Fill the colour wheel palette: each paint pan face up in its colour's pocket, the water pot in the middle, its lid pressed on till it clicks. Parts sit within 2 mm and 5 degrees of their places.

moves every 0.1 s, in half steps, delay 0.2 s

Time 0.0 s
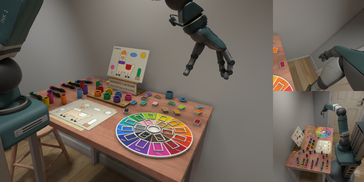C521 R555534380500600500600500499096t515488623i521606624m504606625e439466377

hold
R500494500
R500482500e500482500
R500466500e500464500
R500452500e500454500
R500446500e498456500
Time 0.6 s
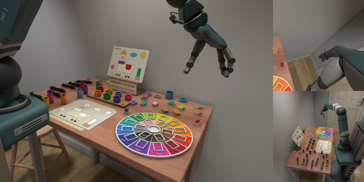C521 R555531380500600500600500499096t515488623i521606624m504606625e439465377

R500450500e498458500
R500456500e500458500
R500460500e500458500
R500460500e500458500
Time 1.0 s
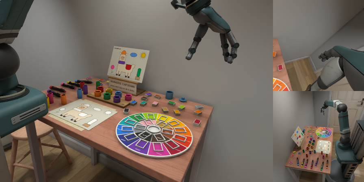C521 R555521380500600500600500499096t515488623i521606624m504606625e438456377

R500462500e500458500
R500472500e502460500
hold
hold
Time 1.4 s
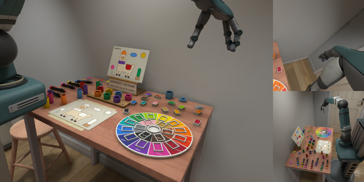C521 R555512380500600500600500499096t515488623i521606624m504606625e439447377

hold
hold
hold
B499500501
B492500510
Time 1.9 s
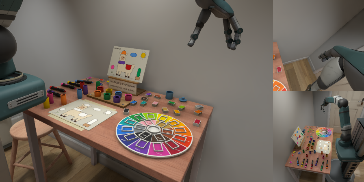C521 R555512380500600500600500499096t515488623i521606624m504606625e439444377

B480500526
R498498498 B467499544
R496496497 B457498558
R498498502 B450497567
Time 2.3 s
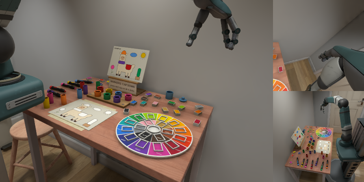C521 R553512382500600500600500502096t515488623i521606624m504606625e437444375

B448497570
R500500500 B449497568
B454497561
B461498550
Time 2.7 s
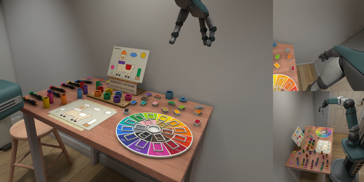C521 R541512392500600501598500520096t515488623i521606624m504606625e428444364

B473499534
R502500500 B486499517
hold
R502502502
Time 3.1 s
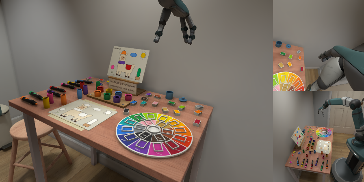C521 R530512398500600501594500535096t515488623i521606624m504606625e423444354

hold
hold
hold
hold
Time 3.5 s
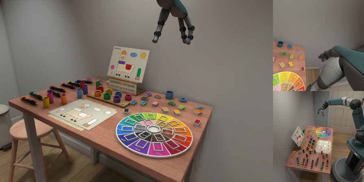C521 R529512398500600500593500535096t515488623i521606624m504606625e422444353

B500500500
Ri499500500m500490500
Ri497500500m500466493
Ri495500500m501445471
Ri495500500m502451457
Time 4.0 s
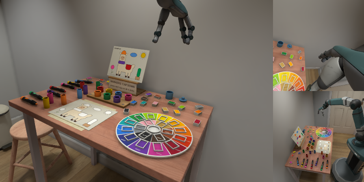C521 R529512398500600500594500535096t515488623i521606624m504600625e422444353

Rm502474462
hold
Rm500497492
Rm500499494
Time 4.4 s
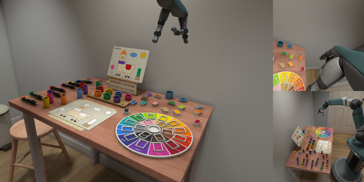C521 R529512398500600500594500535072t515488623i515605624m506544582e422444353

Rm500500496
hold
hold
hold
hold
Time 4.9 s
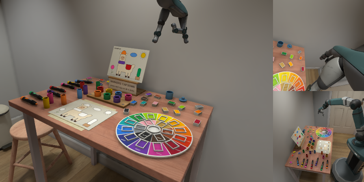C521 R529512398500600500593500535072t515488623i515605624m506543574e422444353

R498516514496492497500t500510502i500484502
R495536530495484495500t500512502i500483502
R489558549491476492500t500513501i500486501
R485572564490470490500t500510500i500490500
R479582572488464490500t500509500i500490500
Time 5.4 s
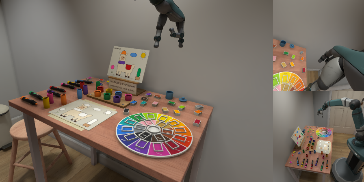C521 R529517402502600498591499542054t515498625i515590626m506543574e423445354

R477586575486462487500t500510500i500497500
R474588577486462485500t500509500i500496500
R472590576486462485500i500491499m500500499
R470590576486462485500t500500499i500497500m500500499
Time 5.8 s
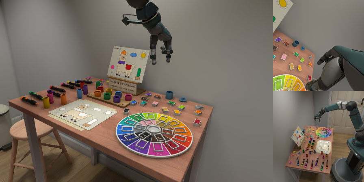C521 R525534416512599489576497565038t515510625i515582626m506543574e427448360

R466590575488464486500i500499500m501500500
R464588575489464484500t500501500i500503500m500500501
R463586573489464484500i500502500
R464582565489466484500
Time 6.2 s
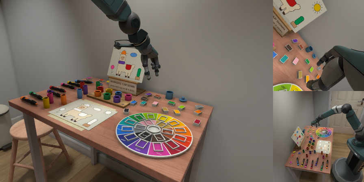C521 R520553432526595485556497583034t515512624i515577626m507543574e431454369

R468572557490470486500t500501500
R474554542494478491500
R481534529497486493500
R489516516
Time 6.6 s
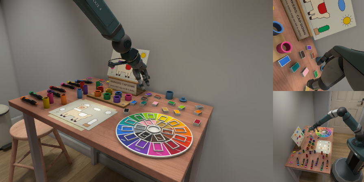C521 R513569444540591485535500594032t515514625i515579626m506543575e434462379

R495504505500498498500
hold
hold
R502524500
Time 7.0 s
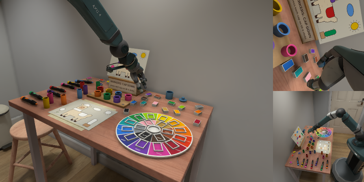C521 R512572447543589486531500595032t515514625i515579626m506543575e434465382

R504546499
R507558497500502502500
R505554497
R502540498
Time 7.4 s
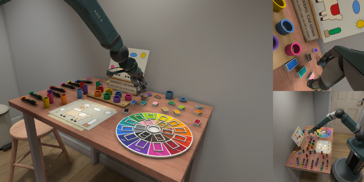C521 R512578447543589486531500595032t515514625i515579626m506543575e436467383

R502526500
R500514500
hold
hold
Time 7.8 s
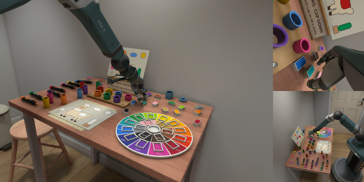C521 R513586447542590486532500595032t515514625i515579626m506543575e439473386

hold
R500510502t500505500i500495500
R500520502
R500520502t500505500i500495500
R500510500t500504500i500494500
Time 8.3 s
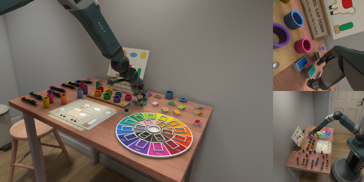C521 R513588447542590486531500595029t515516625i515577626m506543575e440474386

R500504500t500504500i500494500
Rt500504500i500494500
R500500500t500505500i500494500
R500498500502502502500t500501500i500498500
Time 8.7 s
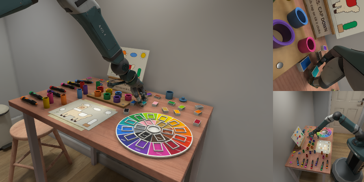C521 R513590447542590486531500595021t516521625i515570626m506543575e440476387

R502498498506516513500t500502499i500497499m500500499
R507498497512532526500m500500498
R509498495518548536500i500498499m500500497
R509498495524556539500
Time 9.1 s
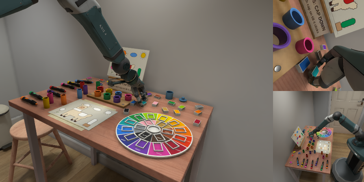C521 R513590447535593486539500592019t515522625i515568626m506544574e441476387

R507500493530562538500
R508502491533566534500
R506500489538566529500
R504500489541564523500
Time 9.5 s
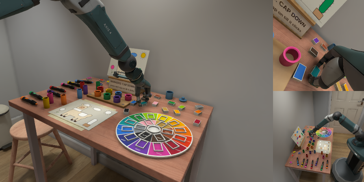C521 R513590446504600496573500569019t515522624i515569625m506544572e443477385

R502502488543562520500
R502504486544558516500
R500506486545552510500
R498504487548546506500
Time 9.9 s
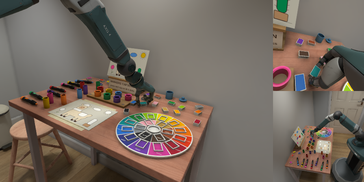C521 R514590445492596527596500529019t515522624i515569625m506544572e444476383

R496506489548540502500
R496508489547534500500
R498508489547528498500
R498508489545524496500
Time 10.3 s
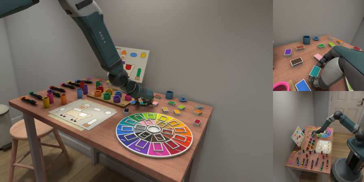C521 R514591444502581559600500497019t515522624i515569625m506544572e445476382

R497508491542520493500
R495502491534514494500
R490478476517508495500
R484456454502506498500
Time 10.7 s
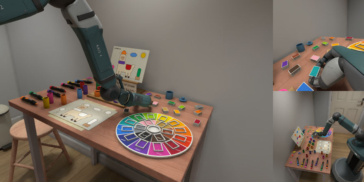C521 R513591442516558580598500480019t515522624i515569625m506544572e447482383

R474460426494506501500
R466484405491508503500
R460498391489510504500
R457500387489510504500
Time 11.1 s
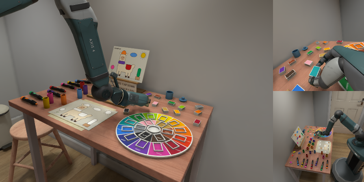C521 R509584431521557580597500475019t515522624i515569625m506543572e446475379

R460498393489510502500
R466502407489510502500
R474508428493508503500
R482514450495506503500
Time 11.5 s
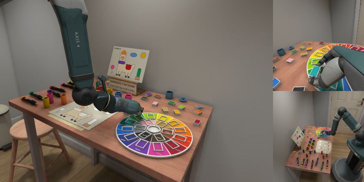C521 R501584408525563574595500468019t515522624i515569625m506543572e445468370

R492510474
hold
hold
hold
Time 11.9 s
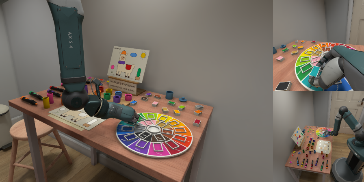C521 R498586399527565571593500464019t515522624i515569625m506543572e447467366

R503502496509508508500
R505504495516514515500
R503504496512510510500
R500504498
R500504500
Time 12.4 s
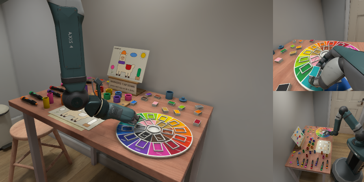C521 R499586399528563573591507460019t515522624i515569625m506543572e447467366

R500506500
R500504500
hold
hold
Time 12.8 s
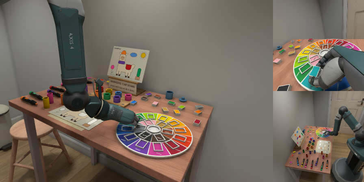C521 R499587398528562574590509458019t515522624i515569625m506543572e447468366

R500498500t500501500
R500496500i500499500
R500484500t500499500i500501500
R502474502t500497500i500504500
R505480517490492498500t500496500
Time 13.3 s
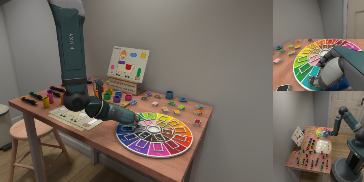C521 R499587399528562574590509458019t515522624i515569625m506543572e447467366

R510492536480480499500t500498500i500504500
R520498562468468494500i500503500m500500501
R525498579459458493500m500500502
R526498592453450490500
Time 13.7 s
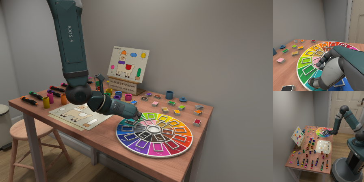C521 R500584402524566571593506464024t515519624i515573625m506543572e444464366

R526498596451448487500m500500502
R525500600451446487500
R525500600453444488500
R525500602456444486500
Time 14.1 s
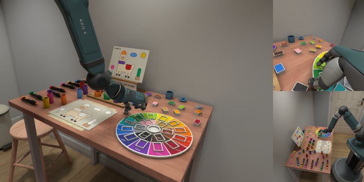C521 R505584419508585551600492498025t515519624i515575625m506543574e441463371

R523502601456444484500
R523502601458442485500
R521502599460442485500
R519502591464446486500
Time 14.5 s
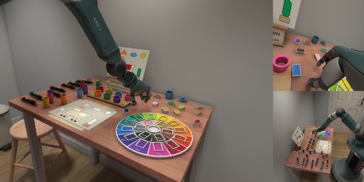C521 R510585439502598522591489541025t515519624i515575625m506543574e440469380

R514504580470452487500
R512502561477464490500
R507502540485476493500
R502500521
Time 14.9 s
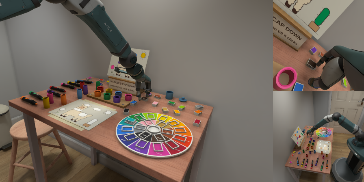C521 R514586457509600497567497574025t515519624i515575625m506543574e442480389

hold
R500498502500500498500
hold
R500500500
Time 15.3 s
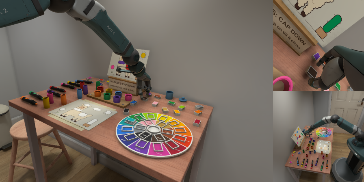C521 R515586462512599491558500581025t515519624i515575625m506543574e442484392

R500502500t500505500i500495500
R500512500
R502520500i500495500
R502518500t500504500i500495500
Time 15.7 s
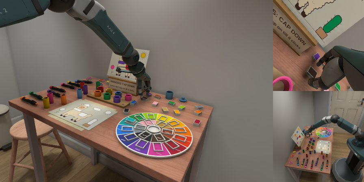C521 R515586462512599491558500581024t515520624i515574625m506543574e442484392

R500512498i500495500
Rt500503500i500495500
Rt500504500i500495500
Ri500495500
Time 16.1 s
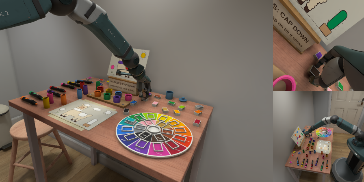C521 R516590462513599491558500581015t515525624i515567625m506543574e443486392

R500500500500500500500t500504500i500495500
Rt499500500i500499500
R500500500502504502500t500501499i500498499m500500499
R502500498510520512500m500500498
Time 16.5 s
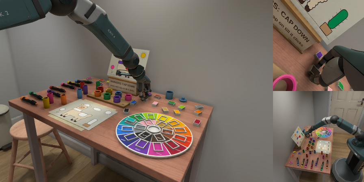C521 R516590462513599491558500581010t515528624i515563626m506543574e443486392

R505500497519538522500t500504499i500497499
R505500497524546525500t500504500m500500498
R503496492523544520500t500503500
R504472474514528511500
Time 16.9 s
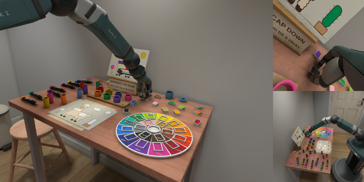C521 R516590462504600497569500572010t515528624i515562625m506544573e443487392

R505450450504512503500
R506456420498508498500
R510478398496508497500
R513496382494510497500
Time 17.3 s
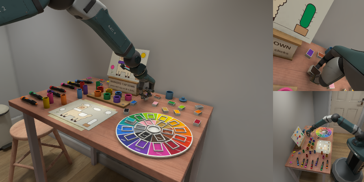C521 R516585457495600507583500556010t515528624i515562625m506544572e443481388

R512500376494510499500
R510500372494512499500
R512500372494512497500
R514500373494512497500
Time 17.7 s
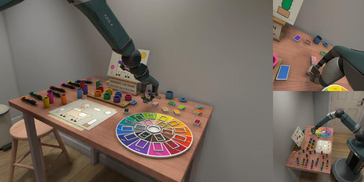C521 R518582434498600505587499550010t515528624i515562625m506544572e443470378

R514500373494514499500
R513500370494516499500
R512500372494514499500
R513500382494514499500
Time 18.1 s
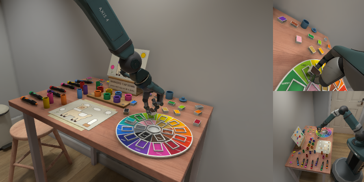C521 R521582408500600502591499541010t515528624i515562625m506544572e444464366

R512502397494512499500
R508512420496510499500
R506520444498508500500
R503518470
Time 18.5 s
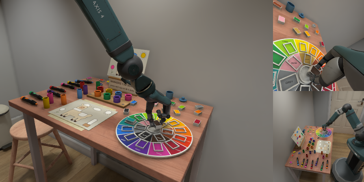C521 R523582384501600498595500531010t515528624i515562625m506544572e444461356

hold
R501500496
hold
hold
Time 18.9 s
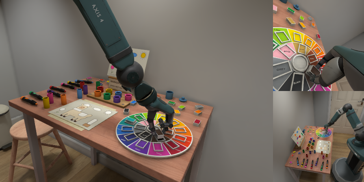C521 R524586377501600497596500528010t515528624i515562625m506544572e446462354

hold
R504500501499500504500
R506500501499500506500
R506502501
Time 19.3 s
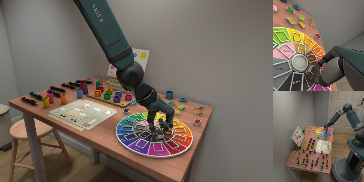C521 R524585376501600497596500528010t515528624i515562625m506544572e446462354

R502504500
R500508500
R500510500
R500508500
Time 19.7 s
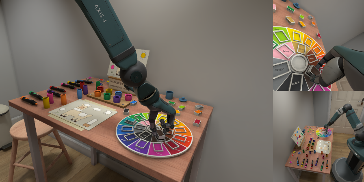C521 R525586376498600497596502528010t515528624i515562625m506544572e447462354

hold
hold
hold
Rt500502500i500499500
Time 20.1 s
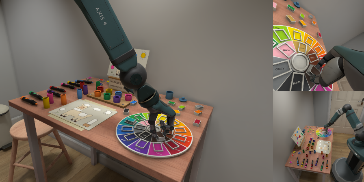C521 R525587376498600497596502528010t515528624i515562625m506544572e448463354

R500496500t501500500i500499500
R500484500t500498500i500502500
R501474504t500496500i500504500
R508480524498494500500t500491500i500511500m500500501
R516494549496486499500t500494500i500509500
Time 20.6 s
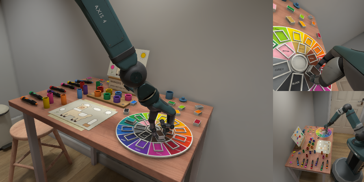C521 R525585376498600497596502528012t515526625i515563625m506544572e447463354

R526502582494478497500t500497500m500500502
R534502607495472495500
R537500622493470493500
R538500629493468493500
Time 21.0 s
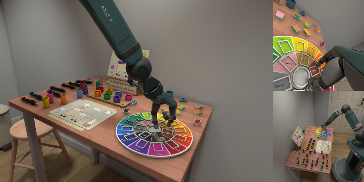C521 R529584389500600494592502539023t515520625i515572625m506544573e447464358

R540500633493468493500
R539500635493470493500
R539502635493472493500
R538502633495472493500
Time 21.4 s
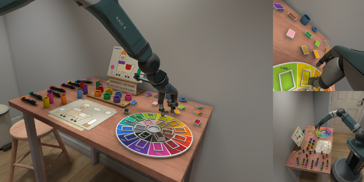C521 R538584415507599489581501559023t515520625i515573625m506544574e451474369

R535500622495476491500
R532500607495478491500
R524508581497484493500
R517516556499490496500
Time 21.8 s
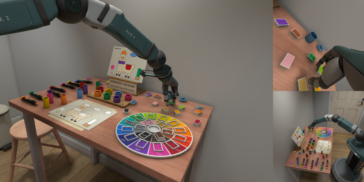C521 R546584441514598486568501573023t515520625i515573625m506544574e454491381

R507512530
hold
hold
R500500500
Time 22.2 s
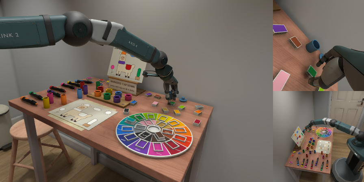C521 R549586451517598486563501577023t515520625i515573625m506544574e455507386

R500502500t500507500i500495500
R500512500
R502520498t500507500i500495500
R502520500t500505500i500495500
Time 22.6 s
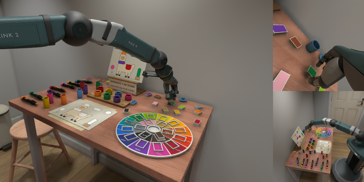C521 R549587451517598486563500577018t515523625i515570626m506544574e455507386

R500512500t500505500i500495500
Rt500505500i500495500
R500500500t500505500i500494500
Rt500502499i500497499
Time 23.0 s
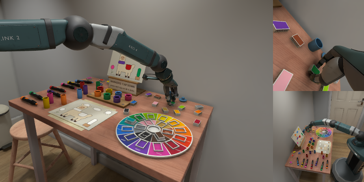C521 R549590451517598486564500577009t515530625i516565626m506544574e455510386

R500500500502502502500m500500499
R502500498508516510500m500500498
R505500497516530515500
R505500495523540520500
R503500494527546521500
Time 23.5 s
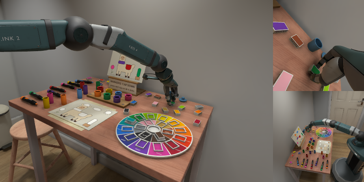C521 R549590451514598488567500574009t515530624i515564625m506544573e456511386

R503500496525544519500
R501496494522536514500
R485478481
R467458466502504500500
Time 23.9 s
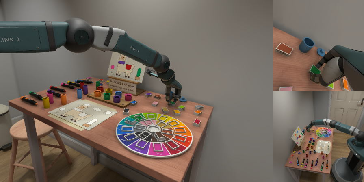C521 R549590451498600503586500550009t515530624i515564625m506544572e457512385

R445464446496496497500
R425486428494494497500
R415500418492492497500
R410500413490492496500
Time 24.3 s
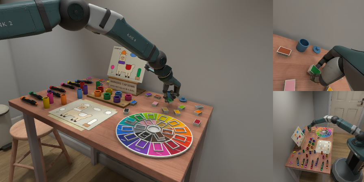C521 R543584444497600508590499544009t515530624i515564625m506544572e454493382

R408500413490492498500
R410502413490492498500
R417502420490494498500
R427504430492494499500
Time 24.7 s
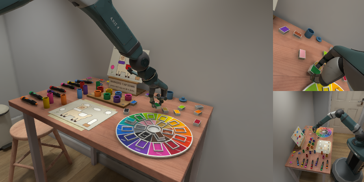C521 R525584426500600503588499548009t515530624i515564625m506544572e446472375

R446508448494496499500
R464512463
R483508481498498502500
R495504493498498502500
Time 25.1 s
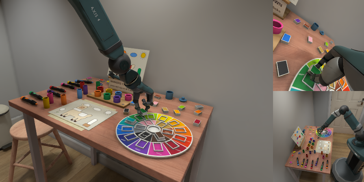C521 R510584412502600498586499552009t515530624i515564625m506544572e440461369

hold
hold
R500500498500500502500
R502500498499502504500
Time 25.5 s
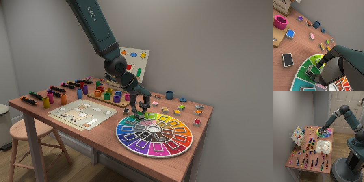C521 R508585409502600497585500552009t515530624i515564625m506544572e439461368

R502502498
R500504498
R498508500
R500512500
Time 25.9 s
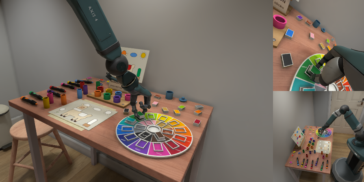C521 R508586409500600496586502551009t515530624i515564625m506544572e440461368

R500510500
hold
hold
R500498500t500501500i500499500
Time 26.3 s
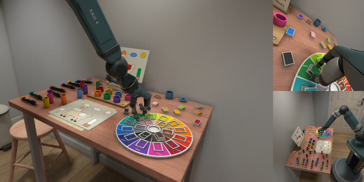C521 R508588409500600496586502551009t515530624i515564625m506544572e441462369

R500494500
R500484500t500499500i500501500
R502474502t500497500i500503500
R506476511506506499500t500495500i500505500
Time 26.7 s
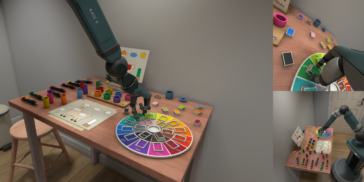C521 R508587409500600496586502551010t515529625i515564626m506544572e440462369

R514482523514514500500t500491500i500509500m500500501
R522492536522522502500i500507500m500500502
R528498548528528503500
R533502557534532502500
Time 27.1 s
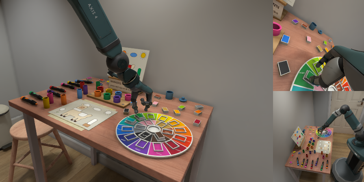C521 R510582412500600503589499546020t515523625i515571626m506544572e439460368

R534502559538534503500
R534502559540534505500
R534502559540532505500
R534502561542532505500
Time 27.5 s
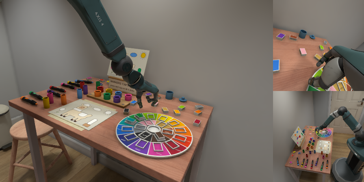C521 R517582425501596528597493522024t515520625i515574626m506544574e442465372

R532504558541530507500
R529504554539526507500
R526506547533522506500
R520518536526516504500
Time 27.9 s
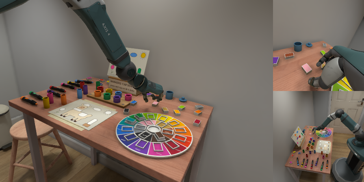C521 R524583438505584554600495498024t515520625i515574626m506544574e445472377

R514528523518512503500
R506520509510506502500
R502508502
hold
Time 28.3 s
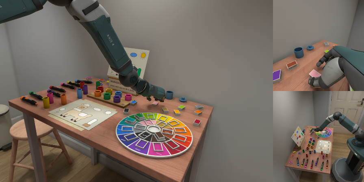C521 R528586446509574566599500487024t515520625i515574626m506544574e448480381

hold
R502510500t501507500i500494500
R502520500
R500520500t500506500i500494500
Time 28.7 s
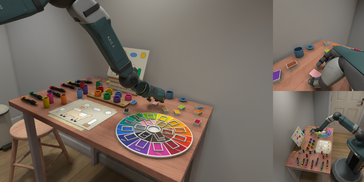C521 R528587446509574567599500487024t515520625i515574626m506544574e449481381

R500512498t500505500i500494500
Rt500505500i500494500
Rt500505500i500494500
Rt500501499i500497499
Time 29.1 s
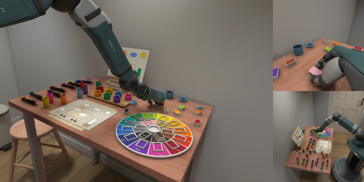C521 R528590446509574567599500487012t515528625i516566626m506544574e450484382

R500500500498500500500t500501499m500500499
R500498502486492502500m500500498
R501496504471482503500
R503496507461474501500
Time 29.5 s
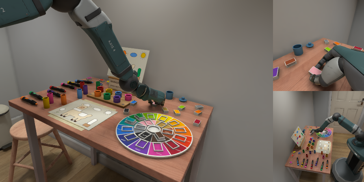C521 R528590446509575566599500487011t515528624i515564625m506544573e450484382

R505496507457466501500
R503496509456460496500
R501496508456454494500
R501498508457450490500
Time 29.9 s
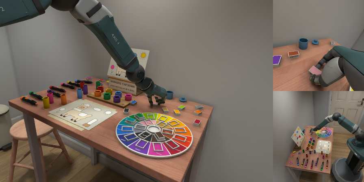C521 R529590446497590543600500508011t515528624i515564625m507544572e449483382

R501498508458446486500
R496500510461442481500m500500499
R494500509463440477500
R495500507468446476500
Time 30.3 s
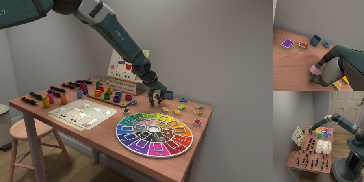C521 R529590447495599511590500545011t515528624i515564625m507544572e449485384

R497500504475456479500t500502500
R498500502486474487500
R498500502495490495500
hold
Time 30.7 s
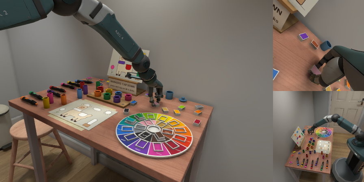C521 R528590447510599490568500573010t515528624i515564625m507544571e449486385

hold
R494476477502506502500
R489456449504512503500
R480462415506518503500
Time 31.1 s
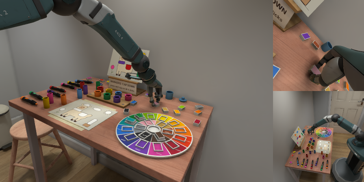C521 R528590447511599490567500575010t515528624i515564625m507544571e448486386

R476486394505524505500
R472500379507528507500
R472500373507530507500
R472500379507530507500
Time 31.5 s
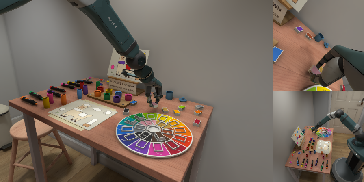C521 R524584429507599493577499564010t515528624i515564625m507544571e445473378

R478500393505526505500
R486506418503520505500
R490510443501514504500
R495508471502508502500
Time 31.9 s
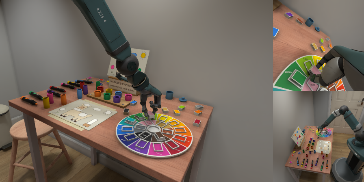C521 R518584405503600497588499548010t515528624i515564625m507544571e443464367

hold
hold
hold
hold
R502502500498500502500
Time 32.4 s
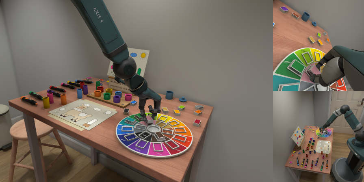C521 R517585400501600498590500543010t515528624i515564625m507544571e443462364

R504506501497498504500
R502510500
R500512500
R500508500
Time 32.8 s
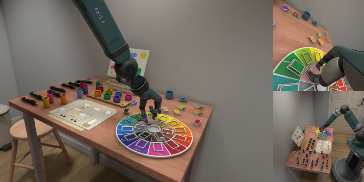C521 R517586400500600497590502544010t515528624i515564625m507544571e444463364

hold
hold
hold
R500498500t500501500i500499500
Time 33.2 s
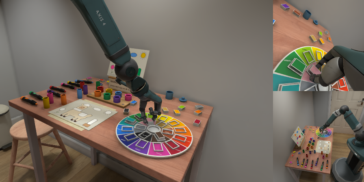C521 R517588400500600497590502544010t516528624i515564625m507544571e445464365

R500496500t499500500i500500501
R500484500t500498500i500502500
R504474501502502500500t500496500i500504500
R518476501508510499500t500492500i500508500m500500501
R538484501514522500500i500508500m500500502
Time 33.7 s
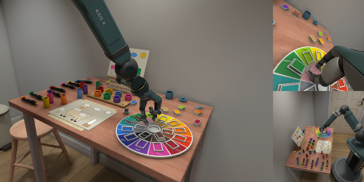C521 R517586400500600497590502544011t515528625i515564626m507544571e444463364

R567492502524534500500t500496500
R585498501533544500500m500500502
R597502503537548498500
R601502502541550497500
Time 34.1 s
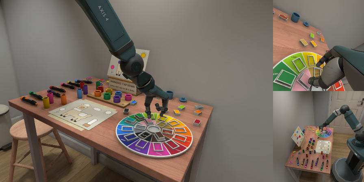C521 R525582401500600507595498530023t515521625i516572626m507544573e445464363

R603502502543550497500
R601504502545548498500
R593504500541542497500
R583506500537536496500
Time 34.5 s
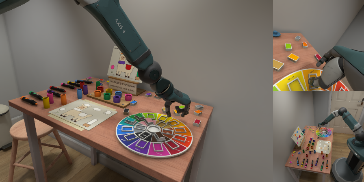C521 R546582403507594534600495493023t515520625i516573626m507544574e454475363

R563516499529526497500
R543528499521518498500
R521522498511510498500
hold
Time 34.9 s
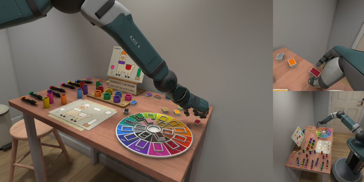C521 R564584405520582554594499467023t515520625i516573626m507544574e460487362

R500500498
hold
R500502500t500506500i500495500
R500510500
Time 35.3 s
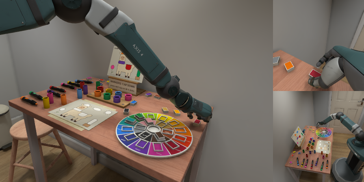C521 R567586404523579557593500463023t515520625i516573626m507544574e462491362

R498520500t500506500i500495500
R500520502t500505500i500495500
R500510502t500505500i500495500
R500504500t500505500i500495500
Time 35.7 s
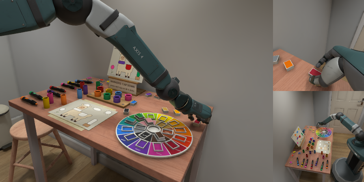C521 R567589404523579557593500463015t515526625i516569626m507544574e463492363

Rt500505500i500494500
Rt500502499i500497499
R500500500498498502500m500500499
R500500502487490504500m500500498
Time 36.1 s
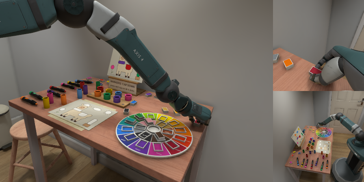C521 R567590405523579557593500463009t516530625i515564626m507544574e463493363

R503498505474480508500i500499499
R505496505464470510500
R505496507457462511500
R503496507456456507500
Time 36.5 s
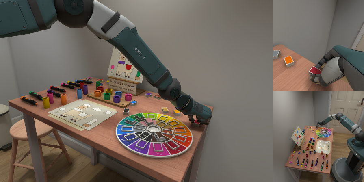C521 R567590405517585551595499470010t516529624i515564625m507544572e463494363

R503498509457450503500
R503498509456446498500
R501500508456444494500
R499500508457440488500
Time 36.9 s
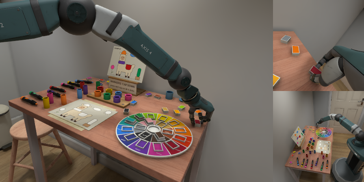C521 R567590405500597524600500501010t516529624i515564625m507544572e464498364

R496500510458440485500
R494500509461440481500
R495502507463444477500
R493504503466448474500
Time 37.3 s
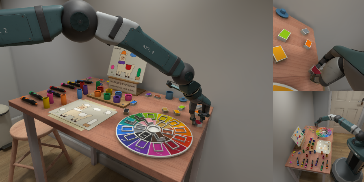C521 R567590405504600493590499543010t516529624i515564625m507544572e464502366

R491504503469452470500
R491502503473460471500
R492500501480470476500
R484478487488486488500
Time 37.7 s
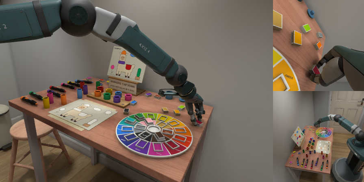C521 R567590406529592475568499574010t516529624i515564625m507544572e462498368

R473458469498500498500
R456462448504510503500
R442486435505514507500
R436498426505516509500
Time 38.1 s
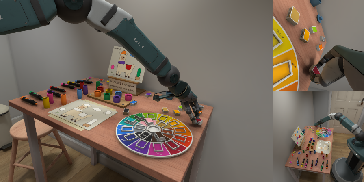C521 R564586403542586471558500582010t516529624i515564625m507544572e460489367

R435500420505518509500
R431500417507518507500
R433500417507520507500
R438500424505518507500
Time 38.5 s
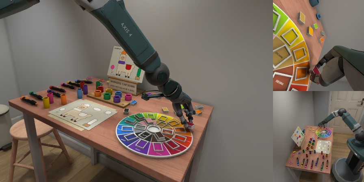C521 R550584388535589470566499575010t516529624i515564625m507544572e455475361

R447500432505516507500
R461506446503512505500
R474510463501508504500
R487508481
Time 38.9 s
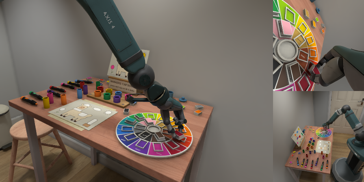C521 R537584373527592470575499566010t516529624i515564625m507544572e450466354

R495502493500502502500
hold
hold
R500500500502502500500
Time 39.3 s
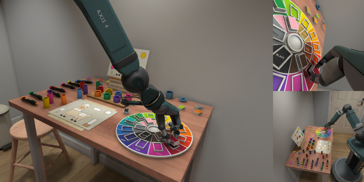C521 R533586368524592470577500563010t516529624i515564625m507544572e449465352

R500500502502502502500
R500502502
R500504500
R500508500
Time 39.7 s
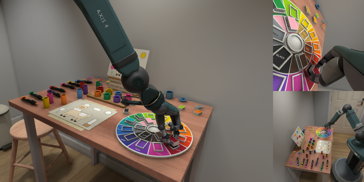C521 R533586368523593470578500562010t516529624i515564625m507544572e449464352

R500510500
R500508500
hold
hold
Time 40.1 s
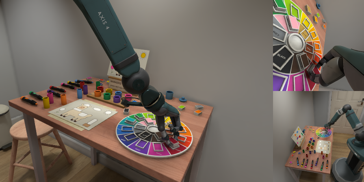C521 R533587368523593470578501562010t516529624i515564625m507544572e450465352

R500498500t499501500m500500499
R500496500i500499500
R500484500t500499500i500501500m500500501
R497474504t501497500i500504500m500500501
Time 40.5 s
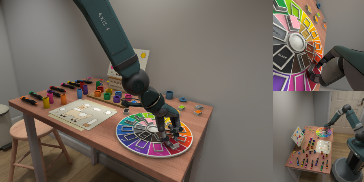C521 R533588368523593470578501562010t515529624i515564625m507544572e450466352

R490476521502498500500t501495500i500506500
R482484544502494500500t500487500i500512500m500500501
R471492572504490503500i500511500
R461496595504486503500
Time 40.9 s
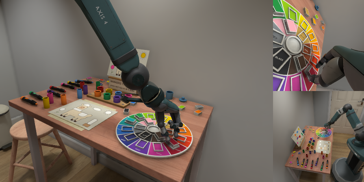C521 R532583370523593471578500563014t516527624i515568625m507544572e448463353

R457498608504484503500m499500501
R453500616503482505500
R453502620505482505500t500499500
R453500620505482505500
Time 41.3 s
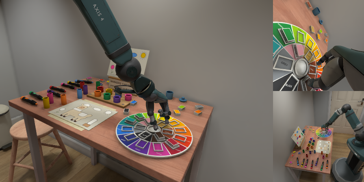C521 R525582388524594475571500570030t515516624i515578625m506544573e444461360

R451500619505482505500
R451498619505482505500
R451500619503484505500
R453500618503484505500
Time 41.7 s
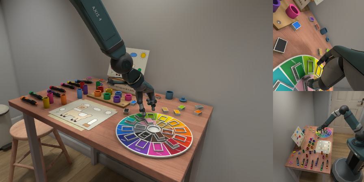C521 R515582412524595481562500579031t515515624i515579625m506544574e440462370

R454500610503486505500
R461502597504488503500
R469514574504490503500
R477526551502494502500
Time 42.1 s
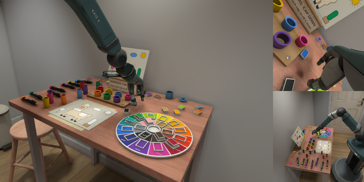C521 R506582436522596486552500585031t515515624i515579625m506544574e436465380

R487520526
hold
hold
hold
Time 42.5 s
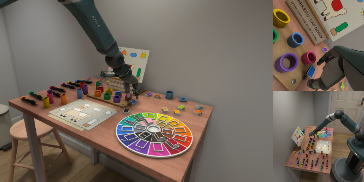C521 R501586447521597488548500588031t515515624i515579625m506544574e436469386

R500512500t500505500i500496500
R500522500
R500520500t500505500i500495500
R500510500t500504500i500496500
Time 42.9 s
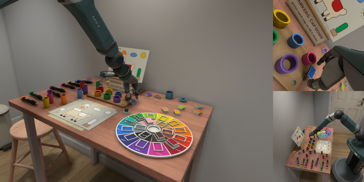C521 R501587447522597488548500588030t515516624i515578625m506544574e436470386

Rt500504500i500496500
Rt500504500i500496500
Rt500504500
R500500498502504502500t500504500i500496500
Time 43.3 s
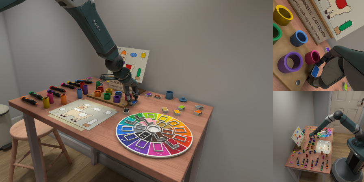C521 R501590447522597488548500588022t515521624i516573625m506544574e437471387

R507500493508518512500t499500500i500501500
R515500486515536521500t500501500i500499500m500500499
R518500481522550526500t500502500i500498500
R518500477528558527500m500500498
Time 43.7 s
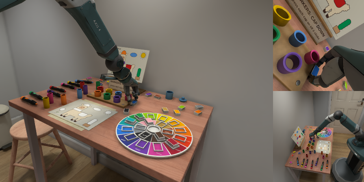C521 R501590447518598489553500585018t515524625i516571625m506544574e437471386

R519500475532562526500
R519502473534560524500t500502499
R519504473535558518500
R517504473536554514500
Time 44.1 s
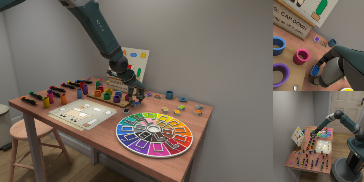C521 R504590443497600505582499557018t515524625i516571626m506544572e440471383

R513502474535546510500
R508498475527536507500
R500474465514520502500
R491452448502508500500
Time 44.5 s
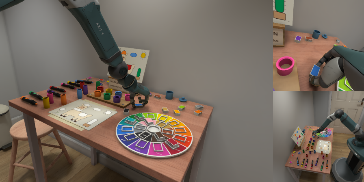C521 R507590439493594533598500522018t515524624i516571626m506544572e442471380

R482456420494504499500
R474478396490504498500
R470494381488506498500
R469498375488506500500
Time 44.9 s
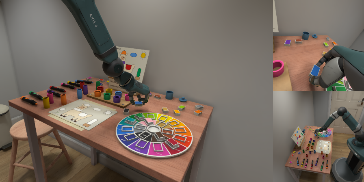C521 R506583428496592538599500512018t515524624i516571626m506544572e439463374

R471500377488508500500
R472502383488508500500
R478504405490506500500
R486508430492506501500
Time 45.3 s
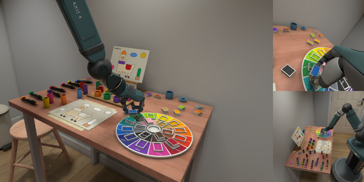C521 R500582403499595531600499507018t515524624i516571626m506544572e436455363

R492514462
R498518486
R501512496
hold
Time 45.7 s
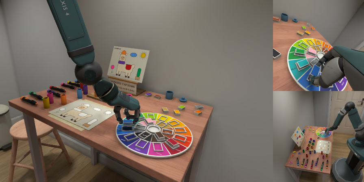C521 R496584388500596527600500503018t515524624i516571626m506544572e435453357

hold
hold
R500502498502502502500
R501502496501506504500
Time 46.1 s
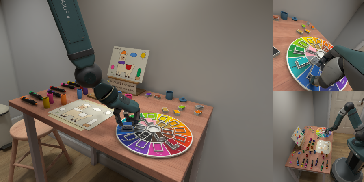C521 R496585387500597526600500503018t515524624i516571626m506544572e436454358

R500502498
R500504500
R500508500500500500500
R500510500
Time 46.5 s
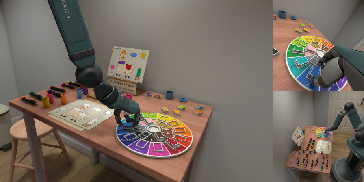C521 R496586387498596527600502500018t515524624i516571626m506544572e437454357

hold
hold
hold
Rt500501500i500499500
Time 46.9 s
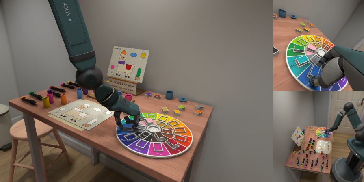C521 R496587387498596527600502500018t515524624i516571626m506544572e438455358

R500494500t500499500i500499500
R500476500t500498500i500502500
R500454502t500496500i500504500
R504440523498494500500t500492500i500508500m500500501
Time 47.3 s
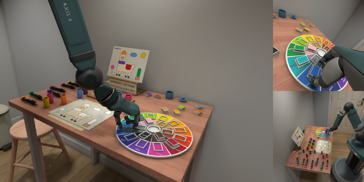C521 R496587387498596527600502500018t515524624i516571626m506544572e438455358

R509434550496486499500
R508434583494476497500m500500502
R501432608494470497500
R482432623492464497500
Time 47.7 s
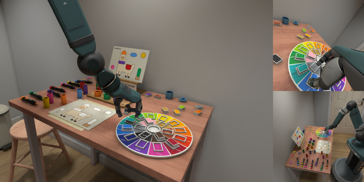C521 R497576392497597526600501505029t515517624i516578626m506544573e429449357

R465432628492462497500
R446432624492462497500
R432436620494462497500i499500500
R421454614495460495500
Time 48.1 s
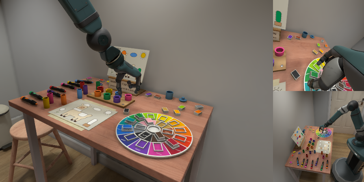C521 R494562415494598519596500529031t515515624i516579626m506544574e421445361

R414474609495460495500
R408490606495460495500
R403498603495462495500
R400508598495462495500
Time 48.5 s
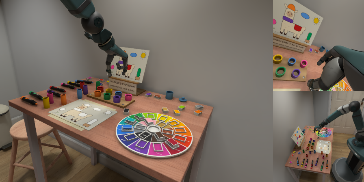C521 R479552437493599512583499555031t515515624i515579626m506544574e413443365

R398518596495462495500
R396534593495462493500
R396548595497462493500
R398556598497464493500
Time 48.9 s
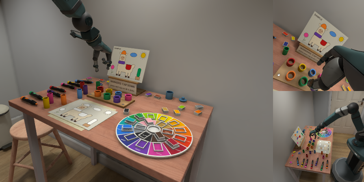C521 R460552457494600506565499576031t515515624i515579626m506544574e409445373

R401556598497464493500
R411556604497466493500
R430556612497470493500
R473556617497478493500
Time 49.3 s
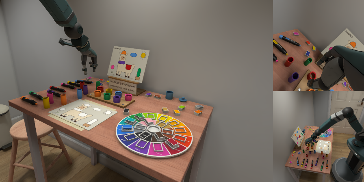C521 R440563477498600502542499591031t515515624i515579626m506544574e406452387

R517556613499486494500
R555556589499496494500
R574556562499500494500
R568556538
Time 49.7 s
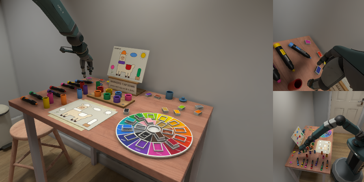C521 R434573500503600499526500597031t515515624i515579626m506544574e406469404

R551554521501502496500
R529534509
R512512502
R504502499
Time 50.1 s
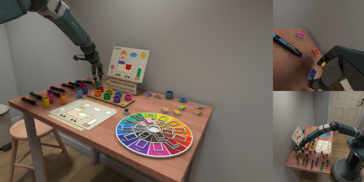C521 R447584509507600497526501596031t515515624i515579626m506544574e413485412

hold
hold
hold
R500512500t500505500i500495500
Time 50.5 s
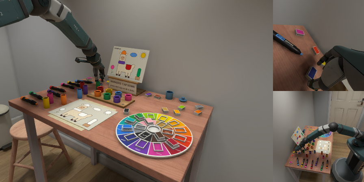C521 R448586510507600498527500596031t515515624i515579626m506544574e414487412

R498524502
R498522502t500505500i500494500
R500512500t500504500i500494500
Rt500504500i500493500
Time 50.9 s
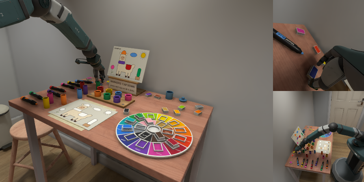C521 R448589510507600498527500596027t515518624i515576626m506544574e414488413

Rt500504500i500493500
R500500500t500504500i500493500
R498500500500496498500t500501500i500497499
R496500499498480486500i500497499m500500499
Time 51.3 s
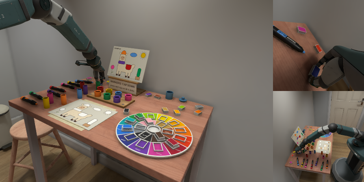C521 R448590510507600498527500596019t515522624i515569626m506544574e414489413

R494502499497464473500m500500498
R494502499495458469500
R494498499497462471500
R496480499499478482500
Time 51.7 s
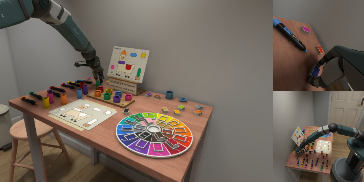C521 R448590510517598498513499599019t515522625i515568626m506544573e413489413

R496456497
R480438486500496500500
R460434471
R452432439500498502500
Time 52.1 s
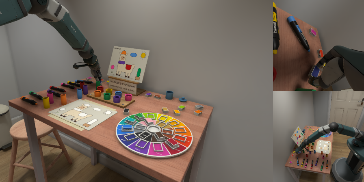C521 R448586510531595502496500600019t515521625i515568626m506544572e412485412

R461434410499502504500
R503440393499510504500
R550450391499518504500
R583472397499524504500
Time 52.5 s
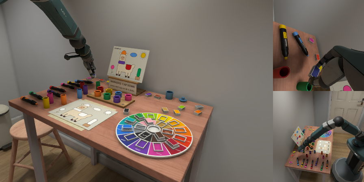C521 R439572498530595502494499600019t515521625i515568626m506544572e407467402

R598490404497528504500
R605500409499530504500
R609500410499530504500
R610500408499530504500
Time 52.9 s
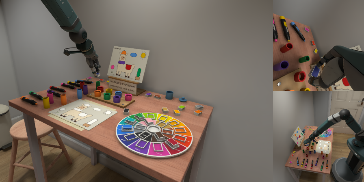C521 R453565476528596498510499599019t515521625i515568626m506544572e410455389

R610500406499530504500
R606500405500530502500
R603500400500530502500
R598500395502530502500
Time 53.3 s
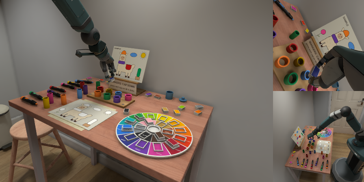C521 R474565458524597492531500595019t515521625i515568626m506544572e417453382

R592500392502530502500
R583500385502530502500
R574500379500530502500
R559498372502530502500
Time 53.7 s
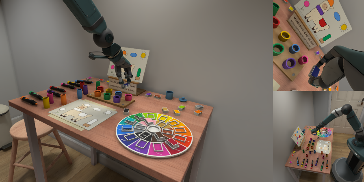C521 R494565437520597489551499586019t515521625i515568626m506544572e424452374

R544502368502530502500
R522516362502530502500
R504532361502528502500
R487544368500526502500
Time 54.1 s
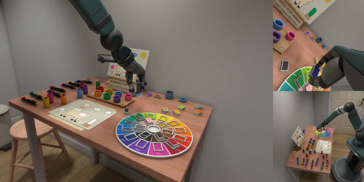C521 R506565412515598486569500572019t515521625i515568626m506544572e428450364

R472550379500524502500
R470552403500520500500
R474552430500514500500
R485552461
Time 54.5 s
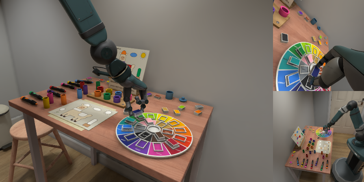C521 R503574385511598485582500558019t515521625i515568626m506544572e429449356

R495546485
R501528496
hold
hold
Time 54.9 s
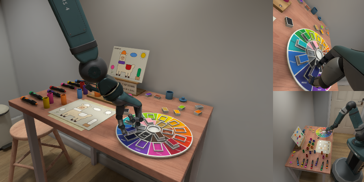C521 R499584376510598484585500552019t515521625i515568626m506544572e435452355

hold
R504500501499502506500
R506500503498504510500
R504502503
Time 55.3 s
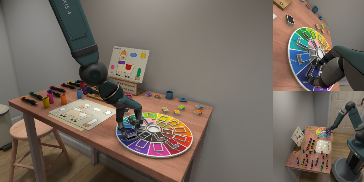C521 R499585376510598484585500553019t515521625i515568626m506544572e436453355

R500504500
R498508500500500500500
R500510500
hold
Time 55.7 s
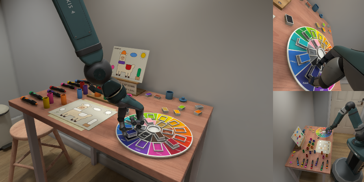C521 R500586376505598483586504551019t515521625i515568626m506544572e437453355

R500502500
hold
hold
Ri500499500
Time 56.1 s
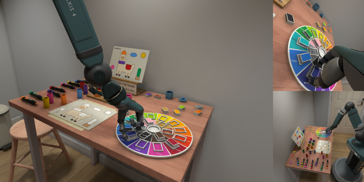C521 R500587376505598483586504551019t515521625i515568626m506544572e438454355

R500496500t500501500
R500484500t500499500i500501500
R497470504t500496500i500503500
R484454520502498500500t500494500i500505500
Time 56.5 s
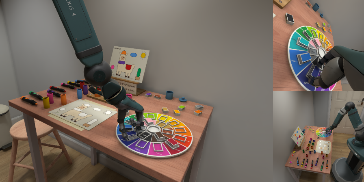C521 R500587376505598483586504551020t515521625i515568626m506544572e438454355

R468444541506496501500t500496500i500506500m500500501
R450452566508492501500t501500500m500500502
R436470586510490502500t500502500
R429488601511488504500
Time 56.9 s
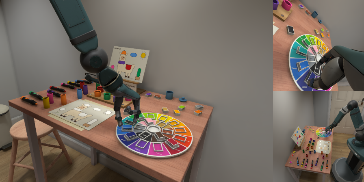C521 R496577382505599486585503553027t515517625i515574626m506544572e430448355

R424496610513486504500t500501500
R423500614513484504500
R423500616513484504500
R424502619513486506500
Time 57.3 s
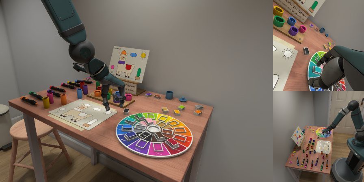C521 R481574403504600495579500561026t515518625i515575626m506544574e421445360

R426502621513486506500
R426500621513486508500
R428500621513488508500
R432500622513490508500
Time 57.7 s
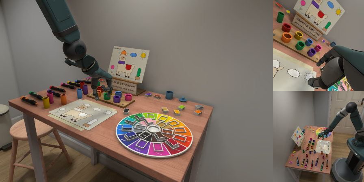C521 R466574426500600504572497569026t515518625i515575626m506544574e417446369

R433502624512490510500
R435502625510492510500
R439502625510494510500
R445500628510496510500
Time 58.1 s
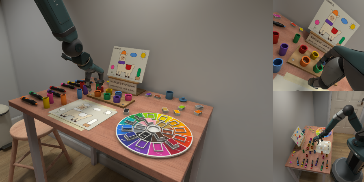C521 R453574451493599511567496574026t515518625i515575626m506544574e413450379

R451502629510498510500
R457502630510500512500
R462502633510502512500
R473502633510504512500
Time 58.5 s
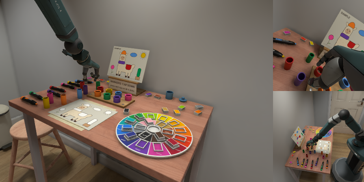C521 R442574477485597517565497576026t515519625i515575626m506544574e410457391

R485502633510506512500
R503506635510510512500
R520512631510512512500
R536530618510514512500
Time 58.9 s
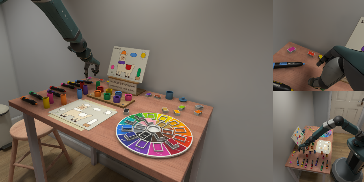C521 R437574505477594524568498574026t515519625i515575626m506544574e409469403

R546546597508514510500
R545554567507512507500
R535552541505510505500
R523532520
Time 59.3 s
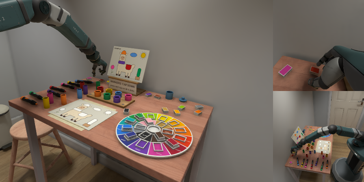C521 R444581528472591530574500567026t515519625i515575626m506544574e412492415

hold
hold
R502502498
R502504500t500506500i500493500
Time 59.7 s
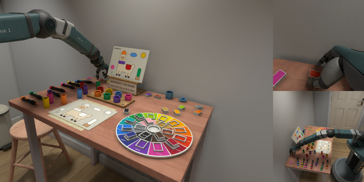C521 R447586532472590533577501564026t515519625i515575626m506544574e414506418

R502512500
R502520500t500506500i500493500
R502520500t500505500i500493500
R502512500t500505500i500493500
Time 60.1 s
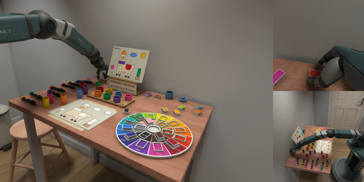C521 R447588532472590533577500564018t515523625i515570626m506544574e414506418

Rt500505500i500493500
Rt500505500i501492500
Rt500502499i500496499
Rt500502499m500500499
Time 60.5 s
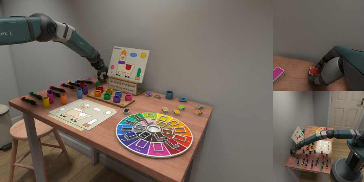C521 R448590532472590533577500564010t515528625i515563626m506544574e414509418

Rm500500498
R500500500498498498500
R499500496490486490500
R499498492479470480500
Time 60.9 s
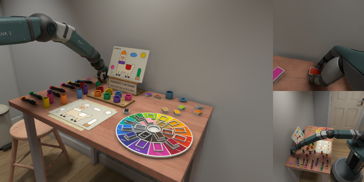C521 R448590532472590533577500564010t515527625i515562626m506544573e414509418

R498498487475458471500
R498498486474448465500
R497500483476442461500
R495500483479440460500
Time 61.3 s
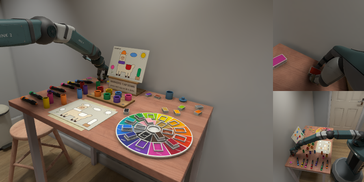C521 R448590530482597514560499580010t515527625i515562626m506544572e414511418

R493500481485440457500
R494502479490440456500
R494500477494442454500
R494502477498444453500
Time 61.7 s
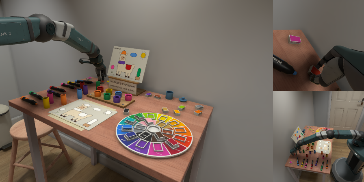C521 R448590525511599499520499598010t515528625i515562626m506544572e413509418

R494504475502450454500
R497504473506456454500
R497506473510462455500
R497506473512466457500
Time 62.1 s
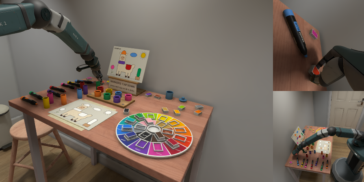C521 R448591520542590509481499598010t515528625i515562626m506544572e411497417

R498506475513474462500
R500500480511482470500
R502480488507490483500
R501456492
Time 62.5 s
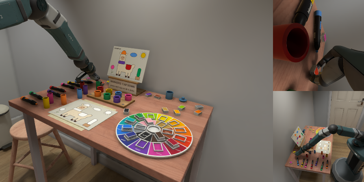C521 R448591516562573528459500591010t515528625i515562626m506544572e410490415

R496440477
R494434452500502502500
R508432422500506502500
R526436401499512504500
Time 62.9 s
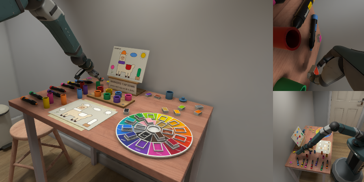C521 R448581512565569531457500590010t515528625i515562626m506544572e409483412

R544456390497516506500
R557476386497518504500
R566492388497520504500
R572498389497522504500
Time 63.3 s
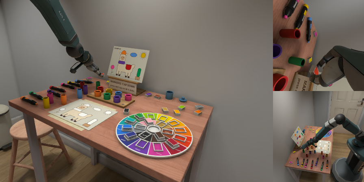C521 R453570491566571525464500593010t515528625i515562626m506544572e409465400

R576500390499524504500
R578500392499526504500
R580500394499526504500
R581502395497526504500
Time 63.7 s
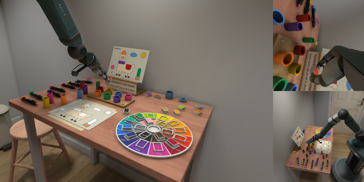C521 R467569468567572515480499598010t515528625i515562626m506544572e414458390

R583500395497526504500
R585500395499528504500
R585498397499528504500
R585500397499528504500
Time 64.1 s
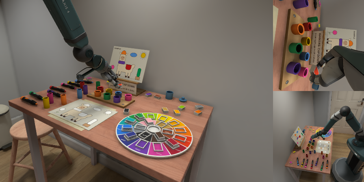C521 R483570446567574501498500600010t515528625i515562626m506544572e420454381

R585500397500528502500
R587500398500528502500
R587498398501528504500
R589498398501530504500
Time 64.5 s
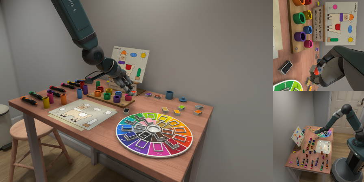C521 R500570425564576488518500598010t515528625i515562626m506544572e426453373

R589500398502528502500
R589504398500526502500
R587518399500526502500
R586536401502526502500
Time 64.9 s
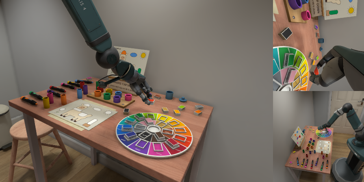C521 R518570404558578477538499592010t515528625i515562626m506544572e433454366

R581548409502524502500
R571552419500520502500
R553552438500514502500
R536550458500510500500
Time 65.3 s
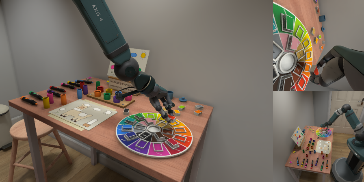C521 R535578385551580468554500584010t515528625i515562626m506544572e444461360

R518532479
hold
hold
hold
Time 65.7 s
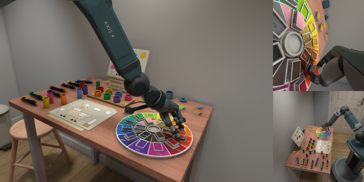C521 R542586377549580465559500581010t515528625i515562626m506544572e452470357

R499502504492492499500
R499502508484486497500
R497504506488488498500
R498504502
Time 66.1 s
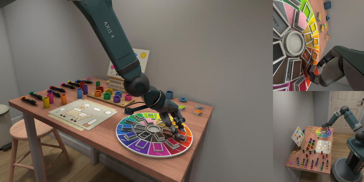C521 R541586378551578464556503583010t515528625i515562626m506544572e452470357

R500506500
R500508500
hold
hold
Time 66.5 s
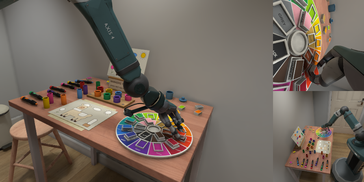C521 R541587378552576463553505585010t515528625i515562626m506544572e452470358

hold
R500498500t500501500i500499500
R500496500t499500500i500499500
R500484500t500498500i500502500
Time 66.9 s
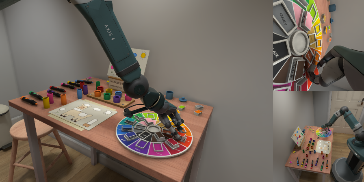C521 R541587378552576463553505585010t515528625i515562626m506544572e453471358

R497470504t500496500i500504500
R484452520500496500500t501490499i500513499m500500501
R469444539500492500500t500493500i499511500
R452454565500486500500t500498500i500507500m500500502
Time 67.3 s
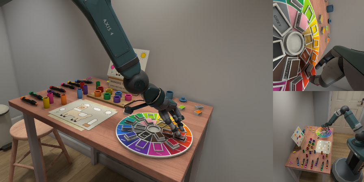C521 R541583379553577463553505585015t515524625i515564626m506544572e451469358

R436472586500482500500i500501500
R426490599500478500500
R421498604500476500500
R420500606500476498500
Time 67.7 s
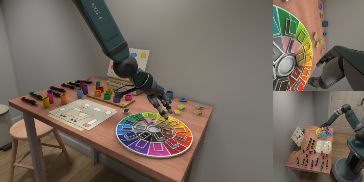C521 R530575393557576469543505590023t515520625i515573626m506544574e443461361

R420500608502476498500
R420500610502474500500
R420500610500474500500
R420500610500474500500
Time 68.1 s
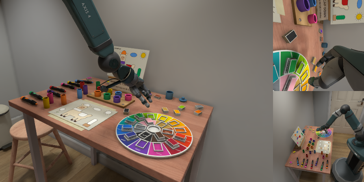C521 R514575415562576480526504596023t515521625i515573626m506544574e436458369

R418500607502474500500
R418500607502476498500
R418500607502476498500
R418500609502476500500
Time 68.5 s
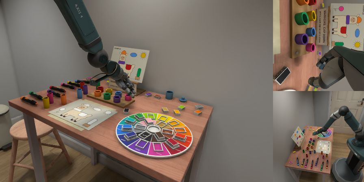C521 R497575438565576492508504600023t515521625i515573626m506544574e429458378

R418502609502476500500
R418502609502476500500
R418500607502476500500
R419500605502478500500
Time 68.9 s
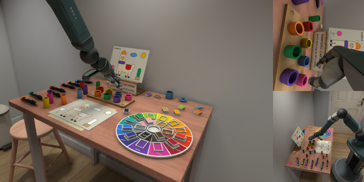C521 R481575460566575504490503599023t515521625i515573626m506544574e423460387

R418500607502478500500
R418500607502478500500
R418500607502480498500
R418500607502480500500
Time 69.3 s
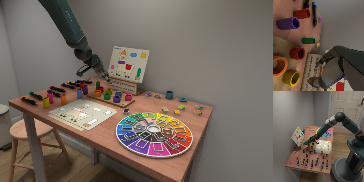C521 R465575483564575515475502597023t515521625i515573626m506544574e416464396

R418500607502482500500
R419500605502482500500
R419500605502482498500
R419502605502484498500
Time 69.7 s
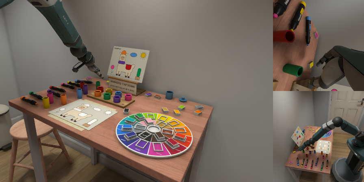C521 R449575506562575524462501592023t515521625i515573626m506544574e410471405

R419510605502484500500
R426528599502486500500
R434544586502488500500
R450552562502492500500
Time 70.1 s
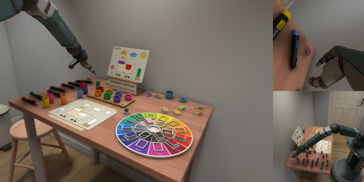C521 R432576528559574532451501587023t515521625i515573626m506544574e403484414

R466548543504494501500
R482530521
R493512507
hold
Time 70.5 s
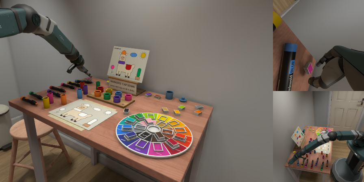C521 R423586540557574536446500584023t515521625i515573626m506544574e399502421

R500500500500500500500
hold
hold
R502512498t500506500i500494500
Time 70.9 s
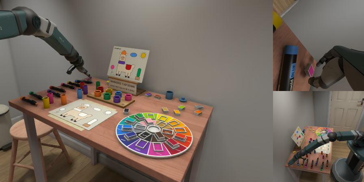C521 R423587540557574536446500584023t515521625i515573626m506544574e399504421

R502522498
R502520498t500505500i500494500
R500510500t500505500i500494500
Rt500505500i500494500
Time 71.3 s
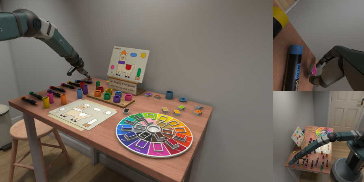C521 R423590540557574536446500584015t515525625i515568626m506544574e399506422

Rt500505500i500494500
Rt500500499i500497500
R500500498t500502499i500497499m500500499
R501500494m500500498
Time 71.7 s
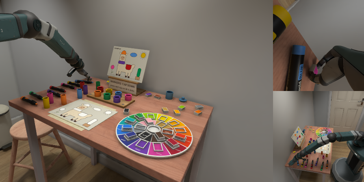C521 R423590540557574536446500584009t515529625i515563626m506544574e399507422

R502500490498502502500
R504498489495506507500m500500498
R504498490494508511500
R504498490491512515500
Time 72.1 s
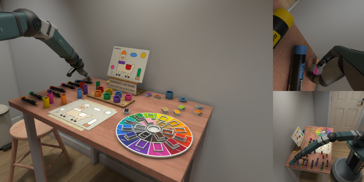C521 R423590539556575535447500585010t515528624i515563626m506544572e399505422

R503498492491516519500
R505496495490520525500
R505498495487526528500
R505498497486534534500
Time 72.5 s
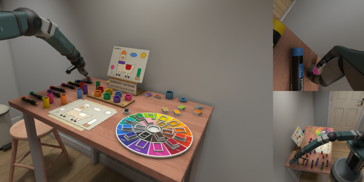C521 R424590536550583525456500590010t515528624i515563626m506544572e400505421

R507498497489542541500
R509498497492554547500
R511498498495564552500
R513500498502574557500
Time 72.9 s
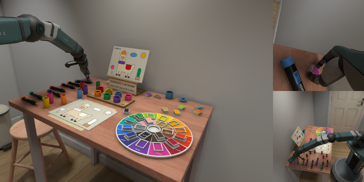C521 R424590535529595506482499598010t515528624i515563626m506544572e401510422

R511500496510580559500
R511500494519576554500
R512498490520566546500
R516474476514542527500
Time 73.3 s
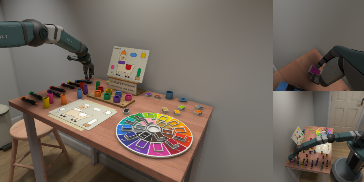C521 R425590534490599504536500593010t515528624i515562626m506544572e404514422

R524448455506518509500
R539432430500508500500
R553436408498508498500
R559452395496508497500
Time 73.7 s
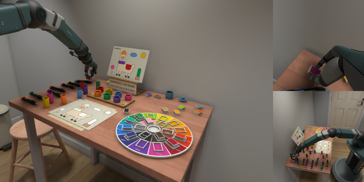C521 R428583528477596517559499581010t515528624i515562626m506544572e406497418

R562472389496510497500
R564488387496512497500
R564496387496512497500
R564500387496512497500
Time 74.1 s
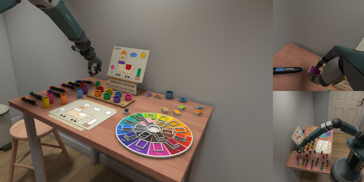C521 R441574506480596518565499576010t515528624i515562626m506544572e410475407

R565502385496514497500
R565502385494514497500
R567500386494516497500
R566500388496518497500
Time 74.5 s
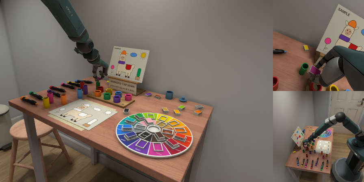C521 R454574483483597519572499569010t515528624i515562626m506544572e414464396

R567500386496518497500
R567502386494518499500
R567502386496520499500
R567500386496520497500
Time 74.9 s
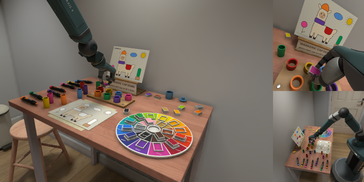C521 R467574459487597519580499560010t515528624i515562626m506544572e419457386

R567500384496520497500
R567500384496522499500
R567500384496524499500
R567500384496524499500
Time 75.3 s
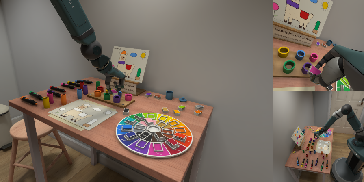C521 R480574436491598519588499547010t515528624i515562626m506544572e423452376

R567500384496524499500
R567500384496524499500
R567500384496524499500
R567500382496524499500
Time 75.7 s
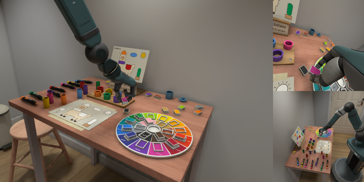C521 R493574412494598518595500531010t515528624i515562626m506544572e427450366

R567500382496524499500
R567502382496522499500
R567504384496522499500
R562522391496520499500
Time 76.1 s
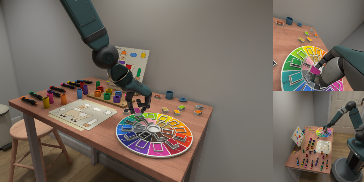C521 R507574389498599516599500513010t515528624i515562626m506544572e432450357

R553540404496518499500
R541552426498514500500
R529550448498508500500
R515532472498504500500
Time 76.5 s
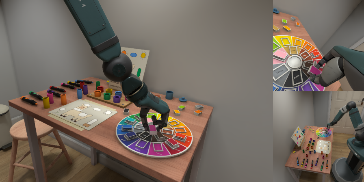C521 R518580369500599514600500499010t515528624i515562626m506544572e439454349

hold
R501500496
hold
hold
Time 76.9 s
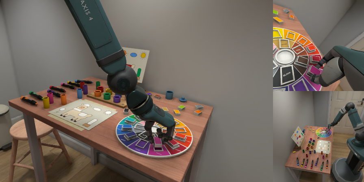C521 R521585364500599514600500496010t515528624i515562626m506544572e445459347

hold
R500500498
R503502496500502502500
hold
R502504500
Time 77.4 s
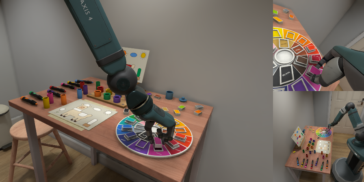C521 R521585363500599513600500496010t515528624i515562626m506544572e445459347

R500508500
R500512500
R500508500
hold
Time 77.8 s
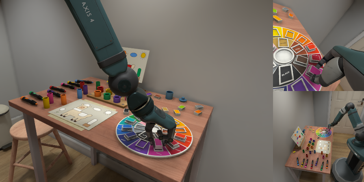C521 R521587363499599514600501496010t515528624i515562626m506544572e446460347

hold
Rt500501500i500499500
R500494500t500501500i500499500
R500466500t500498500i500502500
R497436504500500500500t500496500i500504500
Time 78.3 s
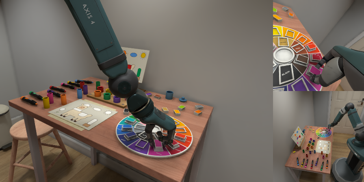C521 R522587363499599514600501496010t515528624i515563626m506544572e447461347

R488426522498492500500t500489500i500513500m500500501
R476438546496484499500t500487500i500516500m500500502
R461464574494474497500t500491500
R445486596492466497500i500505500
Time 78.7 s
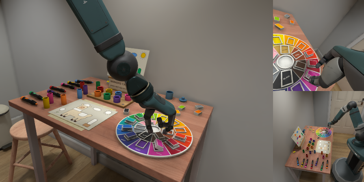C521 R520575366499599513600501500021t515521625i515571626m506544572e440454347

R432498608490460496500m500500501
R425502613491456494500
R421500614491454492500
R419500616491454492500
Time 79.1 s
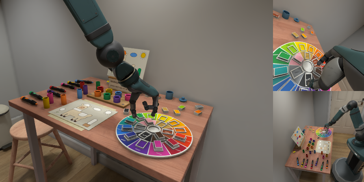C521 R508572385500600506597499525032t515514625i515579626m506544574e432450353

R417502615491454494500
R415500615493454493500
R415500615493454493500
R415500615494454491500
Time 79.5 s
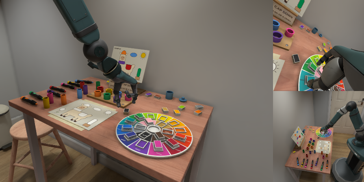C521 R492572407505600499583497555032t515514625i515579626m506544574e426448362

R415502615494454491500
R414502617494454491500
R416500617495456491500
R418500618496456489500
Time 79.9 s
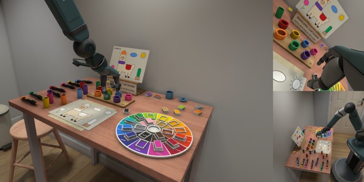C521 R475572430512599497560495580032t515514625i515579626m506544574e420448370

R420502618496458489500
R422502620496460489500
R426502621498460489500
R430500622498462487500
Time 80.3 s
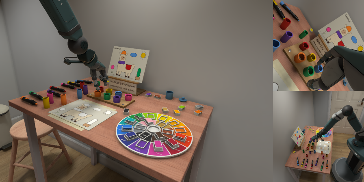C521 R460572453521598498533495594032t515514625i515579626m506544574e414451380

R437500625498464487500
R445502626498468487500
R459502631500470488500
R473502633500474488500
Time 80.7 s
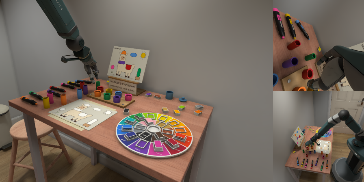C521 R447572478530595502506496600032t515514625i515579626m506544574e410457391

R495504633500478488500
R518510629500482486500
R545528614500486486500
R562544596500492488500
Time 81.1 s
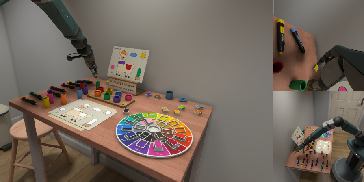C521 R444573506537593507488498599032t515514625i515579626m506544574e408470404

R565554570500496490500
R555552544501498492500
R533542520
R513528506
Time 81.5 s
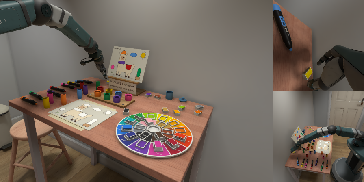C521 R456582524544590508482501598032t515514625i515579626m506544574e413494415

R504514503
R502504500
hold
hold
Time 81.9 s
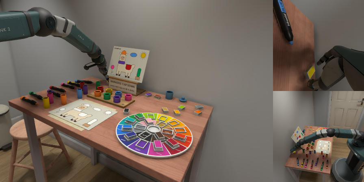C521 R459586526545589508482500598032t515514625i515579626m506544574e415504417

R500512500t501506500i500495500
R500522500
R500522500t500505500i500494500
R500512500t500505500i500493500
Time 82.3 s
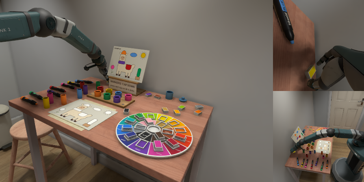C521 R459588525545589508482500598028t515517625i515577626m506544574e415504417

Ri500493500
Rt500504500i500492500
Rt500500499i500497499
R500500500500498498500t500502499i500497499m500500499
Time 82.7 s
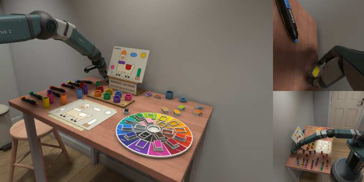C521 R459590525545589508482500598020t515522625i515570626m506544574e415507417

R498500498502488486500m500500498
R497502495507478473500
R495504495511472463500
R495506495513472462500
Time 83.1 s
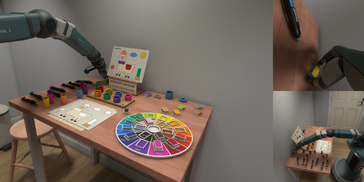C521 R459590525550586512476500597020t515521624i515568626m506544573e415505417

R495506495512478466500
R497500495511484471500
R498480498507490483500
R498456498
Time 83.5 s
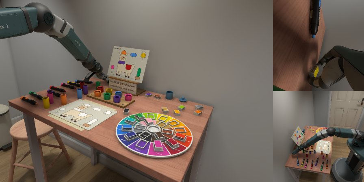C521 R458591525566569530459500591020t515521624i515568626m506544572e414500417

R484438485
R465438467500498502500
R445450442500496502500
R433466421500496502500
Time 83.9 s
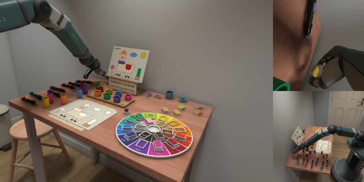C521 R456581523569564534456500590020t515521624i515568626m506544572e412493415

R436482401497496504500
R448494389497500504500
R468502381497502504500
R487502376497506504500
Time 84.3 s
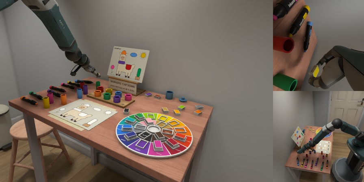C521 R443575506567565535453500588020t515521624i515568626m506544572e407474407

R510502374497512506500
R530502375497516506500
R549502381497518504500
R562500387497522504500
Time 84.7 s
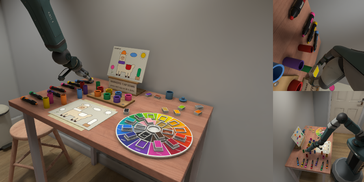C521 R441575480567568531458499591020t515521624i515568626m506544572e405461398

R574500393497524504500
R581500396497526504500
R590502402497528504500
R597502407499530504500
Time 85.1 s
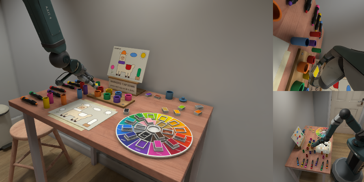C521 R453575457569569520473499596020t515521624i515568626m506544572e410455389

R603502412499530504500
R606500417499530504500
R611500422500530502500
R614500427500530502500
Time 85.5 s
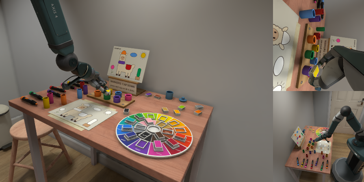C521 R472575438570571505493500600020t515521624i515568626m506544572e418453381

R616500431499530504500
R619500436499528504500
R622500440500526502500
R625502447500524502500
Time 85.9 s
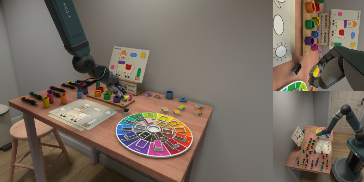C521 R495575423567573491514500599020t515521624i515568626m506544572e427454375

R624510455500522502500
R616524464502520502500
R594538474502514502500
R570546484500510502500
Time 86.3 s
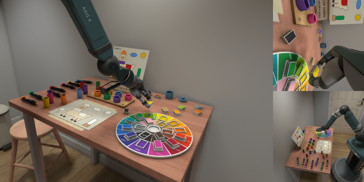C521 R519576413564575480530500595020t515521624i515568626m506544572e437460371

R538538492
R515528497
R502514500
hold
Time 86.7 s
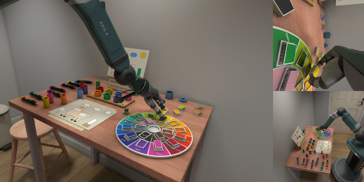C521 R531584410561575476536500593020t515521624i515568626m506544572e446469371

hold
hold
R500500502496498499500
R499502504492494501500
hold
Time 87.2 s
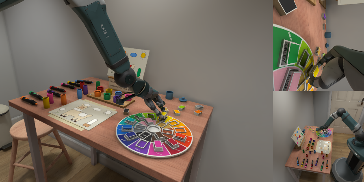C521 R531586410561575476536500593020t515521624i515568626m506544572e447471371

R500504502
R500508500
R500510500
hold
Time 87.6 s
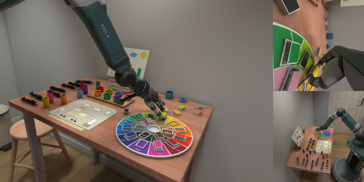C521 R531586411562575475533504594020t515521624i515568626m506544572e447471372

R500502500
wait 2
Rt500501500i500499500
R500496500t500501500i500500501
R500482500t500498500i500502500
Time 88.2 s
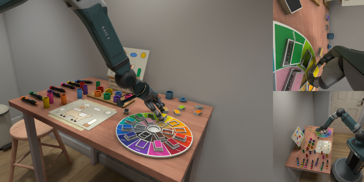C521 R531588411562575475533504594020t515521624i515568626m506544572e448472372

R500468500500500502500t500496500i500504500
R500464500505506507500t500495500i500504499
R502466500510514514500t500498500i500505500m500500501
R504458499515522521500t500501500
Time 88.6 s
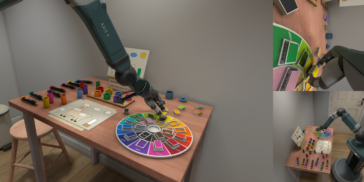C521 R531584411562575475533504594022t515520624i515570626m506544572e447470371

R506446499518528527500i500502500m500500502
R506444499519530528500
R506450499518530525500
R506460499513524520500
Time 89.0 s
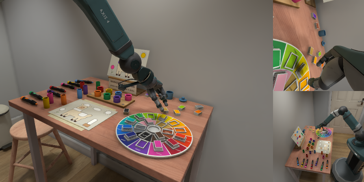C521 R532576411547585475546500589026t515518624i515575626m506544573e443464369

R504472499510516514500
R500486498505508507500
R500496500
hold
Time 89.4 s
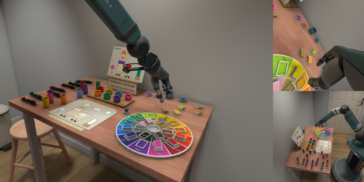C521 R532567411529593478561500579026t515519624i515575626m506544574e441461367

hold
B499500499
B494500493
B484500481
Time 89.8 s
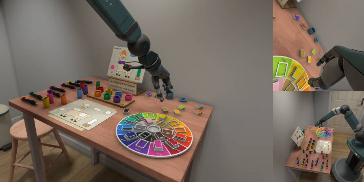C521 R532567411528593478562500579026t515519624i515575626m506544574e441461366

R501500496 B471501466
R501498494 B459502453
R501498496 B449503442
R500498498 B442503435
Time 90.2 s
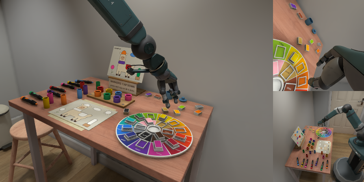C521 R537567392526593476567500574026t515519624i515575626m506544574e443461357

B437504429
B434505424
B433505422
B434505427
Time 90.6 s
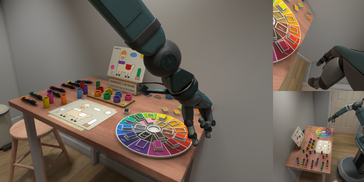C521 R545567336521593471580500560026t515519624i515575626m506544574e446461323

R498500502500500500500 B438504431
B445503438
B454503447
B463502458
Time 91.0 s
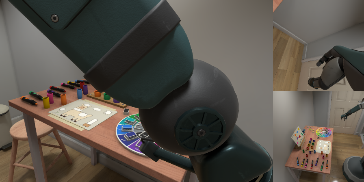C521 R541567274514594468591500541026t515519624i515575626m506544574e441461282

B474501472
R502500502 B487501487
R501500506 B500501492
B513501487
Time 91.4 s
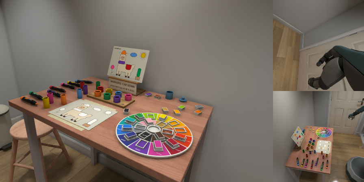C521 R533567243511594466595500531026t515519624i515575626m506544574e433461259

B525500474
R501500496 B537499459
B548498448
B556497442
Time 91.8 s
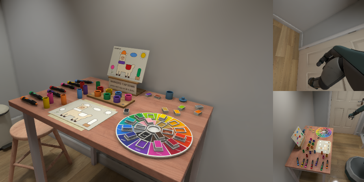C521 R536567242510594466596500527026t515519624i515575626m506544574e436461260

R502502500 B562497437
B565496434
B567496433
B565496434
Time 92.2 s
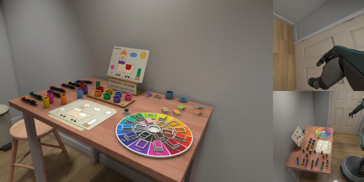C521 R547567232504593465599500510026t515519624i515575626m506544574e450461266

B562496439
B555496445
B547497455
B536498466
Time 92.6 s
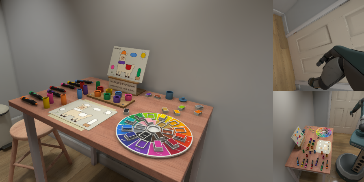C521 R557567218497593465600500492026t515519624i515575626m506544574e468461270

R498498500 B524499478
R498498502 B511499490
R500498502
hold
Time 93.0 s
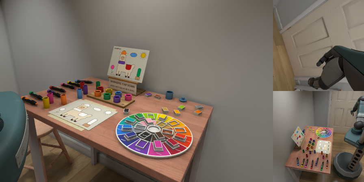C521 R562567211493593465598500482026t515519624i515575626m506544574e479461271

hold
hold
R506500523500496500500t500496500i500504500 B500500500
R509500550500492500500
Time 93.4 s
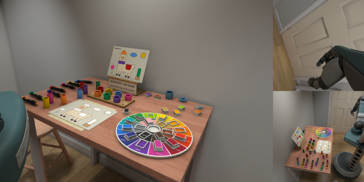C521 R562567212494594465598500483026t515519624i515575626m506544574e480461271

R516502584500486500500
R519502609500482500500
R519504625500478500500
R518502631500476500500
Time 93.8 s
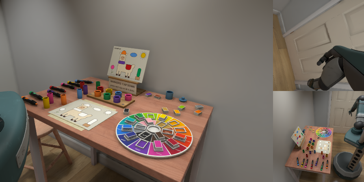C521 R564567224496593465599500490031t515515624i515579626m506544574e480459275

R513504636500476500500
R508504638500476500500
R502504636502476500500
R500502638502476500500
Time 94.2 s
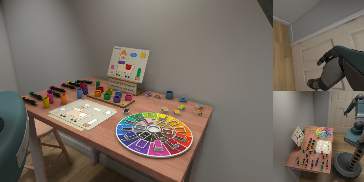C521 R567568251503593464600500507031t515515624i515579626m506544574e480455286

R496502637500474500500
R490504638500474500500
R486504638500474500500
R482504639502472500500
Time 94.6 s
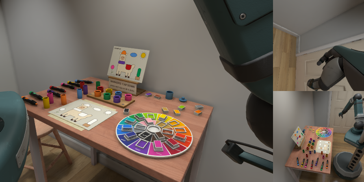C521 R567568279509593465597500525031t515515624i515579626m506544574e479451296

R476504638502472502500
R472502635502472500500
R468502635500472500500
R464502634500470500500
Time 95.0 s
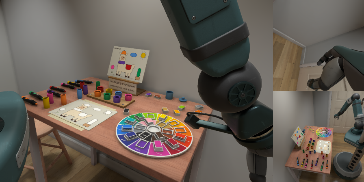C521 R562569307516593467590500544031t515515624i515579626m506544574e477449306

R458504635502470500500
R456504632502470500500
R451504631502470500500
R447502629502470500500
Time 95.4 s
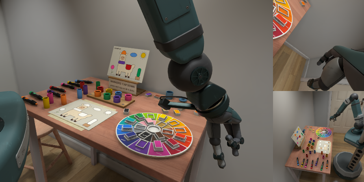C521 R555570333523593471578500562031t515515624i515579626m506544574e474447316

R441502628502470500500
R437504625500470500500
R435504625500470500500
R430502622500470500500
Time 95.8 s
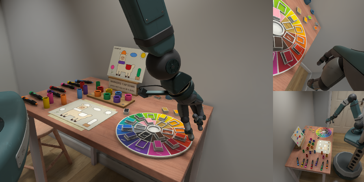C521 R544570359528593477563500578031t515515624i515579626m506544574e470447325

R426502619502470500500
R423502616502470500500
R419504616500470502500
R413504613500470502500
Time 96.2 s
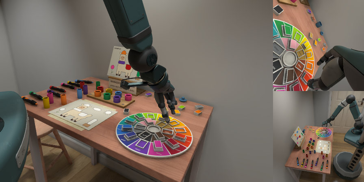C521 R530571383533593484544500590031t515515624i515579626m506544574e465447333

R410504608500470500500
R409502604502470500500
R412502594502474500500
R419502581502476500500
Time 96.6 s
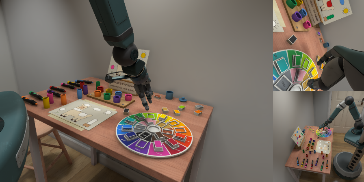C521 R513572405535593491524501597031t515515624i515579626m506544574e460448342

R437502560500482500500
R454502541500488500500
R476500522
hold
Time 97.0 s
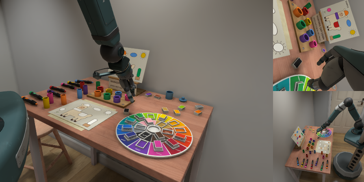C521 R498572420537593496509501600031t515515624i515579626m506544574e455449349

hold
R498500502500500500500
hold
hold
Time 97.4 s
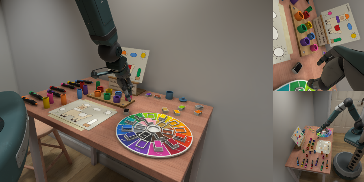C521 R497572422536593497507500600031t515515624i515579626m506544574e454450350

R493522503
R489546506500498500500
R486558510500498502500
R486556510500498502500
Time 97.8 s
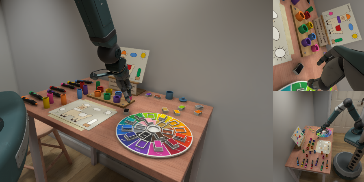C521 R495575422536593497506500600031t515515624i515579626m506544574e454451351

R489542504
R494528501
R498512500
hold
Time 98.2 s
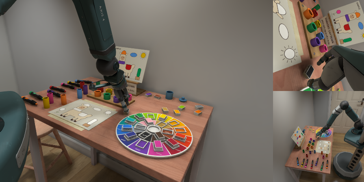C521 R493585424535594498505501600031t515515624i515579626m506544574e457457358

hold
R500510502t500506500i500495500
R500520502
R500520500i500494500
R500512500t500504500i500494500
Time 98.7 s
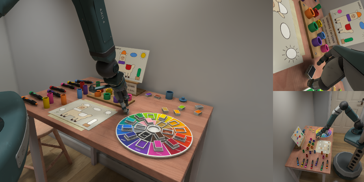C521 R493587424535594498505500600030t515516624i515578626m506544574e457458360

R500504500t500504500i500494500
Ri500494500
Rt500504500i500494500
R500500500502502502500t500501500i500497499m500500499
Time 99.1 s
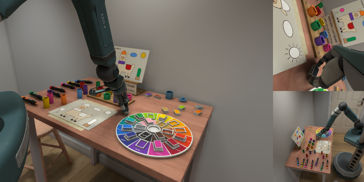C521 R493590424535594498505500600020t515522624i515570626m506544574e458460361

R502500500503518515500
R506498501505536529500m500500498
R508498499509552540500
R509500497515560543500
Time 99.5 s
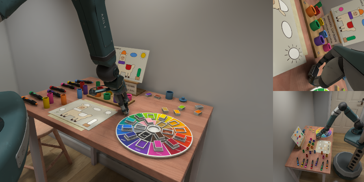C521 R493590424531595497510500599019t515522625i515568626m506544574e458460361

R509500497518558538500
R509496494515550531500
R513474474509530516500
R519450451502512502500
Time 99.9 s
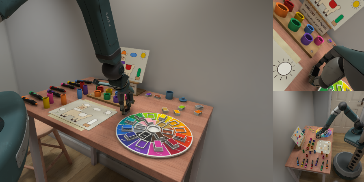C521 R494590424502600500548499588019t515522625i515568625m506544572e460460360

R532450422497506493500
R542466402494506491500
R548484389492508490500
R549496381492508490500
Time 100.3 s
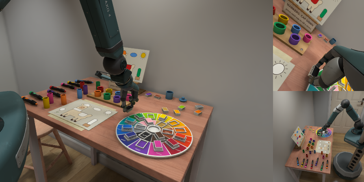C521 R497582415497600503561499579019t515522625i515568625m506544572e460454352

R546500386492510490500
R542504400491510492500
R534520423493508495500
R526534446495504495500
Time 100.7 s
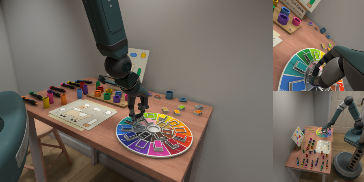C521 R507580391504600498566499575019t515522625i515568625m506544572e462448341

R515528470496502497500
hold
hold
hold
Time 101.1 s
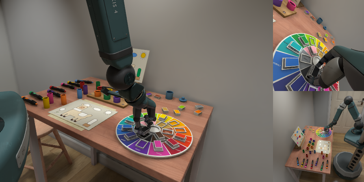C521 R512585380507600494569500572019t515522625i515568625m506544572e467450339

hold
hold
R500502500504502499500
R500504500507504497500
R500508500507504497500
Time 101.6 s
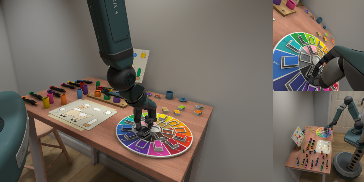C521 R512585379507600494569500572019t515522625i515568625m506544572e467450339

R500510500
hold
hold
hold
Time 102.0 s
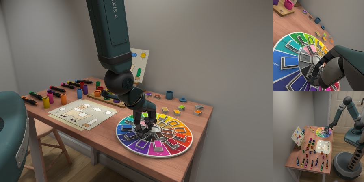C521 R512587380508600498571496571019t515522625i515568625m506544572e469452340

Rt500501500i500499500
R500496500t500499500i500499500
R500484500t500498500i500502500
R502476500t500496500i500504500
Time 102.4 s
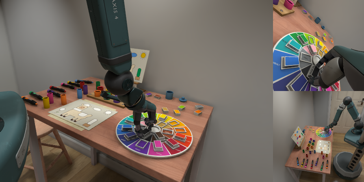C521 R512587380508600498571496571019t515522625i515568625m506544572e469452340

R516482511t500496500i500505500
R536494527500502502500t500498500i500504500m500500501
R561502547
R577504558502504502500t501501500m500500502
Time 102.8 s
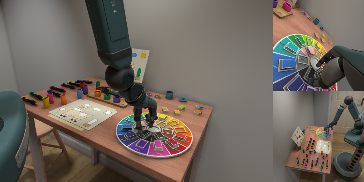C521 R513583380508600498571496571025t515518625i515572625m506544572e467450338

R588502566502504502500i500501500
R591502569502504502500
R593504571502504502500
R593504571502504502500
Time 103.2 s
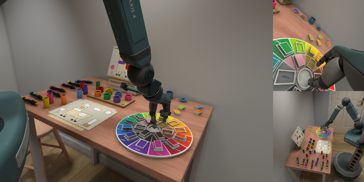C521 R528584392506600498572497569026t515518625i515574625m506544574e473456343

R595504572502504502500
R595502572502504502500
R595504572502504502500
R593504569502504502500
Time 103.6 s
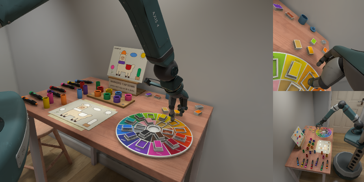C521 R548585407503600498574499567026t515519625i515575625m506544574e481467349

R586504564504504501500
R575502556504504501500
R556502542
R538502527502502500500
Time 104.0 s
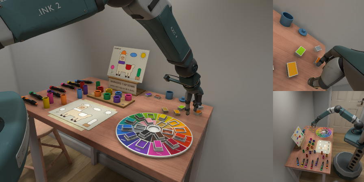C521 R567586422501600498576500564026t515519625i515575625m506544574e489483355

R520500514
hold
hold
hold
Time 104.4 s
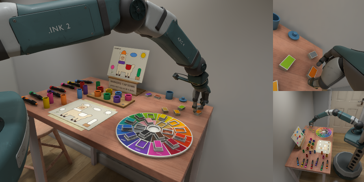C521 R575586428500600499578501563026t515519625i515575625m506544574e493495358

R500510500
R502518500
R502520500
R502514500
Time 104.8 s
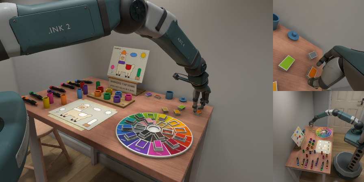C521 R575587428500600499578500563026t515519625i515575625m506544574e493495358

R500506500
hold
hold
R500500500t500506500i500495500
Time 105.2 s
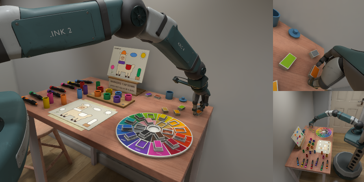C521 R576590428500600499578500563026t515519625i515575625m506544574e494498358

hold
Rt500506500i500495500
Rt500505500i500495500
Rt500502499i500498499
Rm500500499
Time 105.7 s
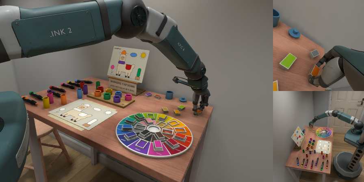C521 R576590429500600499578500563018t516524625i515571626m506544574e494498358

R500500500502504500500m500500498
R503500496513522508500i500498500
R503500494526542517500m500500498
R501502492537556519500
R501502492544560518500
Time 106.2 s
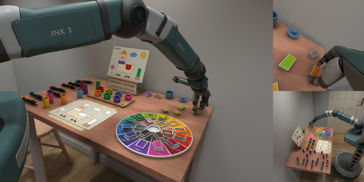C521 R576590429498600503581500558018t516524624i515570625m506544572e494497358

R500504490546556514500
R500504490547550510500
R498504489544540506500
R495500491536530502500
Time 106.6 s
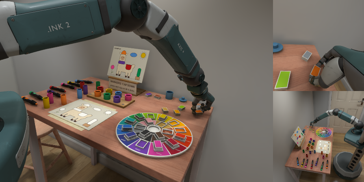C521 R576590428493594535598499521018t515524624i515570625m507544571e494493356

R487478481520516501500
R475460467504504501500
R460464448494498499500
R447486434490496500500
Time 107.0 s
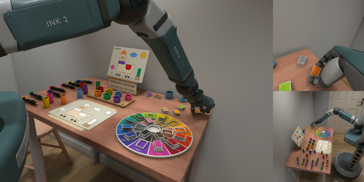C521 R575589426501582558600500499018t515524624i515570625m507544571e493489355

R440498425490496500500
R437500422490496500500
R433500419487496502500
R435500420487496502500
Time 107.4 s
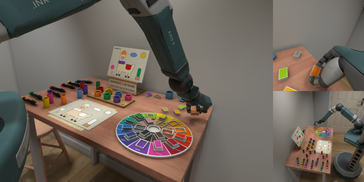C521 R565584413501584554600499500018t515524624i515570625m507544571e488475349

R440500426489498502500
R448502436492498501500
R462506451492498501500
R473510467494498501500
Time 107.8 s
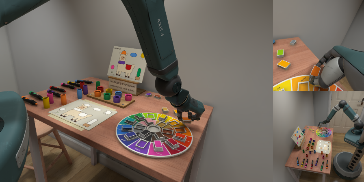C521 R551584396500588547600500502018t515524624i515570625m507544571e484465343

R487508483
hold
hold
R500500500
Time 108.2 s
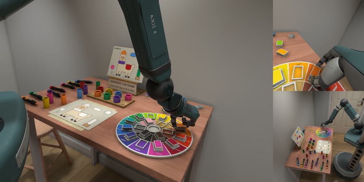C521 R545585389499590544600500503018t515524624i515570625m507544571e482462340

hold
R500502500499500504500
R500504498499502506500
R498510498
R500512500
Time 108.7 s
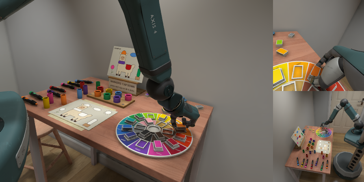C521 R545586389498590543600501502018t515524624i515570625m507544571e482462340

R500508500
hold
hold
hold
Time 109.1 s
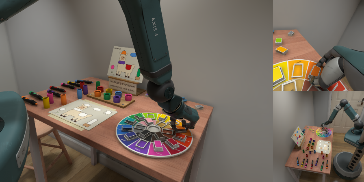C521 R545588388497590543600502502018t515524624i515570625m507544571e483463341

R500498500t500501500i500499500
R500494500
R500484500t500499500i500501500
R500476502498498500500t500497500i500503500
R502480511495490495500t500494500i500505500
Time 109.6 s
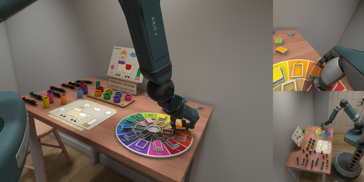C521 R545587388497590543600502502019t515524624i515571625m507544571e483462340

R502492521489482492500t500492500i500508500m500500501
R504500533482470487500i500506500m500500502
R505502543475460481500
R504502549472454477500m500500502
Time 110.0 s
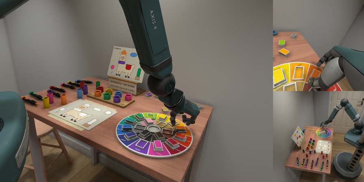C521 R545584390497592539600500508027t515518624i515576626m506544571e481461340

R505500552472452475500
R505498554472450475500
R503498553470452474500
R501498553472452473500
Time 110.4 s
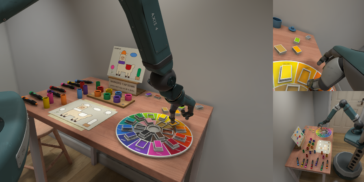C521 R547584399503598521591489540032t515515624i515579625m506544574e481463345

R501500553472452473500
R501502553472452473500
R501500553473452471500
R499502551473452471500
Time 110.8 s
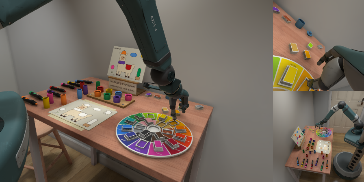C521 R548584409517598503568486572032t515515624i515579625m506544574e480466350

R500502549473454471500
R500502545477458472500
R499502540480464474500
R499510530485472481500
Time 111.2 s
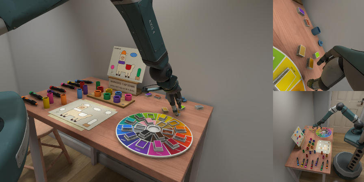C521 R549584419539592493537492593032t515515624i515579625m506544574e480470355

R500516520490482488500
R500512510495492495500
R500504502498498498500
R498498500
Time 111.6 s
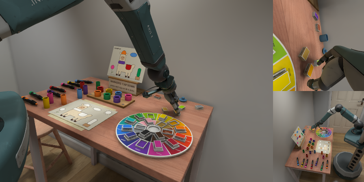C521 R550586426553584492516499599032t515515624i515579625m506544574e479474359

R498498500500500500500
R500502500t500505500i500495500
R500512500
R500520498t500505500i500495500
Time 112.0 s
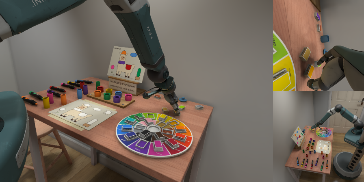C521 R550586426554584492514500599032t515515624i515579625m506544574e479474359

R498518498t500504500i500495500
R500512498t500504500i500494500
R500506500i500495500
Rt500504500i500494500
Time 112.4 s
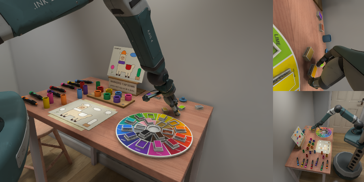C521 R550589426554584492515500599023t515520624i515573626m506544574e480476360

Rt499500500i500498500
R500498500502502502500t500501499i500498499m500500499
R502498500503514515500m500500498
R506498501507526530500t500504500i500497500
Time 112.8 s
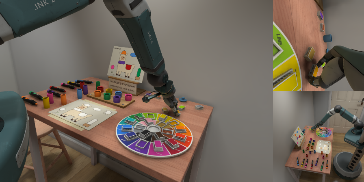C521 R550590426554584492515500599019t515522624i515569626m507544574e481477360

R508496501512538539500i500497500m500500498
R508496499515548541500
R508498499521554542500
R509500497523560541500
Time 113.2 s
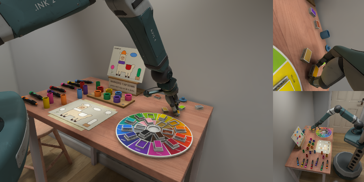C521 R550590426536593488531500595019t515522624i515569626m507544572e481477360

R509500495528564537500
R507502493533564534500
R505502493538564529500
R503502492538560525500
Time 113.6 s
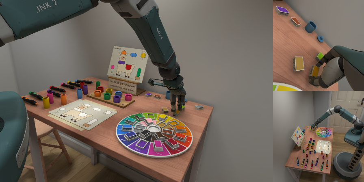C521 R551590426504600497568500573019t515522625i515569626m507544571e484479359

R502502490537552519500
R500498490530540513500
R494478479515520505500
R486458463500502498500
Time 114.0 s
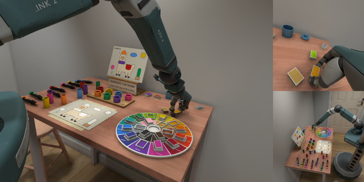C521 R551590426490596525593500538019t515522625i515569626m507544571e484478357

R478464441489492496500
R472484426485488495500
R471498424483488495500
R472500430485488495500
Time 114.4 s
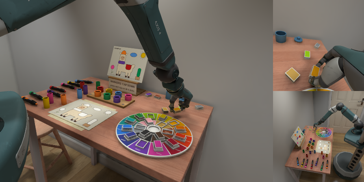C521 R548584418491595529595499532019t515522625i515569626m507544571e482470352

R479504446489490496500
R487510461490494498500
R493510481
hold
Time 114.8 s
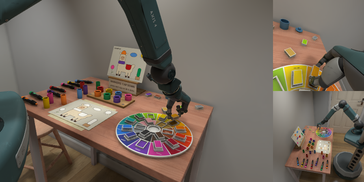C521 R542584404493598519592499539019t515522625i515569626m507544571e479463347

hold
hold
R502500498
hold
R502502498
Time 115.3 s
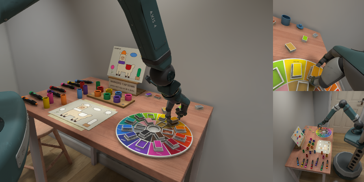C521 R542585401492598517591500540019t515522625i515569626m507544571e480463346

R500506500
R500508500
R500510500
hold
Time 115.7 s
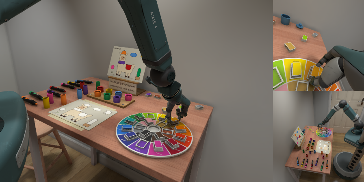C521 R542586401492598516592500540019t515522625i515569626m507544571e480463346

R500502500
R500502500
hold
Rt501502500i500498500
R500500500t500501500i500499500
R500496500t500499500i500501500
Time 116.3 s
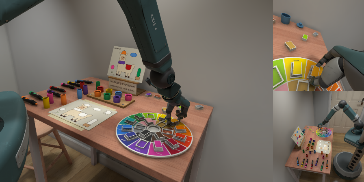C521 R542587401492598516592500540019t515522625i515569626m507544571e481464346

R500486500t500496500i500503500
R500474502500500500500t500494500i500505500
R498474522500496500500t500496500i500505500m500500501
R496482546498490500500t500499500m500500502
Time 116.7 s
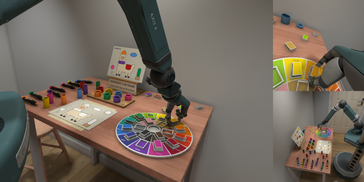C521 R542586401492598516591500540021t515521625i515570626m507544571e480463346

R492492578496484499500
R489498600496480497500t500501500m500500502
R486500615496478497500
R484500623496476497500
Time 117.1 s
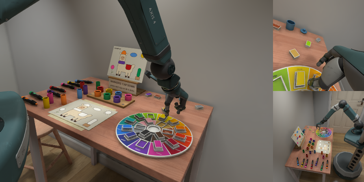C521 R541582410492599515589501546027t515518625i515575626m507544573e478464349

R484500625499478496500
R484500625499478496500
R484498625499478496500
R484498623498480498500
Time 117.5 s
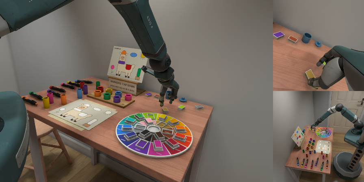C521 R538582434491599511580501560026t515518625i515575626m507544574e477473360

R486500613498482498500
R489502600498486498500
R491514574500490498500
R491526549500492498500i500499499
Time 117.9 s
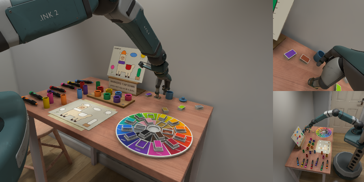C521 R536582460492599507570501571026t515518625i515575626m507544574e476487371

R496522526
hold
hold
hold
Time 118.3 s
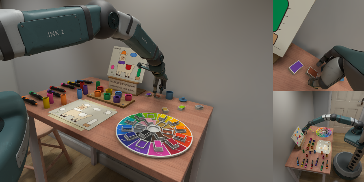C521 R534586471493600505566501575026t515518625i515574625m507544574e476501376

R502512500t500506499i500496500
R502522500
R502520500i500496501
R500508500t500504500i500496500
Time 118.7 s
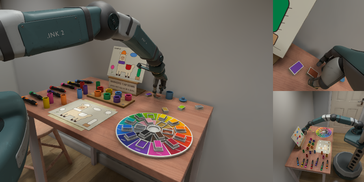C521 R534587471493600506566500575024t515519625i515574625m507544574e476502376

R500504500i500495500
Ri500494500
Rt500503500i500495500
Rt500503500i500495500
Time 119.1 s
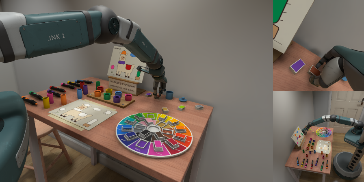C521 R534590471493600506566500575016t515525624i515568625m507544574e476504376

Rt500504500i500494500
R500500500498496498500t500504500i501494500
R498500500492480488500t500501500i500498499
R496500499484462477500m500500499
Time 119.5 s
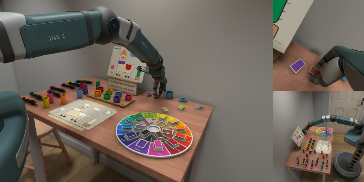C521 R534590471493600506566500575010t515528624i515563626m507544574e476504377

R494500497482448466500m500500498
R492502497483442460500
R491502494485444459500
R493502495487448457500
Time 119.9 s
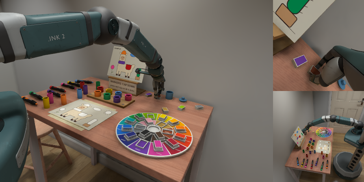C521 R534590471508600497546499589011t515527625i515562625m507544573e475503377

R493502493492452456500
R493504493496456455500
R492504490500462455500
R494504491504466456500
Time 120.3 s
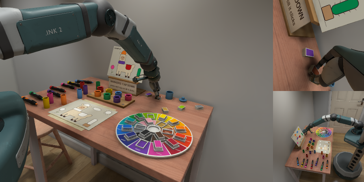C521 R534590470540592497508500600011t515527625i515562625m507544572e473498377

R495504491505474462500
R496502489504482468500
R499478473
R500452453501502496500
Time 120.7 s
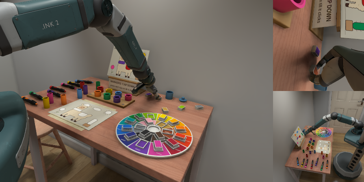C521 R533590468565575511483500599011t515527625i515562625m507544572e471493376

R501454425499508504500
R499478402499512508500
R499494388498516510500
R501498380498516510500
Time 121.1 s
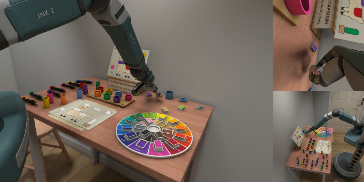C521 R533583459570570513482500598011t515527625i515562625m507544572e470482371

R501500376499518508500
R501500376501518508500
R503500377500520510500
R503500377498520510500
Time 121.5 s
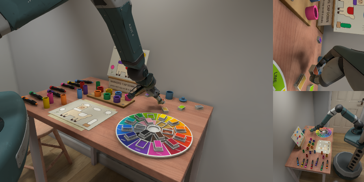C521 R532582435567574505493499600011t515527625i515562625m507544572e471470362

R503500377498522510500
R503500379501522508500
R504500387501522508500
R504502399499520508500
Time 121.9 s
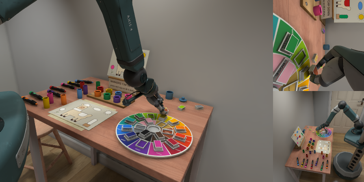C521 R532582410562578496507499600011t515527625i515562625m507544572e472461352

R503512423499516506500
R505522448499510504500
R505518472500506502500
hold
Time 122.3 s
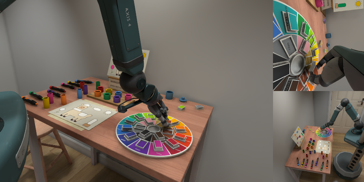C521 R531583389557581488521499598011t515527625i515562625m507544572e473457345

hold
hold
hold
hold
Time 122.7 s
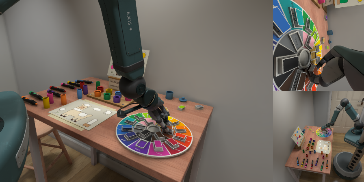C521 R532586386556582487523500597011t515527625i515562625m507544572e475458344

R500500502496498501500
R499500504494496501500
R501502504496496501500
R500504502
R500508500
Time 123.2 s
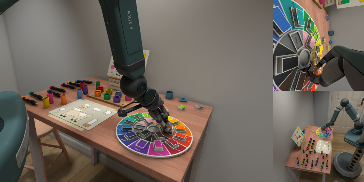C521 R532586386556582486521503598011t515527625i515562625m507544572e474458344

R500510500
R500508500
hold
hold
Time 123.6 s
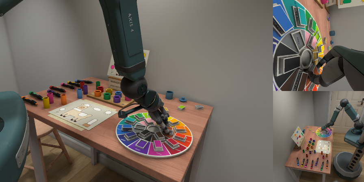C521 R532587386556582485521503598011t515527625i515562625m507544572e475459345

hold
R500498500i500499500
R500496500t501500500i500499500
R500484500t500498500i500502500
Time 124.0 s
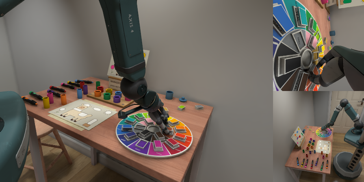C521 R532588386556582485521503598011t515527625i515562625m507544572e475459345

R499474504t500495500i500505500
R502474523500496498500t500489500i500513500m500500501
R506484546501490496500t500489500i500515500
R509494575501486494500
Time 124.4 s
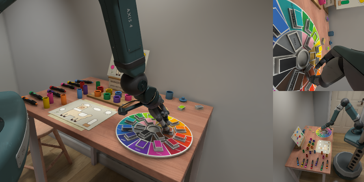C521 R532584387556582486521503598016t515524625i515565625m507544572e474457344

R511498597501482492500m500500501
R511500614501480492500
R509502619501480492500
R509502613502482490500
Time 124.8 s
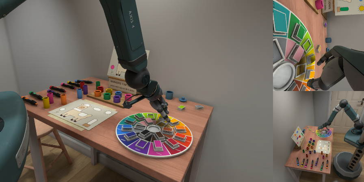C521 R534582404561579492510502599031t515515625i515579625m507544574e473459349

R507502599504484490500
R505514576503490494500
R501526553503492496500
R499522526
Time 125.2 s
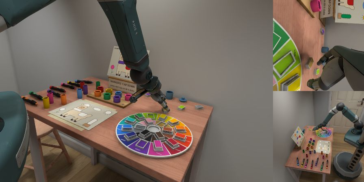C521 R537583426566575501498501600032t515514625i515579625m507544574e473467358

hold
hold
hold
R500512502t500507500i500495500
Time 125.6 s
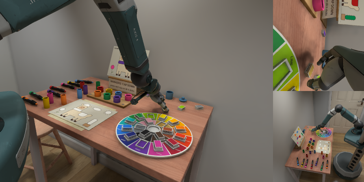C521 R537586431567574503496500600032t515514625i515579625m507544574e474472362

R500522500
R500520500i500495500
R500510500t500505500i500495500
Rt500504500i500495500
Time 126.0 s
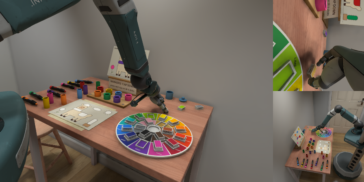C521 R537589431567574503496500600024t515520625i515575625m507544574e475474363

R500500500t500504500i500495500
Rt500505500i500495500
R500500500500502502500t500502499i500498499
R502498500500510514500m500500499
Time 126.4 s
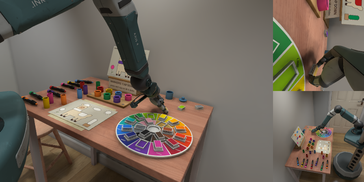C521 R537590431567574503496500600019t515523625i515570626m507544574e475475363

R506498501501520529500m500500498
R508496501503528539500
R508496503505536541500
R508496503508542544500
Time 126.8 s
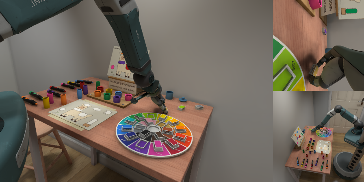C521 R537590431556583497506499600018t515524624i515570625m507544573e475474363

R508498501511546543500
R508498499515552541500
R509498497519556540500
R509500497524560537500
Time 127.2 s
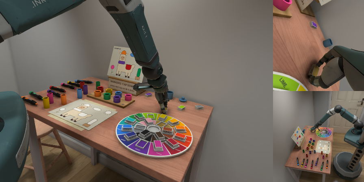C521 R538590431525596490537500593018t515524624i515570625m507544572e477475362

R507502495526560535500
R505502495527554529500
R502496490523544520500
R495474473
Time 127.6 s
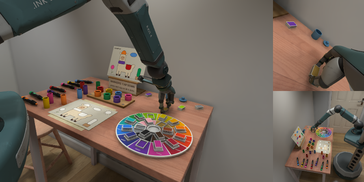C521 R538590431497600503572500569018t515524624i515570625m507544572e479476361

R488448451500502498500
R477440421491490492500
R471450397486486489500
R470476391486486489500
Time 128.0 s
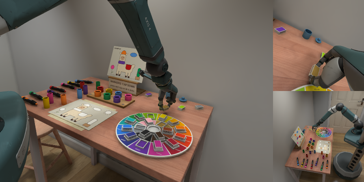C521 R536583424493599510580499559018t515524624i515570625m507544572e477470357

R473506400486486489500
R479532423487490494500
R487542447490494496500
R493532472
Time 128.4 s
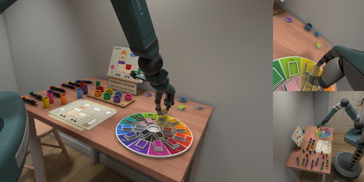C521 R530580403501600501574499567018t515523624i515570625m507544572e472457346

hold
hold
hold
hold
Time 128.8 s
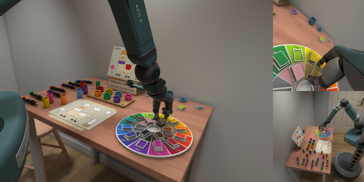C521 R529586398502600498573500568018t515523624i515570625m507544572e474458346

hold
R502498498
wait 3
R502504502497500506500
R502506502492502509500
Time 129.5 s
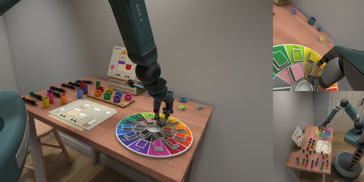C521 R529585398502600498573500568018t515523624i515570625m507544572e474458346

R502508500495502507500
R500508498
hold
R500502500
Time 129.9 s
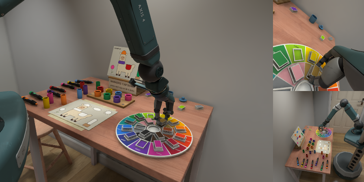C521 R529586398497600495574505567018t515523624i515570625m507544572e475459346

hold
hold
Rt500501500i500499500
hold
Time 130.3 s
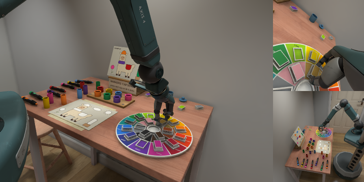C521 R529587398497600495574506567019t515523624i515570625m507544572e475459347

Rt500499500i500501500
R498500502
R497498504500500502500i500501500
R497486504
R501476504500498500500
R514482515499492496500t500499500
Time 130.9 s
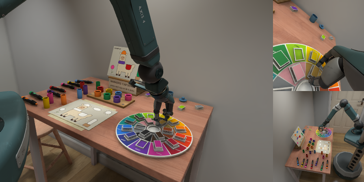C521 R529587398497600495574506567020t515522624i515571625m507544572e475459347

R533494530498486489500m500500501
R556502550495478483500i500501500m500500502
R570502565492470478500t500499500
R581500573490466474500
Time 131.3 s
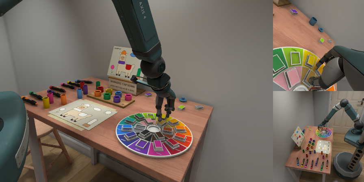C521 R532584401501600493570504571021t515522624i515571625m507544572e475459347

R584500578491466472500
R585502580491466470500
R585502580489466470500
R588502578489468470500
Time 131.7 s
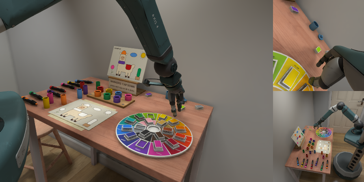C521 R549584416519597489553499585022t515521624i515572625m507544574e481470353

R586502576489468470500
R579502571491472470500
R568504563491476472500
R553510548494482479500
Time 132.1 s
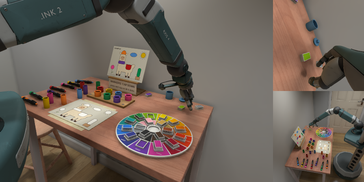C521 R568584432542590488531498595022t515521624i515572625m507544574e487486360

R535516533497488485500
R517512517497494491500
hold
hold
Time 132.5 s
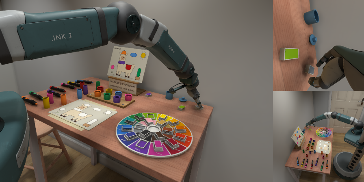C521 R580586442556582490517500599022t515521624i515572625m507544574e490503364

hold
R500510500t500502500i500499500
R500518500m499500499
R500520500m499500500
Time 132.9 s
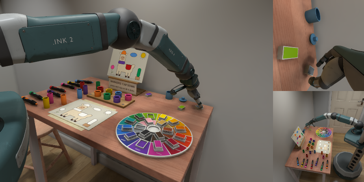C521 R581586443558581490516500599022t515521624i515572625m507544574e490505364

R500514500t500501500m500500499
Rt500501500m500500501
R500502500t500499500
Rt500499500
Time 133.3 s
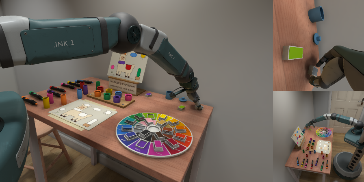C521 R581590443558581490516500599020t515523624i515571625m506544573e491508365

R500500500500500500500
Rt500504500i500496500
hold
Rt500504500
Rt500504500i500496500
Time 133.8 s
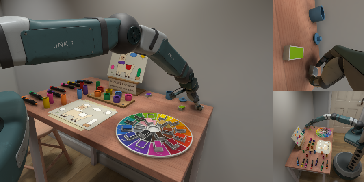C521 R581590443558581491516500599018t515524624i515570625m506544574e491508365

Rt500504500
Ri500496500
Rt500504500i500496500
Rt500501500i500499500m500500499
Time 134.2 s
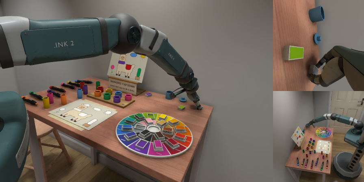C521 R581590443558581491516500599011t515528624i515566625m506544574e491508365

R500500500502502502500m500500498
R498500498504510513500
R495498493506518523500t500503499i500497499
R494498491509526530500m500500499
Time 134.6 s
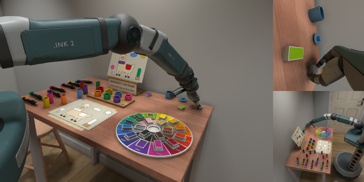C521 R581590443556582490517500598011t515529625i515566626m506544573e491508365

R494498491510534534500
R494498489514538537500
R496498489514542535500t500502500
R496498489515540529500
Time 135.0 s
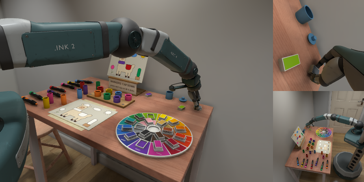C521 R579590442534593487538500593010t515530624i515565625m506544572e492510364

R495500491514534523500
R497498495510520512500
R498500498503508505500
hold
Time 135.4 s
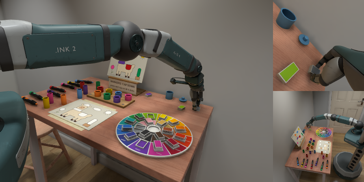C521 R577590440512599491561500579010t515530624i515565625m506544572e493512363

hold
R482472487500498498500
R460448473498496498500
R435444456498494498500
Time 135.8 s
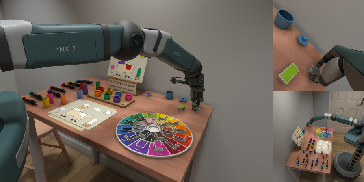C521 R577590439511599491562500579010t515530624i515565625m506544572e493512363

R417466443496494497500
R404486434496492497500
R399496429496492497500
R397500427496492497500
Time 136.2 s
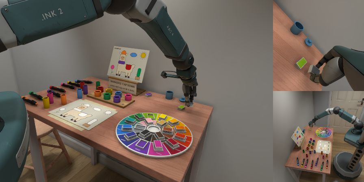C521 R562581430514599491558499581010t515530624i515565625m506544572e487485359

R397502429496492497500
R397502429496490497500
R397502429494490499500
R397502429494490499500
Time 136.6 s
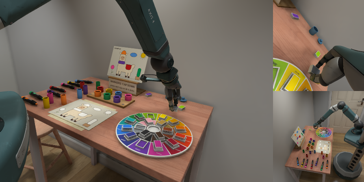C521 R541580415518598491553498585010t515530624i515565625m506544572e477466352

R400502432496490497500
R407502437496490497500
R419504443496492499500
R439520457498494500500
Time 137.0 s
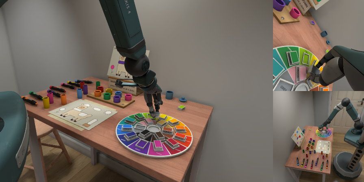C521 R520580400521597490547499588010t515530624i515565625m506544572e468454346

R458534472498496500500
R480528488
R492512497
hold
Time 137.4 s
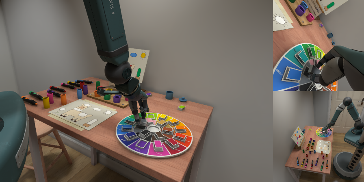C521 R508585392522597490543500590010t515530624i515565625m506544572e464451344

R500500500
R502500500498498500500
R502502500493498503500
R502504500491496505500
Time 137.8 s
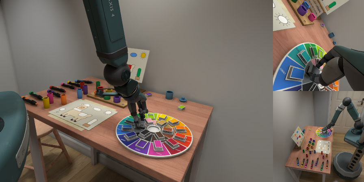C521 R508585391522597489543500590010t515530624i515565625m506544572e465452345

R502510500
R500512500
hold
R500502500
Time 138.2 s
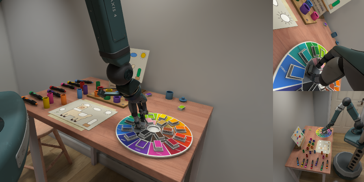C521 R508587391520597486541505591010t515530624i515565625m506544572e465452345

hold
hold
R500498500i500499500
R500496500t500501500
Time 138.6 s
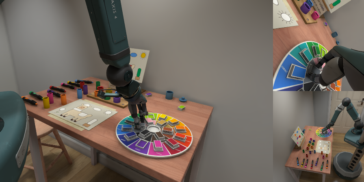C521 R508587391520597486541505591010t515529625i515564625m506544572e466453346

R500484500t500499500i500501500
R502474502t500496500i500503500
R504474521504504503500t500494500i500505500
R510482546507508507500t500486500i500513500m500500501
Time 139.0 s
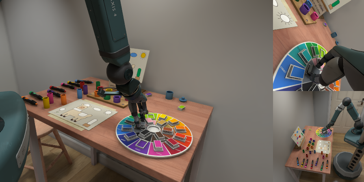C521 R508585392520597486541505591011t515529625i515565625m506544572e465452345

R515492578512514510500m500500502
R519498601516518513500t500492500
R521500613518520515500
R522500620519522518500m500500501
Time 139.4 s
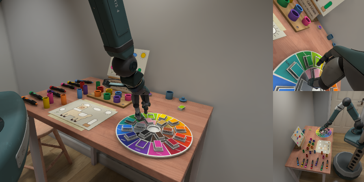C521 R511582403514599491547501588029t515516625i515577625m506544573e464452346

R521500623521524518500
R521500623521524518500
R521500623521524518500
R523500624521524518500
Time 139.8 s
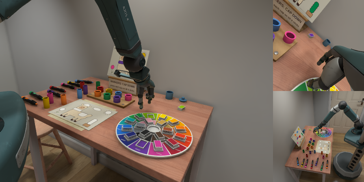C521 R515582429500600503561497579032t515514625i515579625m506544574e466461356

R523500624521526520500
R522500620521526520500
R519500611519524518500
R518504596518520515500
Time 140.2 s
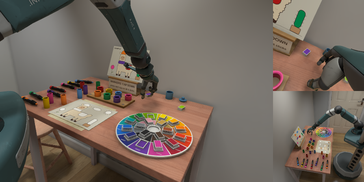C521 R519582455488598518575497566032t515514625i515579625m506544574e469473367

R513516573512516512500
R510526548509510508500
R506522525506506503500
hold
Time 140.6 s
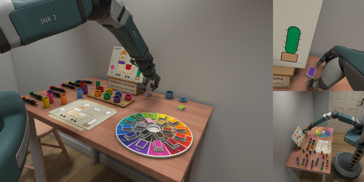C521 R522584474480594529583500555032t515514625i515579625m506544574e471489375

hold
hold
R500512498t500506500i500495500
R500522498
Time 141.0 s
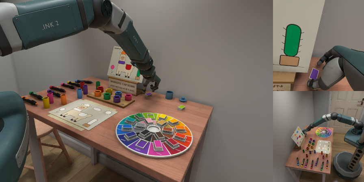C521 R522586476480593531584500554032t515514625i515579625m506544574e471493377

R502520500
R502510500t500505499i500496500
Rt500505500i500496500
Ri500496500
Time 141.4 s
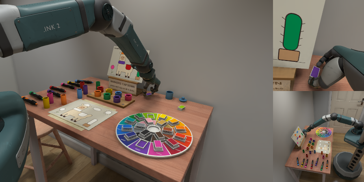C521 R522589476480593531584500554024t515520625i515574625m506544574e471495377

R500500500t500504500i500496500
R500500498498498500500t500500499i500496500
R499500492489486492500t500502500i500499500m500500499
R500498486478472484500t500502500m500500498
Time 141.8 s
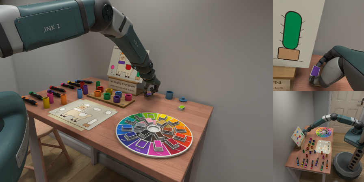C521 R522590476480593531584500554018t515524625i515571625m506544574e472496377

R501498480472460477500
R500500478470452472500t500503499i500498499m500500498
R498500475473446467500
R498500475476444465500
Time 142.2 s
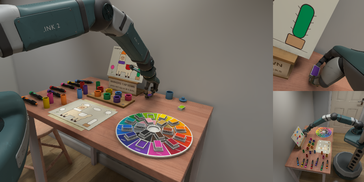C521 R523590472488599512570500572018t515524625i515571626m506544572e472495377

R497500473480446464500t500502500
R497502473482446462500
R495502471487448459500
R495504469491452460500
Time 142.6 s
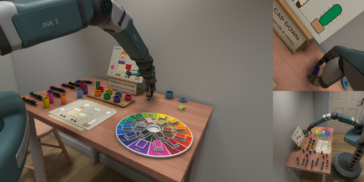C521 R523590466512599496537499593018t515524624i515571625m506544571e471492376

R497502471494462464500
R497498473497470471500
R494476462499486484500
R493452446499500496500
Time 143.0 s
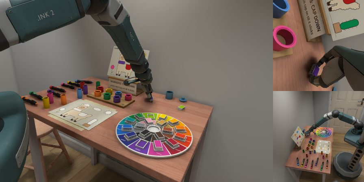C521 R524590460540591498505500600018t515524624i515571625m506544571e469485374

R490456417499510504500
R484478394501514506500
R481492379501516508500
R482496371501518508500
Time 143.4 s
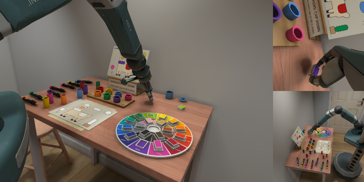C521 R522583446543590498505499600018t515524624i515571625m506544571e467473368

R482500369501520508500
R482502369501522508500
R483502367500522510500
R483500367499524508500
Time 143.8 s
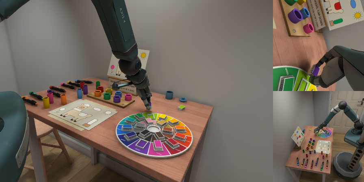C521 R517582420538592494518498598018t515524624i515571625m506544571e466460357

R483500367501524508500
R483500367501526508500
R484500371501528508500
R487502380501528506500
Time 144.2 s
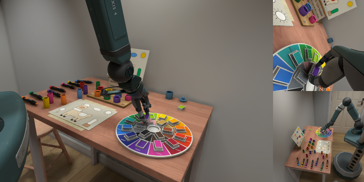C521 R512582393532594490534499594018t515524624i515571625m506544571e464452345

R491506403501524506500
R494508428499518504500
R499514459500510502500
R503518484
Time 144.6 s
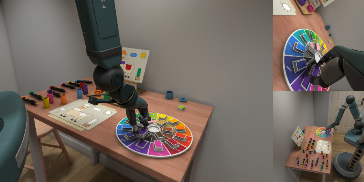C521 R508583371525596486550499586018t515524624i515571625m506544571e464447336

R503514496
hold
hold
R500502498498498502500
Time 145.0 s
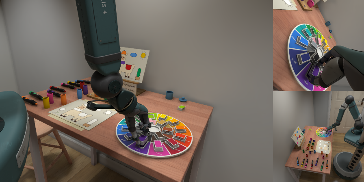C521 R508586367525596485553500585018t515524624i515571625m506544571e467449336

R502506498496498501500
R502508498496498501500
R500510500
hold
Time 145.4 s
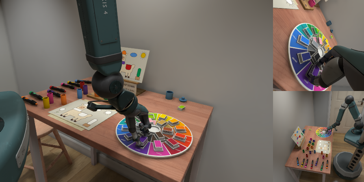C521 R509586367524596484552502586018t515524624i515571625m506544571e467449336

hold
hold
hold
Rt500501500i500499500
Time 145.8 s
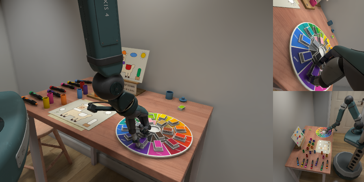C521 R509587367524596483551502586018t515524625i515571625m506544571e468450337

Rt500499500i500501500
Rt500498500i500502500
hold
hold
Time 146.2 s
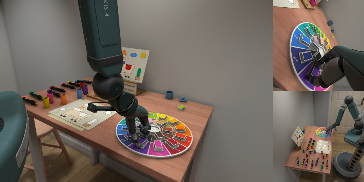C521 R509587367524596483551502586019t515523625i515571625m506544571e468450337

Rt500498500i500499500m500500501
R502500498i500500501m500500502
R505498497
R504488499m500500502
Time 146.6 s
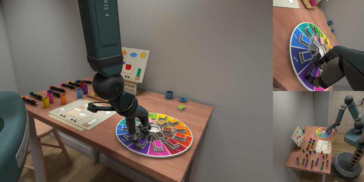C521 R509587367524596483551502586021t515522625i515572625m506544572e468450337

R504476503
R513474519502500500500
R528480539504502503500
R547490565505504507500
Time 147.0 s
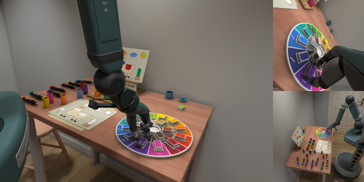C521 R510584367524596483552502586022t515521625i515573626m506544574e466448335

R562496586507506507500
R570498600509508508500
R571500604509508508500
R573500606509508508500
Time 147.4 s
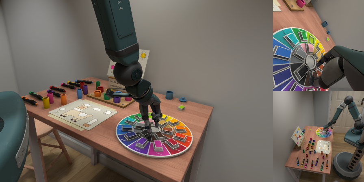C521 R520582382519597486554501584022t515521625i515573626m506544574e467450338

R572500608509510508500
R572498608508510510500
R572498608509510508500
R575500607509512508500
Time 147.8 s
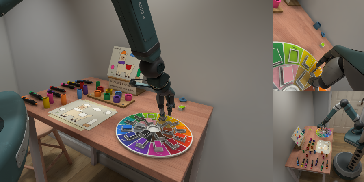C521 R535582404512599491560500580022t515521625i515573626m506544574e474459347

R573500604509512508500
R568500597509512508500
R558502585509510506500
R543514564508508503500
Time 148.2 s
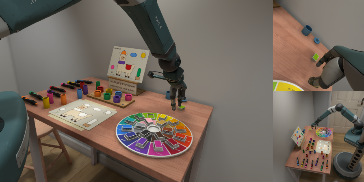C521 R551582426504600495566501575022t515521625i515573626m506544574e481473356

R529526544
R517522521502502500500
hold
R500500500
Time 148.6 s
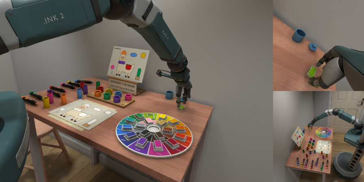C521 R559586439501600498570501572022t515521625i515573626m506544574e486488362

hold
hold
hold
R500508500t500498500i500503500
R502518500
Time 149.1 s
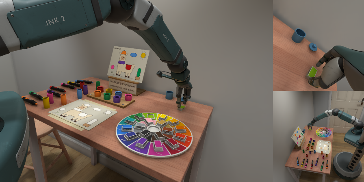C521 R559586439501600499570500572022t515521625i515573626m506544574e486489363

R502520500t500498500
R500514500
R500506500
hold
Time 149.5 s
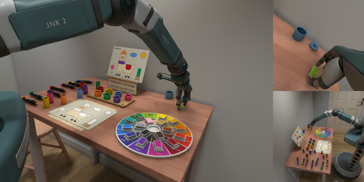C521 R559589439501600499570500572025t515519625i515575626m506544574e487491363

hold
hold
Rt501506500i500493500
hold
Rt500506500i499493500
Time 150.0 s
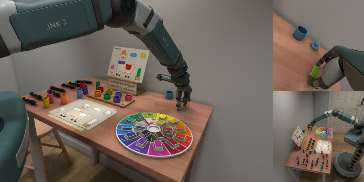C521 R559590439501600499570500572026t515519625i515575626m506544574e487492364

Rt500505500i500493500
Rt500502499i500496499m500500499
hold
R498500500495490495500m500500498
R496500501487472483500
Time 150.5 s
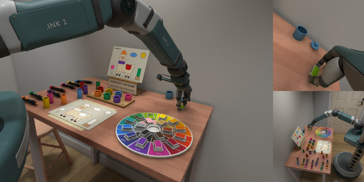C521 R559590439501600499570500572018t515523625i515569626m506544574e487492364

R493500503482456475500
R493502503480448466500
R491504503480448462500
R492504501483452460500
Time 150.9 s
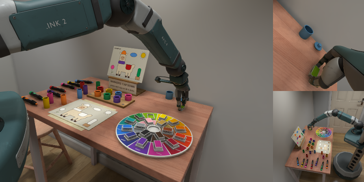C521 R559590439512599492556500583019t515523624i515569626m506544572e486491364

R492504499487456459500
R492504499491460458500
R492506497493466458500
R492506497495470459500
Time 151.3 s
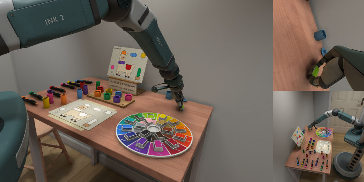C521 R559590439543590490523499597018t515523624i515569626m506544572e484488365

R494506497497474461500
R494506497500480465500
R487490492500488476500
R469462478499496492500
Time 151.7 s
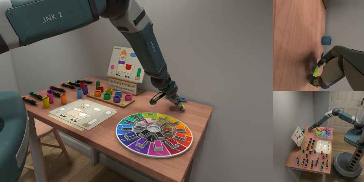C521 R558590439569572500500500600018t515523624i515569626m506544572e483487365

R448450462501500504500
R424464446500502512500
R407486437500502514500
R399494429499502516500
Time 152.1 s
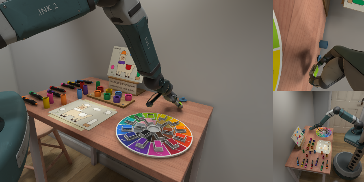C521 R552584435575565504495499600018t515523624i515569626m506544572e479479363

R401498430499502516500
R410500435497502516500
R426508448498502512500
R448518462498502510500
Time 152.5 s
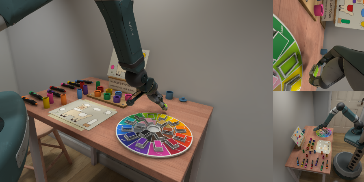C521 R531582421569573503496499600018t515523624i515569626m506544572e471465357

R469522478
R488514490
R496504497
hold
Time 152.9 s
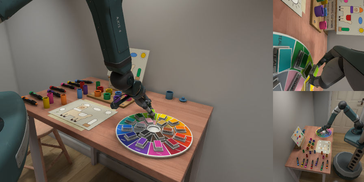C521 R519585413564577502497500600018t515523624i515569626m506544572e468461356

hold
R500500502500498500500
R499502504498498498500
R499504504498498498500
R500504502
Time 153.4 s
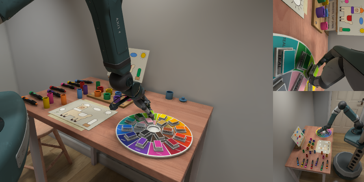C521 R519586413564577502497500600018t515523624i515569626m506544572e468461356

R500506500
R500510500
hold
hold
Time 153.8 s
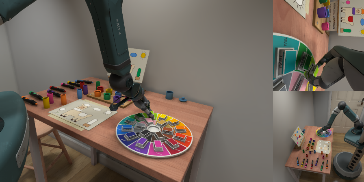C521 R519587413564576502496501600018t515523624i515569626m506544572e468462357

hold
R500500500500500500500
Rt499502500m500500499
Rt500501500i500499500
Rt500499500i500501500m500500501
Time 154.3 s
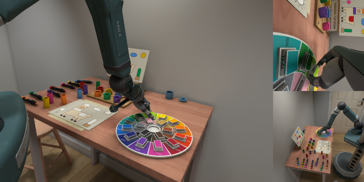C521 R519588413564576502496501600019t515522624i515568626m506544572e469463357

Rt500497500i500504500m500500501
Rt500496500i500504500
hold
Rt501497500
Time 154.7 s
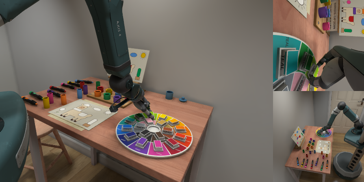C521 R519588413564576502496501600021t515521624i515570626m506544572e469463357

Ri500501500
Rt501498500
R502502498t501498500
R505498497
R505486497t501498500
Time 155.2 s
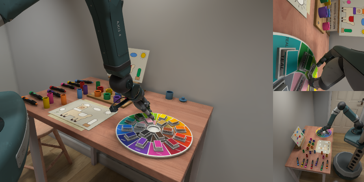C521 R519588413564576502496501600025t514519624i515573626m506544572e469463357

R502472500
R508456512505506507500t500502500i500501500
R516450525512514514500m500500501
R525464541518524524500
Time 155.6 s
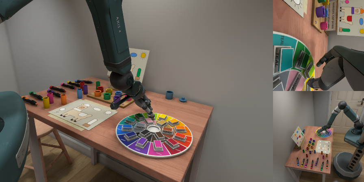C521 R519584413564577502496501600027t515517624i515573626m506544572e468461356

R531486552523530530500m500500502
R538496561526534535500
R539498566528536535500
R537496565528538535500
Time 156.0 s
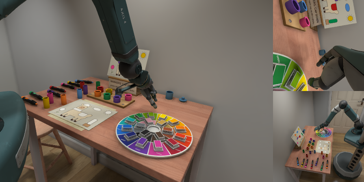C521 R525578423550587503516488598025t515519624i515574626m506544574e467459354

R538496563528538535500
R538498563530538536500
R538500563530538536500
R538500563528538535500
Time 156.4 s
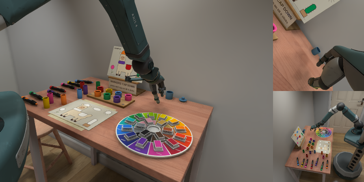C521 R532578437527596511546478586025t515519624i515574626m506544574e471466359

R538500561528538535500
R538500561528538535500
R538500561530538536500
R536500561530538536500
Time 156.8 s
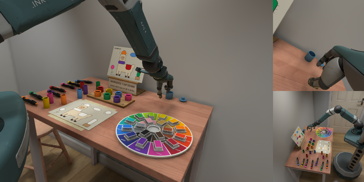C521 R539578450506596526574478564025t515519624i515574626m506544574e475475363

R536502559528538535500
R533502555527534531500
R528504548524530527500
R522512534517522521500
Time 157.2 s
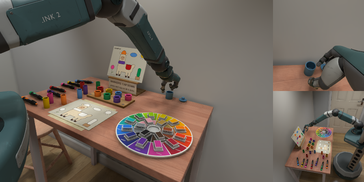C521 R546578464491589546592490538025t515519624i515574626m506544574e479487368

R516520523512516514500
R508516512507508507500
hold
hold
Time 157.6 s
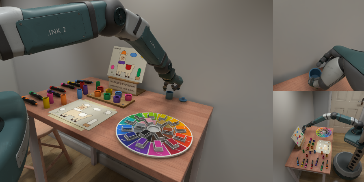C521 R550581472486581557597500523025t515519624i515574626m506544574e481498371

hold
Rt500495500i500505499
hold
Ri500504500
hold
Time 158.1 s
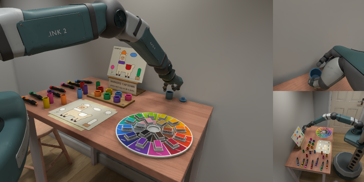C521 R550581472486581557597500523026t515518624i515575625m506544574e481499372

R500502500
R502514498
R505526497
R503526496
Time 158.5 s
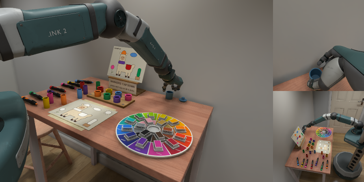C521 R550581472487581557597500523032t515514624i515579625m506544574e481499372

R500520498
R500510500
hold
hold
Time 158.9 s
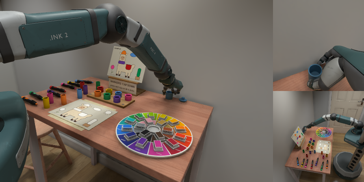C521 R550586471487581557597500523032t515514624i515579625m506544574e482502372

hold
Rt500506500i500495500
hold
Ri500495500
Rt500504500i500495500
Rt500503500i500495500
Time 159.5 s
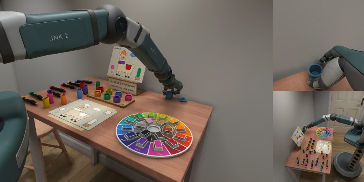C521 R551586471487581557597500523026t515518624i515576625m506544574e482503372

Rt500503500i500495500
Ri500497499m500500499
Rt500504499i501495499m500500497
R496486487500500500500
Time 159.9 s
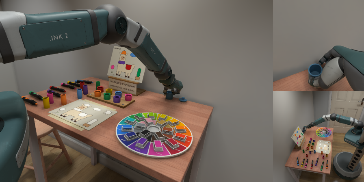C521 R551586471487581557597500523022t515520624i515572626m506544574e482503372

R488460465500502500500t500506499i500494499m500500497
R479440437500504500500m500500497
R467442411500504500500m500500497
R460460391500506500500
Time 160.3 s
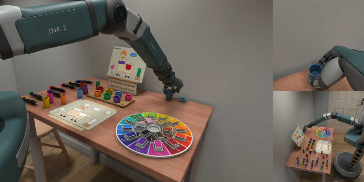C521 R549581467487581557598500522022t515521624i515571625m507544571e481496371

R456482381500508502500i501495499m500500497
R452496378500508502500
R452502378498508502500
R455502376498508500500
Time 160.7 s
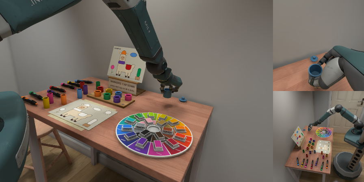C521 R541574444490580559599500517022t515521624i515571625m507544567e477474361

R455502376498510500500
R453500376498510502500
R453500376498512502500
R456504383500512500500
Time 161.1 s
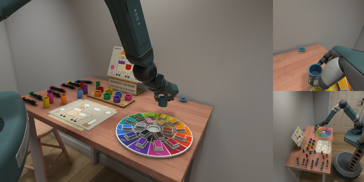C521 R532574418494581559599499510022t515521624i515571625m507544566e473461350

R460508391500512500500
R469520413498510502500
R477538437498508502500
R487540461
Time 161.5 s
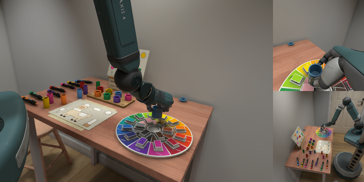C521 R523575395499581559600499502022t515521624i515571625m507544566e470453341

R495522483500502500500
hold
hold
hold
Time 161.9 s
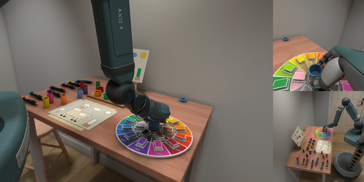C521 R520581388501581559600500499022t515521624i515571625m507544566e474455341

R502504498
R502506498
R500512498
R500516498
R500512500
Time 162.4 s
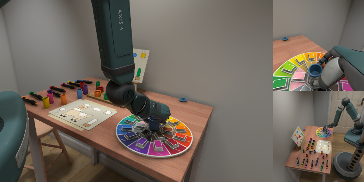C521 R521582388501581559600500499022t515521624i515571625m507544566e474456341

R500506500
R500502500
hold
hold
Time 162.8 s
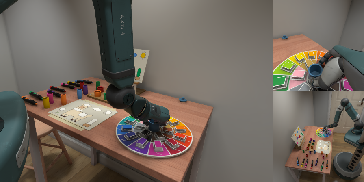C521 R521584388501581559600500499022t515521624i515571625m507544566e476458343

Rt500504500i500496500
R500496500t500501500i500499500
R500484500t500499500i500501500
R500476502t500497500i500503500
R500482522500496500500t500495500i500505500
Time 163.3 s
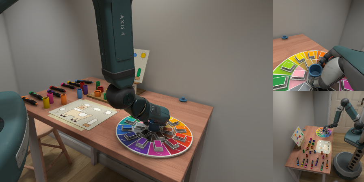C521 R521584388501581559600500499022t515520624i515572625m507544566e476458342

R504494549502492500500t500495500i500506500m500500504
R523504579502490500500t500497500m500500505
R542506599502490500500m500500506
R556506609502492500500
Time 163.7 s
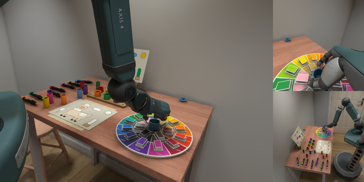C521 R521581392499581559600500501029t515516624i515577625m507544567e473456343

R565506613504494501500m500500503
R571506614504496501500
R576506611504496499500
R576506609504498499500
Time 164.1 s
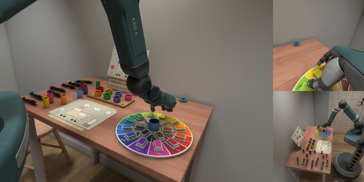C521 R531582415495580560600500507031t515515624i515579625m507544573e476464351

R579506607
R581506606504500501500
R581506604504500499500
R577506595
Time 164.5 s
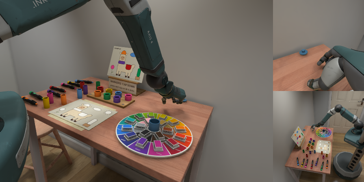C521 R547584438494578562600501509031t515515624i515579625m507544574e481477360

R569506581504500499500
R552504560
R538502539
R521500518
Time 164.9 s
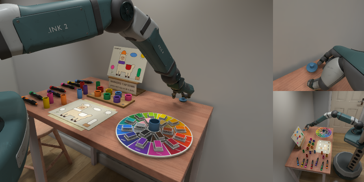C521 R562585459493577563599501510031t515515624i515579625m507544574e486498367

hold
R502498498
hold
R502502500t500506500i500494500
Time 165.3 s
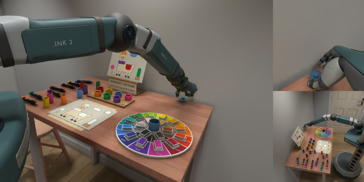C521 R567585464493577564600500510031t515515624i515579625m507544574e487507368

R502508498t500502500i500498500
R503514496t501506499i501494499m500500498
R500516498t500504500i500495500m499500500
R500514500t500504500
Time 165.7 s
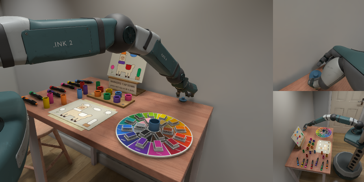C521 R567586464494577564600500510027t515518624i515576625m507544574e488508368

Rt500503500i500496500m500500501
Rt500503500i500495500
Rt500504500
hold
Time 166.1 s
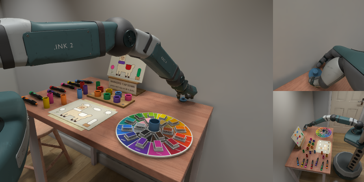C521 R567588464494577564600500510019t515522624i515570625m506543574e488510368

Rt500501500i500498500
Rt500503500i500495500
Rt500504500i500495500
Ri500495500
Rt500504500i501495500
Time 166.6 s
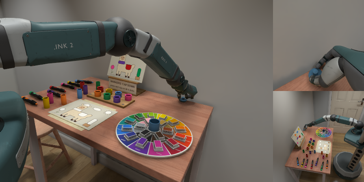C521 R568588464494577564600500510014t515526624i515566625m506544574e488510368

Rt500504500i501495500
Ri501494500
Ri500496500
Rt500502499i500497498m500500499
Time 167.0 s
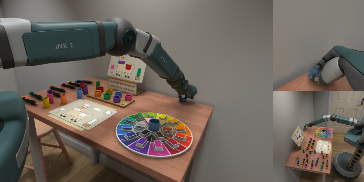C521 R568588464494577564600500510006t516531624i516560626m506544574e488510368

R499496496t500503499i500497498m500500497
R487474480t500506499i501496499
R475448457500502500500m500500497
R456432429
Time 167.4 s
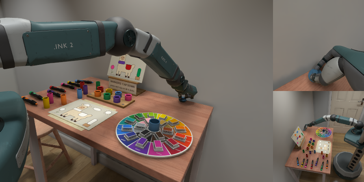C521 R567588464494577564600500510005t516531624i516558625m506544573e488509368

R443434409500504500500
R433442397500504502500
R428454390498504502500
R428474388498504502500
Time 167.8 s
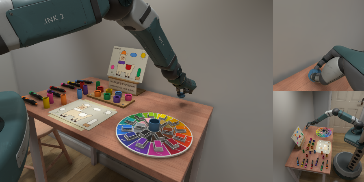C521 R560576450496576565600499508004t515532624i516558626m506544570e484484362

R428490390500506502500
R428500390500506502500
R428502390498506502500
R428502388498506502500
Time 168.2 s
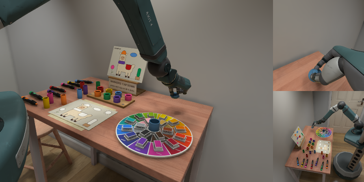C521 R545569427498576565600500504004t515532624i516558626m506544570e476464351

R428502390500508500500
R434504399500508500500
R442508413498506502500
R457526434498506502500
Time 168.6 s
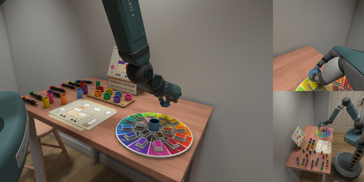C521 R531569403501576565600499499004t515532624i516558626m506544570e470453341

R469540454
R486532477
R495512493
hold
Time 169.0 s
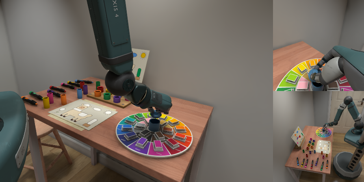C521 R521574389504576564600500494004t515532624i516558626m506544570e470452338

hold
R504504499
R504506499500502500500
R504508499
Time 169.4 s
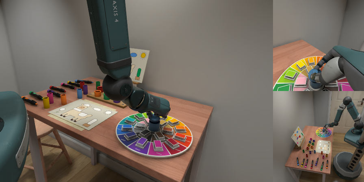C521 R520575388504577564600500494004t515532624i516558626m506544570e471452339

R502510498
R500510500
R500506500
Rt501504499i500495498m500500499
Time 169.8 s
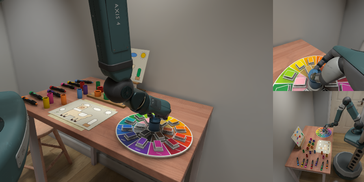C521 R521577387504577564600500494004t515532624i516558626m506544570e472454340

hold
hold
hold
Rt501503499i501497499
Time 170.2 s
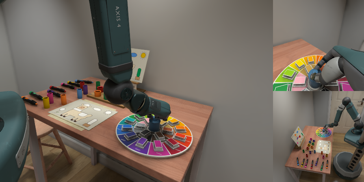C521 R521578387504577564600500494004t516532625i516558626m506544570e473454340

R500498500498498500500t500501500i500499500
R502496502488492500500t500499500i500501500
R501494504478486500500t500497500i500503500
R501494504471478501500t500495500i499505500
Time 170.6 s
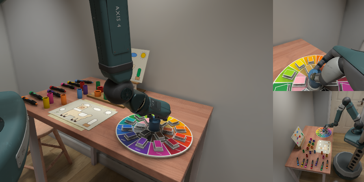C521 R521578387504577564600500494005t516531625i516558626m507544569e473454340

R501494506468474498500
R501496506466468496500t499500500i500504500m500500502
R501498506464466496500t500502500i500502500
R499498506465462494500m500500502
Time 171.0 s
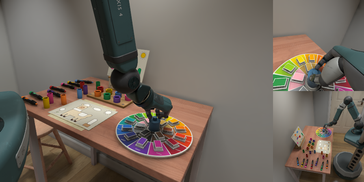C521 R521577388496588548600500509011t516527625i515563626m507544569e469451338

R499498508467460490500t500501500m500500502
R499498508468456486500m500500502
R497500508470454485500
R497500508474458485500m500500502
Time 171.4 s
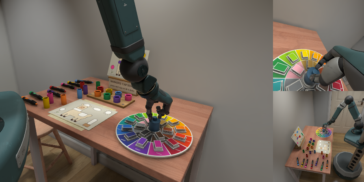C521 R521577388492597523594500535010t515529625i515564626m507544572e467449337

R497500506480464486500
R497502504487478492500
R500504502
hold
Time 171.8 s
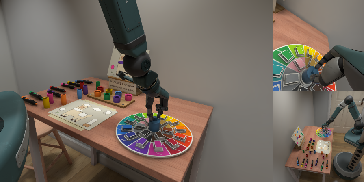C521 R521577389499600502579500562011t515529625i515564626m507544574e466449338

hold
hold
R498506500t500502500i500498500
R498510498
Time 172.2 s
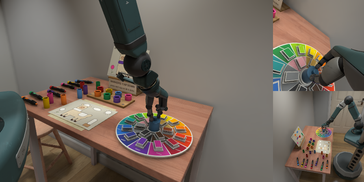C521 R521578389500600500577500564011t515529625i515565626m507544574e466450338

R498514498
R498518498t500503499
R498520498i500497499
R498522498t500504499
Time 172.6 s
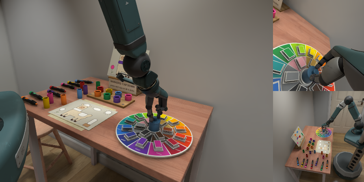C521 R521578389500600500577500564010t515529625i515564626m507544574e467450339

hold
Rt500505499
Ri501495499m500500499
Rm500500497
R498518498t501504499m500500498
R498508498t501500500i500500499
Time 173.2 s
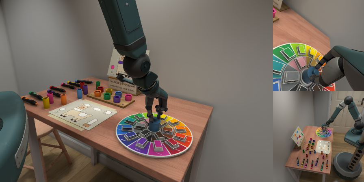C521 R521578389500600500577499564011t515528624i515564626m507544573e467450339

R498494500t500492500i500509500m500500501
R498478500t500487500i500514500
R498460500t500487500i500513500m499500502
R497442495
R493428493
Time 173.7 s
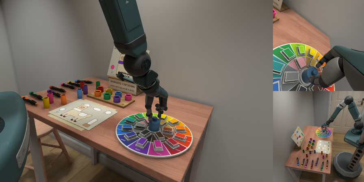C521 R521577389500600500577500564021t515522625i515572626m507544573e465449338

R490422490t500499500
R486424489
R486436489
R488450490
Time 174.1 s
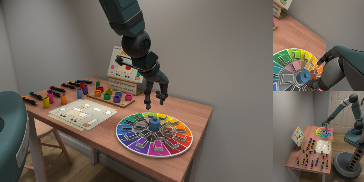C521 R519563387500600500577500564032t515514624i515579625m506544574e456442330

R493472493
hold
hold
hold
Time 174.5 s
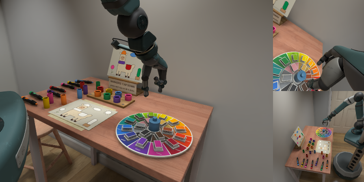C521 R517552385500600500577500564032t515514624i515579625m506544574e448438323

hold
hold
hold
hold
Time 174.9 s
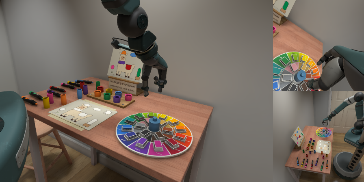C521 R517552385500600500577500564032t515514624i515579625m506544574e448438323

hold
hold
hold
hold
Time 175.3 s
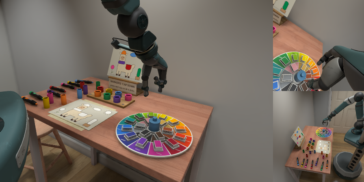C521 R517552385500600500577500564032t515514624i515579625m506544574e448438323

hold
hold
hold
hold
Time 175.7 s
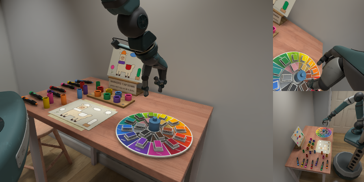C521 R517552385500600500577500564032t515514624i515579625m506544574e448438323

done
